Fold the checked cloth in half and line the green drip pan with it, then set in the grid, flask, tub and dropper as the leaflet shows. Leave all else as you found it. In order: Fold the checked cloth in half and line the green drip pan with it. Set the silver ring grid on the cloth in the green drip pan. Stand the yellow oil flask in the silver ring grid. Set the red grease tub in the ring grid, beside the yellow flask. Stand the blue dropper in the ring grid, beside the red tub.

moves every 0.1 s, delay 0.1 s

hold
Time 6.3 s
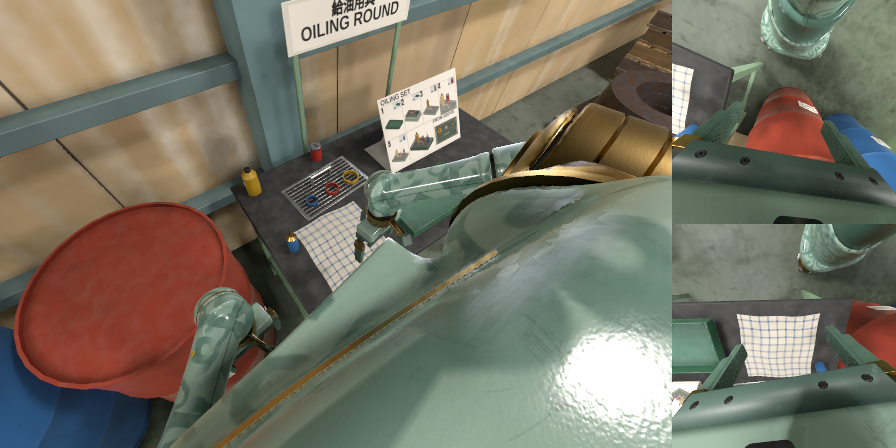C556 R527667347500600500431500428110e587574330 L458671284500600500432500427110e453611212

Le495499501
Le487498502
Le483497502
hold
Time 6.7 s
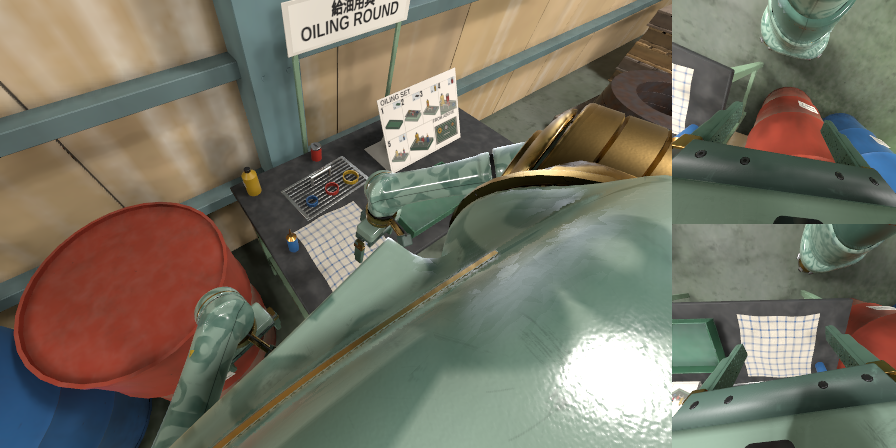C555 R527668347500600500431500428110e587575330 L458671284500600500432500427110e450610213

hold
hold
hold
B500498500
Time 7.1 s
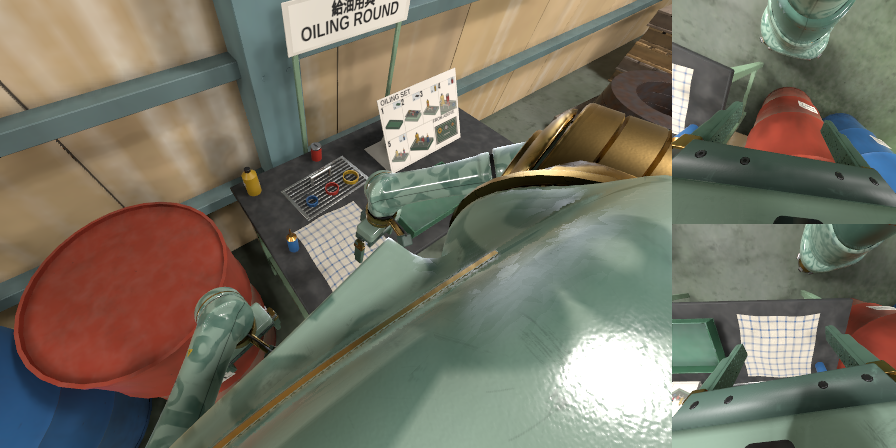C555 R527668347500600500431500428110e587575330 L458671284500600500432500427110e448610213

B499495499
B499492499
B499489498
B498486498
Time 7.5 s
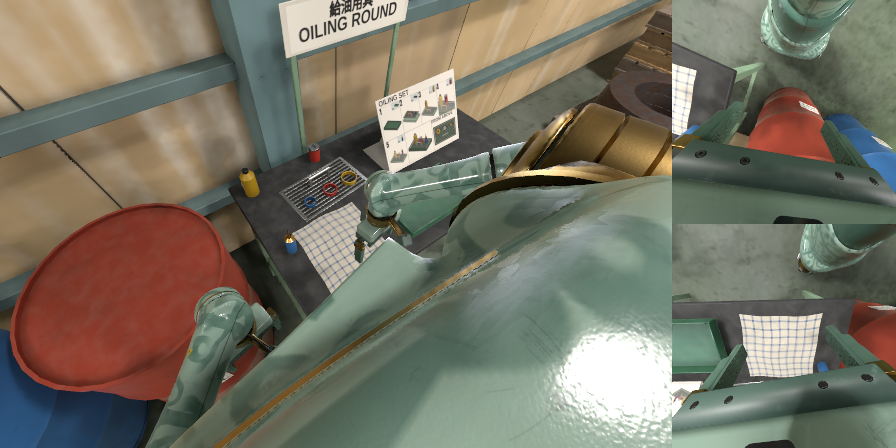C555 R527668347500600500431500428110e587575330 L458671284500600500432500427110e448610213

B498483497
B498481497
B497478497
B497475496
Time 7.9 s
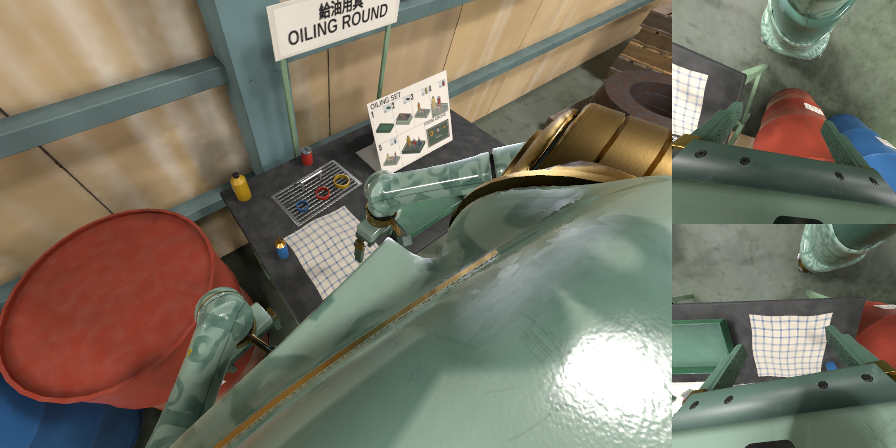C555 R527668347500600500431500428110e586575330 L458671284500600500432500427110e447610212

B497473496
B496470495
B496468495
B496466495
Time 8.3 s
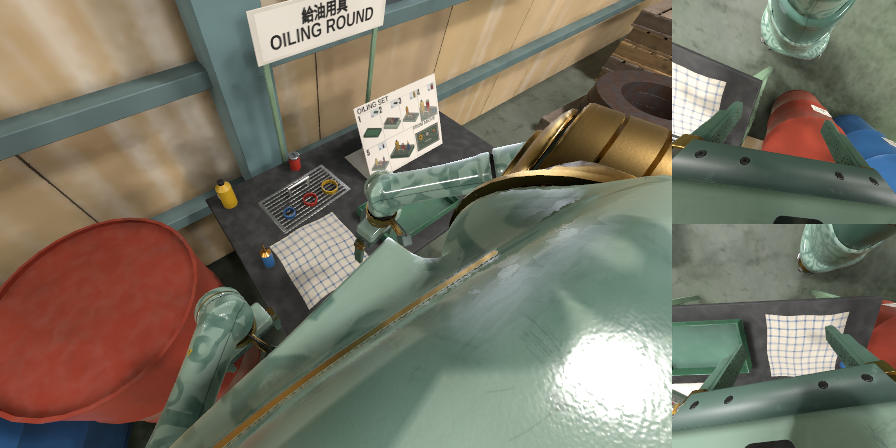C555 R528668347500600500431500428110e586575329 L458671284500600500432500427110e447610212

B495465495
B495463494
B495461494
B495460494
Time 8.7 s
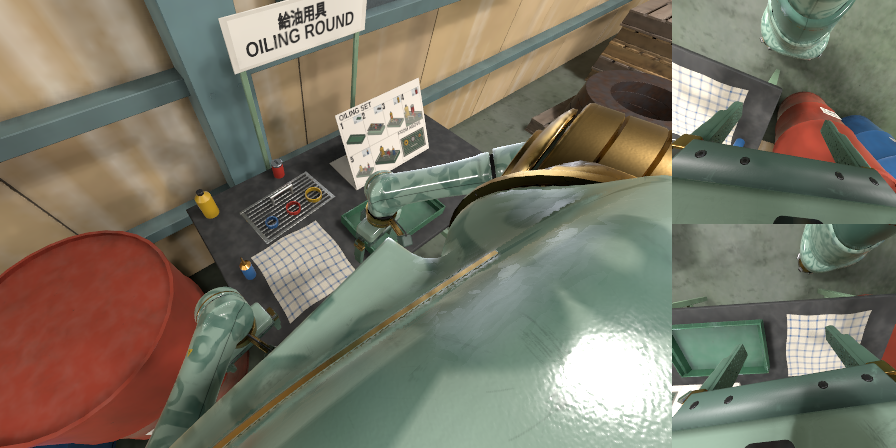C555 R527668347500600500431500428110e585575329 L458671284500600500432500427110e447610212

B495459494
B495458493
B495458493
B495458493
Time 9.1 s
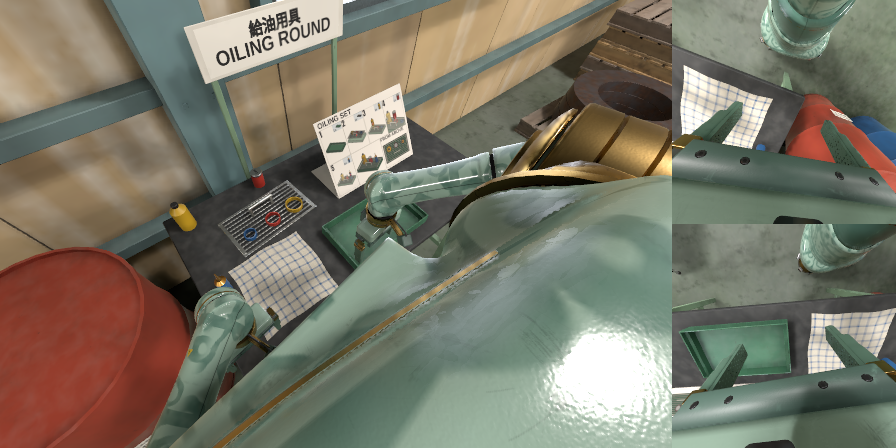C556 R527668347500600500431500428110e587575330 L458671284500600500432500427110e448610213

R500499499 B495457494
B494457494
B494457493
B495458493
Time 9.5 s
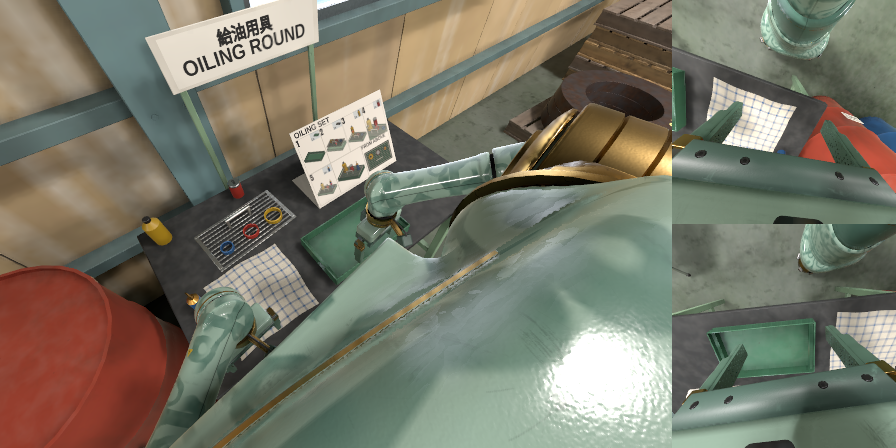C556 R527668347500600500431500428110e585574329 L458671284500600500432500427110e446610211

B495459494
B495460494
B495461494
B495463494
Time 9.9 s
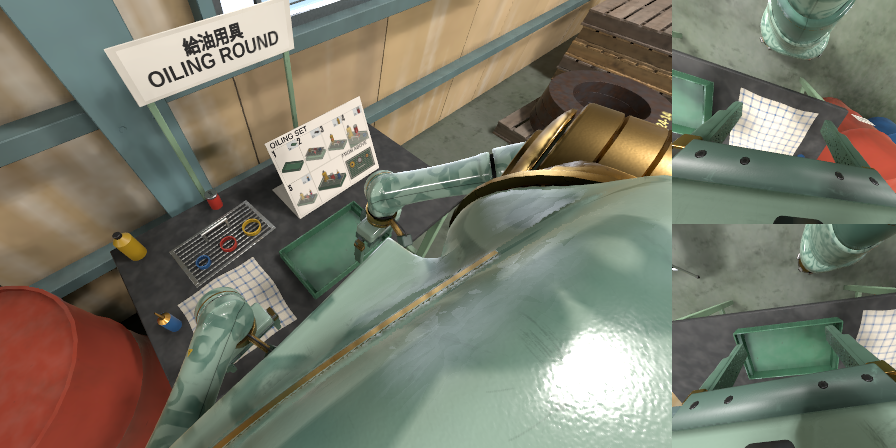C556 R527668347500600500431500428110e585574329 L458671284500600500432500427110e447610211

B496464494
B496466495
B496468495
B496470495
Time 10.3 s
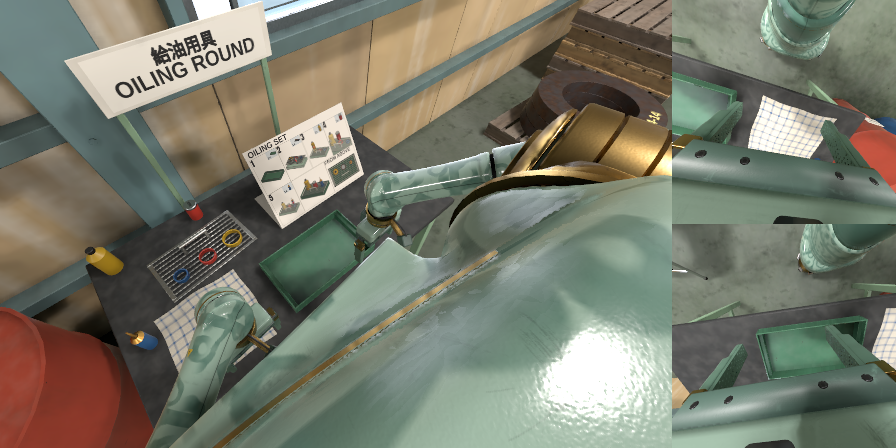C556 R527668347500600500431499428110e587574330 L458671284500600500432500427110e448610213

B497472496
B497475496
B497477496
B497480497
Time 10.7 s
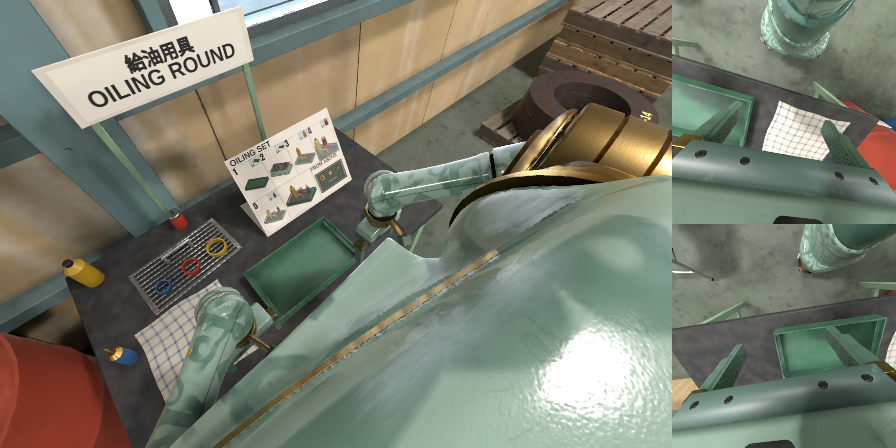C556 R527668347500600500431499428110e587574330 L458671284500600500432500427110e448610213

B498483498
B498486498
B499489498
B499492499
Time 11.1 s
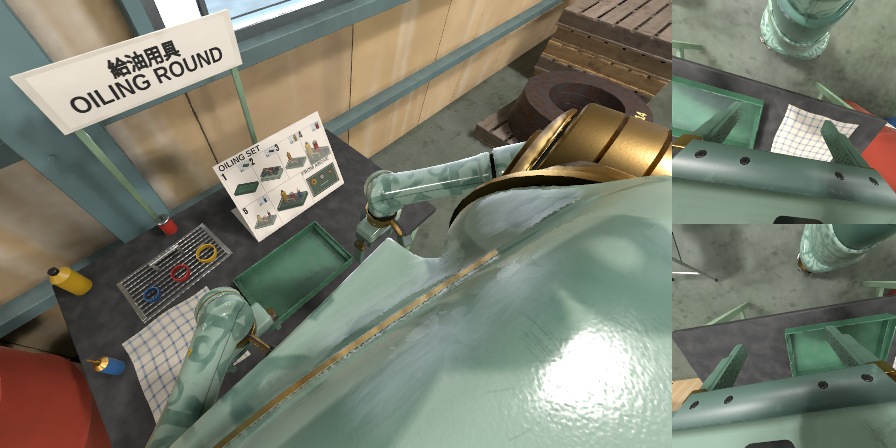C556 R527668347500600500431499428110e586574330 L458671284500600500432500427110e447610213

B499495499
hold
hold
hold
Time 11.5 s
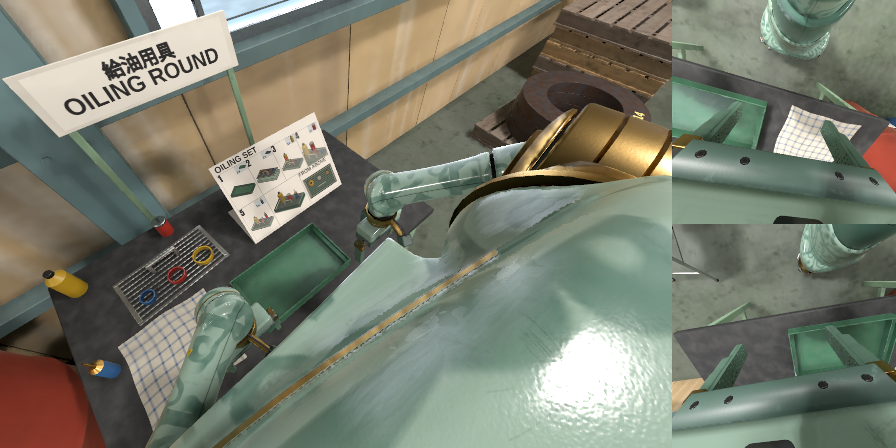C556 R527668347500600500431499428110e587574330 L458671284500600500432500427110e448610213

hold
hold
hold
R494497498500498500500 L496496501500502500497
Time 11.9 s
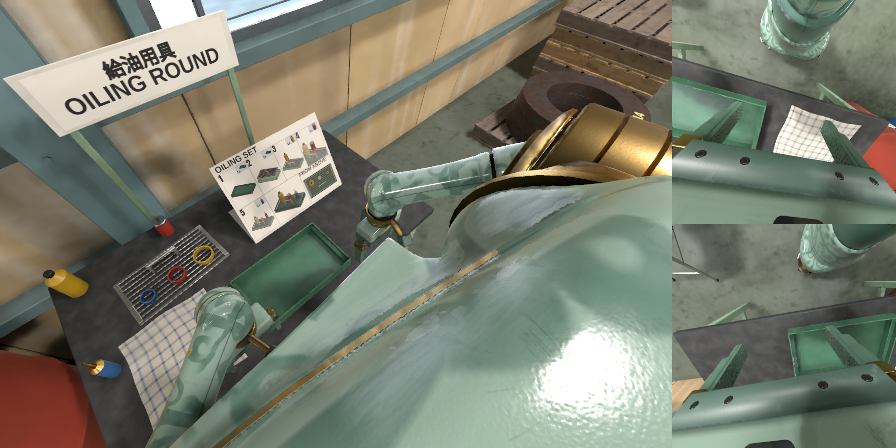C556 R527668347500600500431500428110e587574330 L458671284500600500432500427110e448610213

R487493495500495500493 L490492502500505500487
R476488492500491500500 L482485504500509500500
R466483489500488500495 L475479507500513500489
R459479487500485500500 L470475508500515500500
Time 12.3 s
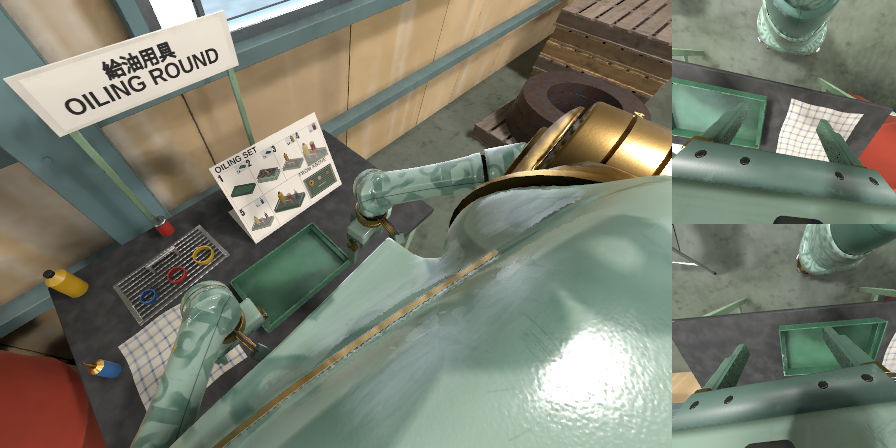C555 R521665345500600500437499423103e585576331 L454667285500600500426500432097e445609214

R455477485500483500493 L467472508500517500488
R454477485500483500500 L466472507500518500500
R454477485500483500494 L466474504500518500489
R454477485500483500500 L468476500500517500500
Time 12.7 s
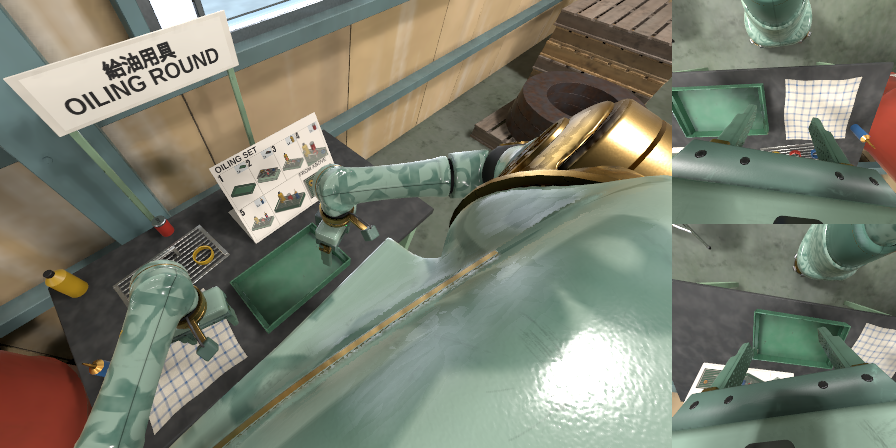C556 R503655339500600500458500409091e573583333 L440655288500600500412500453074e436606217

R454477485500483500494 L468479496500517501489
R454477485500483500500 L469480494500518500500
R454477485500483500494 L469481492499518500492
R454477485499483500500 L469481492499517500500
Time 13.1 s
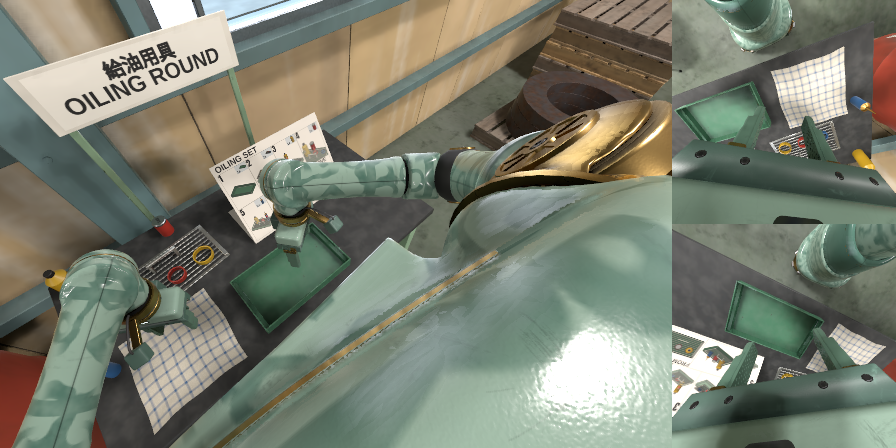C555 R480643331500600500487500401072e555588336 L424644287500600500402500482044e426602216

R454476485499483500494 L468481492500517500500
R454476485500483500500e450497498 L468480491500518500500
R454476485500483500494e450495495 L468480491500518500500
R454477484500483500500 L468480491500517500500
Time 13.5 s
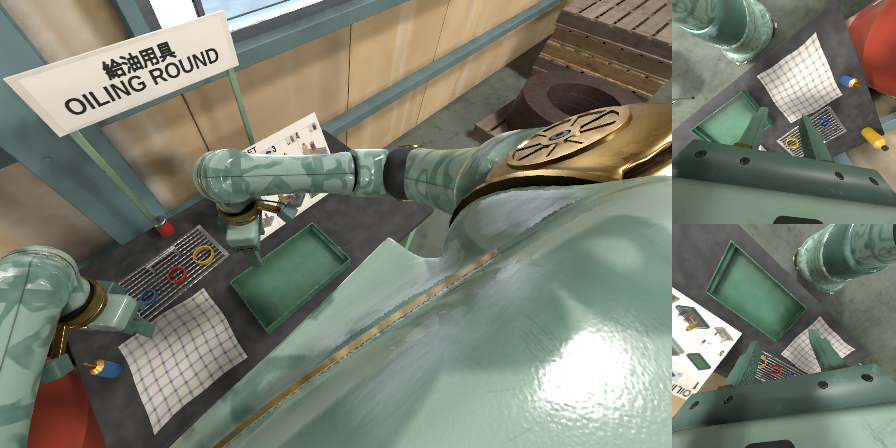C556 R459633324500600500513500401060e533587336 L410635283500600500401500510044e417597213

R454477485500483501494 L468481490500517501497
R454476486500483501500 L468480490500517500497
R455476486500483501494 L468479490499518500500
R455476485500483501500e454484481 L468479491500518500500e479481494
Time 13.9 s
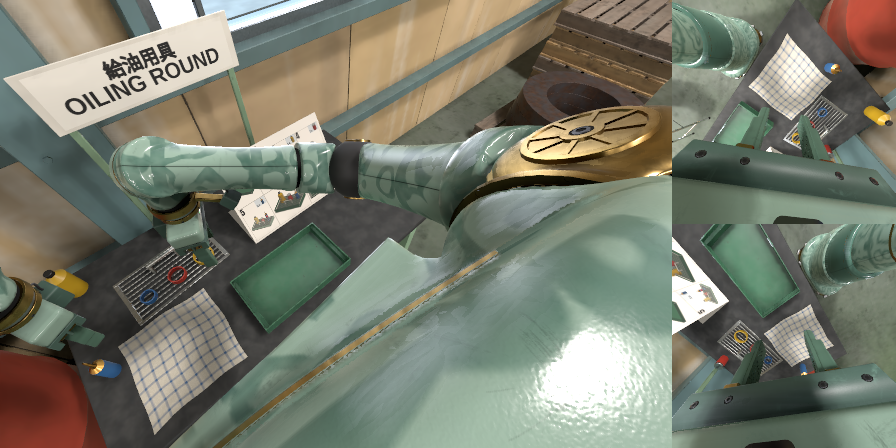C556 R441624319500600500536500407055e511582333 L397628279500600500406500533041e408591210

R455477485500483500495e456483477 L469479491500517500500e480480494
R459479486500485500500 L469479491500517500500
R465481488500487501500 L470479492500517500500
R475487492501491502500 L473480493500516501500e485481496
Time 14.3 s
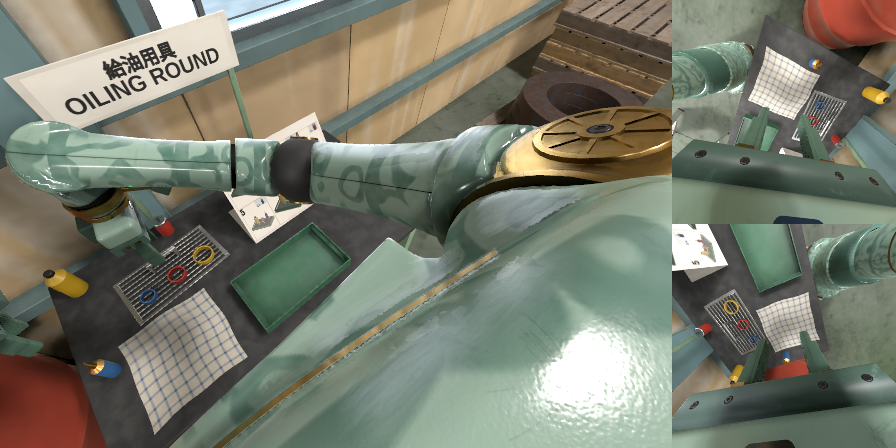C555 R420613312501600499561499420044e492573323 L381617275501600500420500560041e400583208

R486493496501495501500 L477482494500514501500e484478495
R494497499500498501500 L484488495500510500500e490485497
L491492497500506500500
L497496499
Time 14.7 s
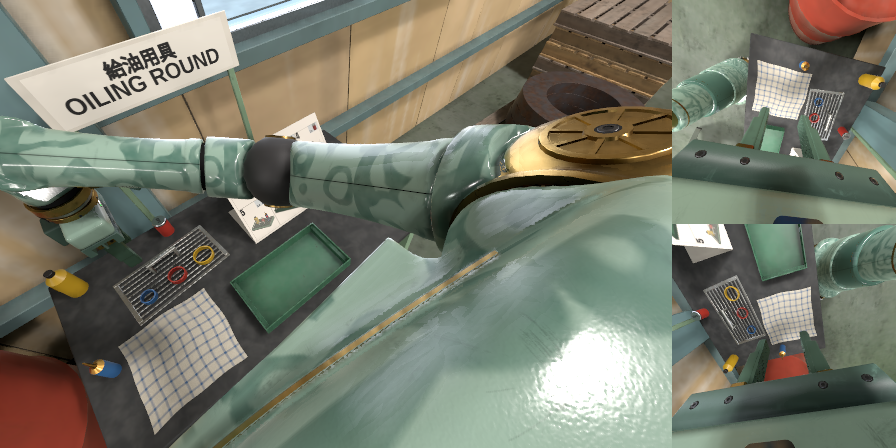C555 R414610310500600500566500425044e485569318 L372611273500600500432500573041e395575207

R501499500500500500500
hold
hold
hold
R501502500 L501501500
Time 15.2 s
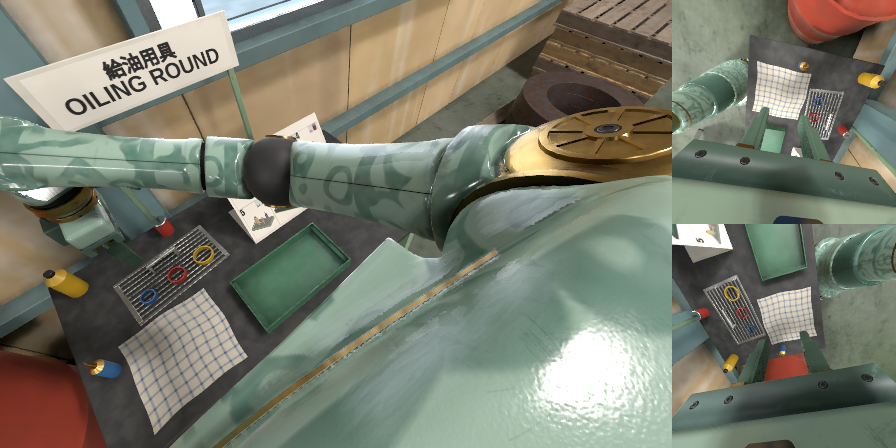C555 R414610310500600500566500425044e485569318 L371610272500600500433500575041e394575207

R501505500e500504502 L501504500e496500498
R501508500e500507503 L500508500e494501497
R500510500e500509503 L500511499e495505497
R500513500e500512502 L500513500e496508497
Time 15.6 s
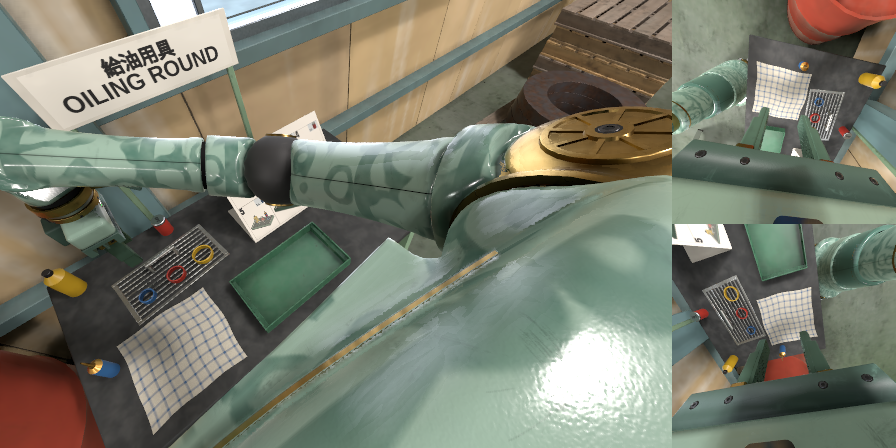C555 R414610310500600500566500425044e485569319 L371610272500600500433500575041e393574206

R500517500e500516502 L501517500e496511498
R501519500e500518503 L500519499e496514498
R501522500e500519503 L500522499e497517498
R500525499e500521502 L501524500e498518498
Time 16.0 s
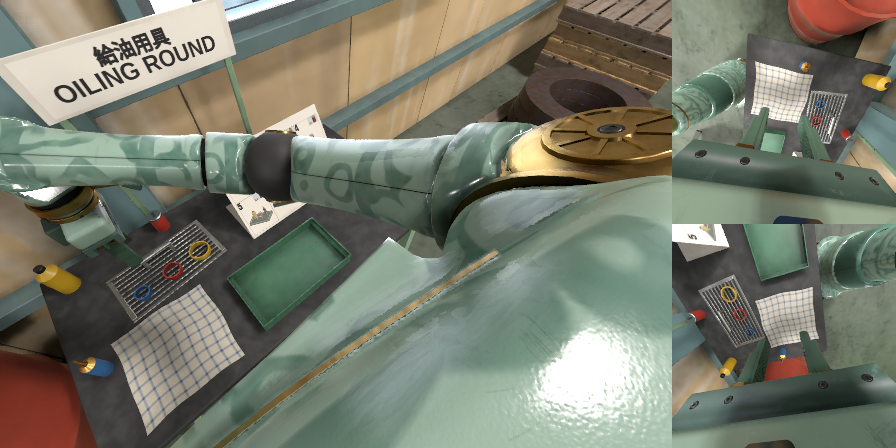C555 R414610310500600500566500425044e485567319 L371611272500600500433500575041e391571204

R500524500e500521501 L501524500e498519499
R500522500e500520502 L500522500e498518499
R501520500e500519503 L500520499e497517499
R501519500e500520503 L500519499e497517499
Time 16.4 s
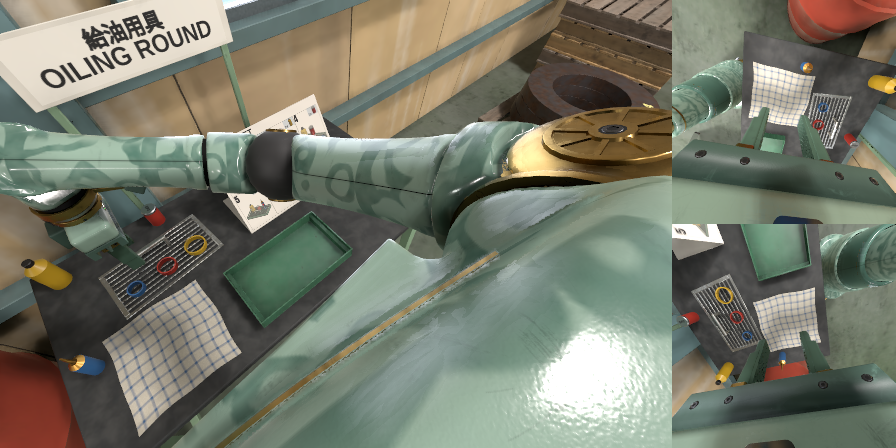C555 R414612309500600500566500425044e485568320 L372612272500600500433500575041e391571204

R500519500e500520502 L501519500e498518500
R500520499e500519502 L501520500e498518500
R500519499e500519503 L500519500e498517500
R501519500e500520503 L500520500e497518500
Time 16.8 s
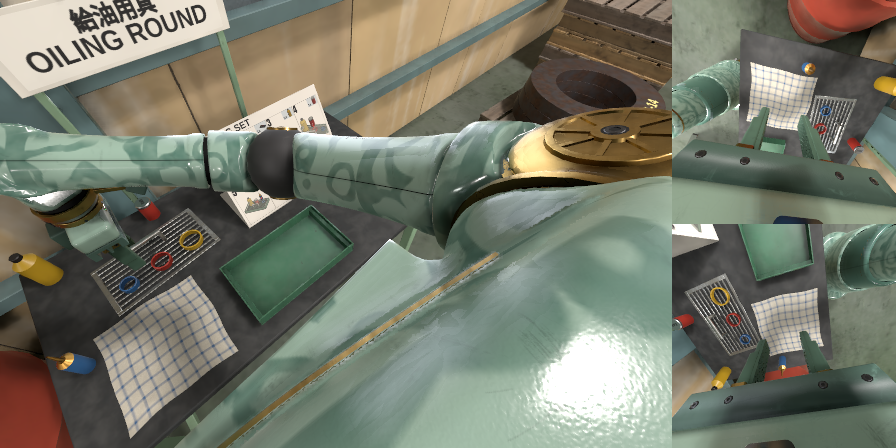C555 R415612309500600500566500425044e486568321 L372612271500600500433500575041e390570203

R501521500e500521503 L501521499e498519500
R500521500e499520503 L500520499e498518500
R500519500e499519503 L500519500e497517500
R500518500e499519504 L500518500500500500500e497517500
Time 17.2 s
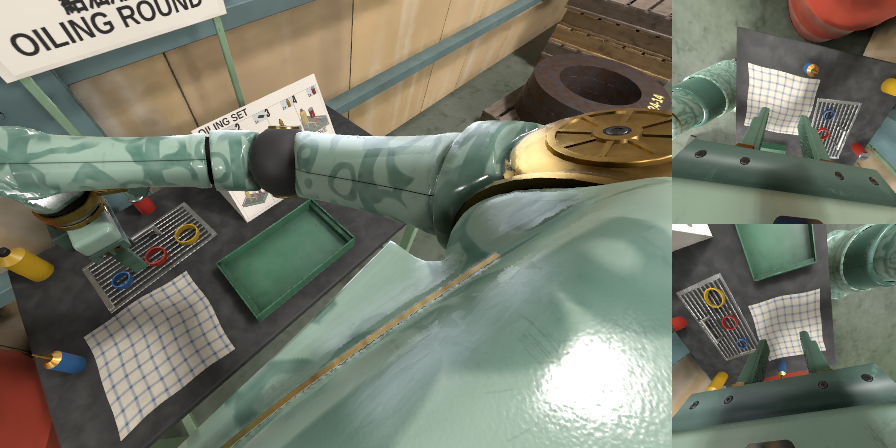C555 R415612308500600500566500425044e486567321 L373612271500600500433500575041e390568201

R500520500e499520504 L501520500e497519500
R501520499e499521504 L501521500e497520500
R501521499e500521504 L501521500e497520500
R500521500e499520504 L500520499e497519500
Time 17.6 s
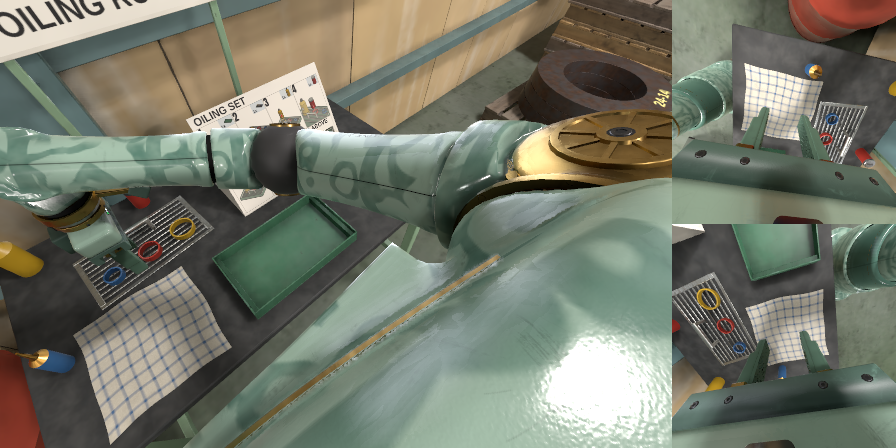C556 R416611307500600500566500425044e487566322 L374612270500600500433500575041e390567200

R500520500e499520504 L500520499e496518499
R501520500e499521504 L500521500e496519500
R501520500e499520504 L501520500e497519500
R500519500e499519504 L501519500e497518500
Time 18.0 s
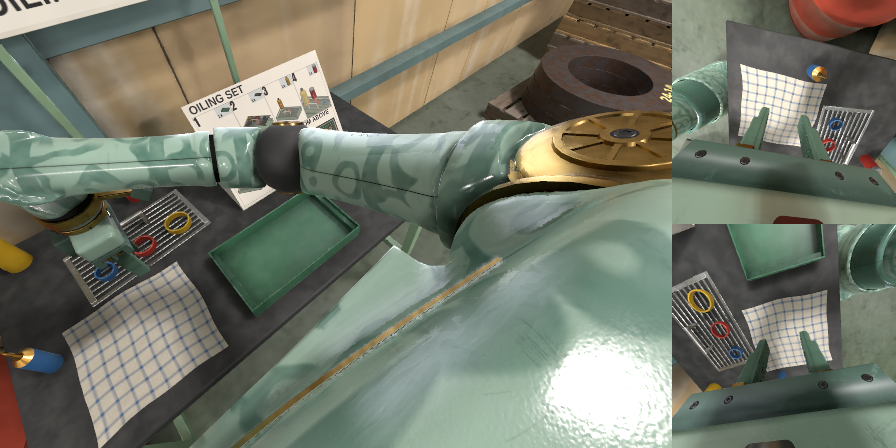C555 R417612306500600500566500425044e488568322 L375612269500600500433500575041e389567199

R500518500e498518505 L500518500e496517500
R501520499e499520505 L500520499e496519500
R501520500e499520505 L500520499e496519500
R500518500e498518506 L500519499e496518500
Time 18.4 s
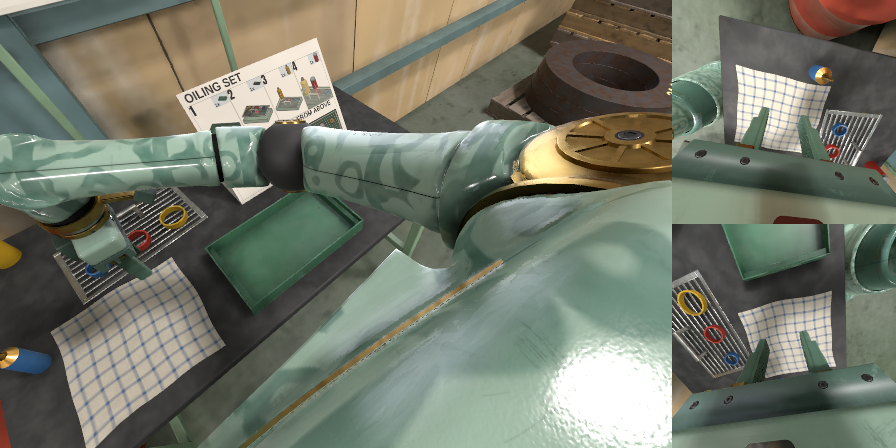C555 R419612304500600500566500425044e489566323 L377612267500600500433500575041e389566197

R500519500e498518506 L501519500e495518500
R500520500e498519506 L501519500e495518500
R500520499e498519506 L500519500e495518500
R501520499e498520506 L500521500e496519500
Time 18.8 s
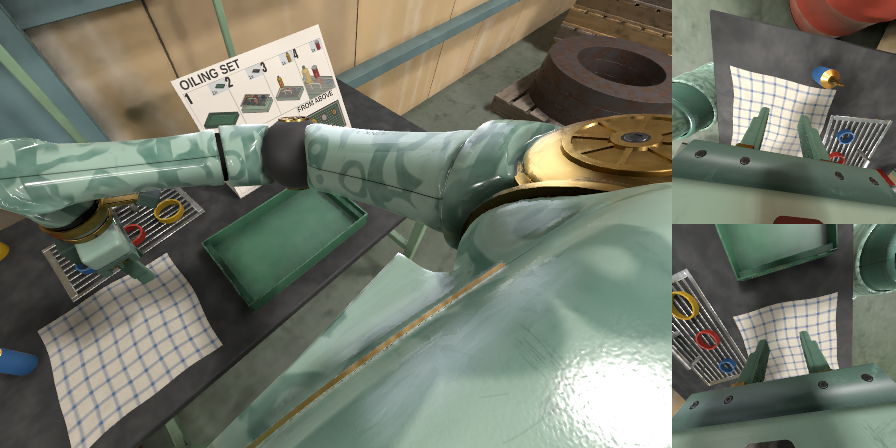C555 R421612303500600500566500425044e490566324 L379612265500600500433500575041e389565195

R501519500e498519506 L501520499e495519500
R500519500e498518507 L501519499e495518500
R500519500e498518507 L500519500e495518501
R501519500e498518507 L500519500e495517501
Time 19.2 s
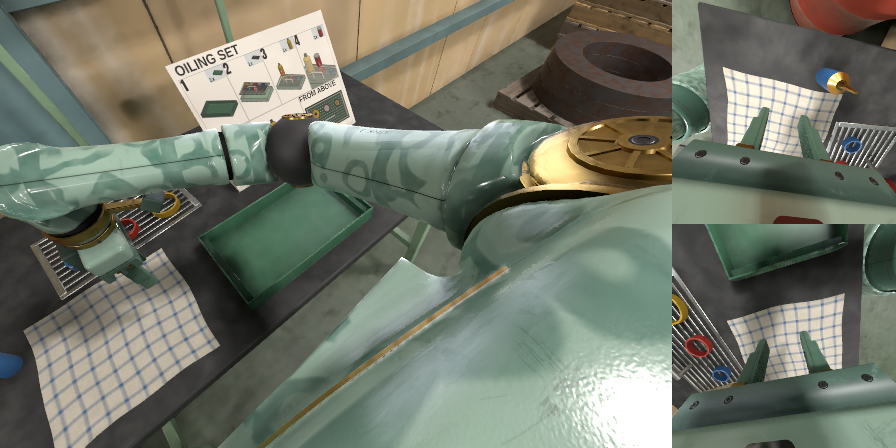C555 R423612301500600500566500425044e491566325 L381612263500600500433500575041e389565192

R501518499e497517507 L501518499e494516500
R500519499e497516508 L501518499e494517500
R500519500e497516509 L500518500e494517501
R501517500e497515509 L500517500e494516501
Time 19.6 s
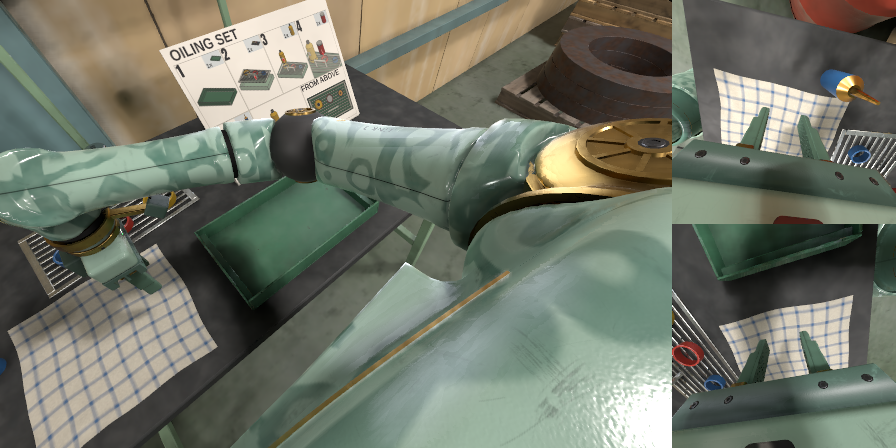C555 R425611298500600500566500425044e492565326 L383612261500600500433500575041e389564190

R501513500e496512510 L500514500e493514500
R500510499e496508508 L501510499e494511500
R500507500e498504506 L501506499e496506500
R501503500e499500503 L501503499e498501500
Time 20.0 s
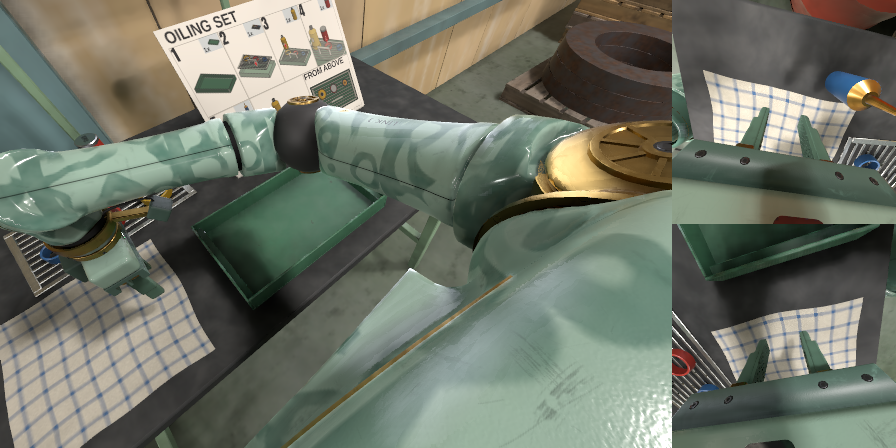C556 R428609296500600500566500425044e494561327 L386610258500600500433500575041e389560186

Re500498502
hold
hold
R500504500 L499504501
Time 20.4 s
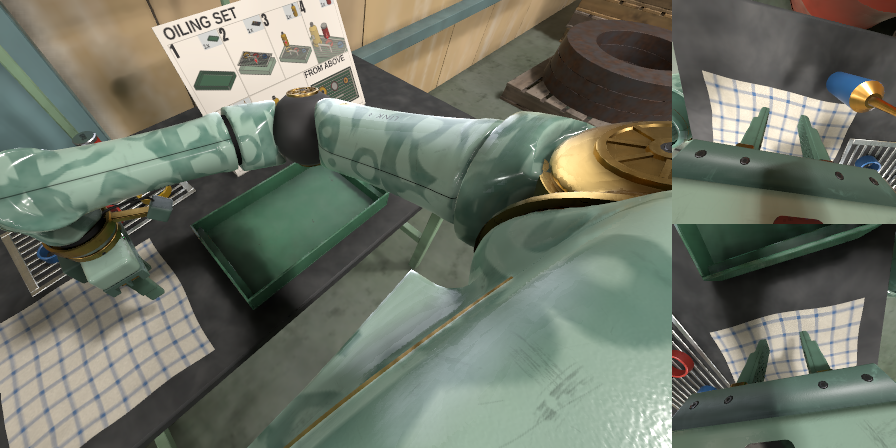C555 R429609295500600500566500425044e494559328 L386609258500600500433500575041e389559186

R500508499 L499508502
R499513499 L499513502
R499517499 L500517501
R500518499 L500518501
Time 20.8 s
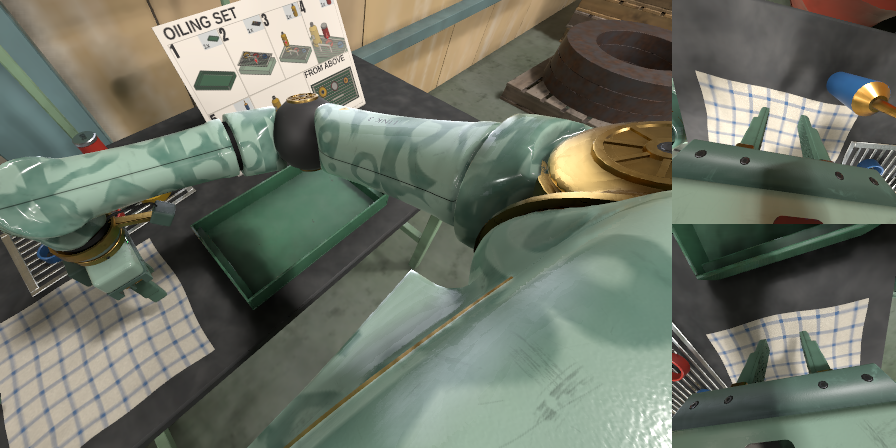C556 R428612295500600500566500425044e494561327 L386612259500600500433500575041e390561187

R500516499 L499516501
R500511499 L500511501
R500506500 L500506500
L501503499
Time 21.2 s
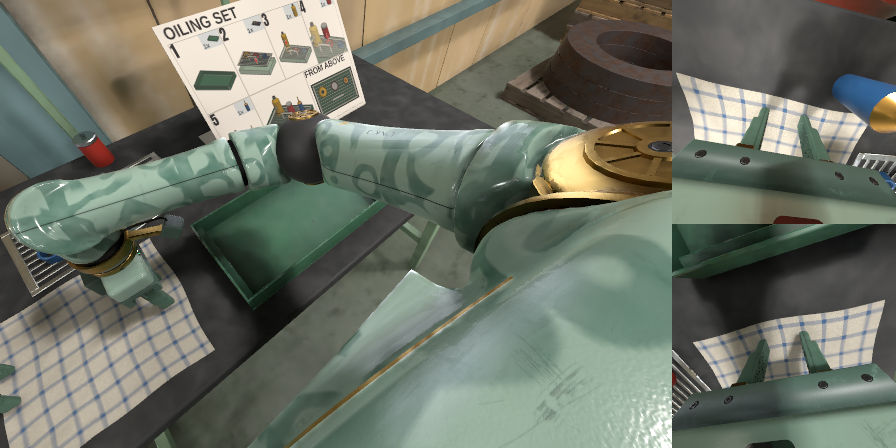C556 R428619295500600500566500425044e494565325 L386619259500600500433500575041e391565187

hold
hold
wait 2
R500502500 L500501500499500500500
R500506500 L500505500
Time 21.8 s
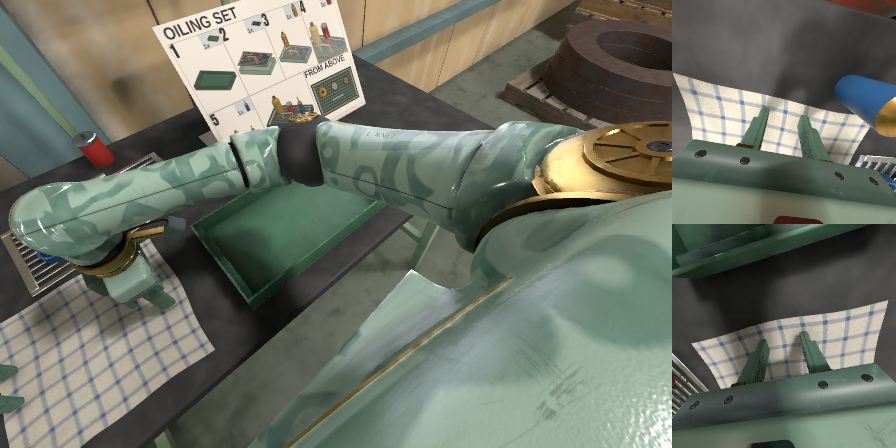C556 R428620295500600500566500425044e495565325 L386620259500600500433500575041e391565187

R500508499 L501507499
R500507499500499500500 L501508499
R500506500 L500507499
R500507500500500500497 L500507499
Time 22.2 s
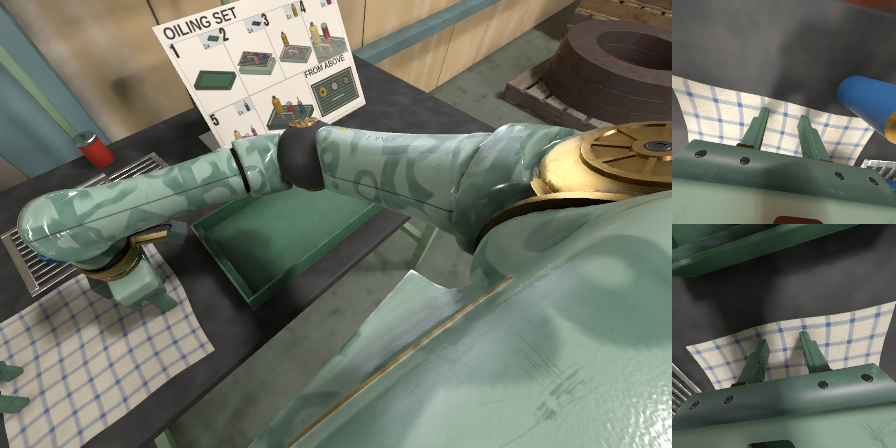C555 R428622295500600500567500426044e494567324 L385622259500600500433500575041e391567188

R500506500500500500496 L500506499
R500504500 L500505499
R500504501500500500490 L500504499499500500490
R500503501500500500490 L500504499499500500490
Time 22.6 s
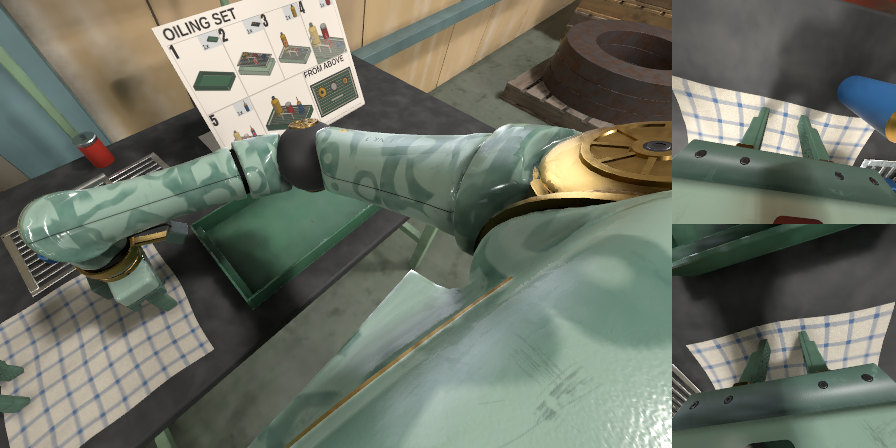C555 R427622295500600500567500426041e494567324 L385623259499600500433500575041e391567188

R500503501500500500490 L501503499500500499490
R500502501500500500490 L501503499500500499490
R500502500500500500490 L500503499499500500490
R501502500500500500490 L500503499499500500490
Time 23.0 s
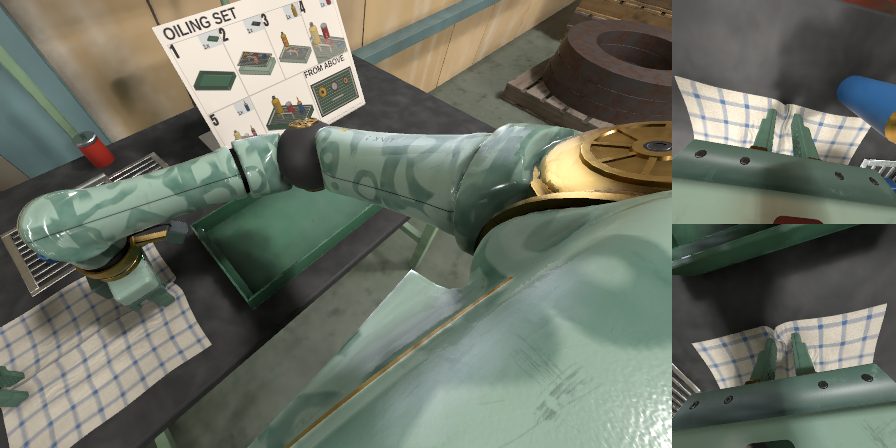C555 R428622295500600500567500426022e494567324 L385622259499600500434500575023e391567187

R501502500500500500494 L501503499500500499494
R500502500500500500494 L501503499500500499494
hold
R501503500 L500502499499500500495
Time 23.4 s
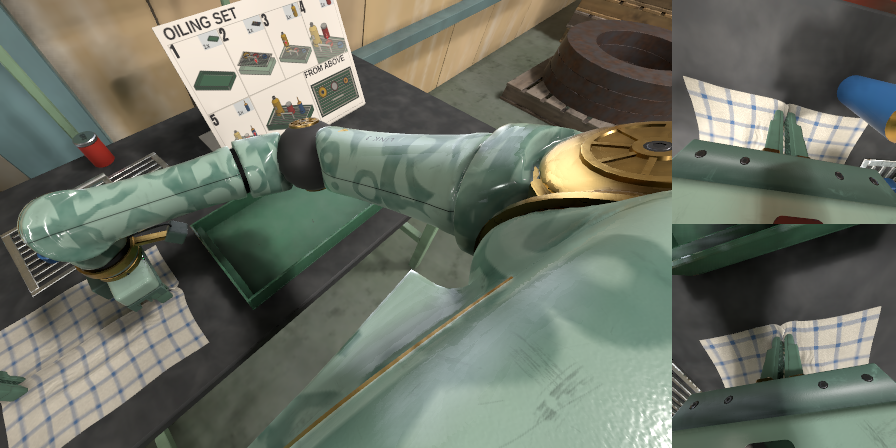C555 R428622295500600500567500426004e494567324 L385622259500600500434500575005e391567188

L500503499
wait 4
R501502501
hold
L500502499
R501503500
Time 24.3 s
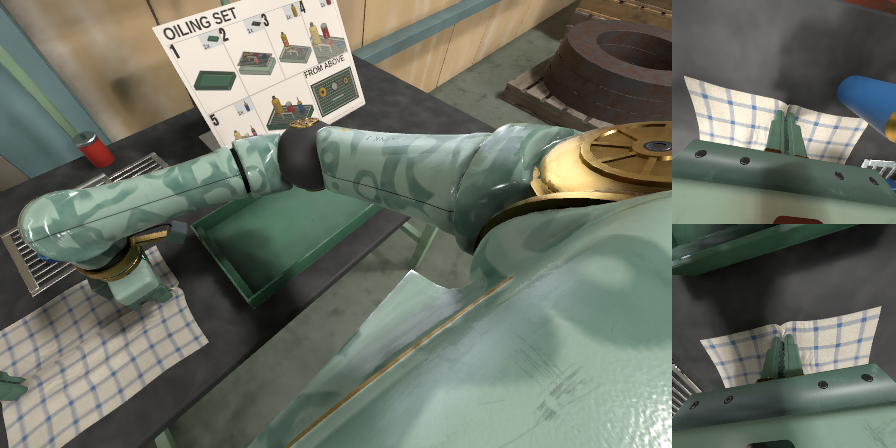C555 R428622295500600500567500426004e494567324 L385622259500600499434500575003e391567188

hold
L500503499
hold
hold
hold
hold
hold
R501502501
hold
hold
R501503500 L500502499
hold
L500503499
hold
hold
hold
hold
hold
R501502501
hold
hold
R501503500 L500502499
hold
L500503499
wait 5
R501502501
hold
hold
hold
R500497500 L500497499
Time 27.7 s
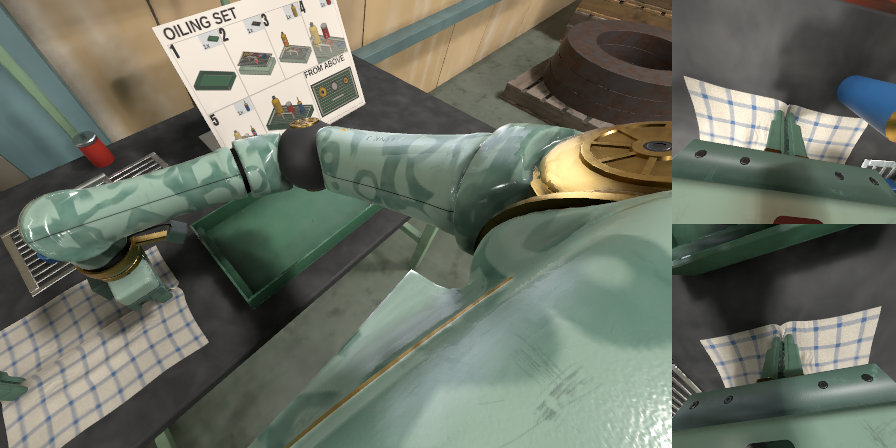C555 R428622295500600500567500426004e494567324 L386622259500600500434500575003e391567188

R500490500 L500490500
R500477500500500500495 L500477500
R501466500 L501466500501500500500
R501457499 L501457500
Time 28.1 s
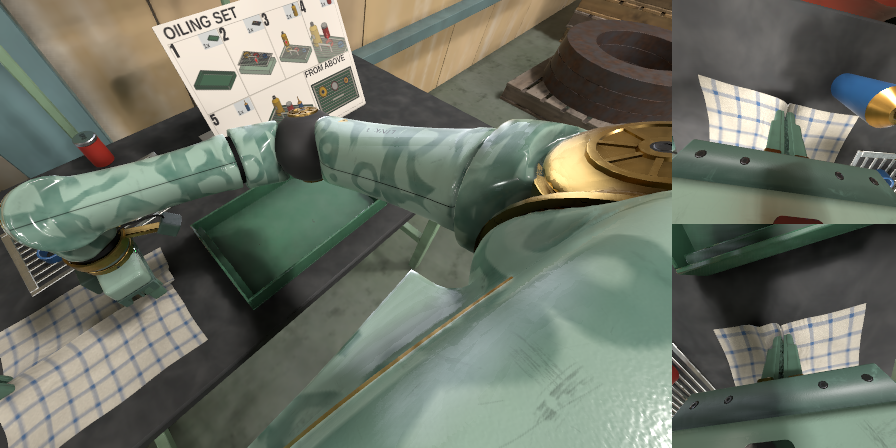C556 R428615295500600500567500426002e494564325 L386615259500600500434500575002e390564187

R500452500 L501452500
R502451502 L501452501
R505455505 L504455504
R510464512 L511463512
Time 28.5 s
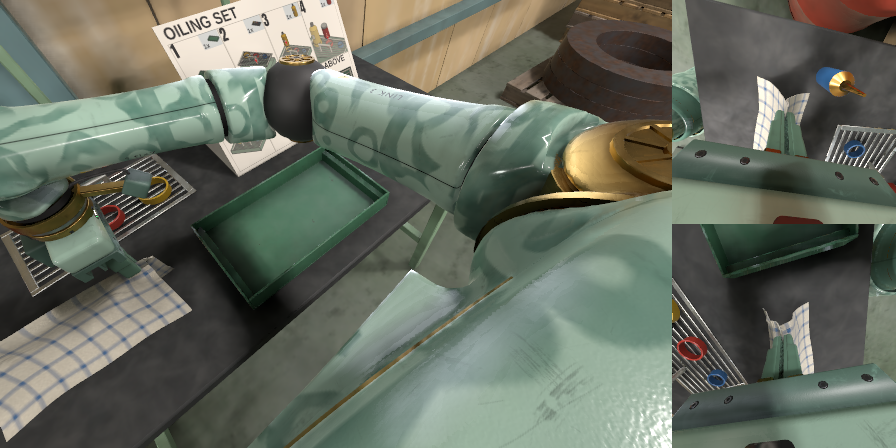C555 R428594296500600500567500426002e492550329 L386595260500600501434500575002e387552188

R517473519 L517473519
R524483528e524492521 L524483527499499500500
R529491534 L530491534
R533496537 L533495537
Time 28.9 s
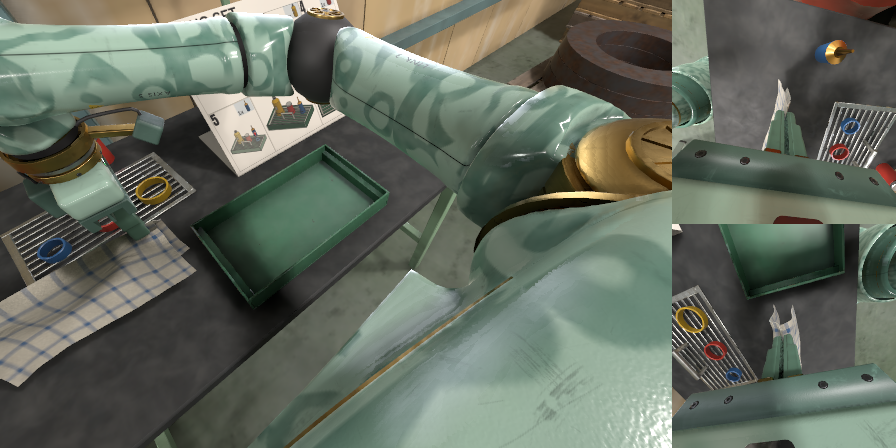C555 R437584306500600500567500426002e499542337 L395584270500600500433500574002e386544198

R533497539500499499500 L533497538e511499541
R533497539 L533497537501499500500e514500541
R533497539 L534497538
R534497538 L534497538
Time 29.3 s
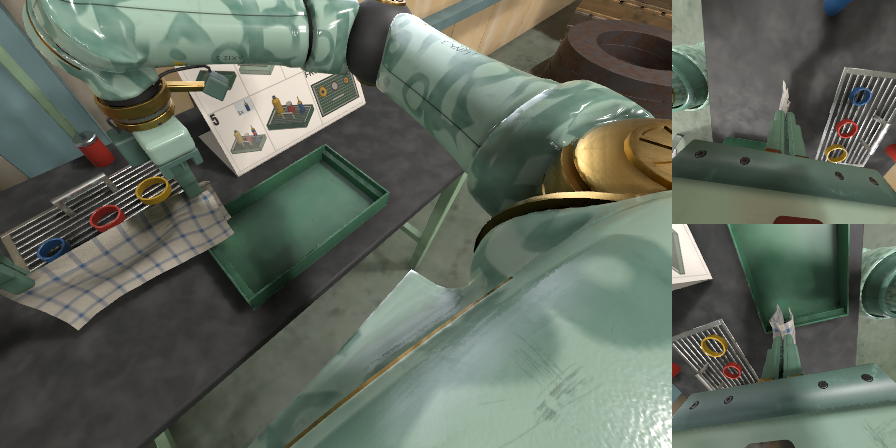C556 R451583323500600500568500427002e516542346 L409583287500600499432501574002e391542216

R534498538e538503510 L534497538
R533497539e537504508 L533497538
R533497539500499499500 L533497538
R533498538 L534497538501499500500
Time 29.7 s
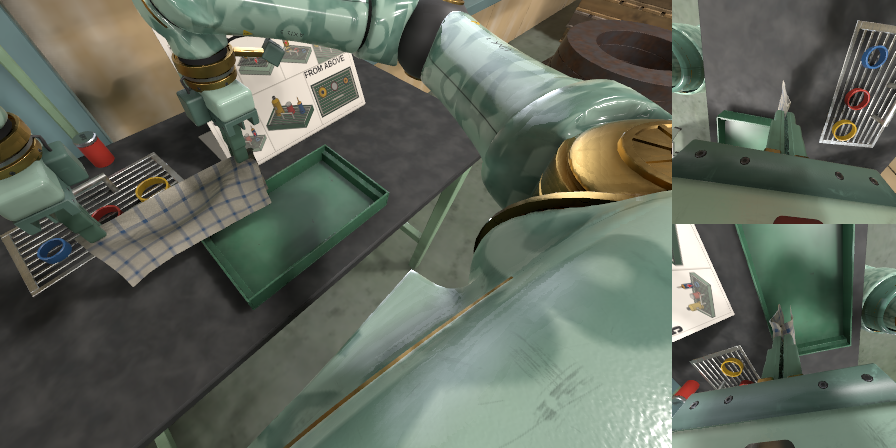C556 R463582338500600499568500427002e533543352 L422582302500600499432501574002e401539234

R533497538 L534497538
R533497538501500500500 L533497537
R532497537 L532497536
R528497533 L528497533
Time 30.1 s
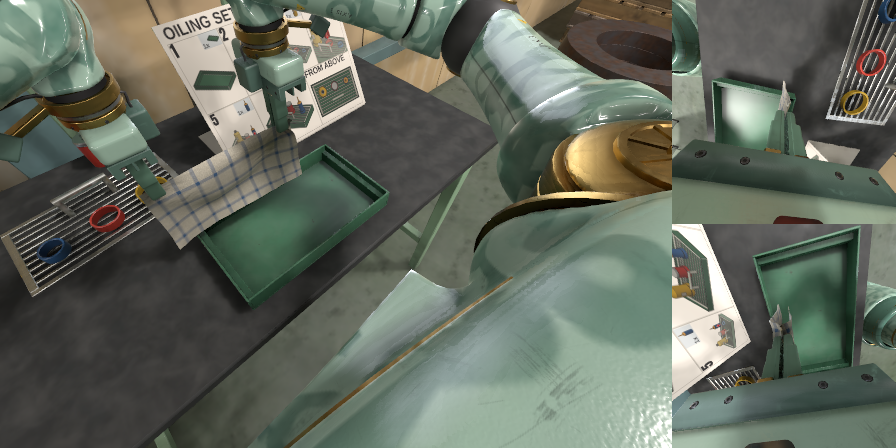C556 R480580358500600499569499427002e548543353 L439580321501600499432501573002e417536251

R523497527 L523498527501499501500
R516498518501499499500 L515499518
R509499510 L508499510501500500500
R503499504501500500500 L503499504
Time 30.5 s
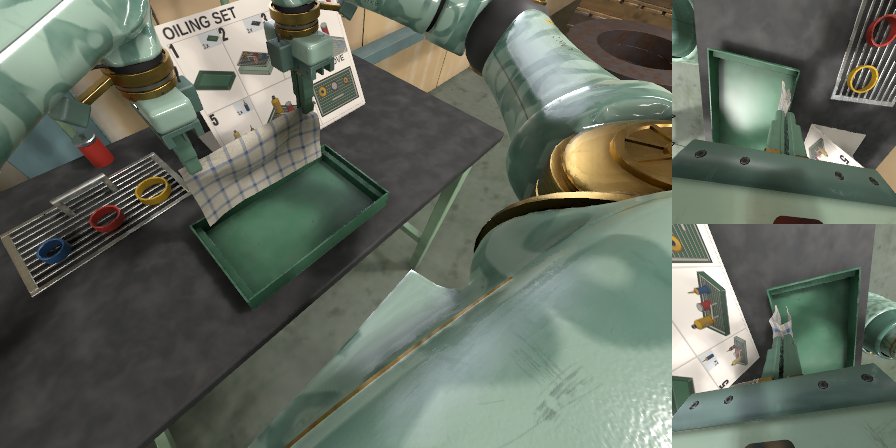C556 R488580368501600500569499428002e556542352 L448580331500600499431500572002e435534260

hold
hold
hold
hold
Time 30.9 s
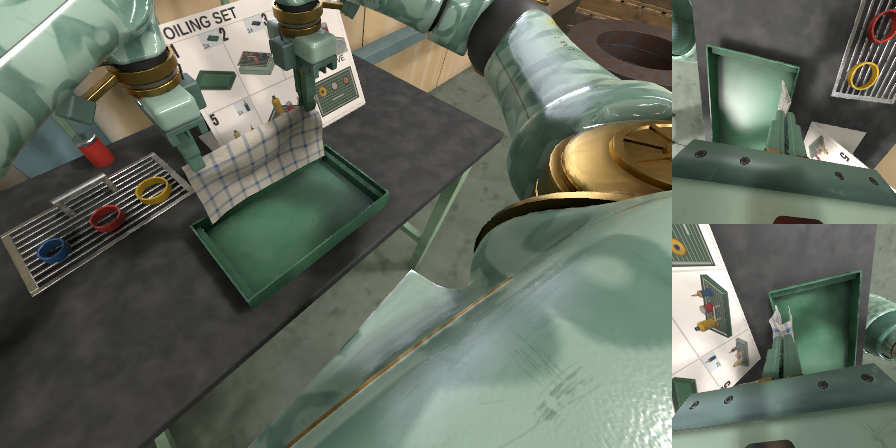C556 R489580369501600500569500428002e557542352 L448580332500600500431500573002e438534261

hold
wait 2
R501507499 L500507498
R502516497 L501516496
R505523494e507515497 L504523493
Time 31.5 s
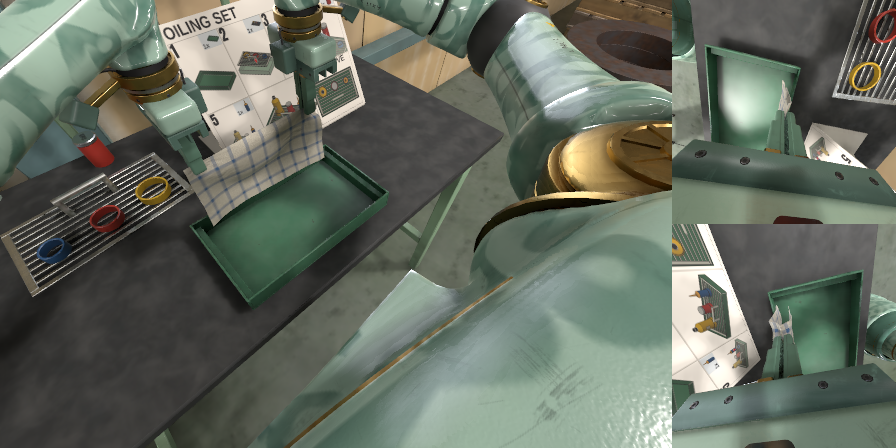C556 R489581369501600500569500428002e557543352 L448581332500600500431500572002e437535261

R509527490 L508527489
R513526485500500501500 L513527485
R516523482 L516524482
R518522480 L517521480
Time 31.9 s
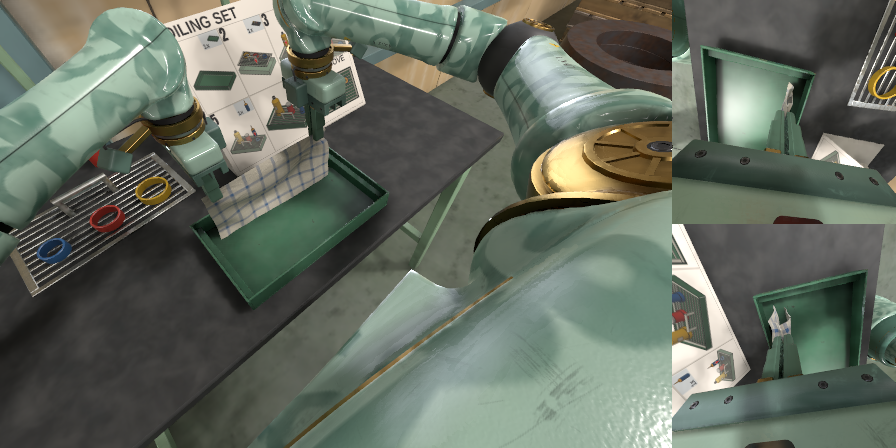C556 R493594364500600500569500428002e563549350 L453594327500600500431500572002e431543258

R519521480 L518521479
R519520480 L518521479
R519520480 L518520480
R517520482 L517520481
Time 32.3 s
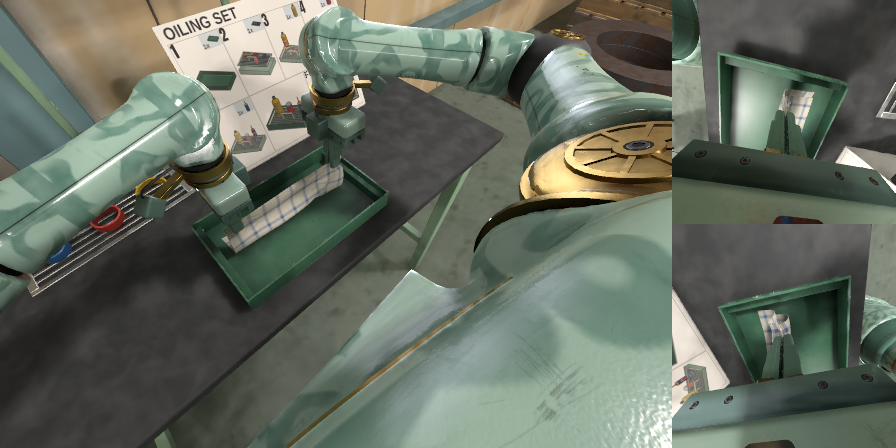C556 R500602356499600500569500428002e573551347 L460602319500600500431500572002e426549255

R516520484 L515519483
R514520485 L513519485e500516496
R512519487 L512520487
R510518490 L510518489
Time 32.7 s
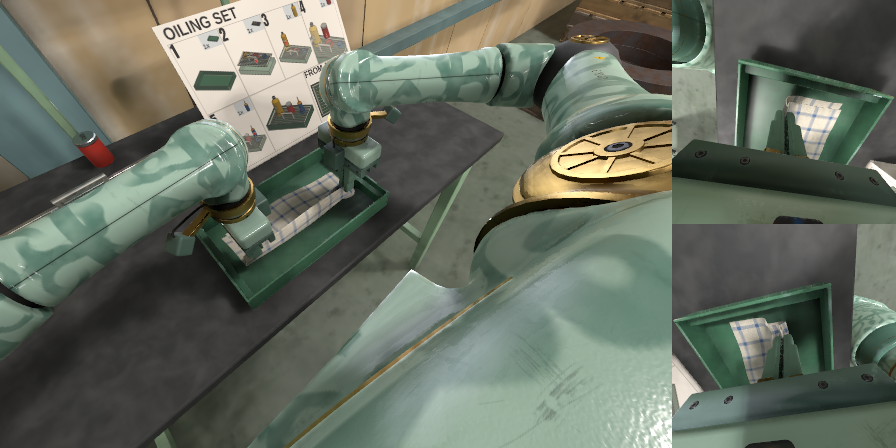C556 R508613348500600500569500428002e580551344 L467613311500600500431500572002e425556253

R508516492 L507515491
R505511495 L504511495
R502505498 L501506498
R501502499
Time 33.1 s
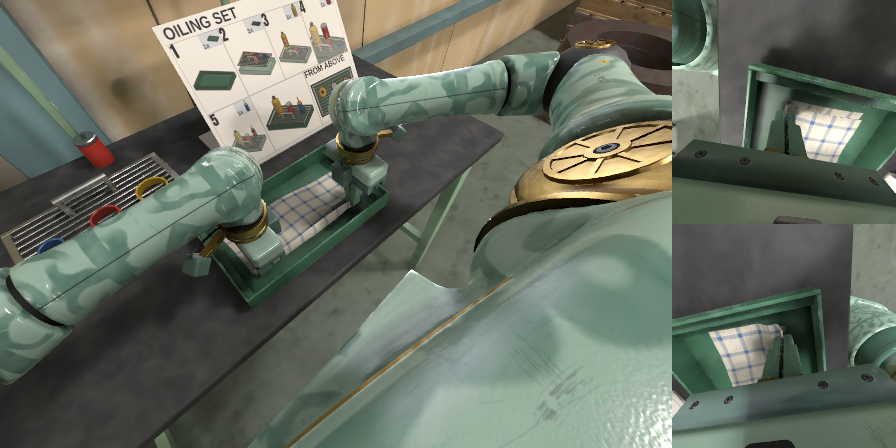C556 R511618345499600500569500428002e583552343 L470618308500600500431500573002e426560251

hold
hold
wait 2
R500500500500500500528 L500500500500500500528
hold
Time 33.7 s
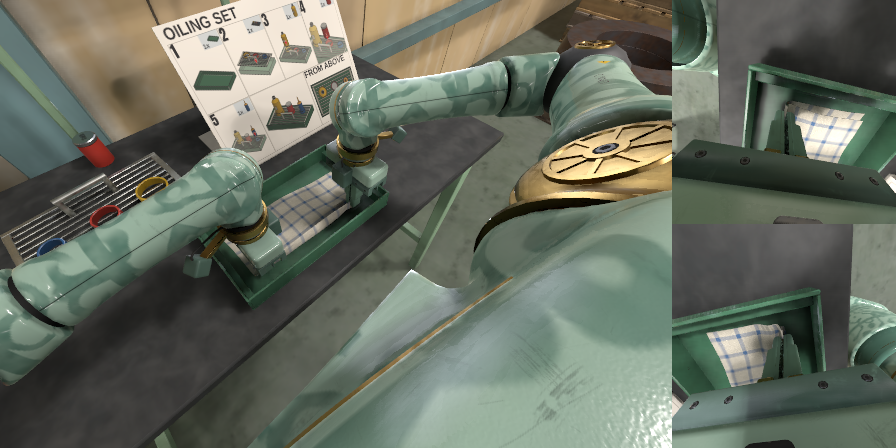C556 R511619345499600500569500428002e583552342 L470619308500600500431500572002e426561251

L500500499
R500499500
R500496500 L500497499
R500492500 L500492500
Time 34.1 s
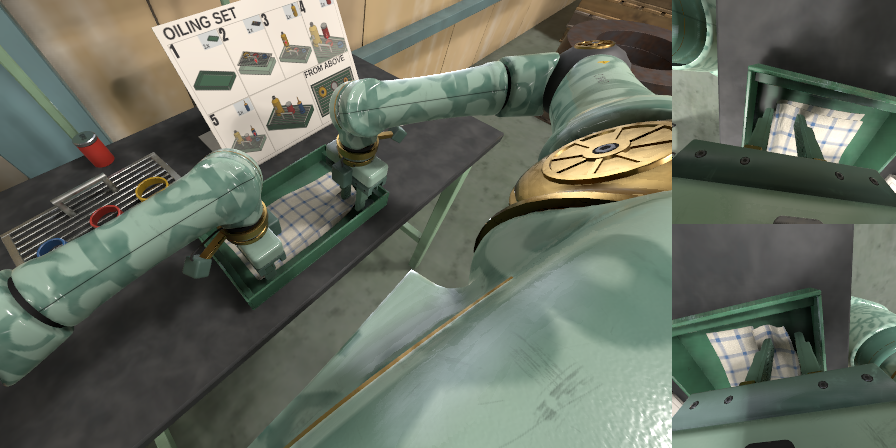C556 R511619345500600500569500428030e583552342 L470619308500600500431500573030e426561251

R500484499 L500484500
R500475499 L501475500
R500470499 L500470499
R501469500 L500469499
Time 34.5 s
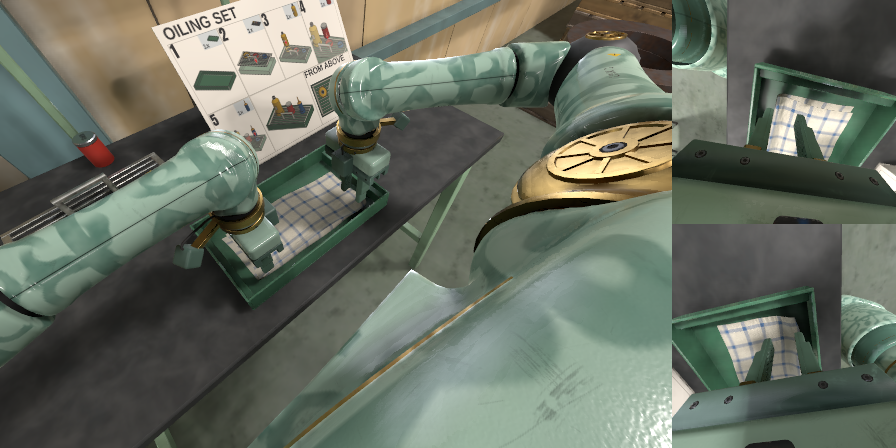C556 R511610345499600500569500428030e584549343 L470611308500600500431500572030e425556252

R500474499 L500473500
R500482499 L500482500
R500490500 L500491500
hold
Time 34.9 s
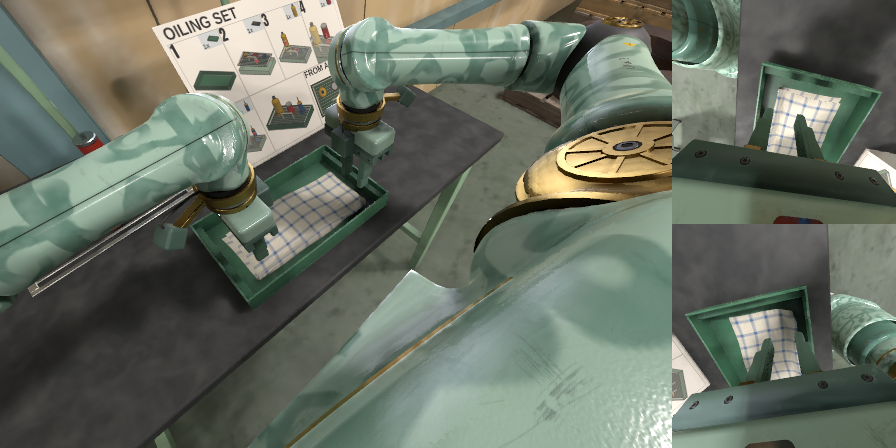C556 R511600345499600500569500428030e584546343 L470601308500600500431500573030e423548253

L500499499
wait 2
B500500497
B502502489
L501499500 B504504477
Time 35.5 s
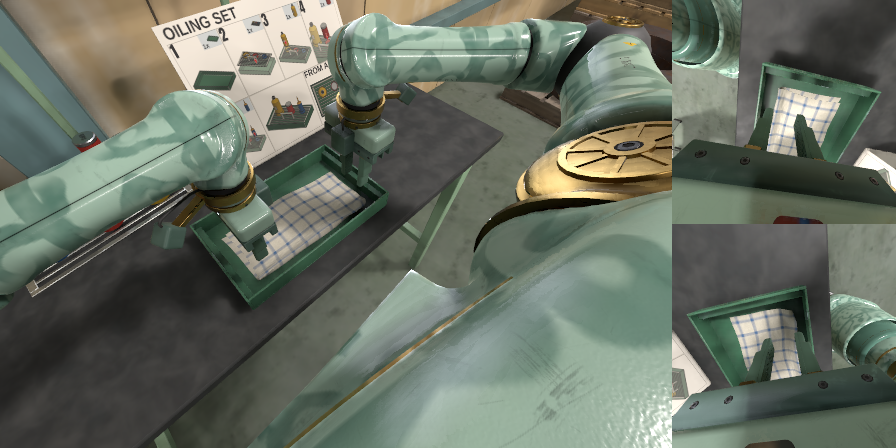C556 R511600345500600500569500428030e584546343 L470600308500600500431500573030e423548253

B506505464
B507506454
B509508445
B510509437
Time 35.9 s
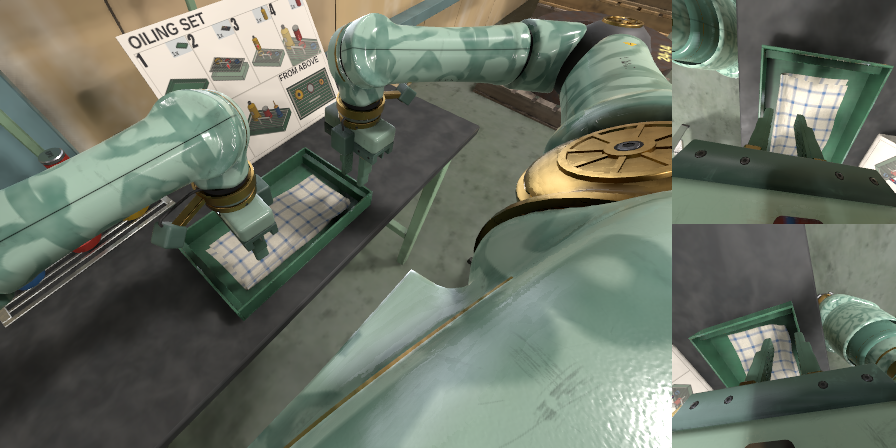C556 R511600345500600500569500428030e584546343 L470600308500600500431500572030e423548253

B511509431
B512510427
B513510425
B513510425
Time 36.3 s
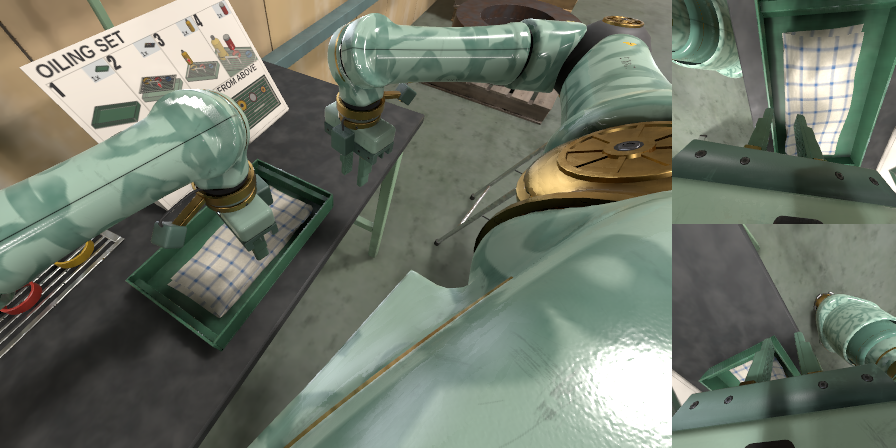C556 R511600345499600500569500428030e584546343 L470600308500600500431500572030e423548253

B512510428
B511509432
B510508439
B508508447
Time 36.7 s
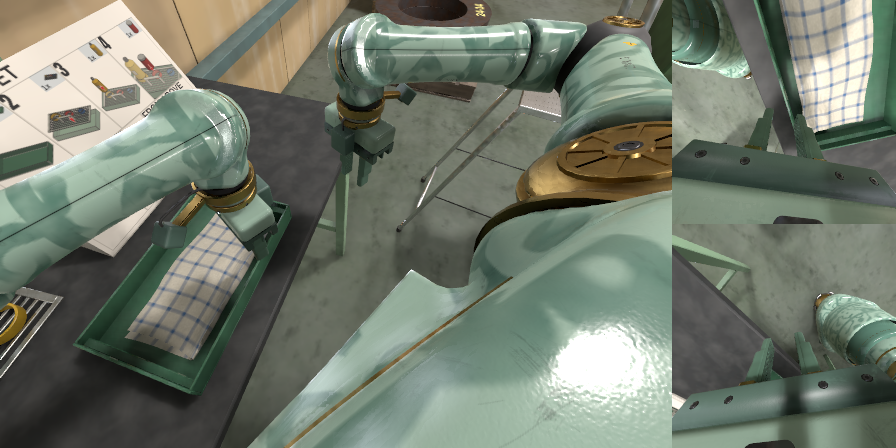C556 R511600345499600500569500428030e584546343 L470600308500600500431500572030e423548253

B507507456
B505505467
B503503479
B502501491
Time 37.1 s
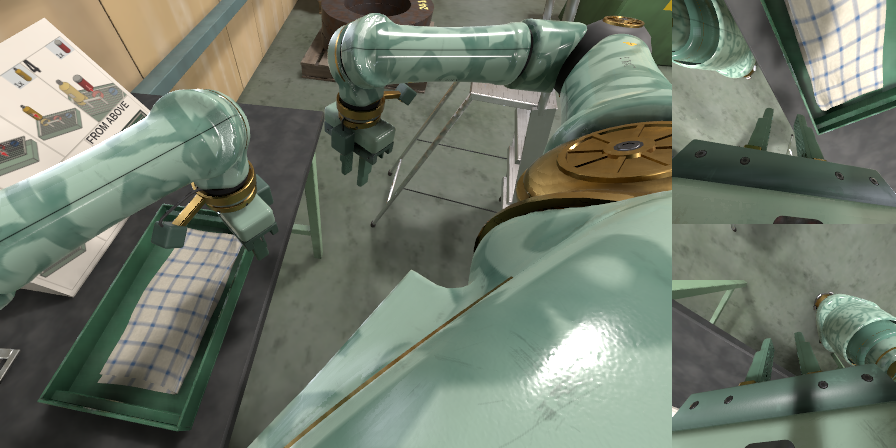C555 R511600345499600500569500428030e585546343 L470600308500600500431500572030e423548254

hold
hold
hold
hold
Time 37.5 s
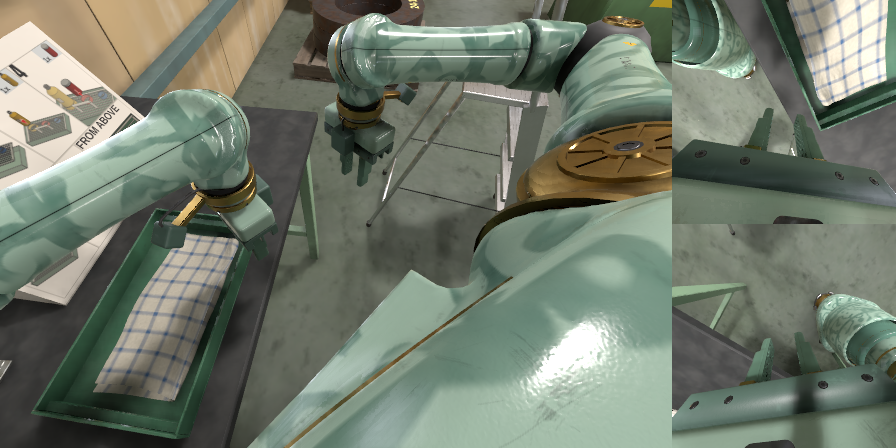C556 R511600345500600500569500428030e584546343 L470600308500600500431500572030e423548253

R494499500 L494500496500499500500
R487498500 L486500492500498500500
R475497499 L476500486500496500500
R465496499 L466500481500494500503
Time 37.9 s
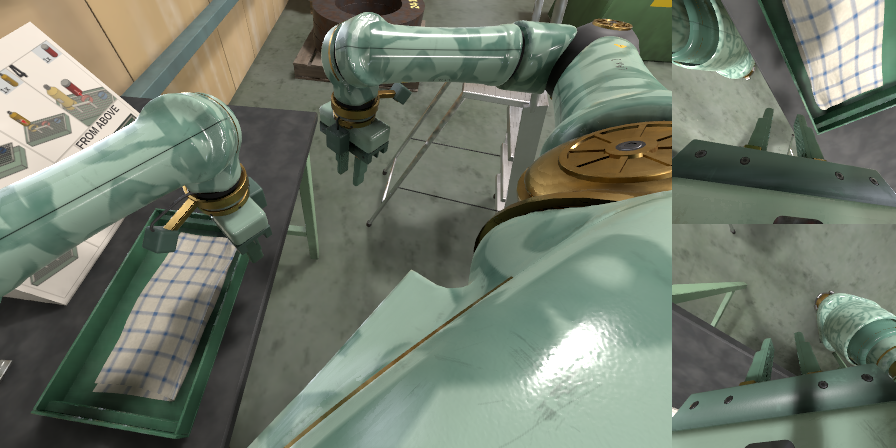C556 R509600345499600500569500428030e581547344 L468600307500600500430500572030e420548252

R457495500 L458501477500493500500
R452494500 L454501474500492500500
R450494500 L453501473499492500500e467502463
R450494499 L453500473499492500500e471503462
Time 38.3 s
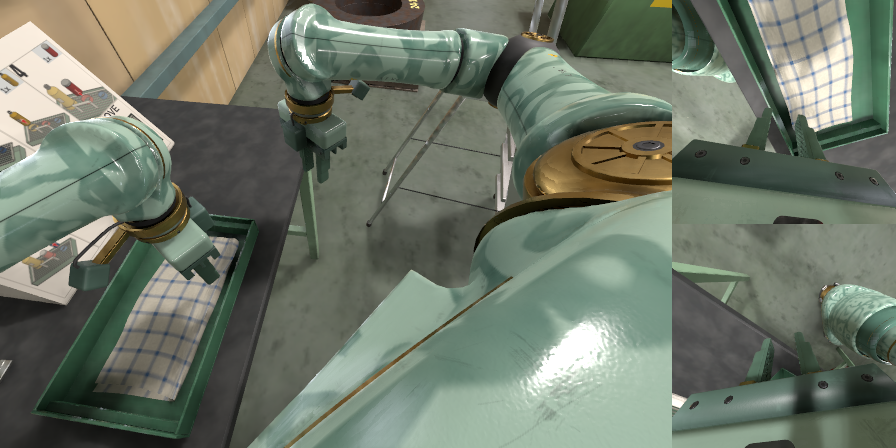C556 R490598345500600499569500428030e562553350 L450601296500600501423500564033e406547239

R450494500 L453499473499491500500
R450494500501499500500 L453499474499491500504
R450494500 L453499474500492500500
R451494500 L453498473500492500500
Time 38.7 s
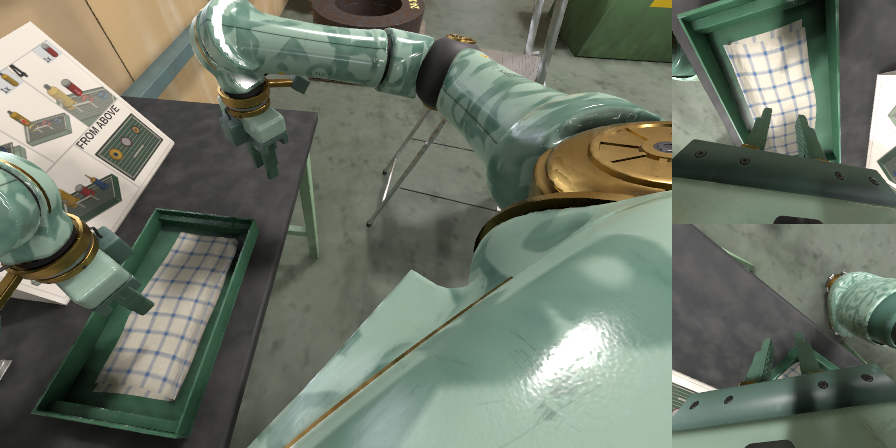C556 R468596345501600500570499428030e539554351 L429601285501600500415500553038e394547222

R456495500 L453498473499491500500
R462496500 L453498474499491500500
R473497500 L453498474500491501500e492501463
R484498500 L454499474500491501500
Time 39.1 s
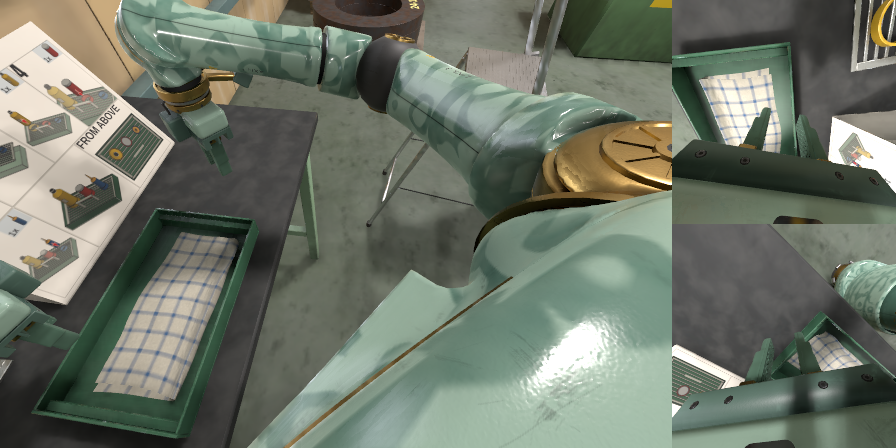C556 R448593345501600500570499428030e519552346 L408600273501600500409501541037e388546203

R493498501 L454500474499491500500
L454500474499492500500
L454500473500492501500
L454501473500491501500
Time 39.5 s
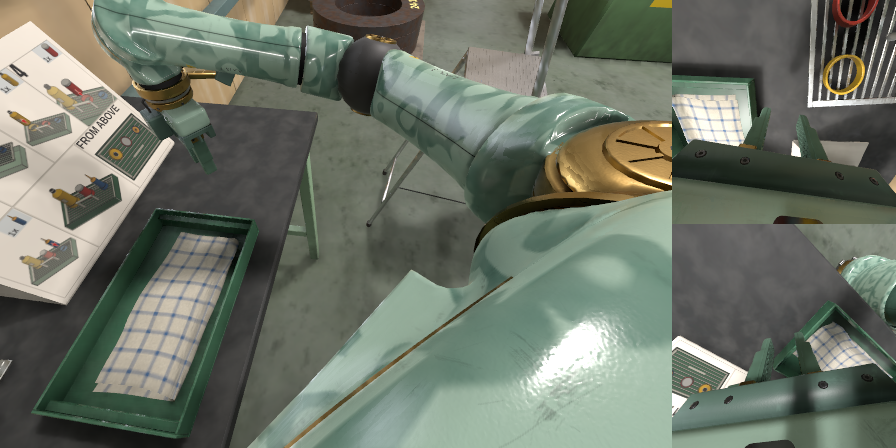C556 R443593345500600500570500428030e515551345 L387600261501600500404501529037e386546189

L454503474500491500500
L454504474500492500500
L454506473500492501500
L455507474500491501500
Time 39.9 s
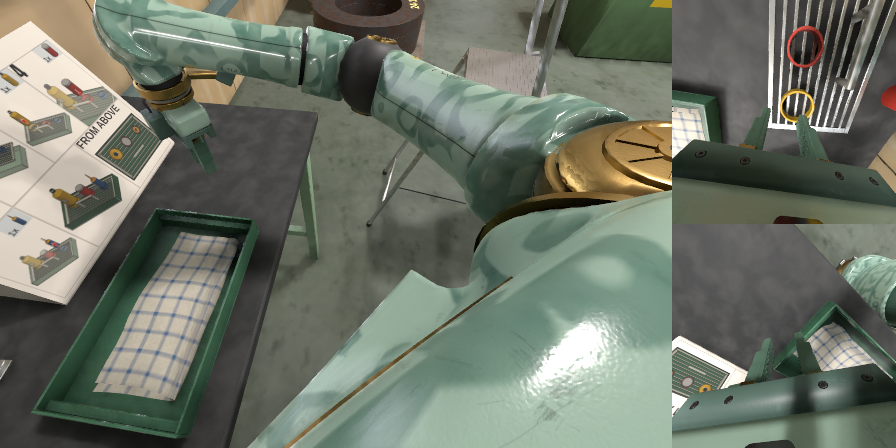C556 R443593345500600500570500428030e515551345 L366601249501600500401501516037e386546180

L459507476500492500500
L464505479500494500500
L475504486500495501500
L485502492
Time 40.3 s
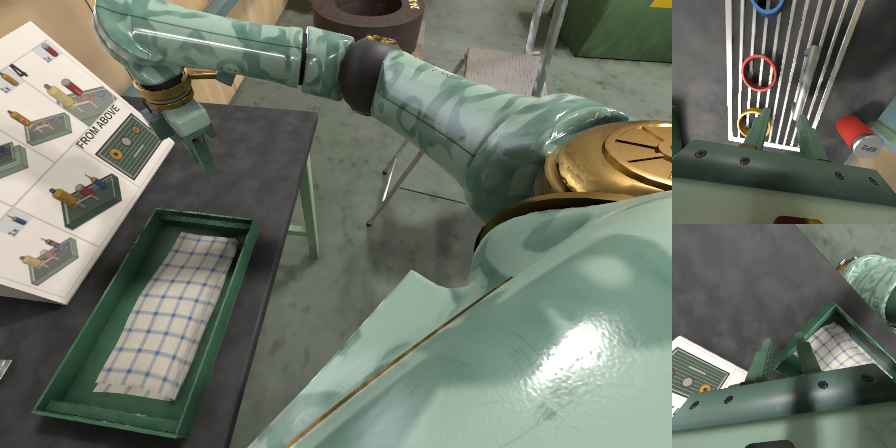C556 R444593345500600500570500428030e515551345 L349604239501600500400501505037e387547177

L494500496500499501500
L499500499
hold
hold
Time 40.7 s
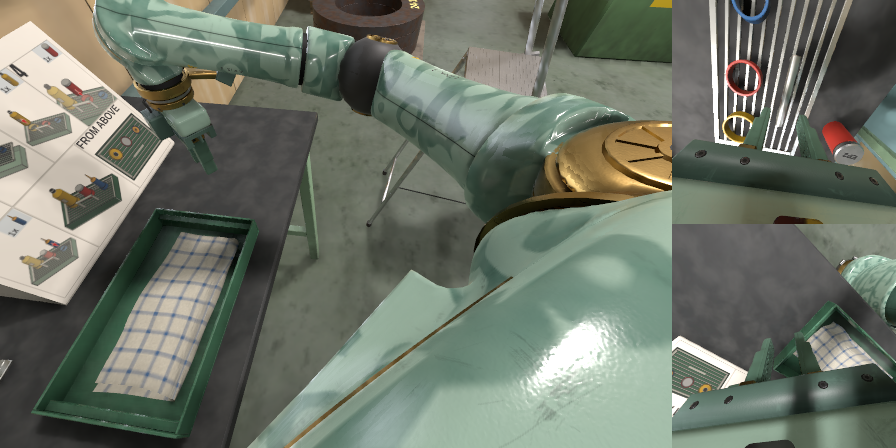C556 R444593345500600500570500428030e515551345 L344605235501600500400501501037e387548178

hold
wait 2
L501498501
hold
hold
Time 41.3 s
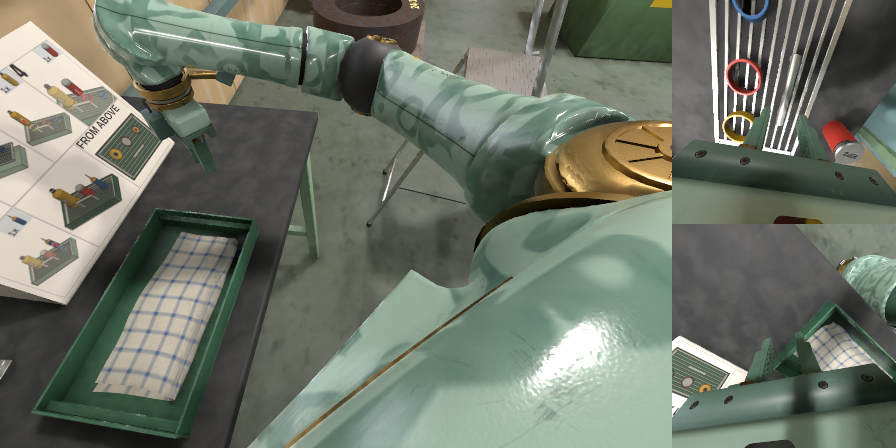C556 R444593345500600500570500428030e515551345 L344605235500600500400500501037e387548178

hold
L502503505
L503507510500500500495
L502517509
L501526506500500501493
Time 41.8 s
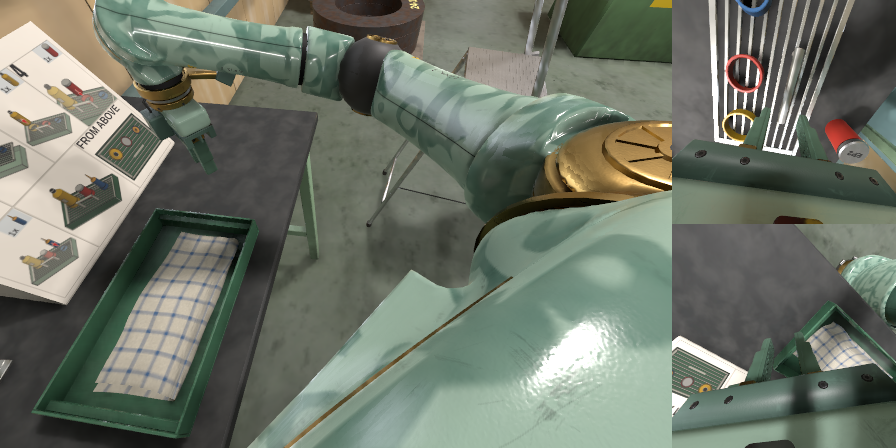C555 R443593345500600500570500428030e515551345 L344606238500600500400500501037e387549180

L501527502
L501523500
L501515500
L500508500
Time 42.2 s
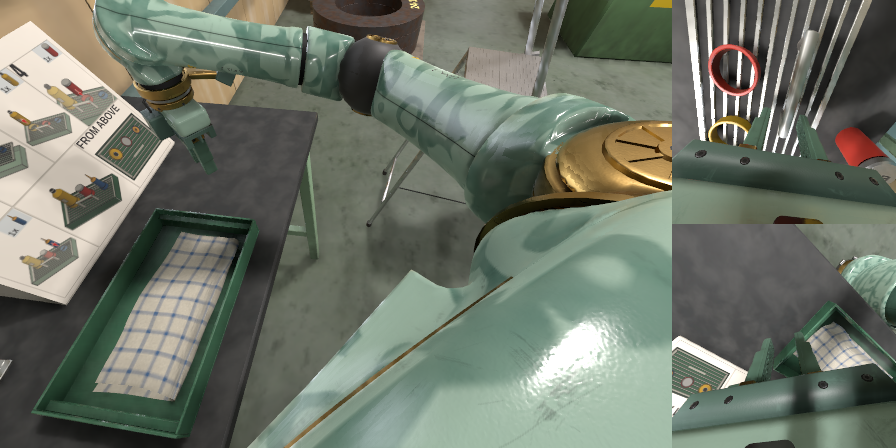C556 R444593345500600500570500428030e515551345 L344618239500600500400500501030e388554182

hold
hold
L501499500500500500470
hold
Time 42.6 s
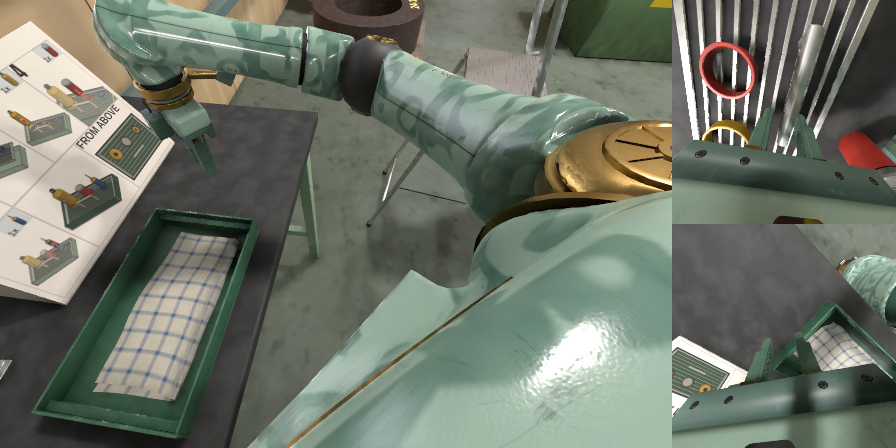C556 R444593345500600500570500428030e515551345 L344620239500600500400500501030e388555183

hold
hold
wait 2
R496499501 L502494500500501500500
R491499503 L503488500500502500500
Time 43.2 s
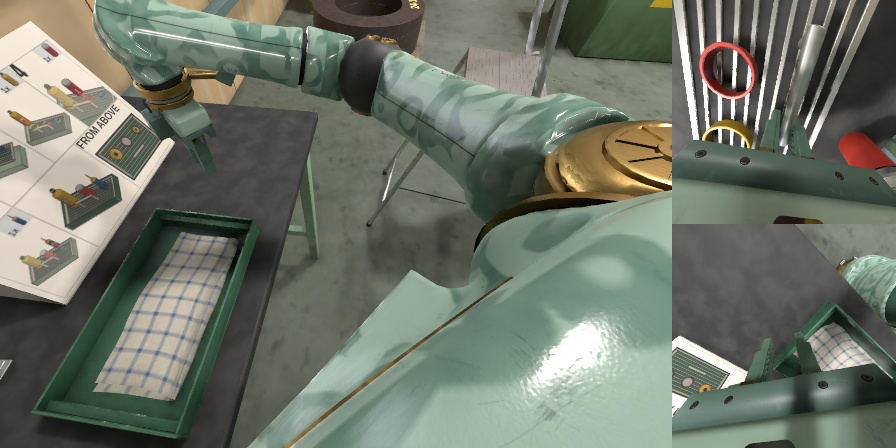C556 R443593345500600500570500428030e515551345 L344620239500600500400500501012e388555183

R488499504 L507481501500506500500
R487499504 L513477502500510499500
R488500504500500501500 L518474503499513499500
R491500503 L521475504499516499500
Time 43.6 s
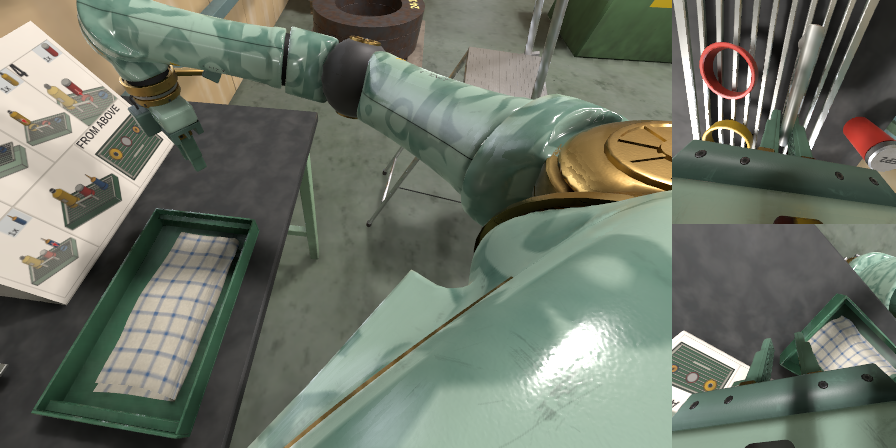C556 R438593347501600500570500428030e510551342 L348614240499600501401499511012e388552180

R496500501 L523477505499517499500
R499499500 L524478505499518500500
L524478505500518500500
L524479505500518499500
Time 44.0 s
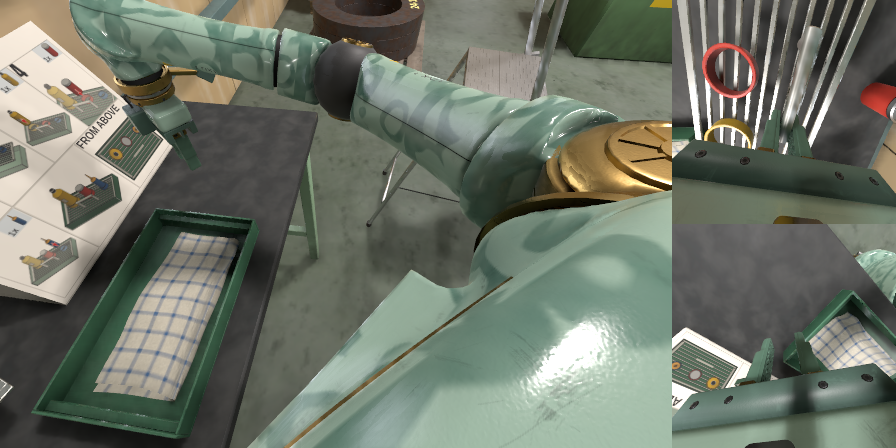C556 R436593348500600500570500428030e507551341 L357604243499600500407499536012e387549177

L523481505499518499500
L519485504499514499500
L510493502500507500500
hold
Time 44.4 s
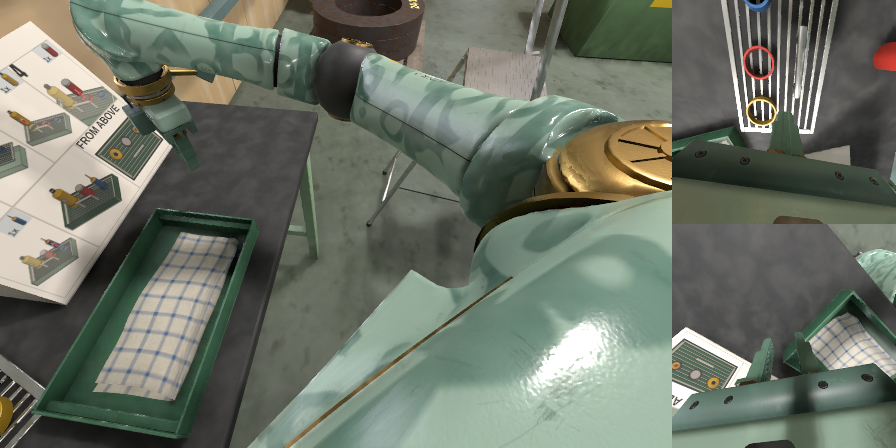C556 R436593348500600500570500428030e507551341 L367596245500600500419500558000e387546176

hold
L498503499500498500538
L495507498500495500500
L490512497500492500500
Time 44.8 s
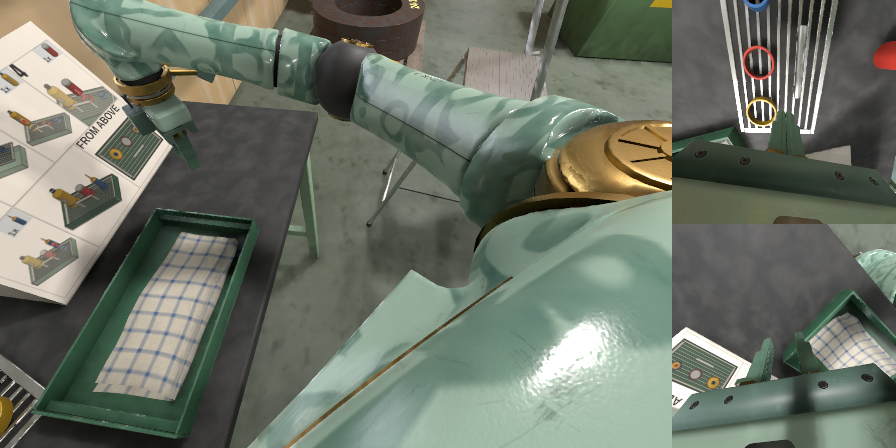C556 R436593348500600500570500428030e507551341 L367596245499600500419499559000e387546176

L487517496500491500500
L488520496500491500500
L490522497500492500494
L494527499500495500500
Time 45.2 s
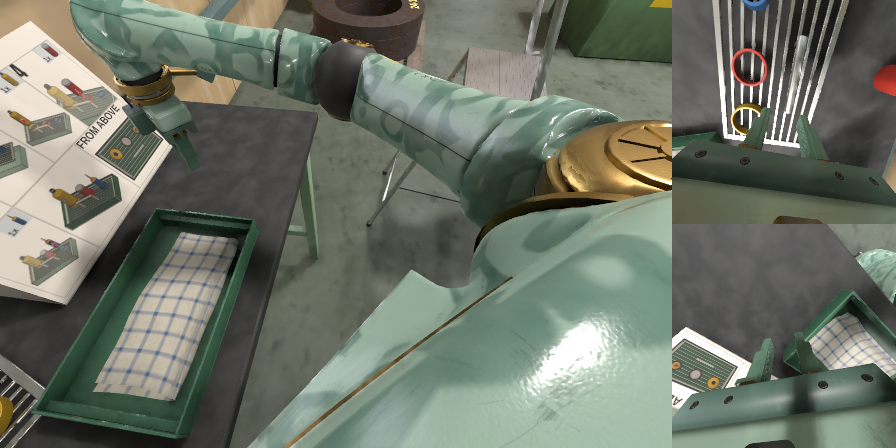C556 R436593348500600500570500428030e507551341 L362603243500600500412500548038e387549176

L498530500
L500527499
L500521499
L501514500
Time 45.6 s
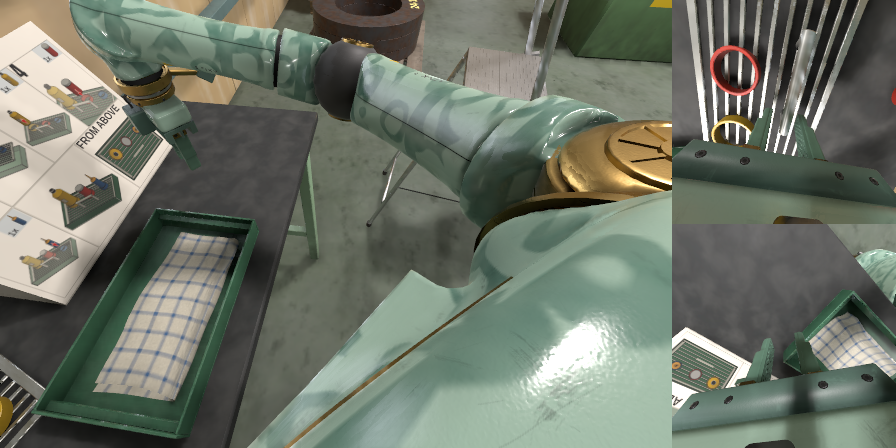C556 R436593348500600500570500428030e507551341 L360617243500600500410500544032e388554177

L501507500501499500497
L501502500500499500497
L500500499
hold
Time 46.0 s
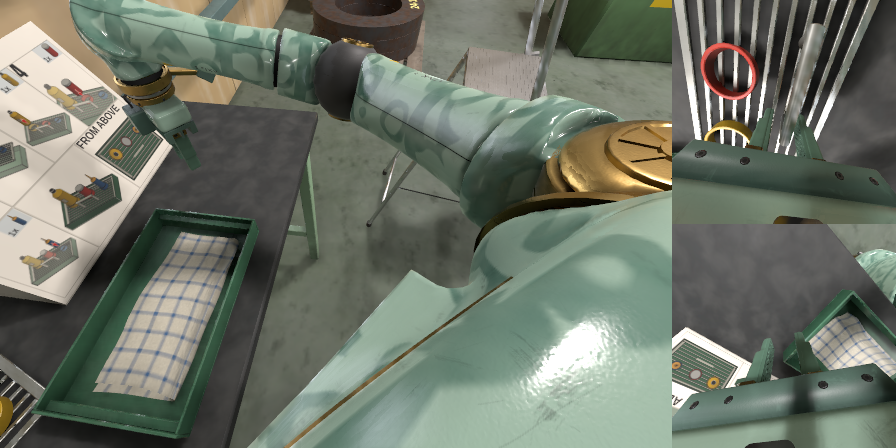C555 R436593348500600500570500428030e507551341 L360620243500600500410500543029e389556178

L500499500501500500471
hold
hold
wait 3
L500493500500501500500
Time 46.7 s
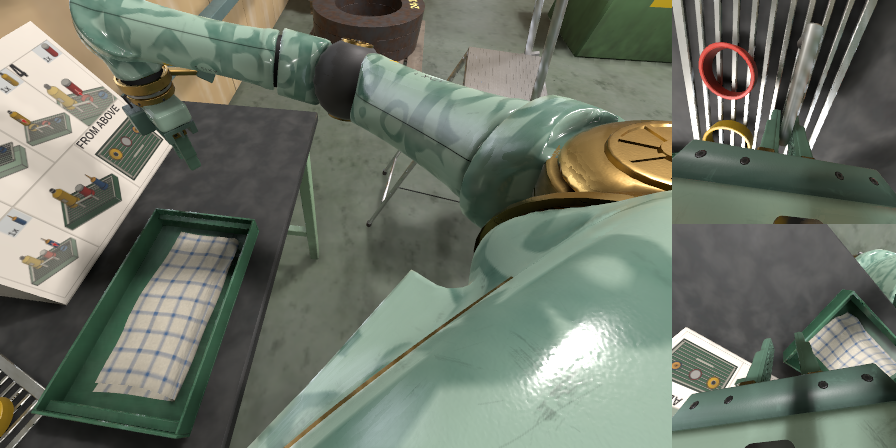C556 R436593348500600500570500428030e507551341 L360620243500600500410500543012e389556177

L499486501500503500500
L498475502499506500500
L497464505499509500500
L494459507499513500500
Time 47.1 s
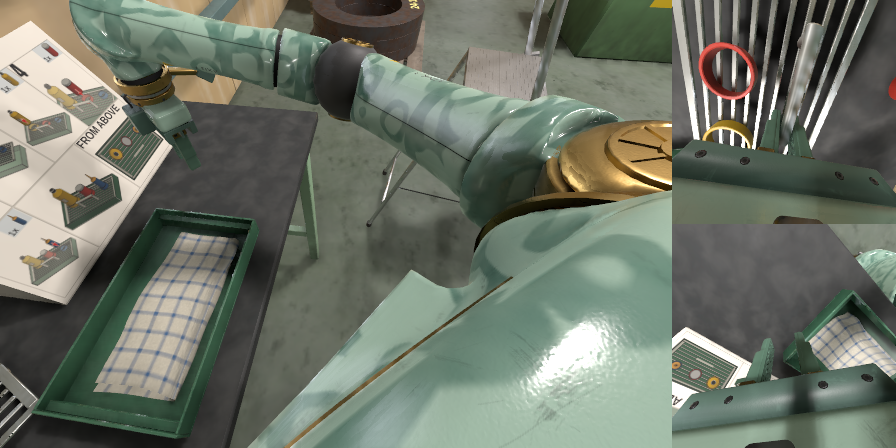C555 R436593348500600500570500428030e507551341 L359613244500600500413499549012e388554177

L493459509499516500500
L497461508500517500500
L502465506500518500500
L511472503499518500500
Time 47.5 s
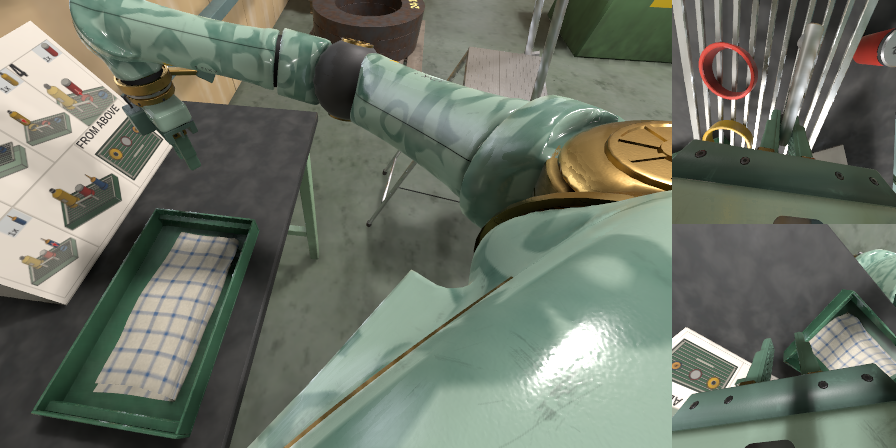C556 R436593348500600500570500428030e507551341 L357598247500600501425499566012e387548181

L520479501499518500500
L528485498499517500500
L533488496500517500500
L534490495499518500500
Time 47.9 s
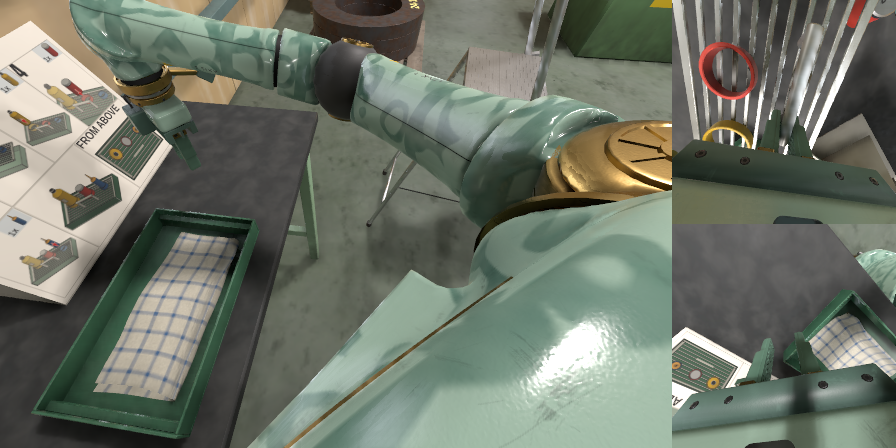C556 R436593348500600500570500428030e507551341 L365588248500600501447499585012e386544180

L535491495499518500500
L535490496499517500500
L534490496499517500500
L534490496499518500500
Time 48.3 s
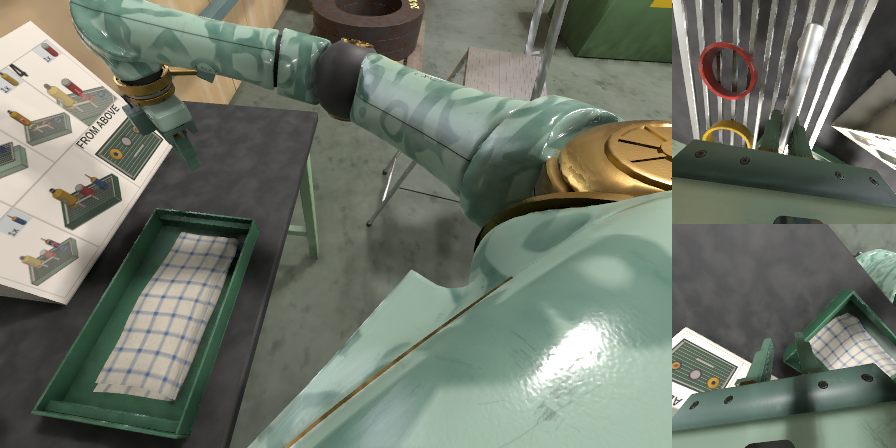C556 R436593348500600500570500428030e507551341 L382584246499600501476499597012e387543176

L535490496499518500500
L533490498499518500500
L531491500499518500500
L529493505499517500500
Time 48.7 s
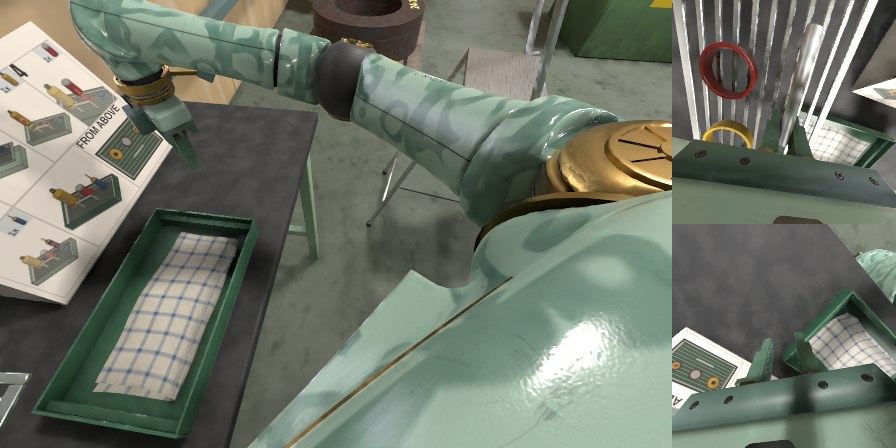C555 R436593348500600500570500428030e507551341 L394581246500600501500499600012e386541175

L526494509499517500500
L524495511500518500500
L523495512500518500500
L522495513500517501500
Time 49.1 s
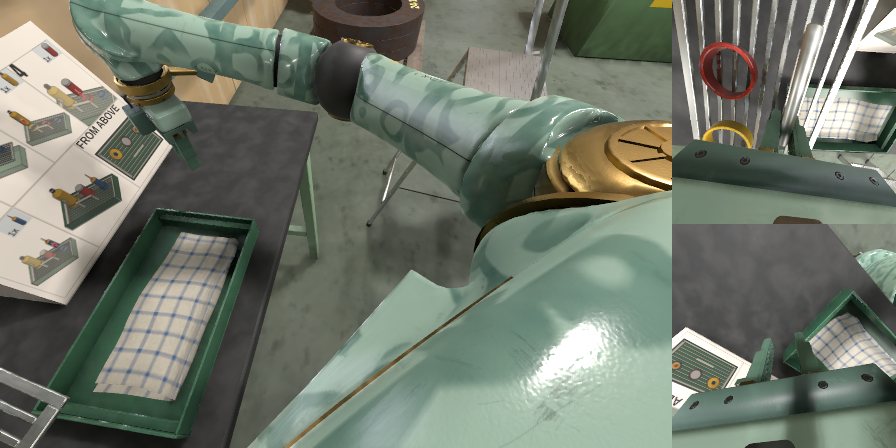C556 R436593348500600500570500428030e507551341 L407579250501600501532499595012e386541182

L522495514500517501500
L522495513500518501500
L522495513500518501500
L522495513500517501500
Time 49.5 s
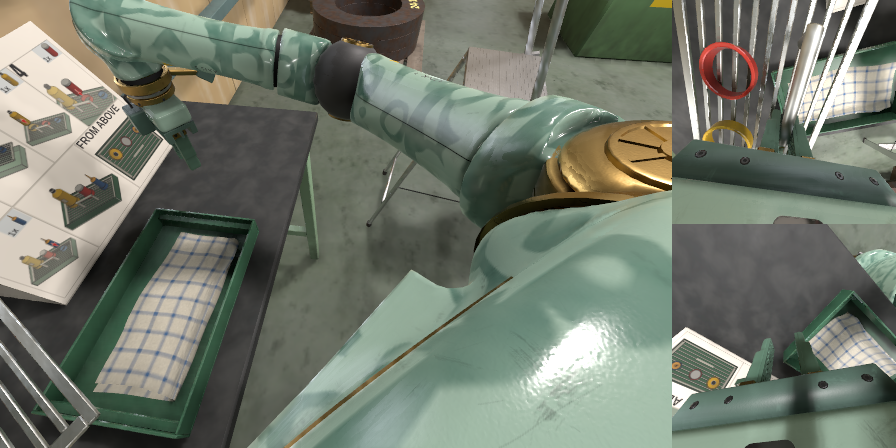C556 R436593348500600500570500428030e507551341 L417577256501600501557499582012e386541192

L522496513500517501500
L521499513500518500500
L519503513500518500500
L515509513500517501500
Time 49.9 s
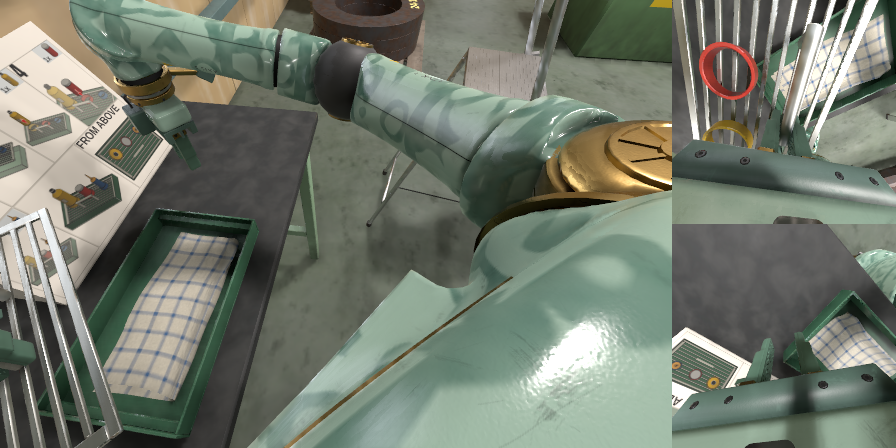C556 R436593348500600500570500428030e507551341 L426577262501600500577499563012e387541203

L513514512500517501500
L512517512500517501500
L511519512501517501500e508519513
L511520512501517501500
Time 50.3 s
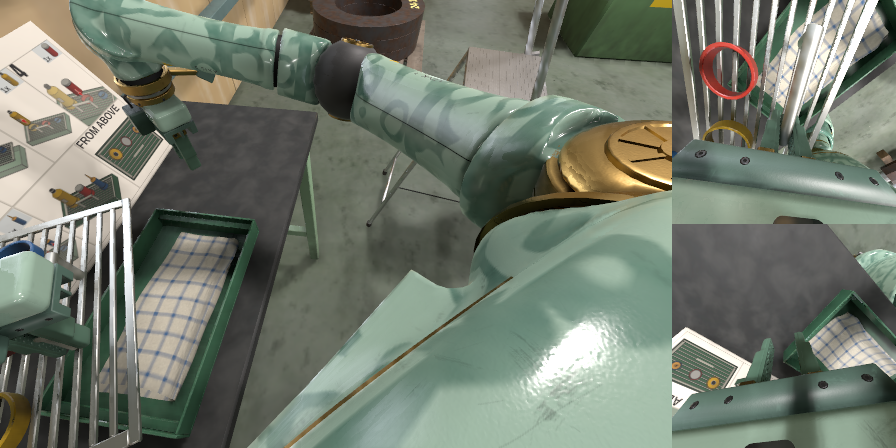C556 R436593348500600500570500428030e507551341 L432585268501600499592499540012e391549212

L511520511501517501500
L511520512501518501500
L510520512500518501500
L510520511500517500500
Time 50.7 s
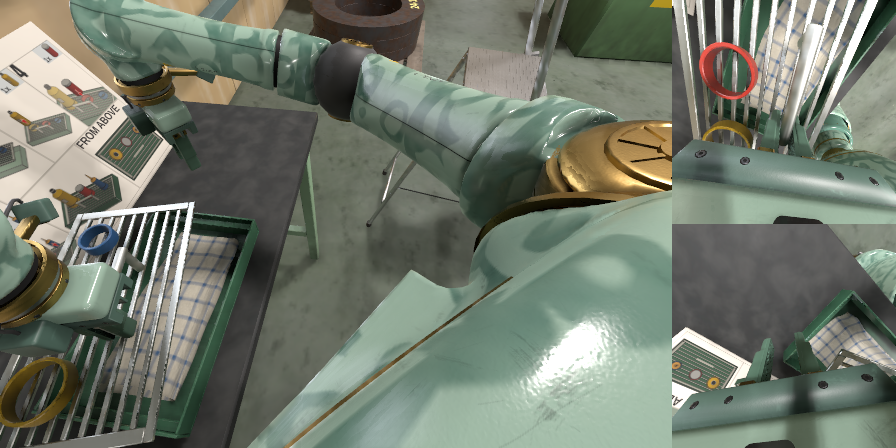C556 R435593348500600500570500428030e507551341 L436595274501600500599499512012e395559218

L510519511501515500500e511518507
L508518509501512501500e509515505
L506516506501509501500e509515503
L503511503501506501500e507513500
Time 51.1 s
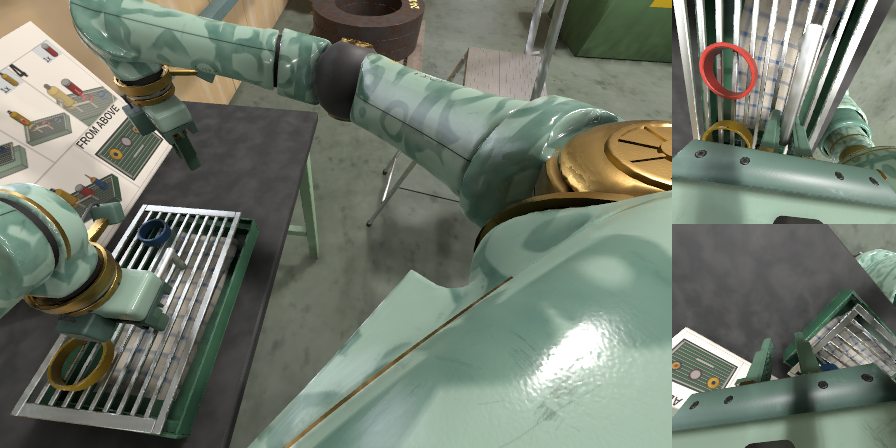C556 R436593348500600500570500428030e507551340 L440604278501600499600499490012e401568221

L501506501e504507499
L501502500e501503499
Le500501499
hold
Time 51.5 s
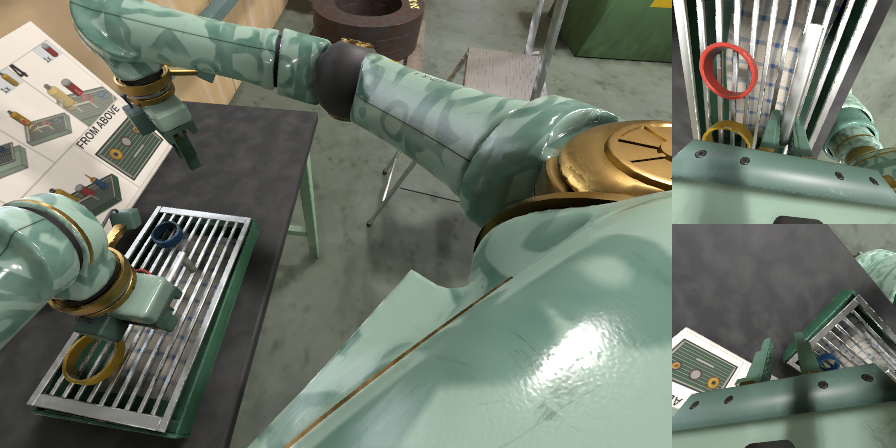C556 R436593348500600500570500428030e507551341 L441607279501600499599499487012e403572222

hold
hold
L500498500502500501500
hold
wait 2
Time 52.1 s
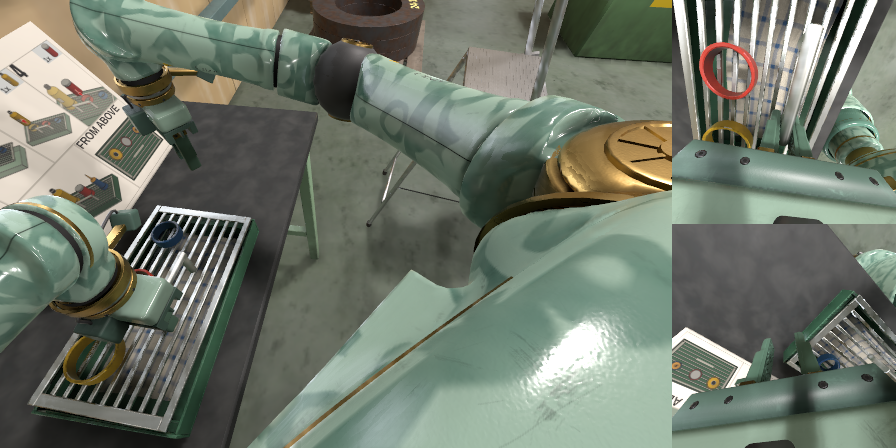C556 R436593348500600500570500428030e507551341 L441607279500600500599500487012e403573221

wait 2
L500498498502498500500
L499500498
L499502499
L500503500501500501500
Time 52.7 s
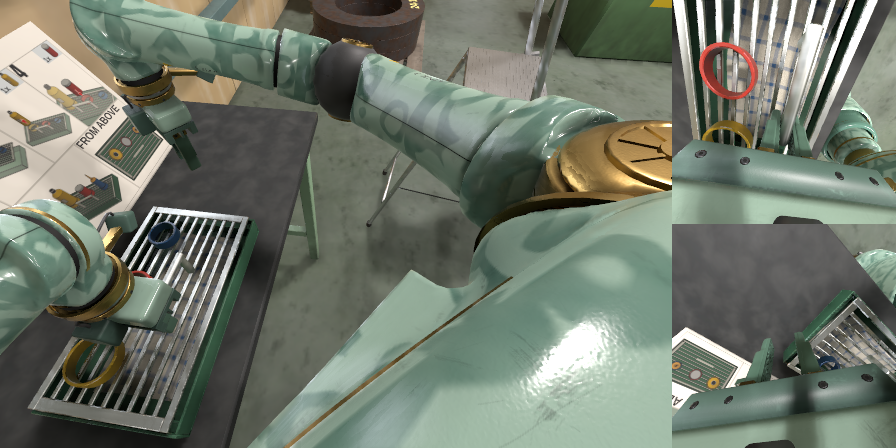C556 R435593348500600500570500428030e507551340 L441607279501600501599499489012e403573220

L501503500
L501503499
L501503499
L500503500
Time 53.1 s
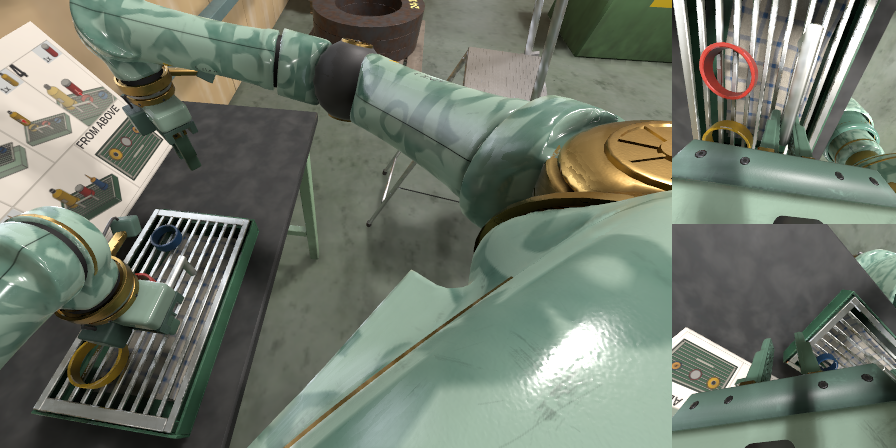C556 R436593348500600500570500428030e507551341 L441610279500600501599500488012e404575219

L500504500
L501504500
L501503500
L500503500
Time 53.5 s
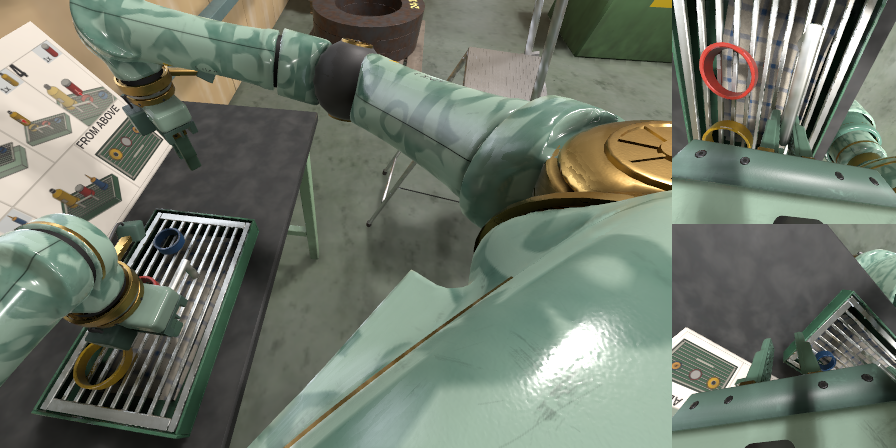C556 R436593348500600500570500428030e507551341 L441612279500600501599500489012e405577219

L500503499
L501502499
L501498499
hold
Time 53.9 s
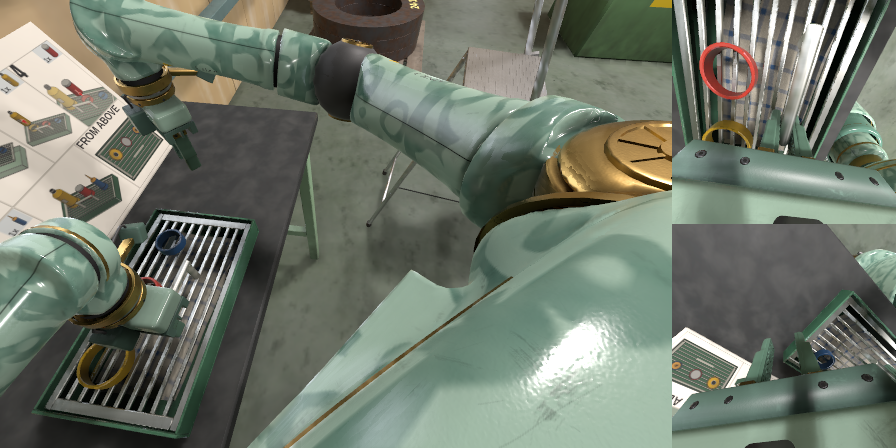C556 R435593348500600500570500428030e507551341 L440614279500600502599500489012e406579218

L500498500
hold
hold
hold
L500499500500500500524
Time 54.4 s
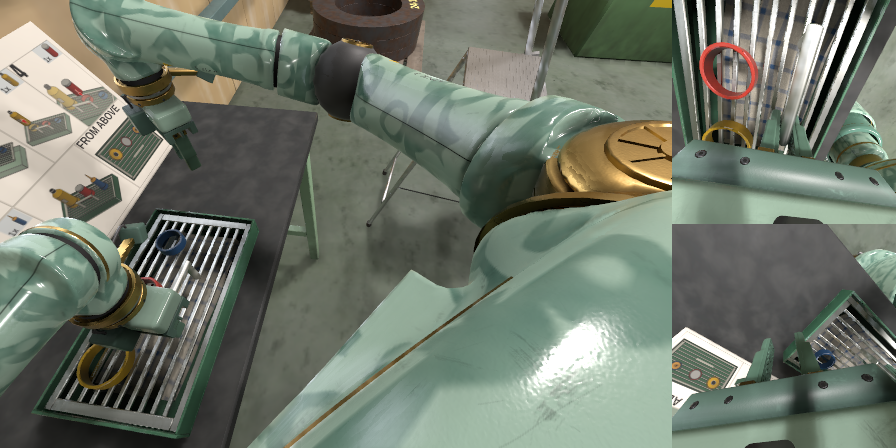C556 R436593348500600500570500428030e507551341 L441614279501600502599500488012e406578218

hold
hold
hold
R499497499 L501497499
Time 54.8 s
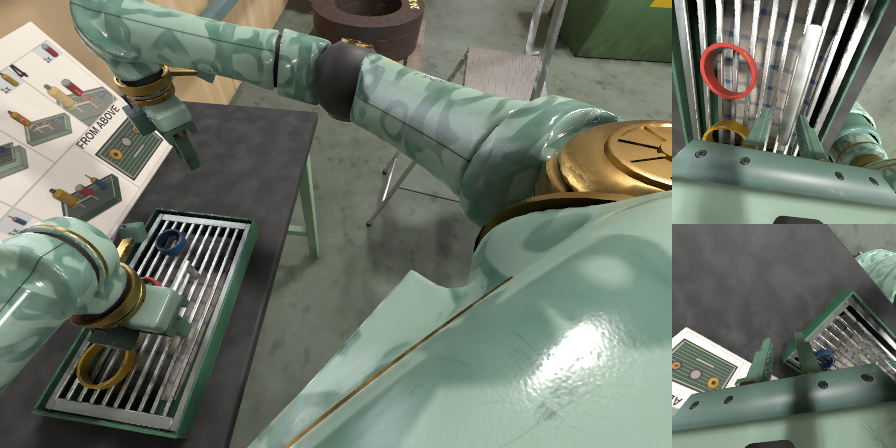C556 R435593348500600500570500428030e507551341 L440613279501600502599500488036e405578218

R497493498500499500500 L501490499
R495488497 L500483498499498500500
R494485496500499500500 L499476496499496500500
R494486496500499500500 L499475493500493500503
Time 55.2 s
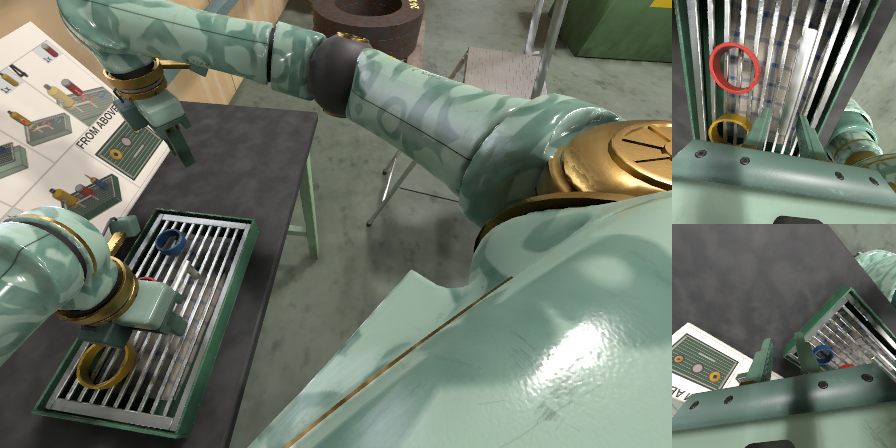C556 R434589347500600500571500429030e505549340 L440608278500600501600500491036e403574219

R495489497500499500500 L499479489500488500500
R497493498500499500500 L499484487499485500500
R499496499 L499488485499483500503
L499490484499482500505e491486492
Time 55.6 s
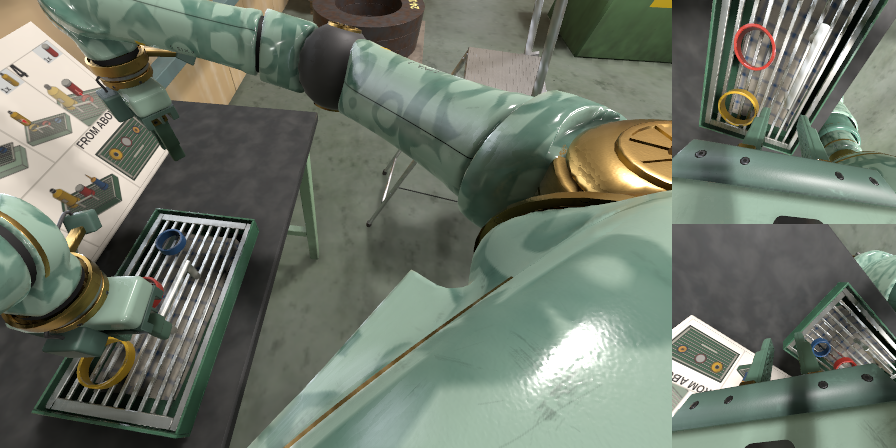C555 R432586346500600500572500430030e503546339 L440600274500600501600500506039e398564219

L499491484499482500500
L499491484499482500503
L499491484499482500500
L498491484499482499500
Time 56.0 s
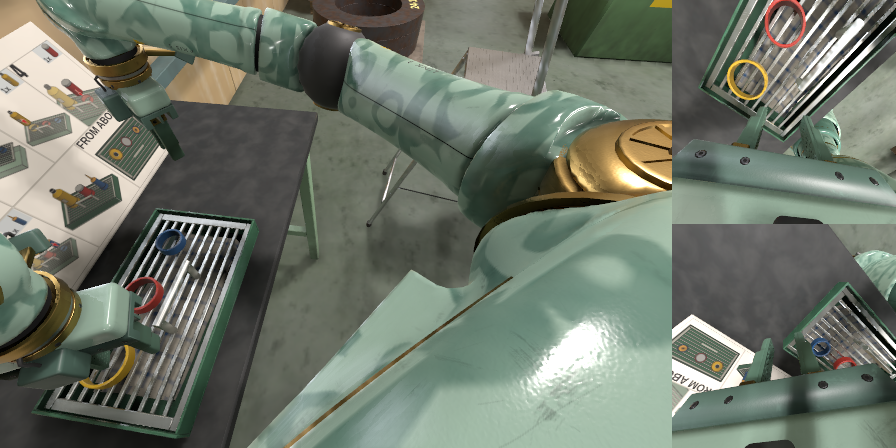C556 R432585346500600500572500430030e503545339 L440596267500600500594500534047e393557215

L499491484499482499500
L499491484499482500505
L499491485499482500500
L499491485499482500500
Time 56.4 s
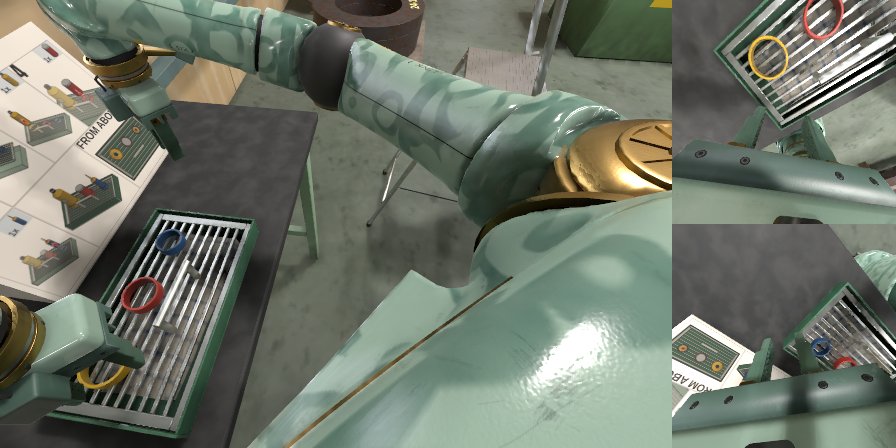C556 R432585346500600500572500430030e503546339 L439592261501600499581500559052e390550210

L499491484500482500500e495489487
L499491484500482499505e495490485
L498491484499482499500e495488485
L495492485499482500500
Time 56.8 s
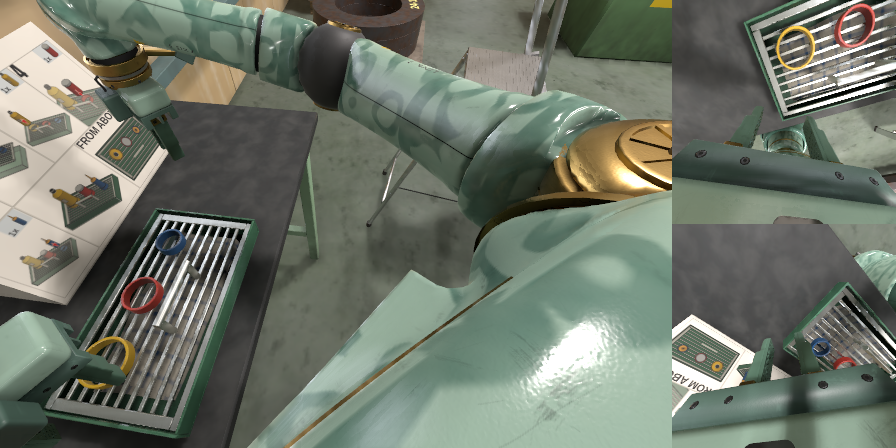C555 R432585346500600500572500430030e503545339 L438588253502600499558499581057e387544204

L492493485499482500500
L487495485499482499505
L482496486500482499500
L480497487500482499500
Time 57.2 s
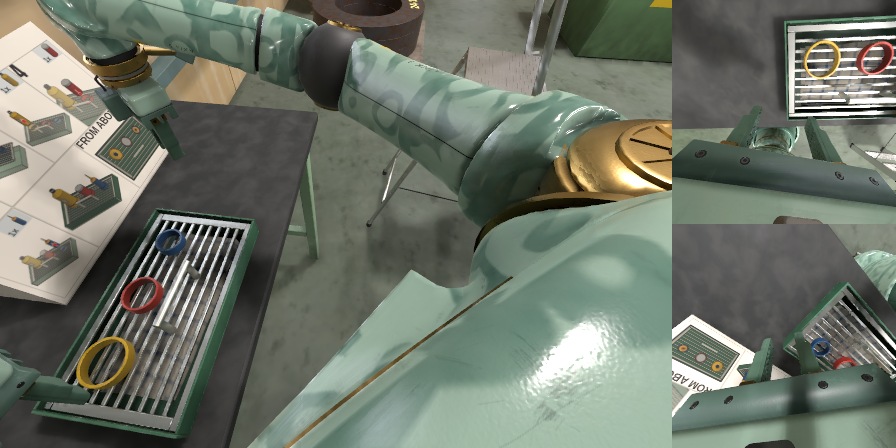C556 R432585346500600500572500430030e503545339 L435585247503600499537500593062e386539194

L478498487499482500500
L477498487499482500505
L478498487500482500500
L478498487500482500500
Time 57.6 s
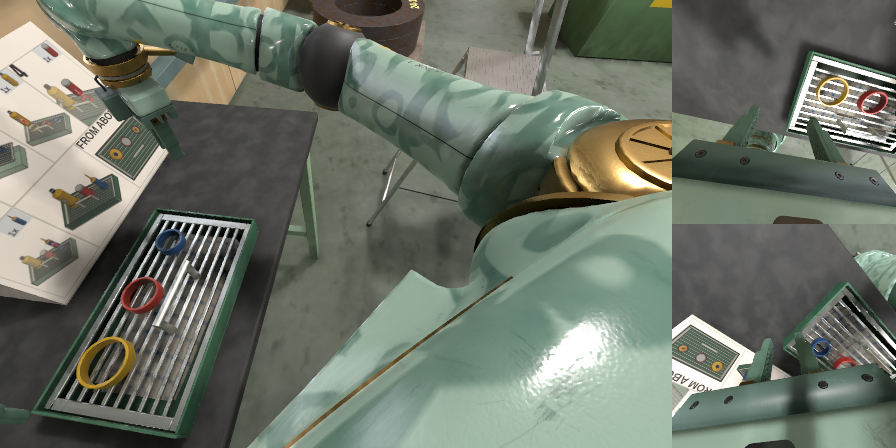C556 R432585346500600500572500430030e503545339 L424584241504600500506500600067e386538180

L478498487500482499500
L478498487500482499505
L478498487500482500500
L478498488500482500500
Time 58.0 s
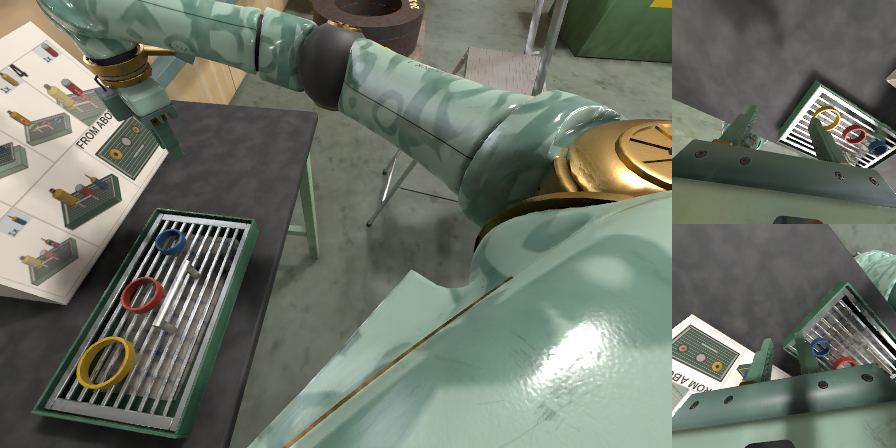C555 R432585346500600500572500430030e503545339 L414583235505600501478500597072e388537168

L478498488500482500500
L478498487500482500505
L478498487500482500500
L477498487500482500500
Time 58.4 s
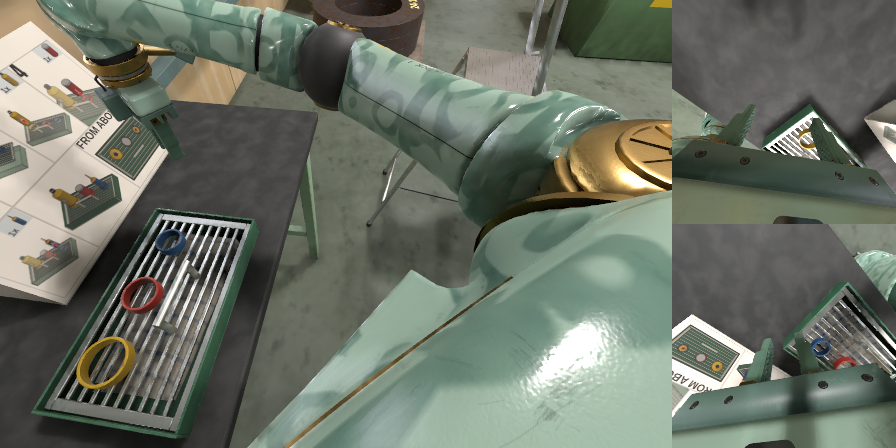C556 R432585346500600500572500430030e503545339 L404583229505600503451500587077e391536158

L477498487500482500500
L478498487500482500503
L479498487500482500500
L479498486500482500500
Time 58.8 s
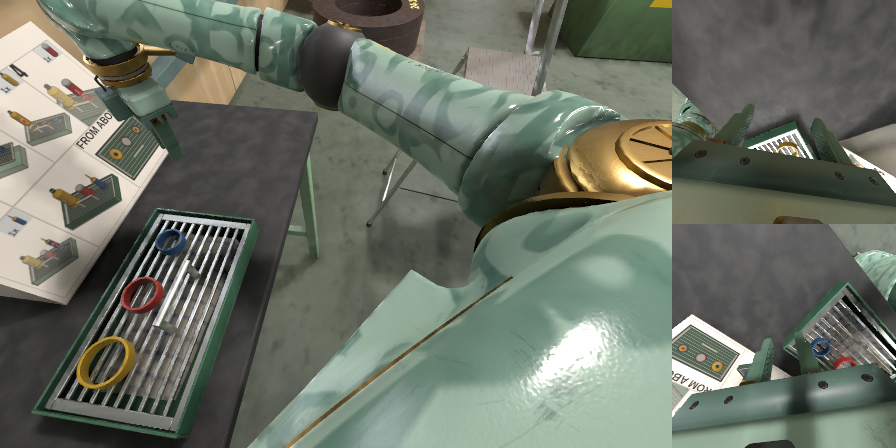C555 R432585346500600500572500430030e503545339 L393582223505600505429500570080e395536150

L479498485501482500500
L479498485501482500500
L479499485500482500500
L479499485500482500500
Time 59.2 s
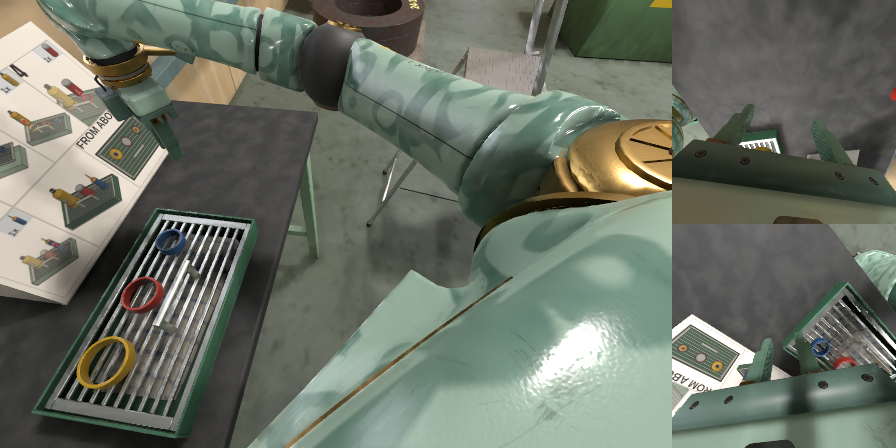C555 R432585346500600500572500430030e503545339 L384581217504600507412500548080e398535144

L479499485500482500500
L484499488500486500500
L493499494
hold
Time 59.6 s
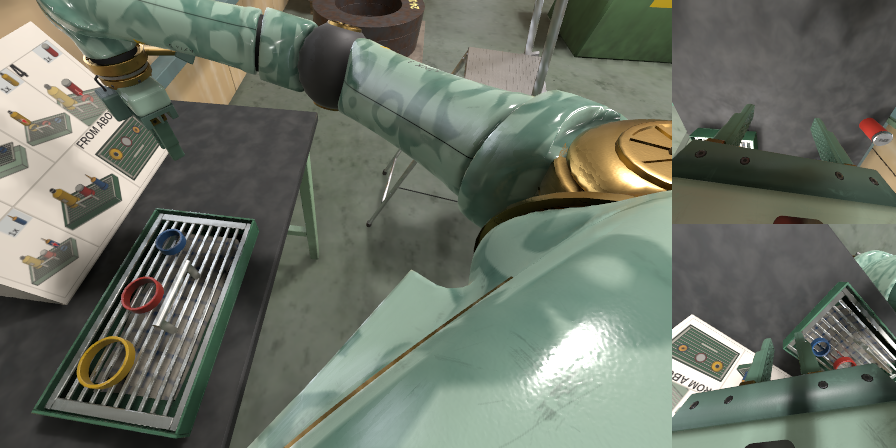C555 R432585346500600500572500430030e503545339 L376581211503600508404501527080e401535141

hold
hold
L491499493500492500500
L482499487501484500500
L479499485501482500500
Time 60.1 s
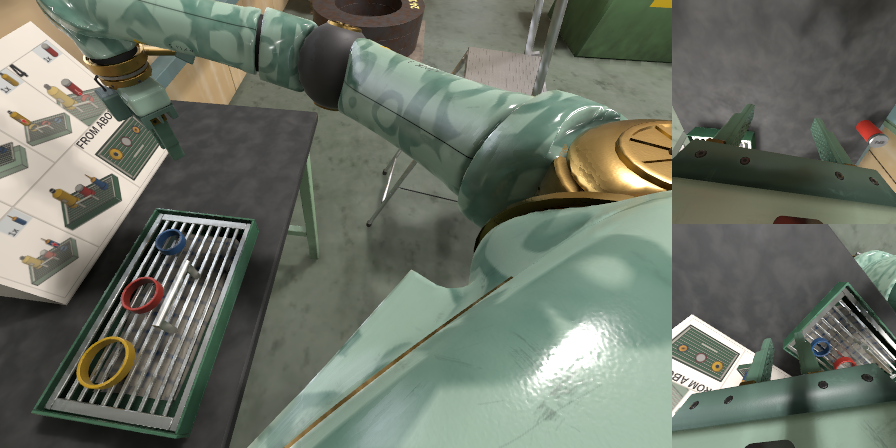C556 R432585346500600500572500430030e503545339 L374581210502600508402501522080e401535140

L479499485500482501500
L479498484500482501500
L479498484501482500500
L479498485501482500500
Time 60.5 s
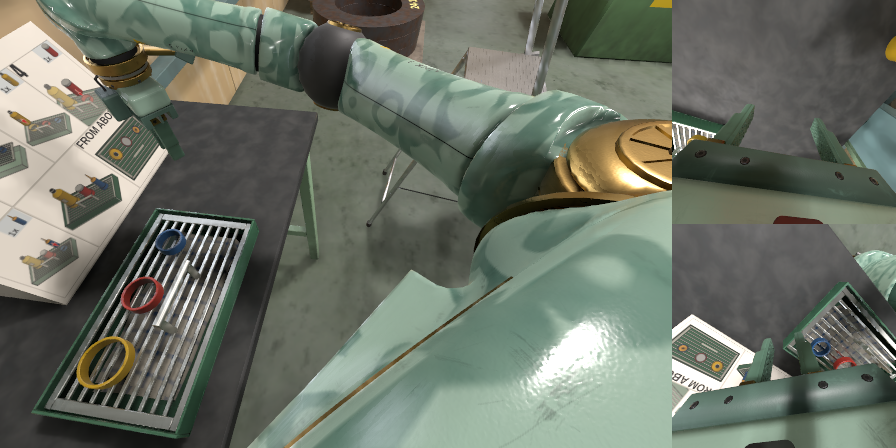C556 R432585346500600500572500430030e503545339 L365581203500600509400500494080e403535137

L478499485500482501500
L478499485500482501500
L479499485500482501500
L479500485501482501500
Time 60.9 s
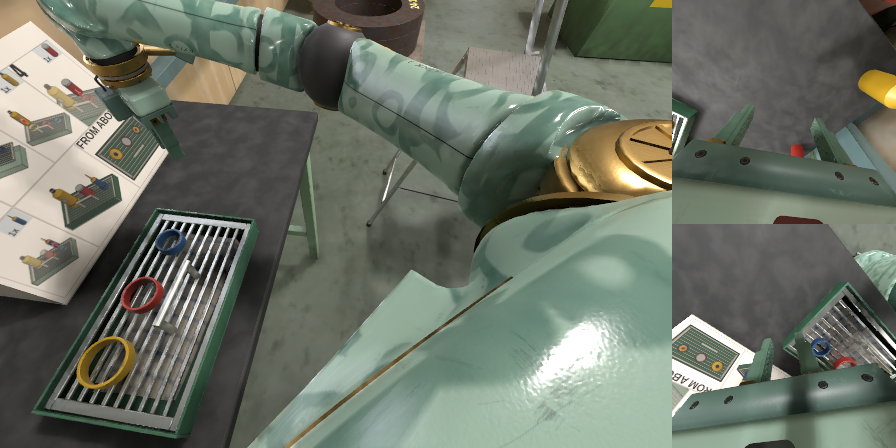C556 R432585346500600500572500430030e503545339 L355580196497599510406500466080e404535137

L479502486501482501500
L479502487500482501500
L479503488500482501500
L478503488500482501500
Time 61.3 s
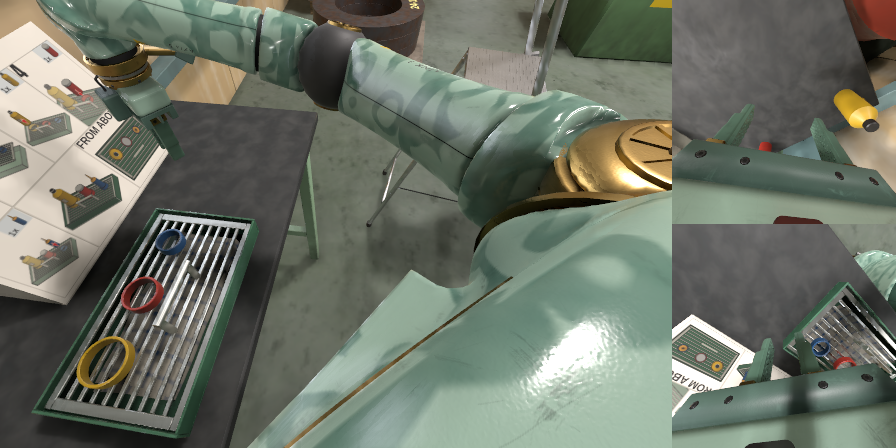C555 R432585346500600500572500430030e503545339 L346581190494599510417501444080e403535138

L479503487500482501500
L479503487500482501500
L479503488500482501500
L479503488500482501500
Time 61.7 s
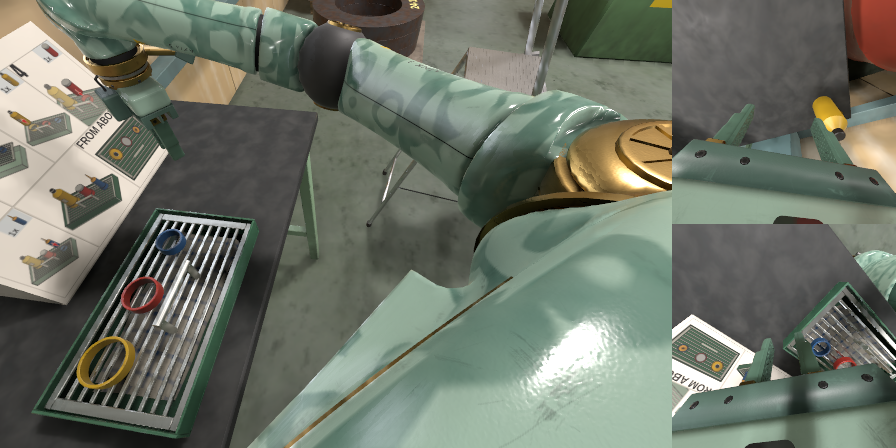C555 R432585346500600500572500430030e503545339 L337583185491599508436500423080e401536141

L479503488501482501500
L478503487500481501500
L479503487500482501500
L479502487500482502500e492497512
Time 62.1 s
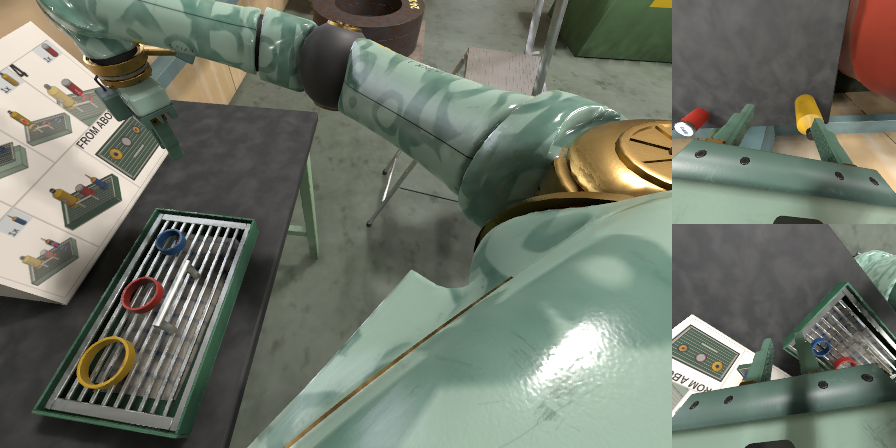C555 R432585346500600500572500430030e503545339 L326585178488599505463501407080e397537145

L479502487500482502500
L479502488500482501500
L479503488500482501500
L480502489499484502500
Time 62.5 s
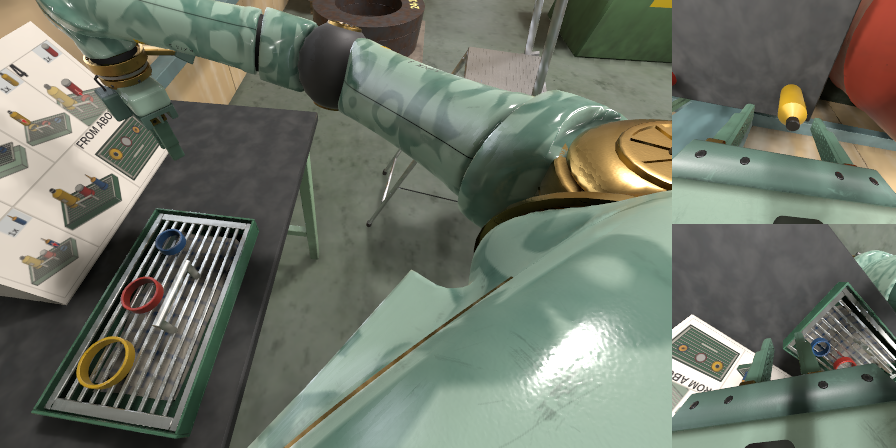C555 R432585346500600500572500430030e503545339 L316586172486599502490501400080e393536153

L483502490499486501500
L489501493500490501500
L494500496500494501500
L497499498
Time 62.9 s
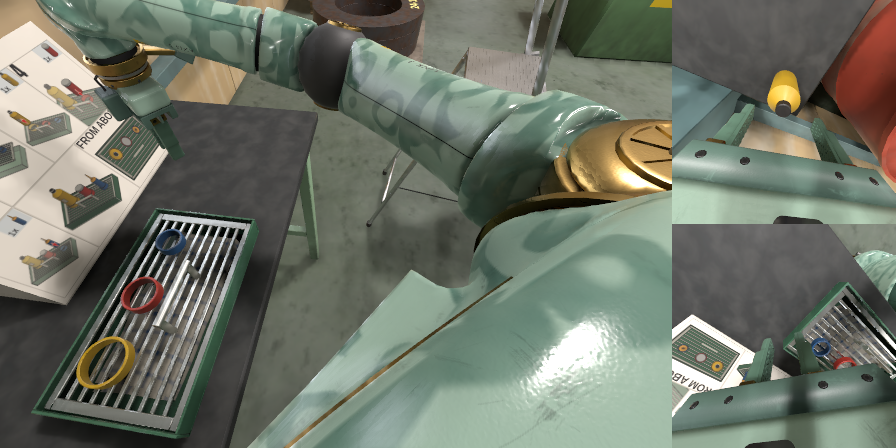C556 R432585346500600500572500430030e503545339 L309587168486599499512501401080e389536162

L499499500
hold
hold
L499510501
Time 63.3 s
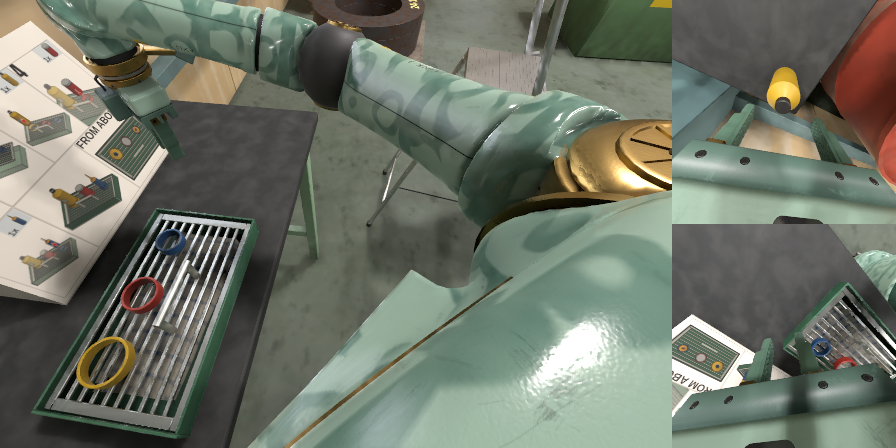C556 R432585346500600500572500430030e503545339 L308587168485599498514500401080e389536164

L499522503500500500495
R500500500 L499532503
L500537502
L501536501500500500497
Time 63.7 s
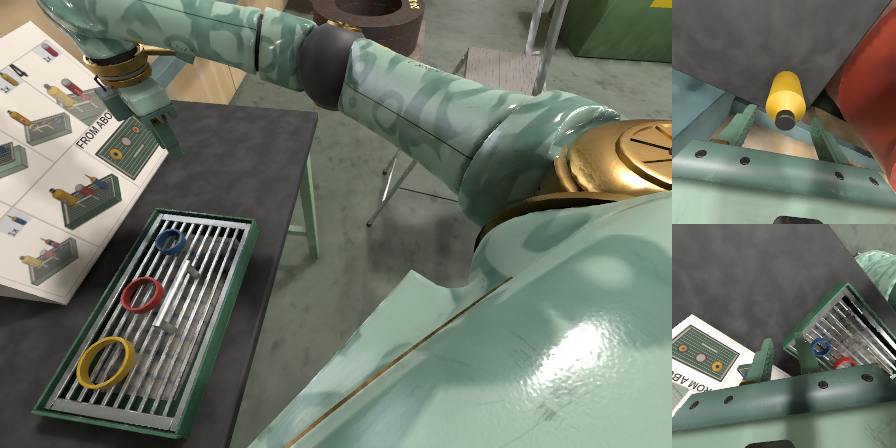C556 R432585346500600500572500430030e503545339 L308599169485599498514500401075e388540166

L501530500
L500519500
L500509499
L501503500
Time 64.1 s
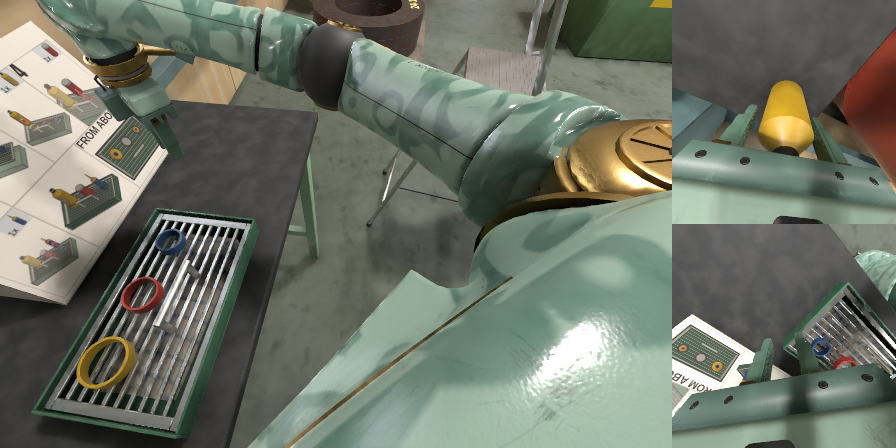C556 R432585346500600500572500430030e503545339 L308610169485599498514500401072e388546170

hold
hold
L500499500500500500479
hold
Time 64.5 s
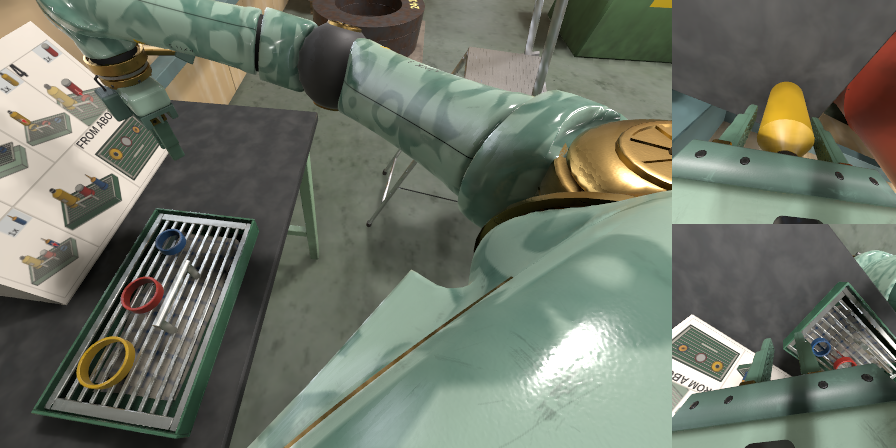C555 R432585346500600500572500430030e503545339 L308611169485599498514500401072e388546170

hold
hold
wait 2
L502495501
L505491503500501500500
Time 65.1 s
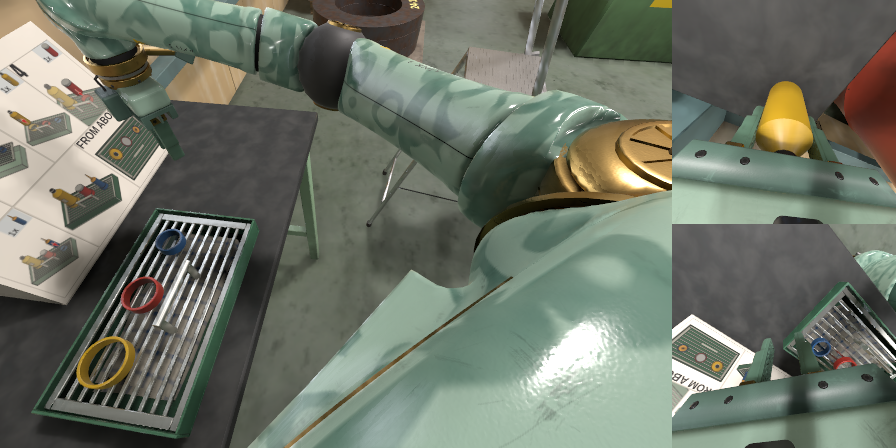C555 R432585346500600500572500430030e503545339 L308610169485599498514500401055e388546171

L512486509500504500500
L520484516500506500500
L529486523500507500500
L536489529501509500500
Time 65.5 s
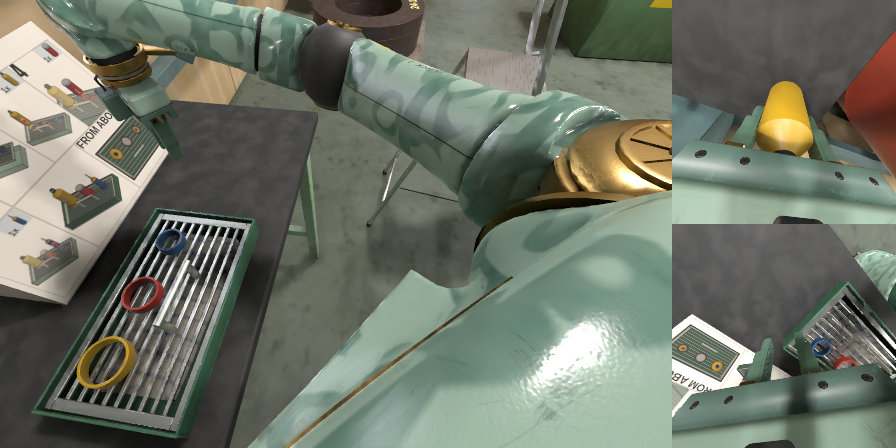C555 R432585346500600500572500430030e503545339 L314605174485599498508499400055e391543159

L540491532501511500500
L541492533500511499500
L540493534500511499500
L540493534500511499500
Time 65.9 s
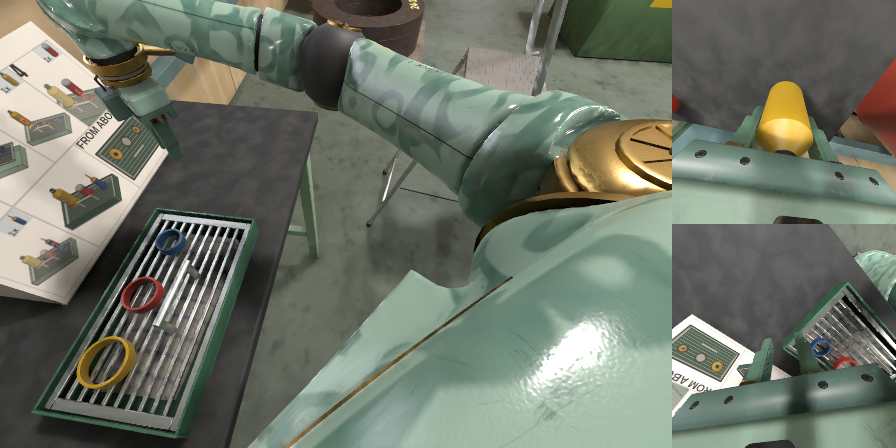C555 R432585346500600500572500430030e503545339 L331602189484599501492499400055e397540147

L540493534500510499500
L540493534501510499500e500495499
L540494534501511499500
L540493534500511500500
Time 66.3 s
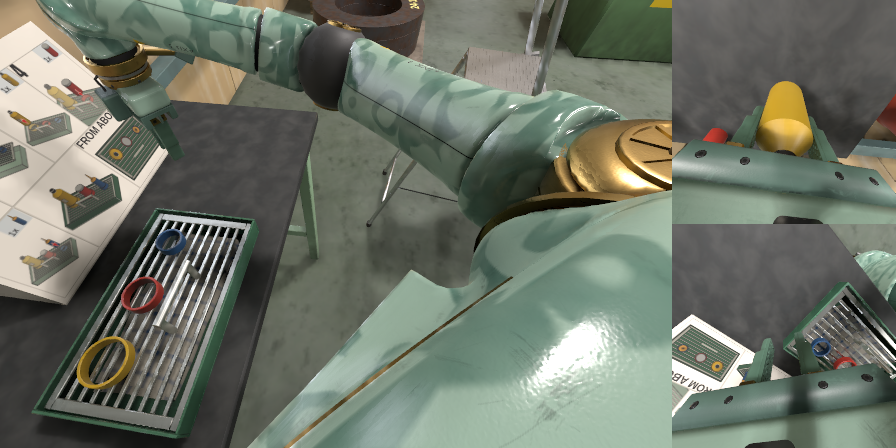C555 R432585346500600500572500430030e503545339 L346600202485599503478500402055e399539144

L540493534500511500500
L539493534500511499500
L539493534500511499500
L539493534500511500500
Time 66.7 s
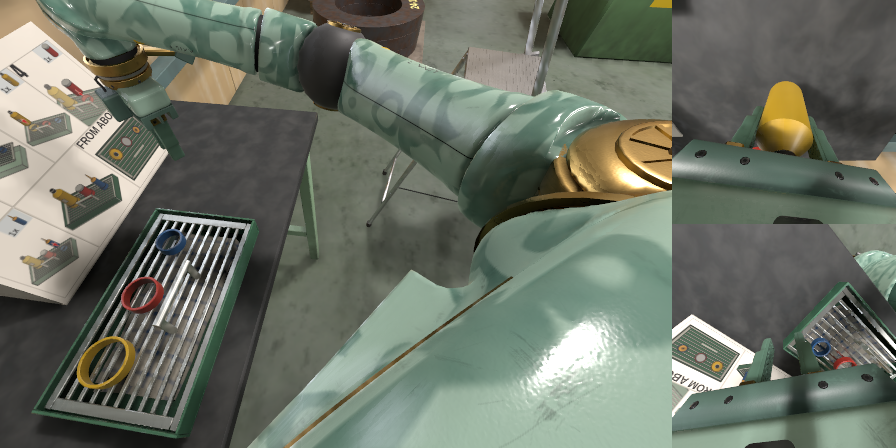C555 R432585346500600500572500430030e503545339 L365597219486599506461500408055e396539147

L540493534500510500500
L540493534500510500500
L539494533501511500500
L539494533501511499500e489498532
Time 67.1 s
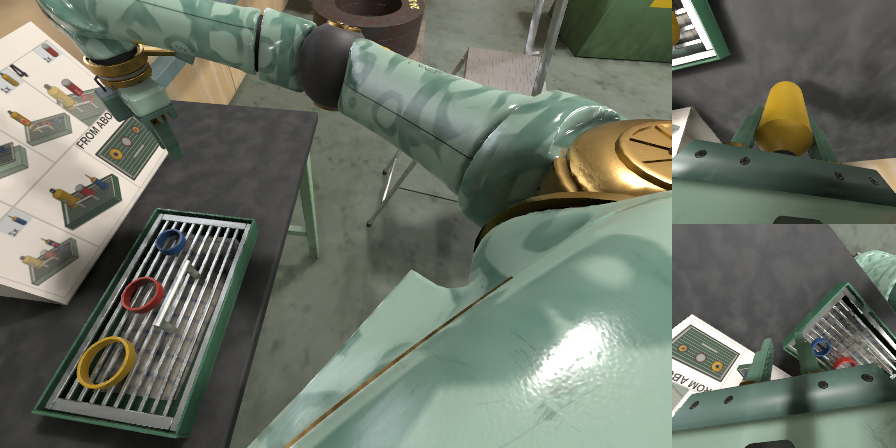C556 R432585346500600500572500430030e503545339 L383595235487599508446499416055e392540157

L540494533500510499500e489496537
L540495533500510500500
L540496533500510500500
L540496533500510500500
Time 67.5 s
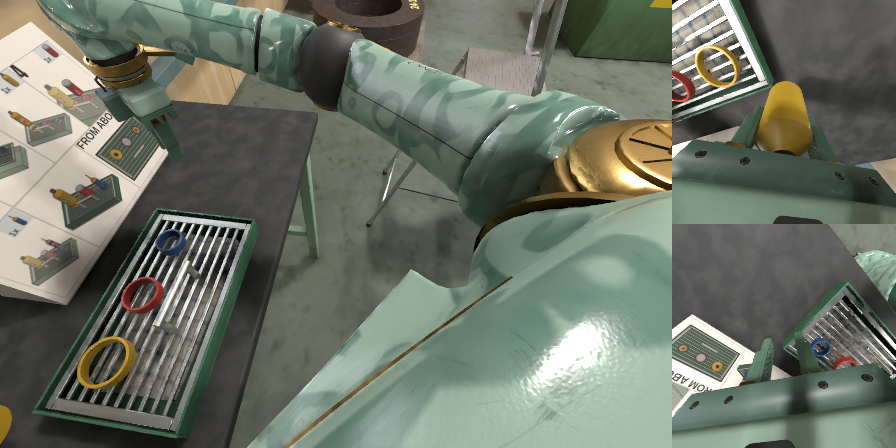C556 R432586346500600500572500430030e503546339 L400593250488599510434500425055e387539173

L538497532501510500500
L536499529501510500500
L529501523500508499500
L521503517500505499500
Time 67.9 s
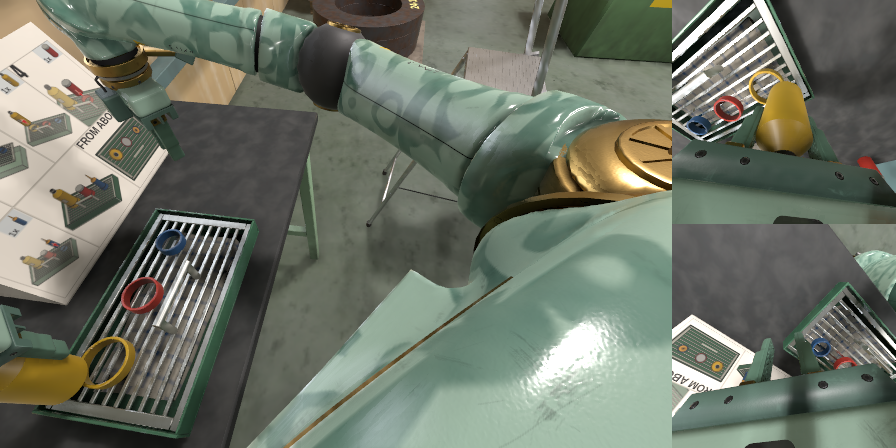C556 R432586346500600500572500430030e503546339 L416593264490599511423499436055e386539193

L511504509
L504503503501501500500
L501501500
hold
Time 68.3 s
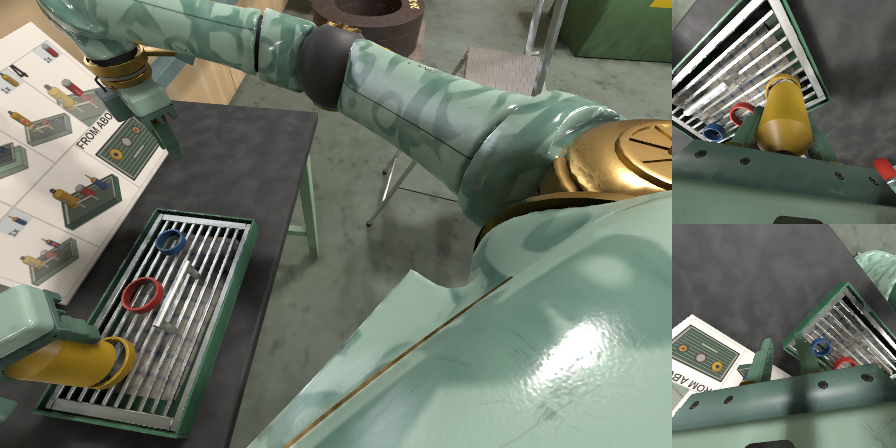C556 R432586346500600500572500430030e503546339 L420595267491599512421500439055e387540200

hold
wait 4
L501499501
L502499503
L502501504
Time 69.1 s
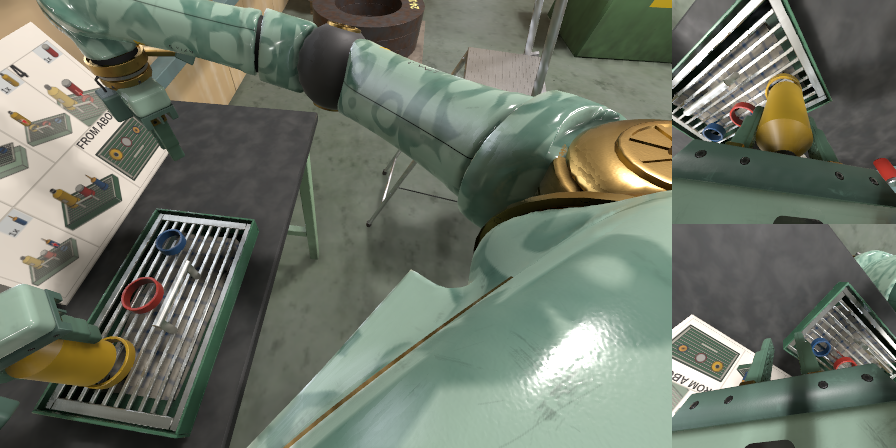C556 R432586346500600500572500430030e503546339 L420595268491599512421500439055e387540200

L501503502
L500504500
L500504499
L501504499
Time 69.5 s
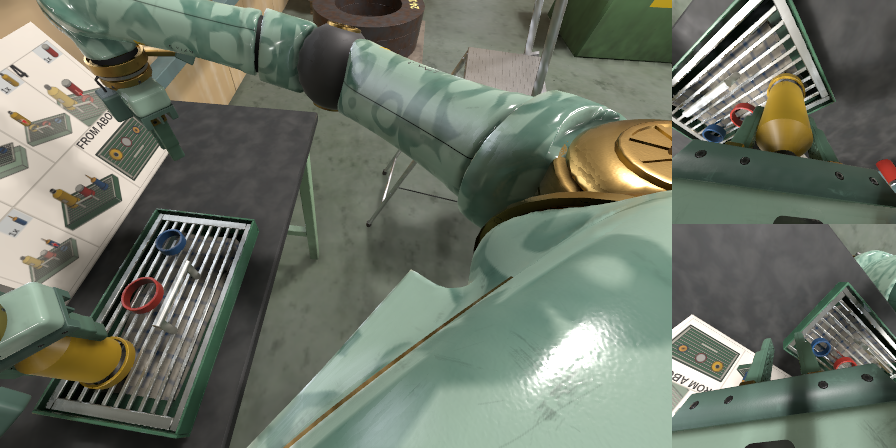C556 R432586346500600500572500430030e503546339 L421597269491599512421500439055e387541202

L501504499
L501504500
L500504500
L501504499
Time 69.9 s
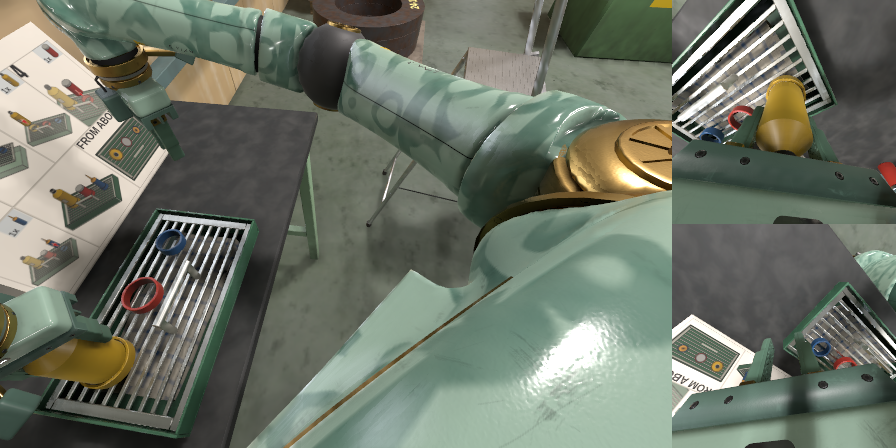C556 R432586346500600500572500430030e503546339 L421599269491599512421500439055e387543202

L501504499
L501504500
L500504500
L500504499
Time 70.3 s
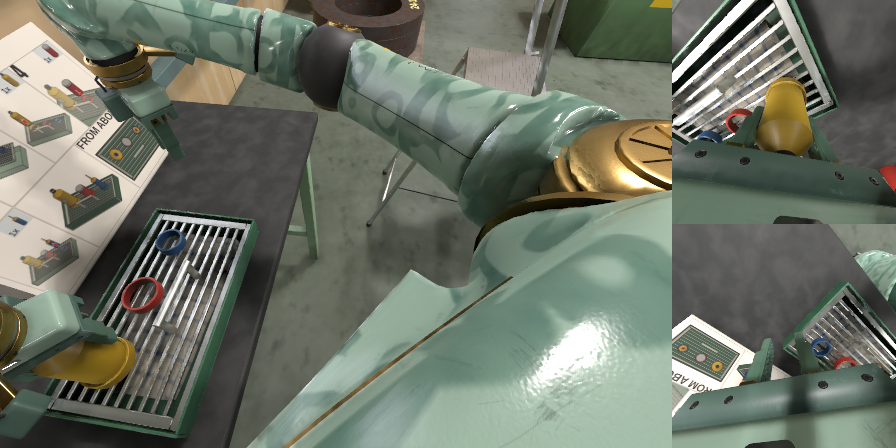C556 R432586346500600500572500430030e503546339 L421602269491599512421500439055e387545201

L501504499
L501504500
L501499499
hold
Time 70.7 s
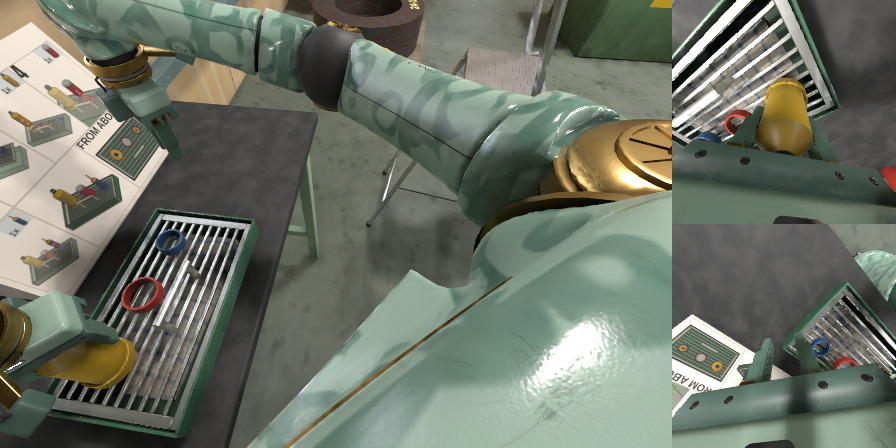C555 R432586346500600500572500430030e503546339 L420603269491599512421500439055e387546202

hold
hold
hold
L500498500
L500499500500500500521
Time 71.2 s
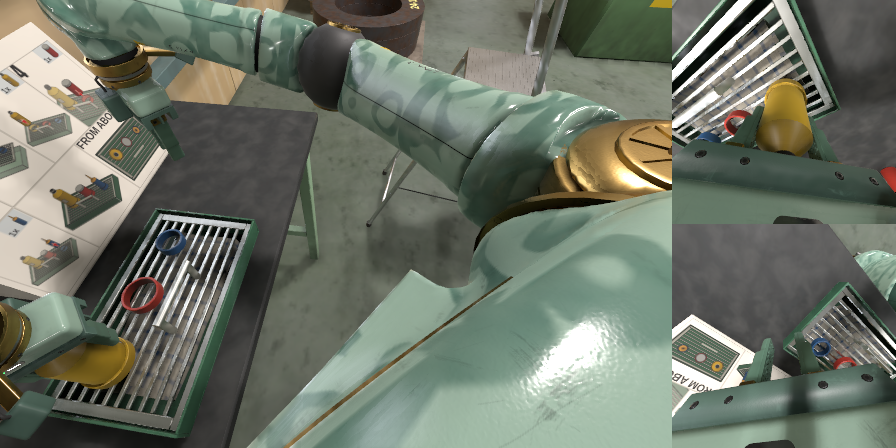C556 R432586346500600500572500430030e503546339 L421603269491599512421500439055e387545201

hold
hold
hold
L500497500
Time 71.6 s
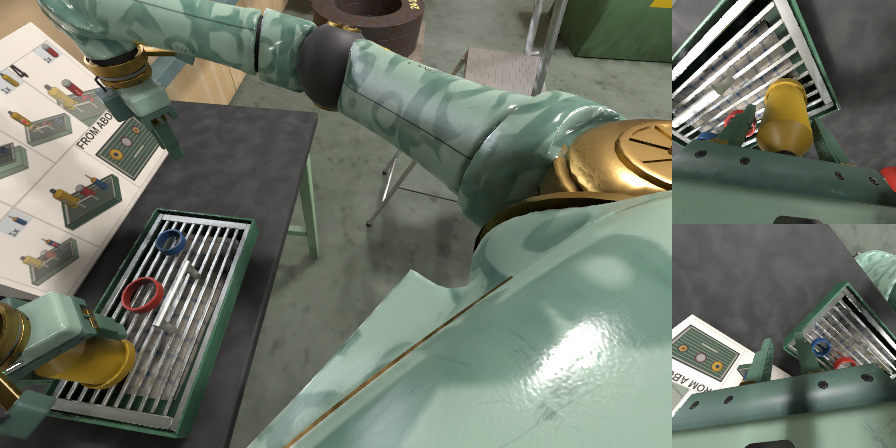C556 R432586346500600500572500430030e503546339 L420603269491599512421500439076e387545201

L500492500
L496488503500499501500
L488485509501497501500
L478487514502494502497
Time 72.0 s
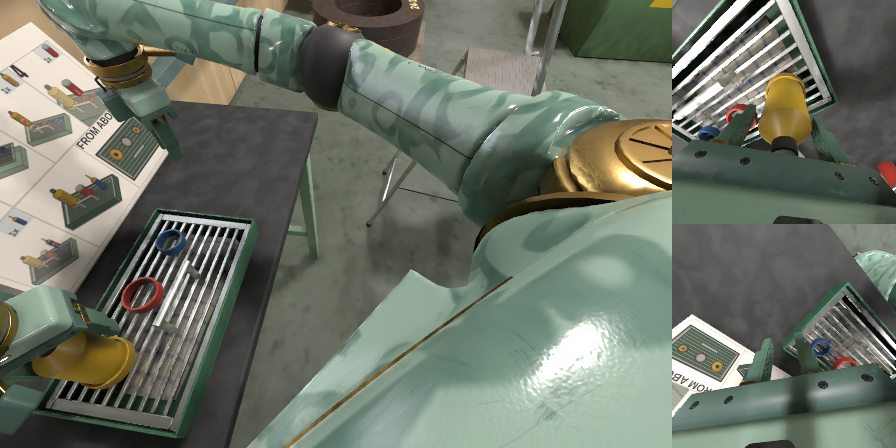C555 R432586346500600500572500430030e503546339 L419599270490599512422500438076e387543202

L468492518503492503500
L462496516504491503500
L457499508504490503500
L454499498503490504500
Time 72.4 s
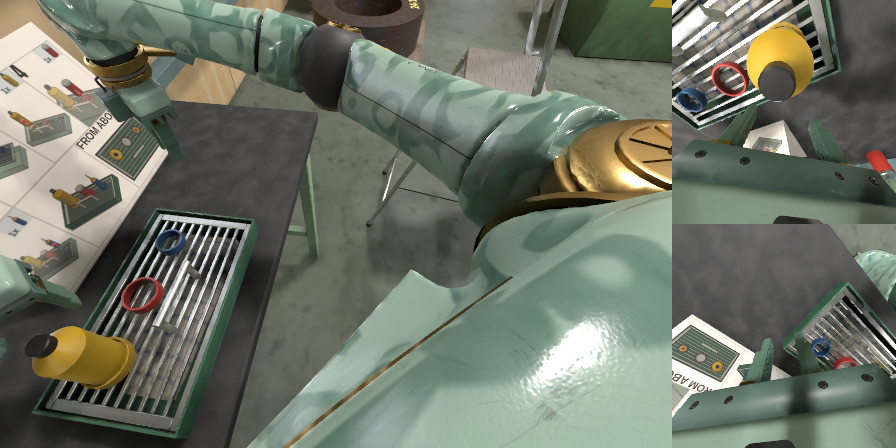C556 R432586346500600500572500430030e503546339 L404596276485598515430500428073e387541202

L453498489503491503500
L452498485503491503500
L451498483502490503497
L452498482502490503500
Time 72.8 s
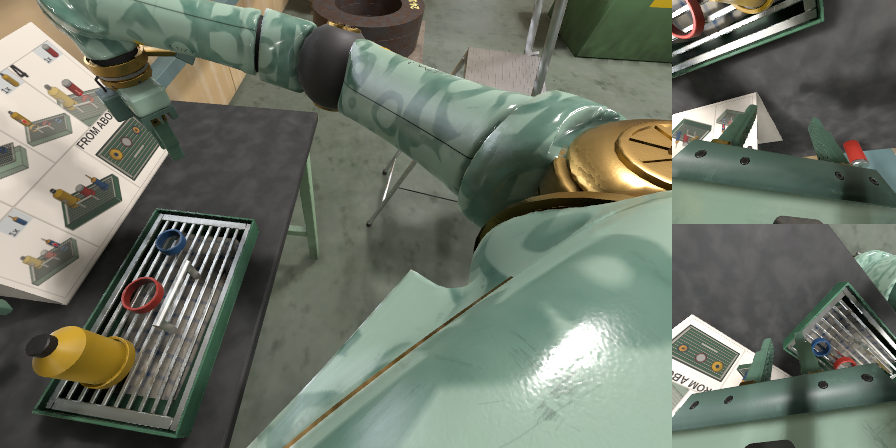C555 R432586346500600500572500430030e503546339 L383595272478596516442500419072e386542193

L452498482502491504500
L452497483502491504500
L452497483501490503500
L452499483501490503500
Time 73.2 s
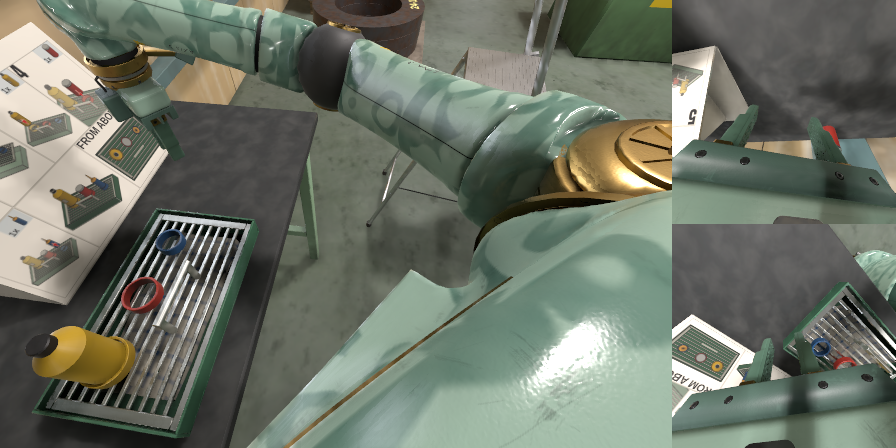C555 R432586346500600500572500430030e503546339 L361595264471595515454500411070e386543185

L452500483502490504500
L452502483502490504500
L452504484501490504500
L452506486501490504500
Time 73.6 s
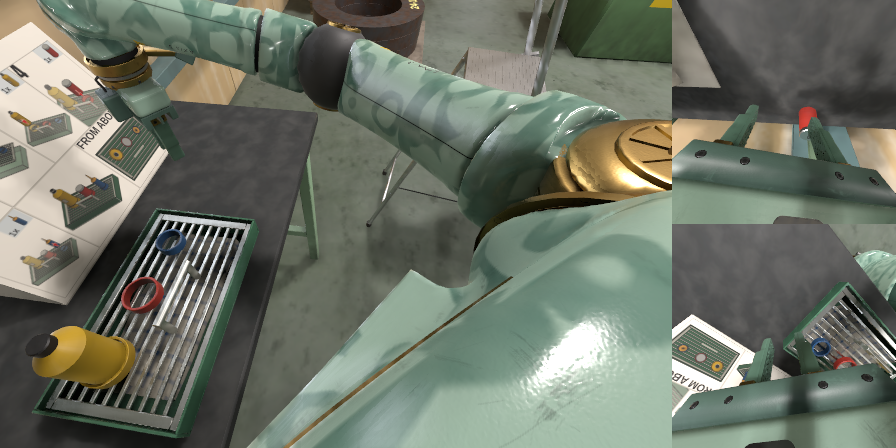C555 R432586346500600500572500430030e503546339 L339595256465593512468500405070e386544183

L452508486501490503500
L456508487501491503500
L461507488501492504500
L470505491500494503500
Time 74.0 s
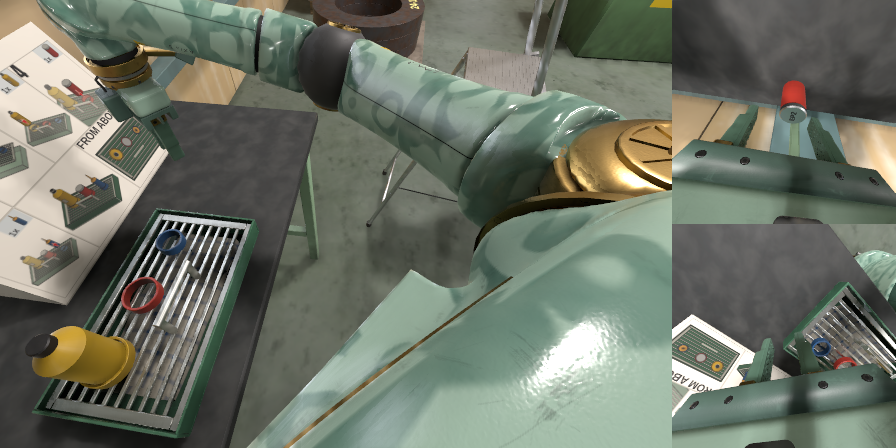C556 R432586346500600500572500430030e503546339 L319599249460591507482500402070e386546188

L482503495500496502500
L491501499
L497500500
hold
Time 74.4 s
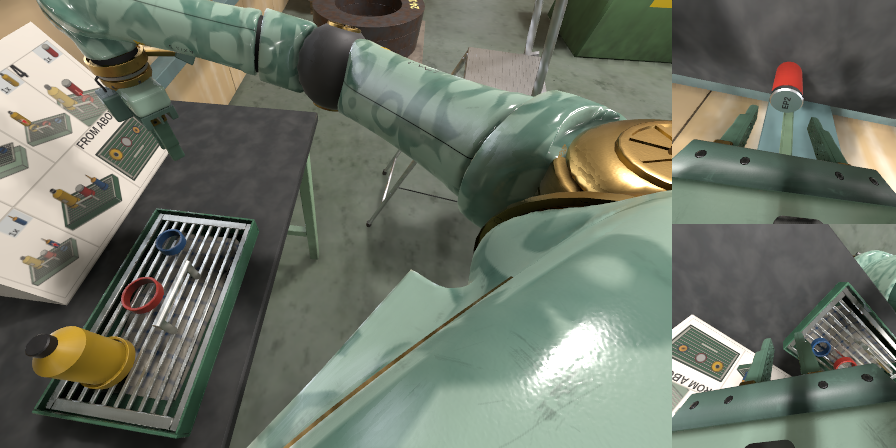C556 R432586346500600500572500430030e503546339 L311601247458591505487500401070e386547194

hold
L501499500
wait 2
L500510500501499501497
L499522501501499501492
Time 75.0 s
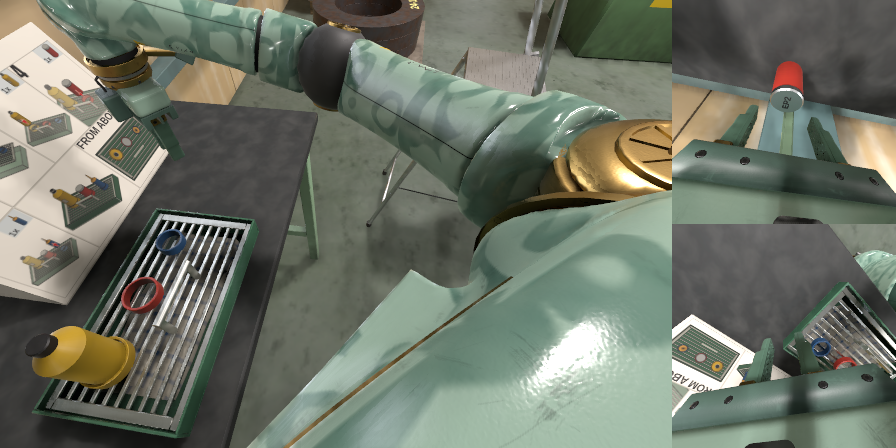C556 R432586346500600500572500430030e503546339 L311601247457590505487500401070e386547194

L499529500
L500529500
L501520500
L501511500
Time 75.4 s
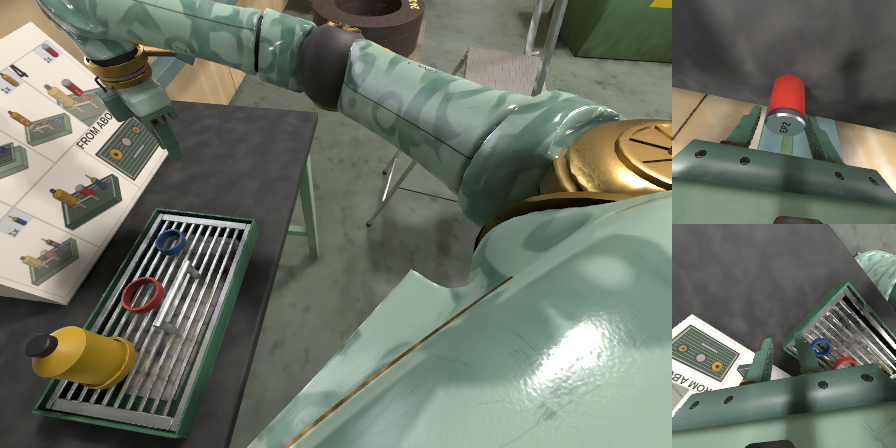C556 R432586346500600500572500430030e503546339 L311612247457590505488500401062e388552196

hold
hold
hold
L501499500500500500479
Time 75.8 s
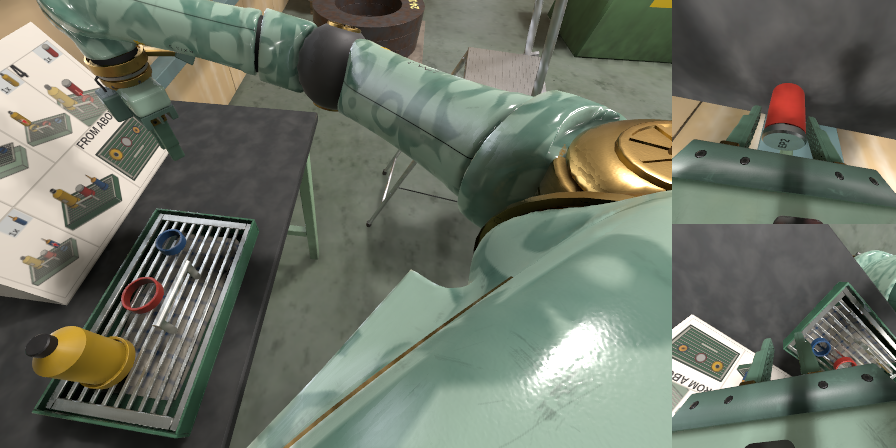C556 R432586346500600500572500430030e503546339 L311615247457590505488500401062e388553197

hold
hold
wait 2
L500500499500500500494
hold
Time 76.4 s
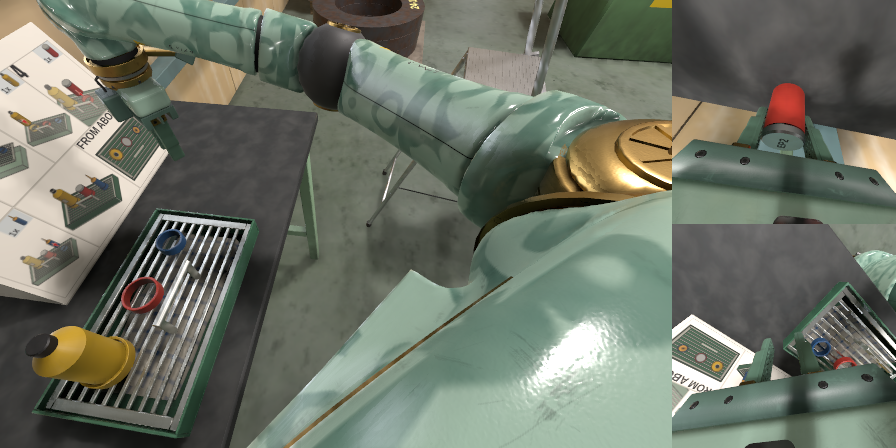C556 R432586346500600500572500430030e503546339 L311615247457590505488500401047e388553197

hold
hold
L502495500
L506489502500501500500
L516484506500504500500e496490484
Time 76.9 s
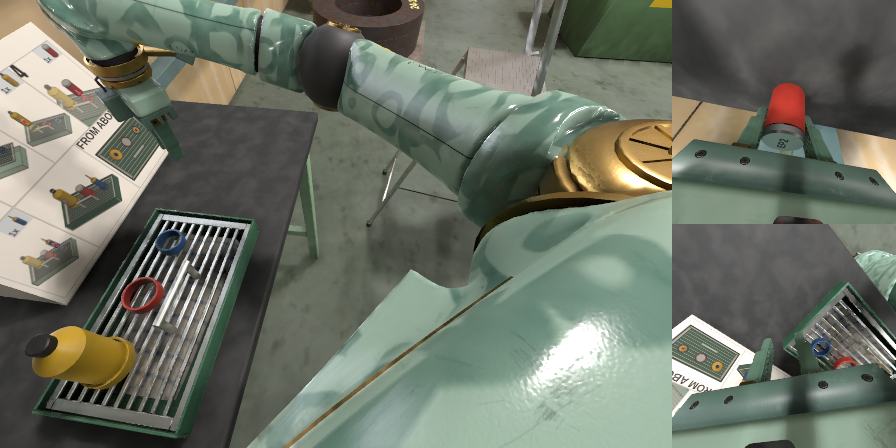C556 R432586346500600500572500430030e503546339 L311615247457590506488500401047e388553196

L527482511500507500500
L537483515500510500500
L545485519500513500500
L549486521500514500500
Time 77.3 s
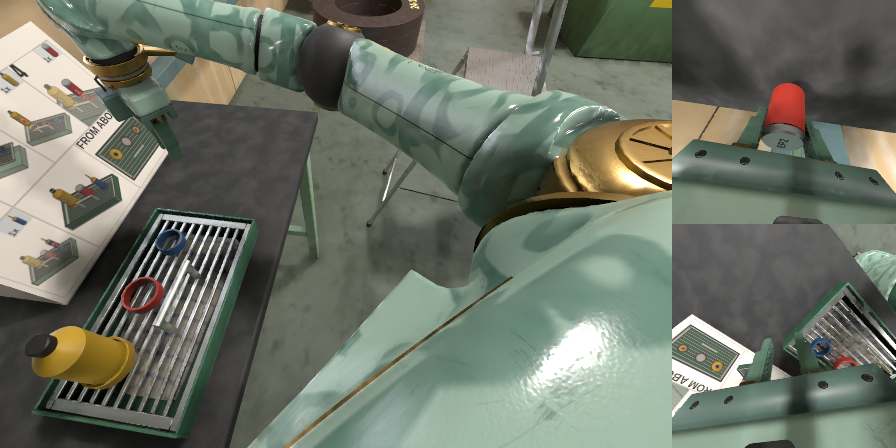C556 R432585346500600500572500430030e503545339 L322608252457590510478500402047e387550188

L550487521500514499500
L551488521500514499500
L551488521500513499500
L551489520500513500500
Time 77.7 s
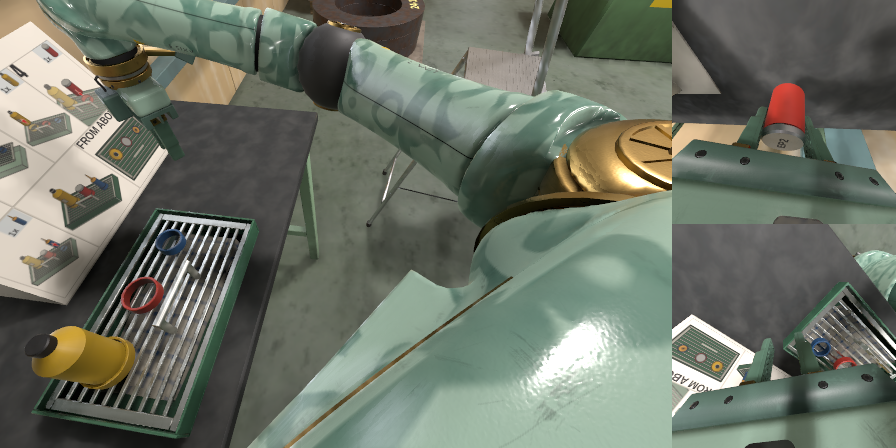C556 R432585346500600500572500430030e503545339 L341603260460590518460500408047e386548182

L551489520500514500500e499494505
L551490520500514499500
L552490520500514499500
L552491520500514500500
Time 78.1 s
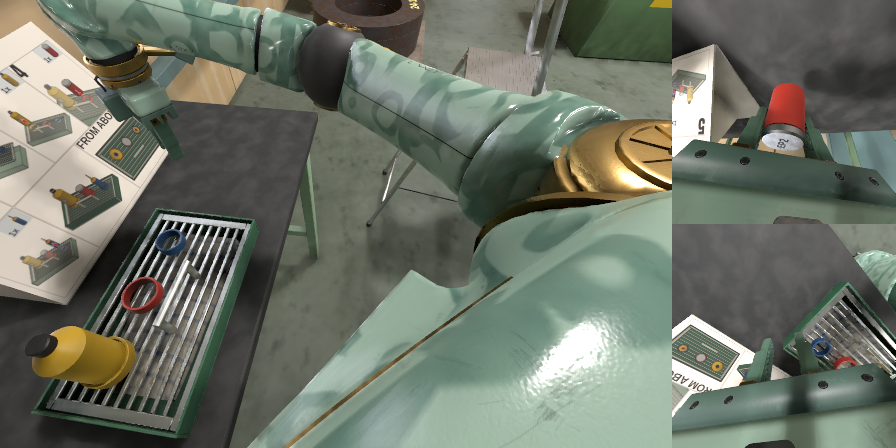C556 R432586346500600500572500430030e503546339 L365598270465590526440500420047e386546184

L552491519500513500500
L552492519500513500500
L551494519500513500500
L551498520499513500500
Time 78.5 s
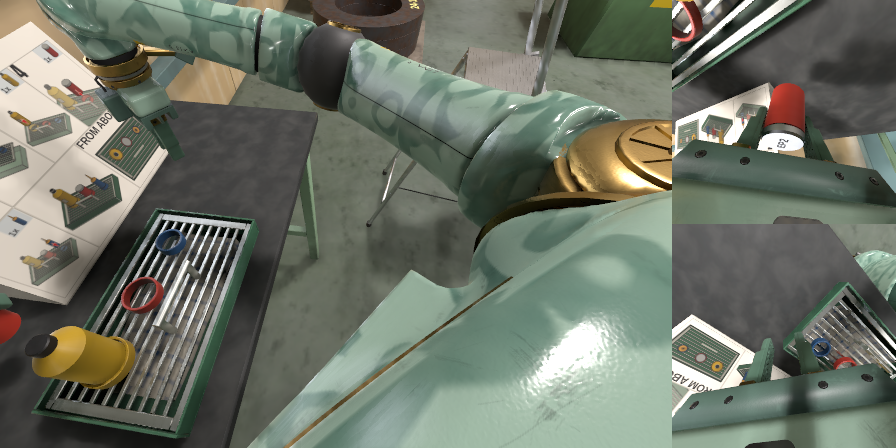C556 R432586346500600500572500430030e503546339 L388595279470590533425500433047e386546192

L550501521499513500500
L549504522500513499500
L546506521501513499500
L538508517501511500500
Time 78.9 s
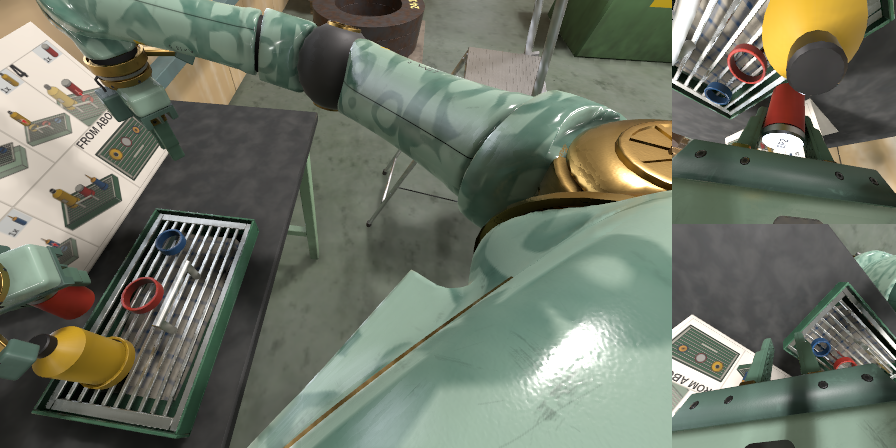C556 R432586346500600500572500430030e503546339 L410595289478590537414499450047e388547205

L528509512500507500500
L516507506500504500500
L506504502
L502502500
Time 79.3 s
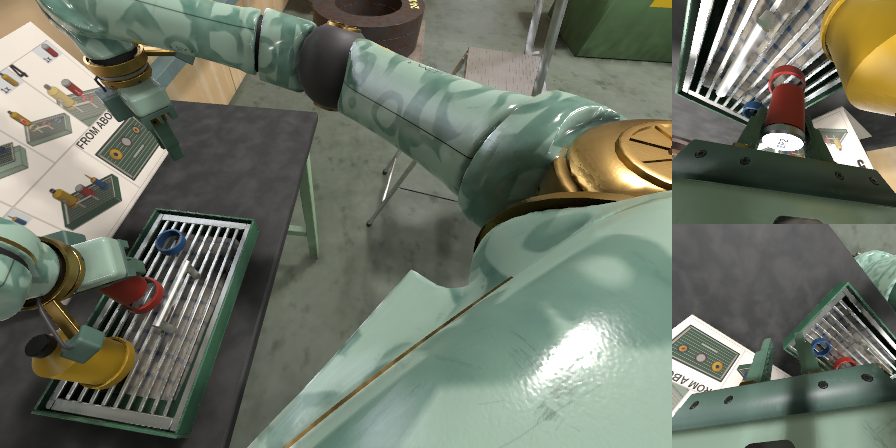C556 R432586346500600500572500430030e503546339 L423599295482590540408499460047e391550214

hold
hold
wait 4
L500500500
L500502500
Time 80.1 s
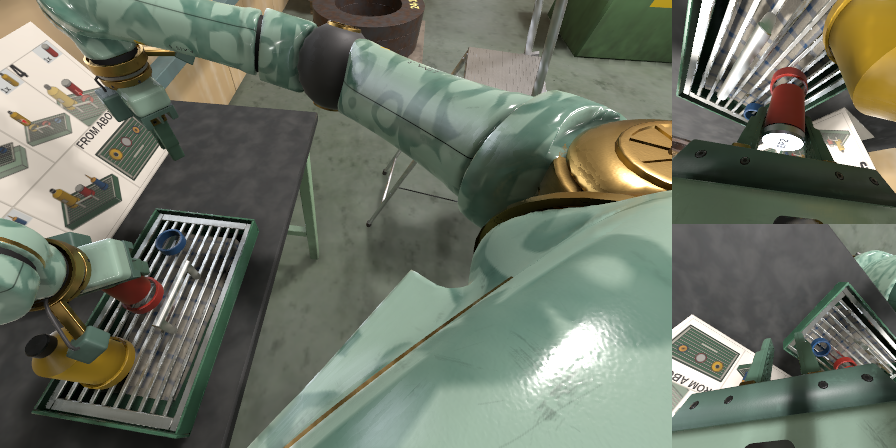C556 R432586346500600500572500430030e503546339 L423600295482590540408499461047e392551214

L501504500
L501504500
L500504500
L500505499
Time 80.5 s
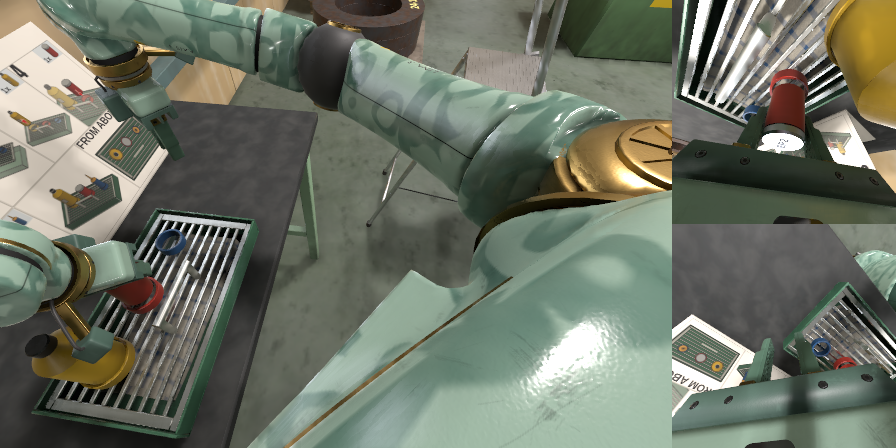C556 R432586346500600500572500430030e503546339 L423601295482590540408500460047e392552214

L501505499
L501505499
L501504500
L500504500
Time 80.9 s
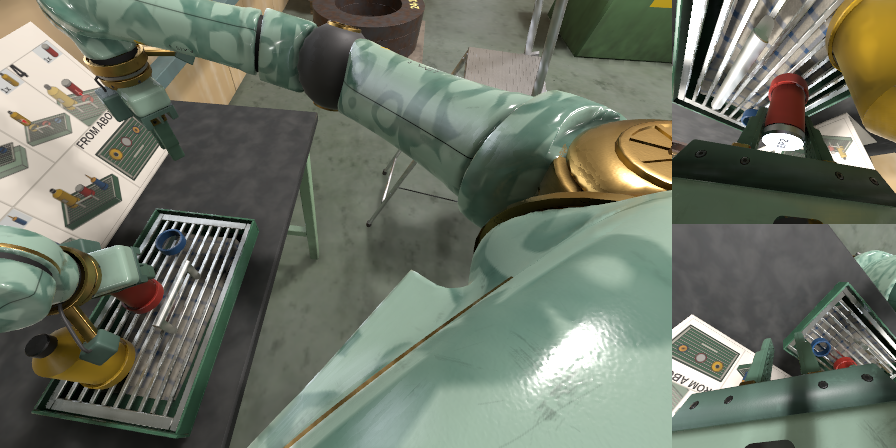C556 R432586346500600500572500430030e503546339 L423604295482590540408499460047e392554214

L500505500
L500505499
L501504499
L501504499
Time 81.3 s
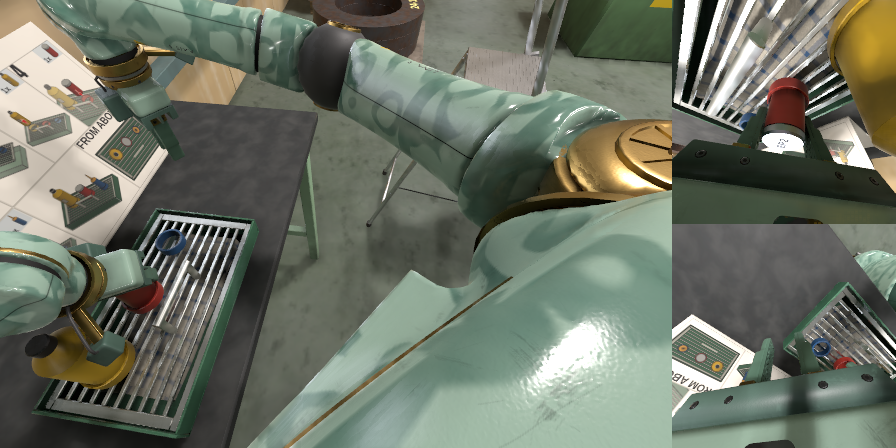C556 R432586346500600500572500430030e503546339 L423607295482590540408499461047e393555214

L501499500
hold
L500499500
hold
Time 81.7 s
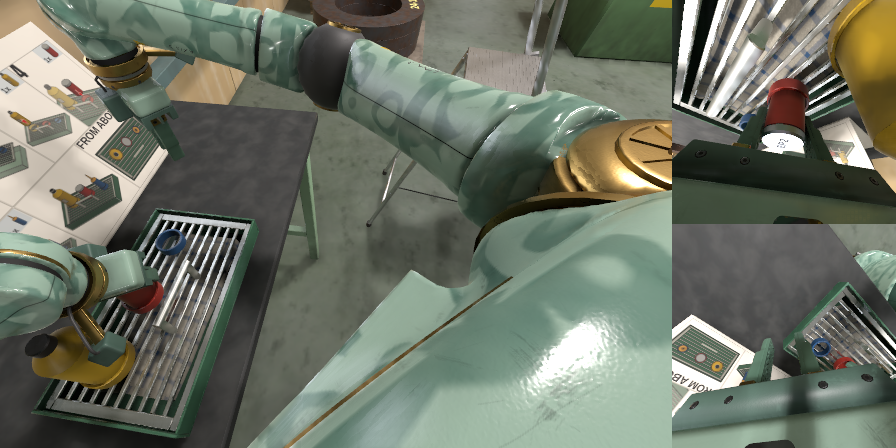C556 R432586346500600500572500430030e503546339 L423607295482590540408499460046e393555214

hold
hold
L501499500500500500520
hold
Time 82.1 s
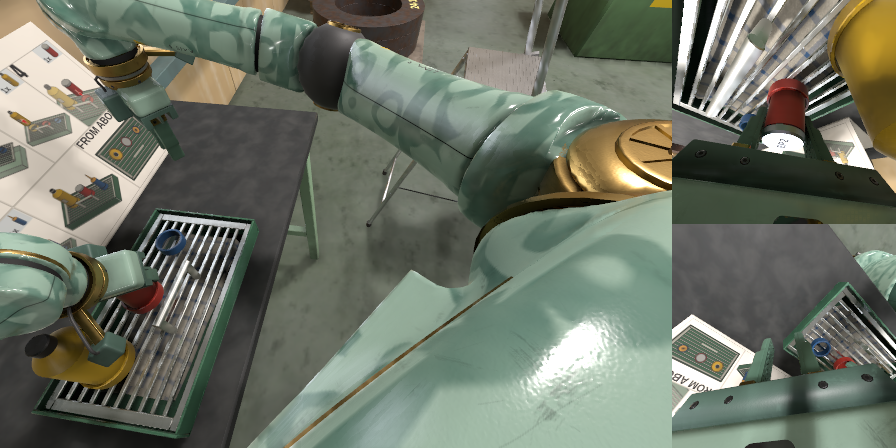C556 R432586346500600500572500430030e503546339 L423607295482590540408499461047e393555214

hold
L500500499
R501499501 L500498499
R502499507 L501492499
R503499516 L502483498499500499500
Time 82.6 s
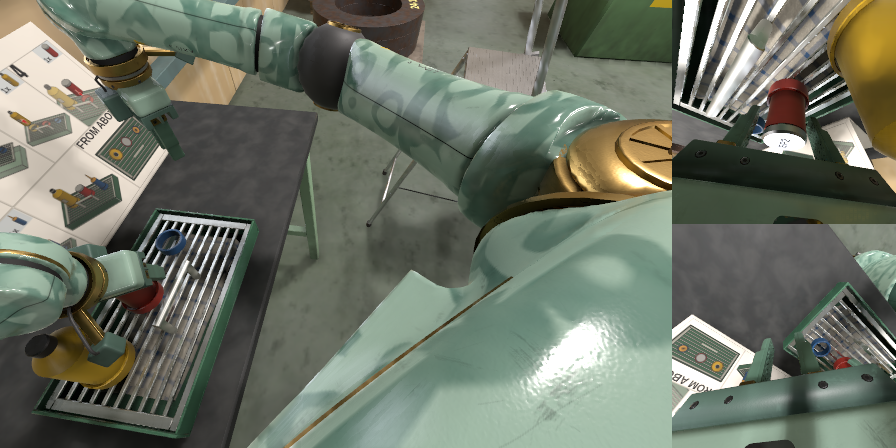C556 R432586346500600500572500430030e503546339 L423607295482590540408499461066e393555214

R505500529500499500500 L505472494498500499500
R506499538 L509463489497500499497
R507499541501499500500 L513458483495500498500
R507499537501498501500 L513457477494499498500
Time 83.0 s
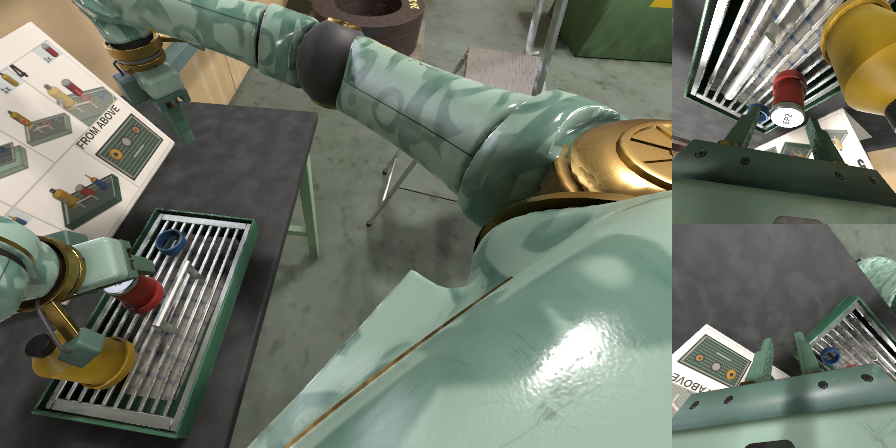C556 R434586358500600499572499431030e502544338 L426595293484591538408500461063e391547215

R505500527 L506462472494499498500
R503499516 L498469467494499498500
R501499506 L487476461495499498500
L478482457496498498497
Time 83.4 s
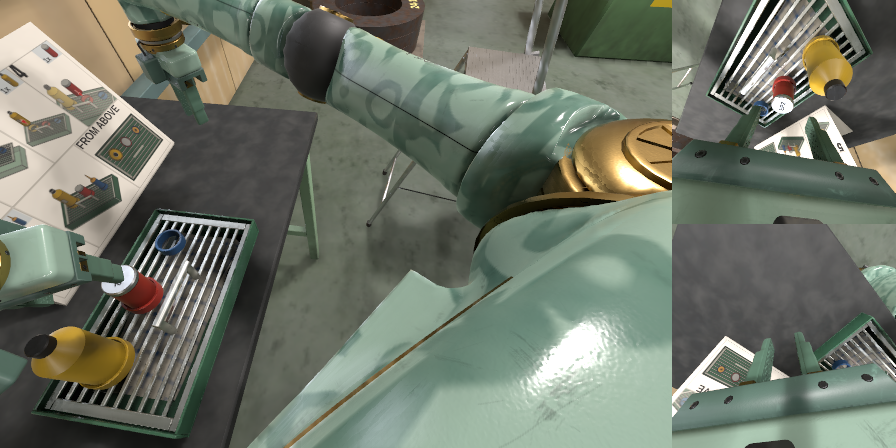C556 R436586370500600499574500432030e499541337 L428579281486594530409500460063e389532210

L473486456496498498497
L472487455495498498500
L472488454495498498500e500498447
L473489453496498498500e504503446
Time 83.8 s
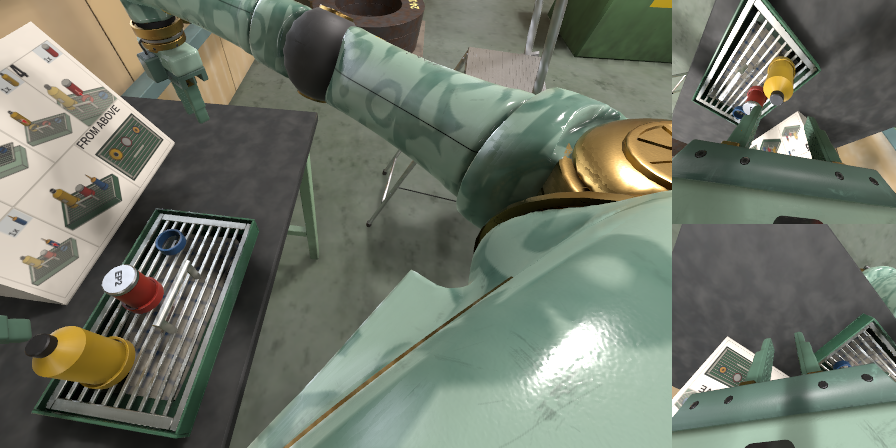C556 R436586371499600500573500432030e499541337 L418572262488596525410500457060e386527188

L475493452496497498500
L478497450495497498500
L481500448495496498500
L483503447495495498500
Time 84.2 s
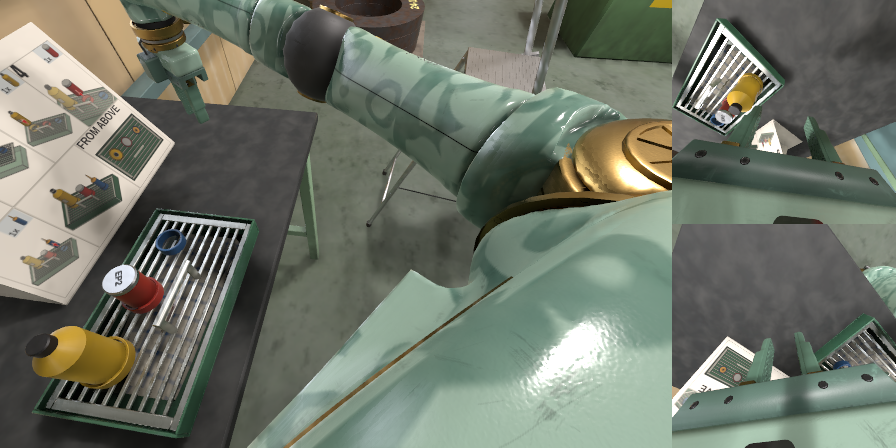C555 R436586371499600500573500432030e499541337 L407569241491598519411501454060e389529164

L484504447496495498500
L485505447496496498500
L486506446495496498500
L487509447495496498500
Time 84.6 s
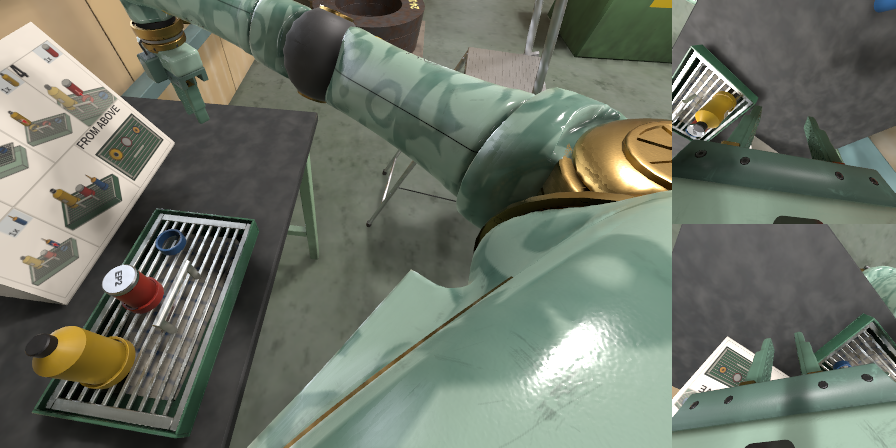C555 R436586371499600500573500432030e499541337 L400570218493599513415501448060e401533141

L488512447496496498500
L490515447496497498500e541511464
L492517447496497498500e541510471
L492518448497497498500e542511474
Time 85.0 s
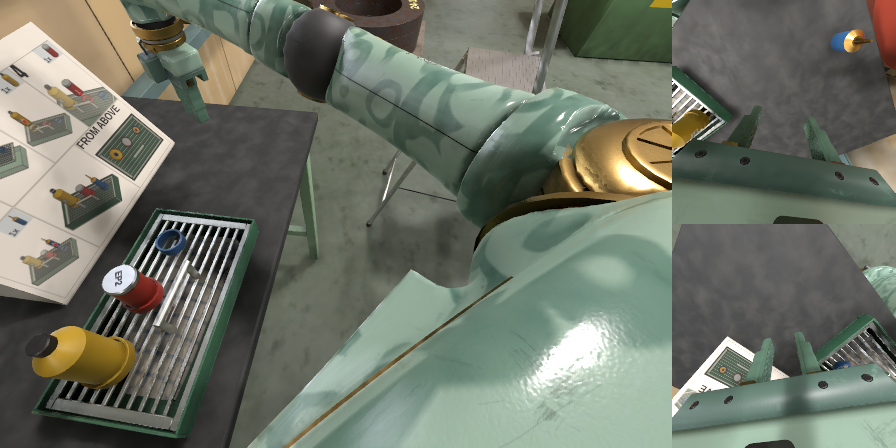C555 R436586371499600500573500432030e499541337 L395575195495600508417501444060e418537124

L492518448497497498500e540511479
L493517449496497498500e535511485
L493516453496498498500e529510489
L494514461497498498500e522507493
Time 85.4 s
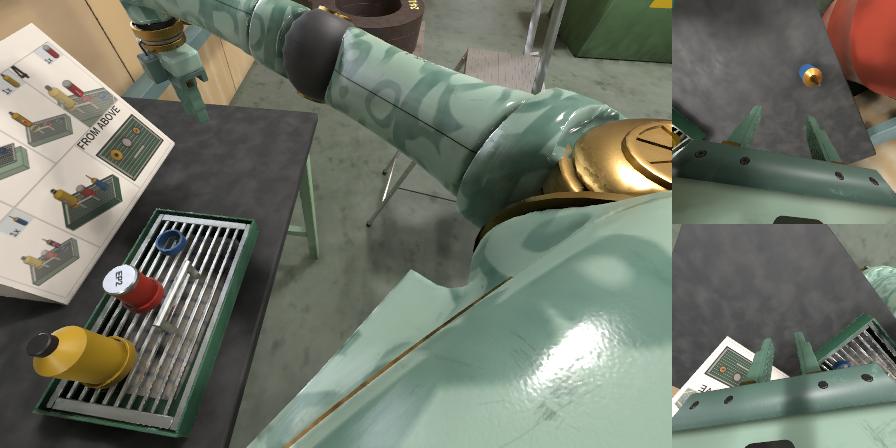C555 R436586371499600500574501432030e499542337 L391583173498600503420501440060e435542115

L496509471e515505496
L498506482
L499502493
L500500498499500500500
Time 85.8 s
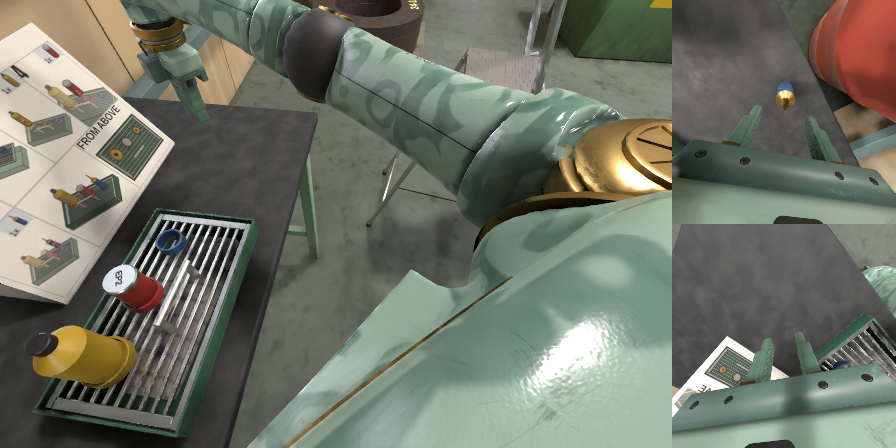C555 R435586371499600500573501432030e499542337 L390588160500600501421501439060e443545113

hold
hold
hold
L501511501
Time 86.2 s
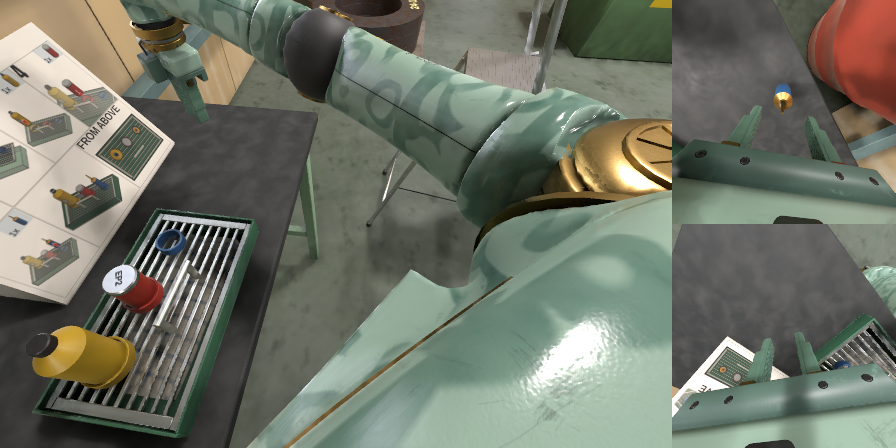C555 R436586371499600500573501432030e499541337 L390588159500600500421501439060e443545112

L501523501500499500494
L501532500e503516501
Re500501500 L500537500500500501493e505521502
L500535500500500501500e504518503
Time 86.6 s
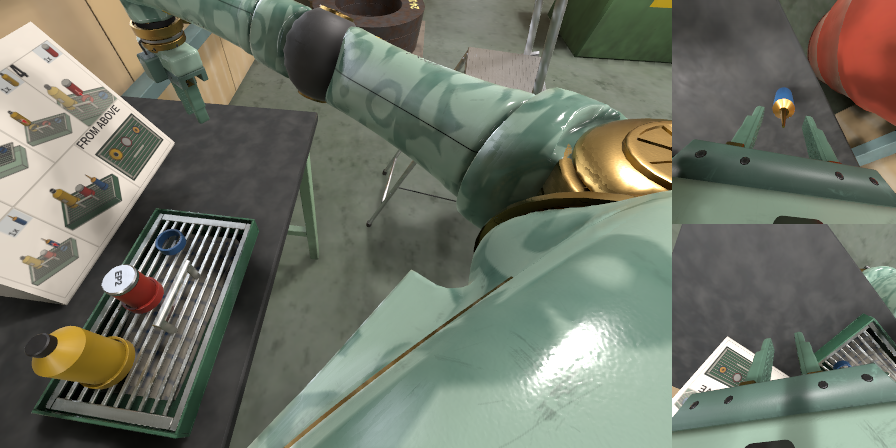C555 R436586371499600500574500432030e499541337 L390599159501600500421501438052e444548113

L501528500e504514502
L501518499e503511502
L500510500
hold
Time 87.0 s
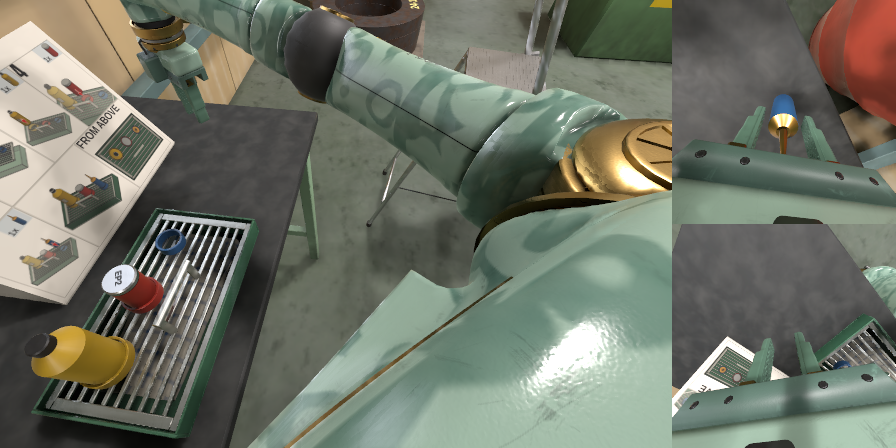C555 R436585371499600500574500432030e500542337 L390610159500600500421500438052e445555113

hold
hold
L501500500500500500480
hold
hold
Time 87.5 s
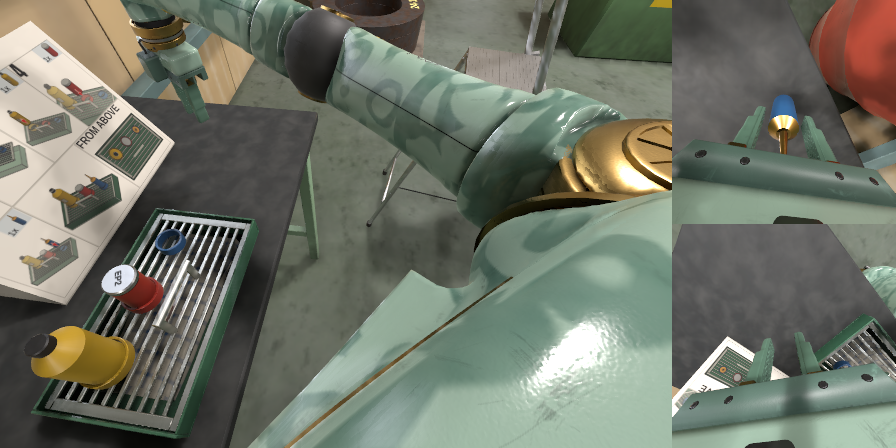C555 R436585371499600500573501432030e500541337 L390611159500600500421500438047e445555114

hold
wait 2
L501495502
L501490506
L502486516
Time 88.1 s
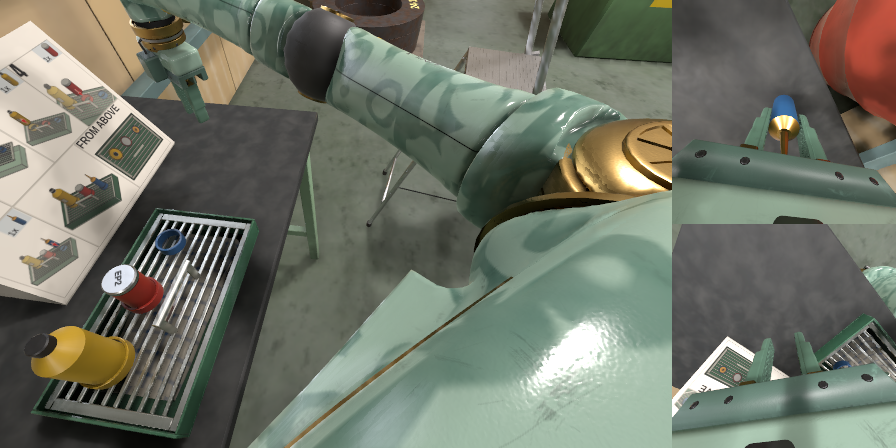C555 R436585371499600500573500432030e500542337 L390611159500600500421500438036e445555113

L504484527e480490504
L505486539e469489509
L506489547e460483513
L506491551e455483519
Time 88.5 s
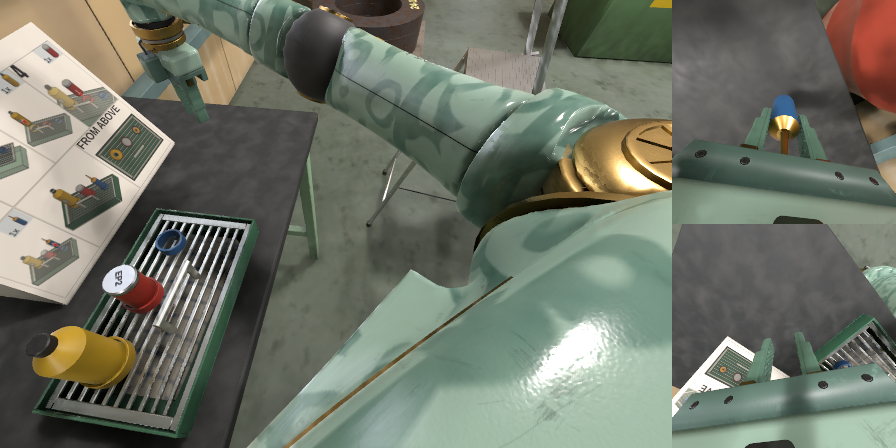C555 R435586371499600500573501432030e499542337 L391605172500600500421500438036e436550116

L507491553e453484525
L507490552
L506491552
L506492553
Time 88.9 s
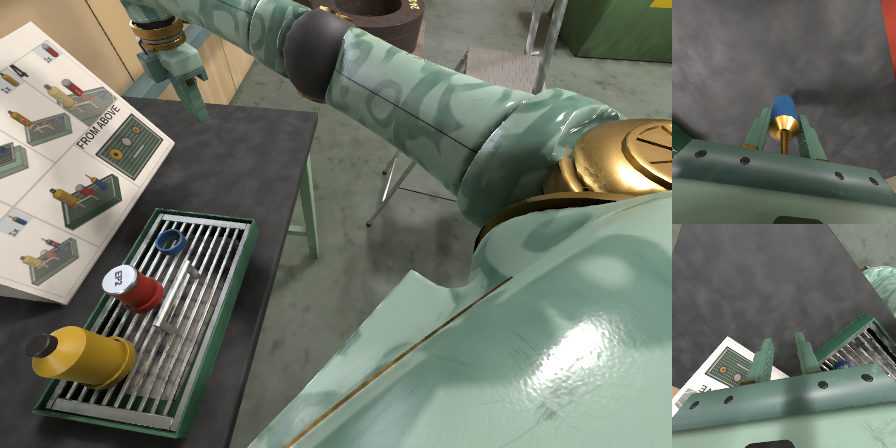C555 R436586371499600500573501432030e499542337 L394601194500600499421500438036e415542126

L506492554
L506493553
L506493553
L506493554501499501500e475479557
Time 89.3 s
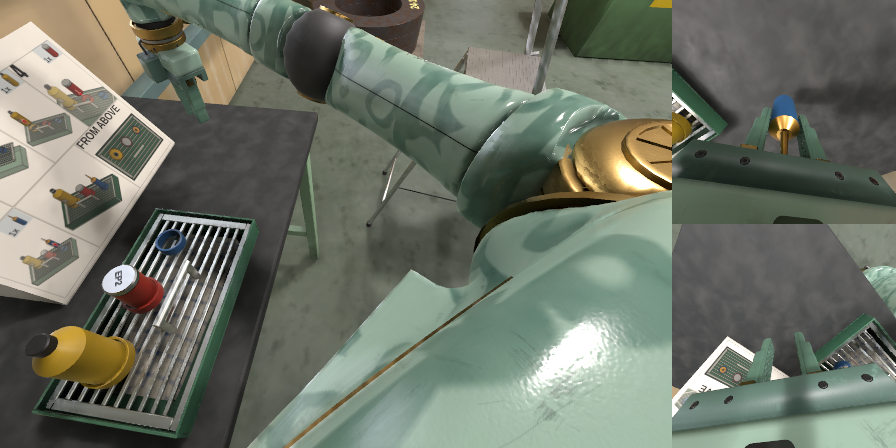C556 R436586371499600500573501432030e499542337 L396598215501600499421500438036e397533147

L506493554
L505493553
L505494553
L505494554
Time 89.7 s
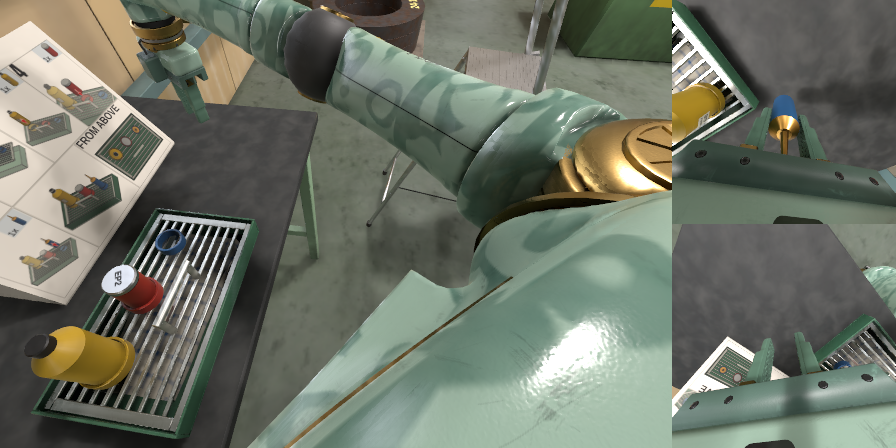C556 R436585371499600500573501432030e500542337 L399595241500600499422500438036e388524172

L505495555
L506496554
L506496554501500500500
L505497554
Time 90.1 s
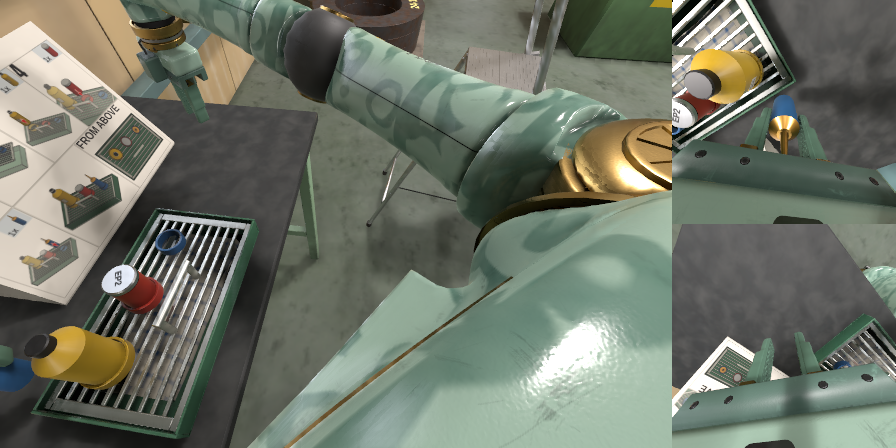C556 R436585371499600500573501432030e500542337 L401593265500600499422500438036e387522197

L506497554
L509497552
L515497549
L523498544
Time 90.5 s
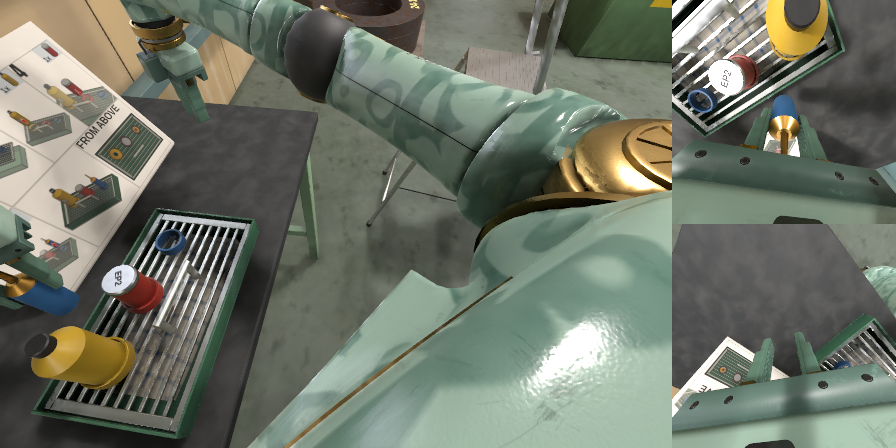C556 R436585371499600500573501432030e500542337 L403592286501600499422500438036e393523219

L531499540
L536499537
L536500534501501501500
L531502528
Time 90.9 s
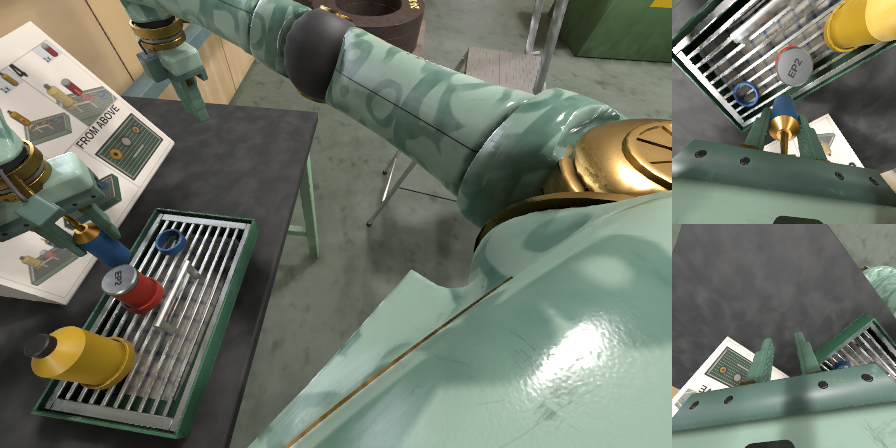C556 R436585371499600500573500432030e499542337 L417592307501600499422500438036e405524237

L523505521
L513505513
L506504506
L502502501
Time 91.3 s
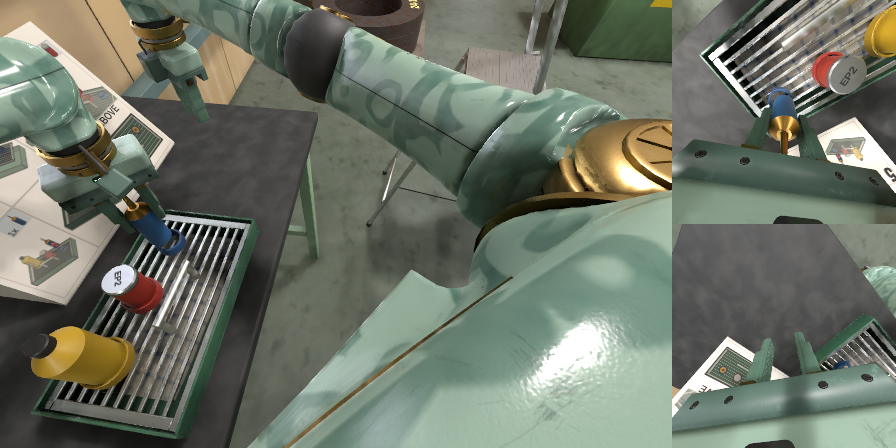C556 R436585371499600500573500432030e499542337 L427595316500600499421500438036e414527247

hold
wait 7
L500499499
hold
hold
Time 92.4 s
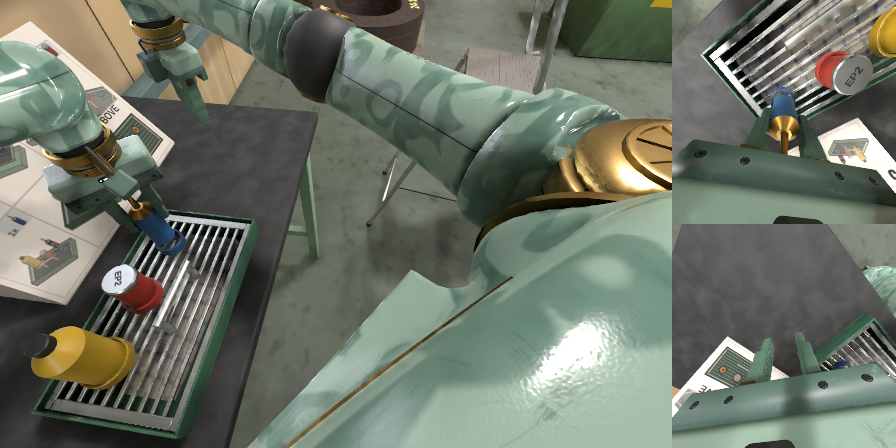C556 R436585371499600500573500432030e499542337 L427595317500600500421500438036e414527247

hold
L501500499
L501502500
L501504500
L501505500
L501505500
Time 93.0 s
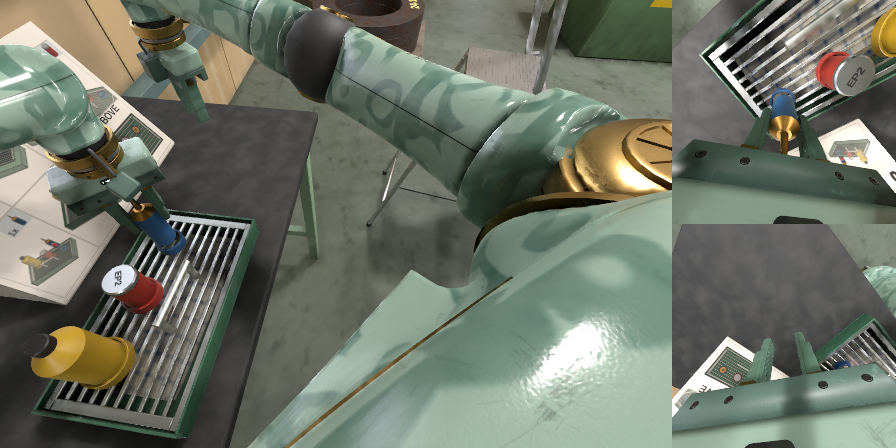C556 R436585371499600500573500432030e499542337 L428596317500600500421500438036e414528247

L501504500
L500504499
L500505499
L500505500
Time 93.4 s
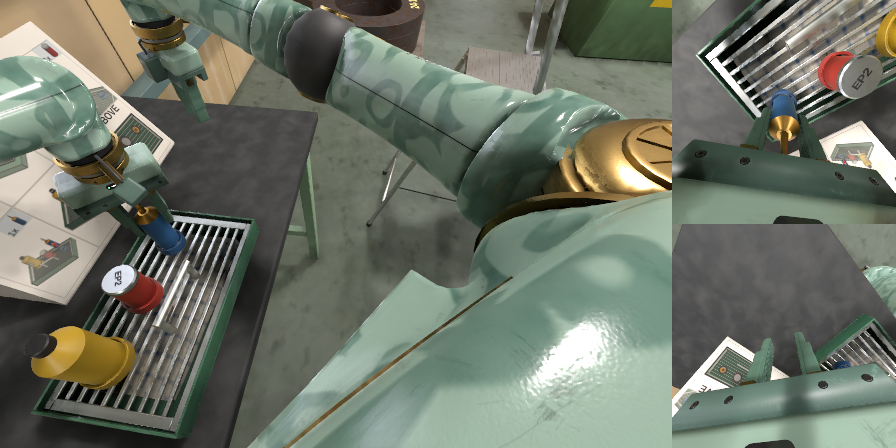C556 R436585371499600500573500432030e499542337 L428599317500600500421500438036e414530248

L501504500
L501504499
L500505499
L500505500
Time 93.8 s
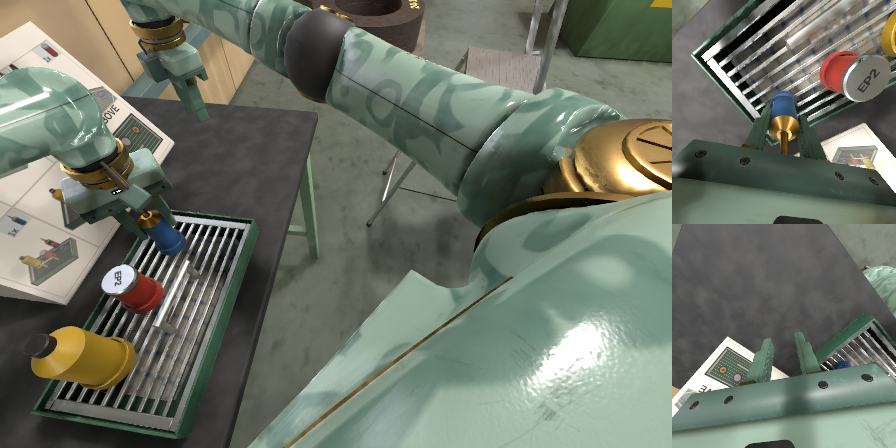C556 R436585371499600500573500432030e499542337 L428601317500600500421500438036e414531248

L501504500
L500499499
L501499499
hold
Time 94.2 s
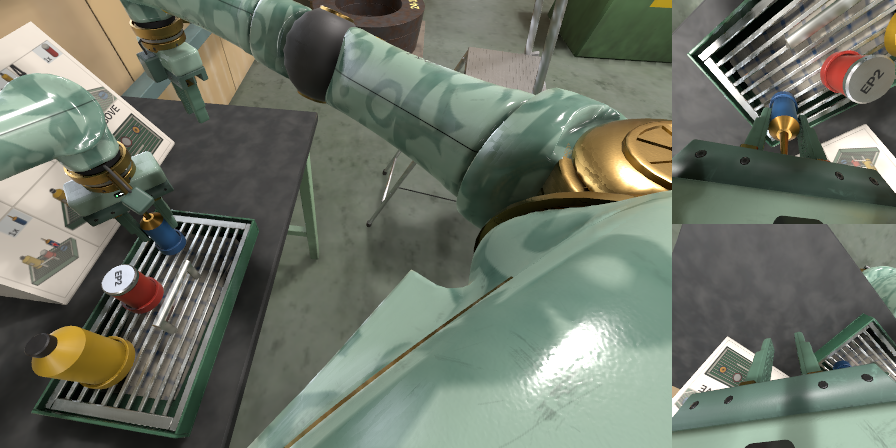C555 R436585371499600500573501432030e499542337 L427603317500600500421500438036e414532248

hold
hold
L500499500
L500499500500500500520
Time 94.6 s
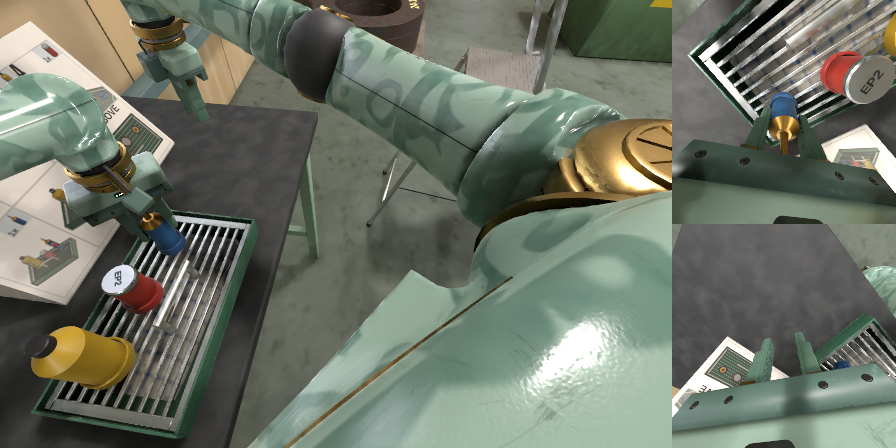C556 R436585371499600500573500432030e499542337 L428602317500600500421500438036e414532248

hold
hold
hold
hold
L500495499
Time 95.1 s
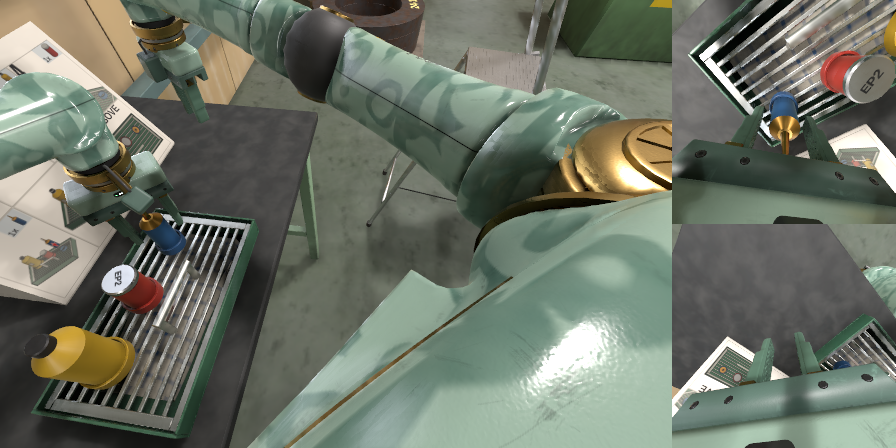C556 R436585371499600500573500432030e499542337 L428602317500600500421500438056e414532248

L500489500500500500504
L499481502
L496472504500500500508
L493464506
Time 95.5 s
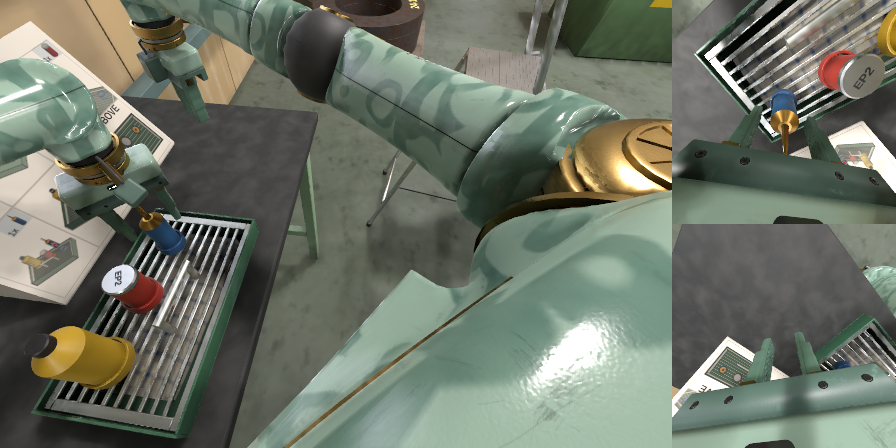C556 R436585371499600500573500432030e499542337 L427599317500600500421500438060e414529248

L491459508500500500509
L490457510
L489458512500500500506
L489462511
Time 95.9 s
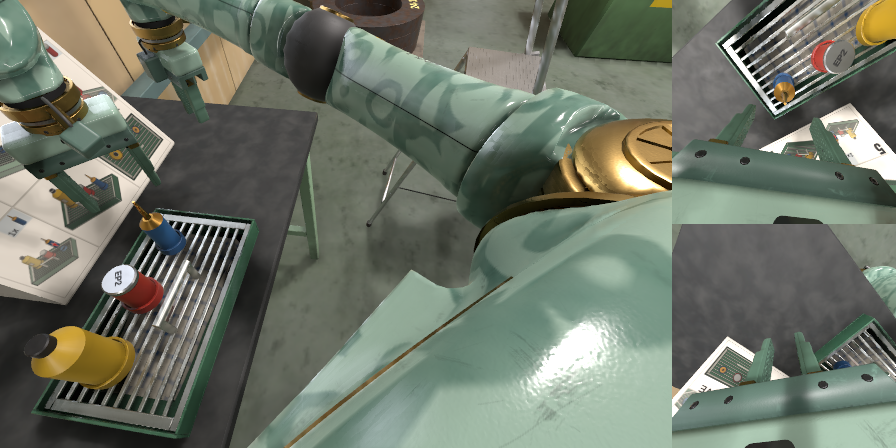C556 R436585371499600500573500432030e499542337 L424583320500600500421500438077e418522249

L491468509
L494477506e515499508
L497486504e511502506
L498494501e505501503
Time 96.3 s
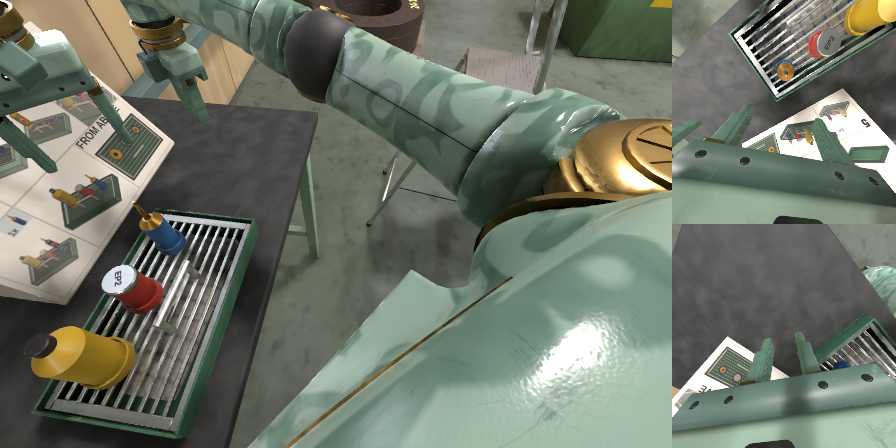C556 R436585371499600500573500432030e499542337 L419567325500600500421500438083e425519254

L499498500500500500503
hold
hold
hold
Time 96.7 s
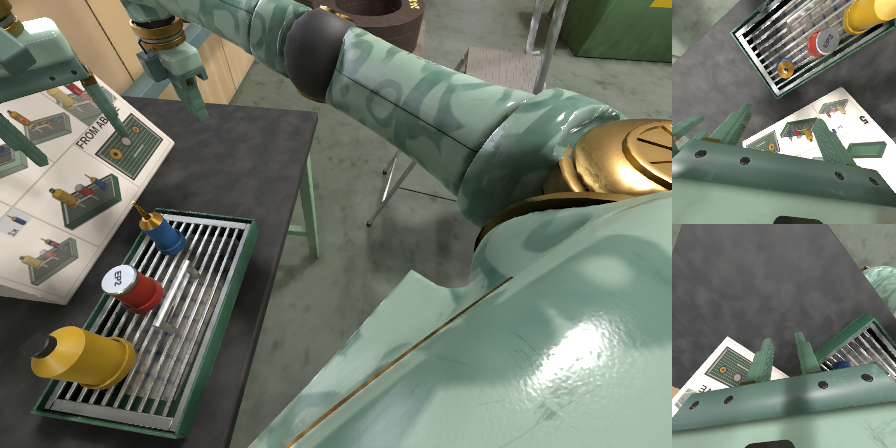C556 R436585371499600500573500432030e500541337 L418565326501600500421501438086e427519255

hold
hold
hold
hold
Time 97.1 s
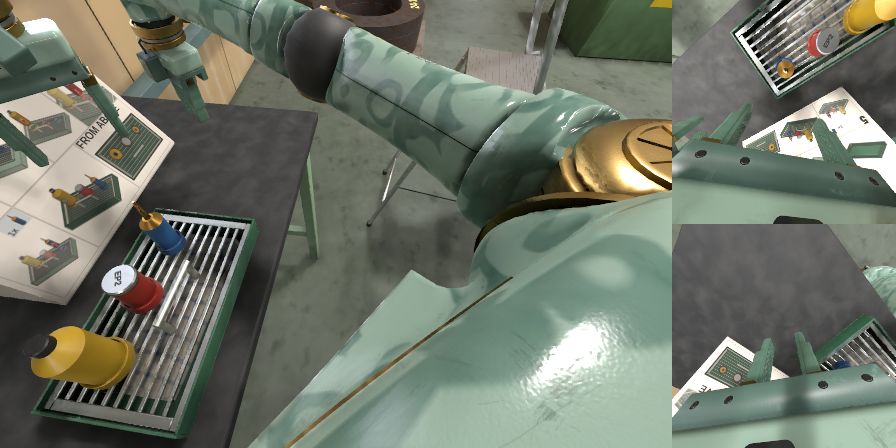C556 R436585371499600500573500432030e499541337 L418565326501600500421500438086e427519255

hold
hold
hold
hold
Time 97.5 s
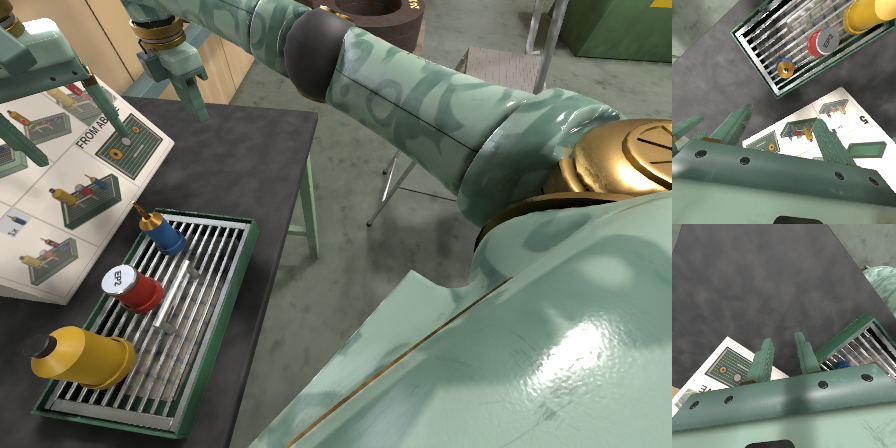C556 R436585371499600500573500432030e499541337 L418565326501600500421500438086e427519255

done
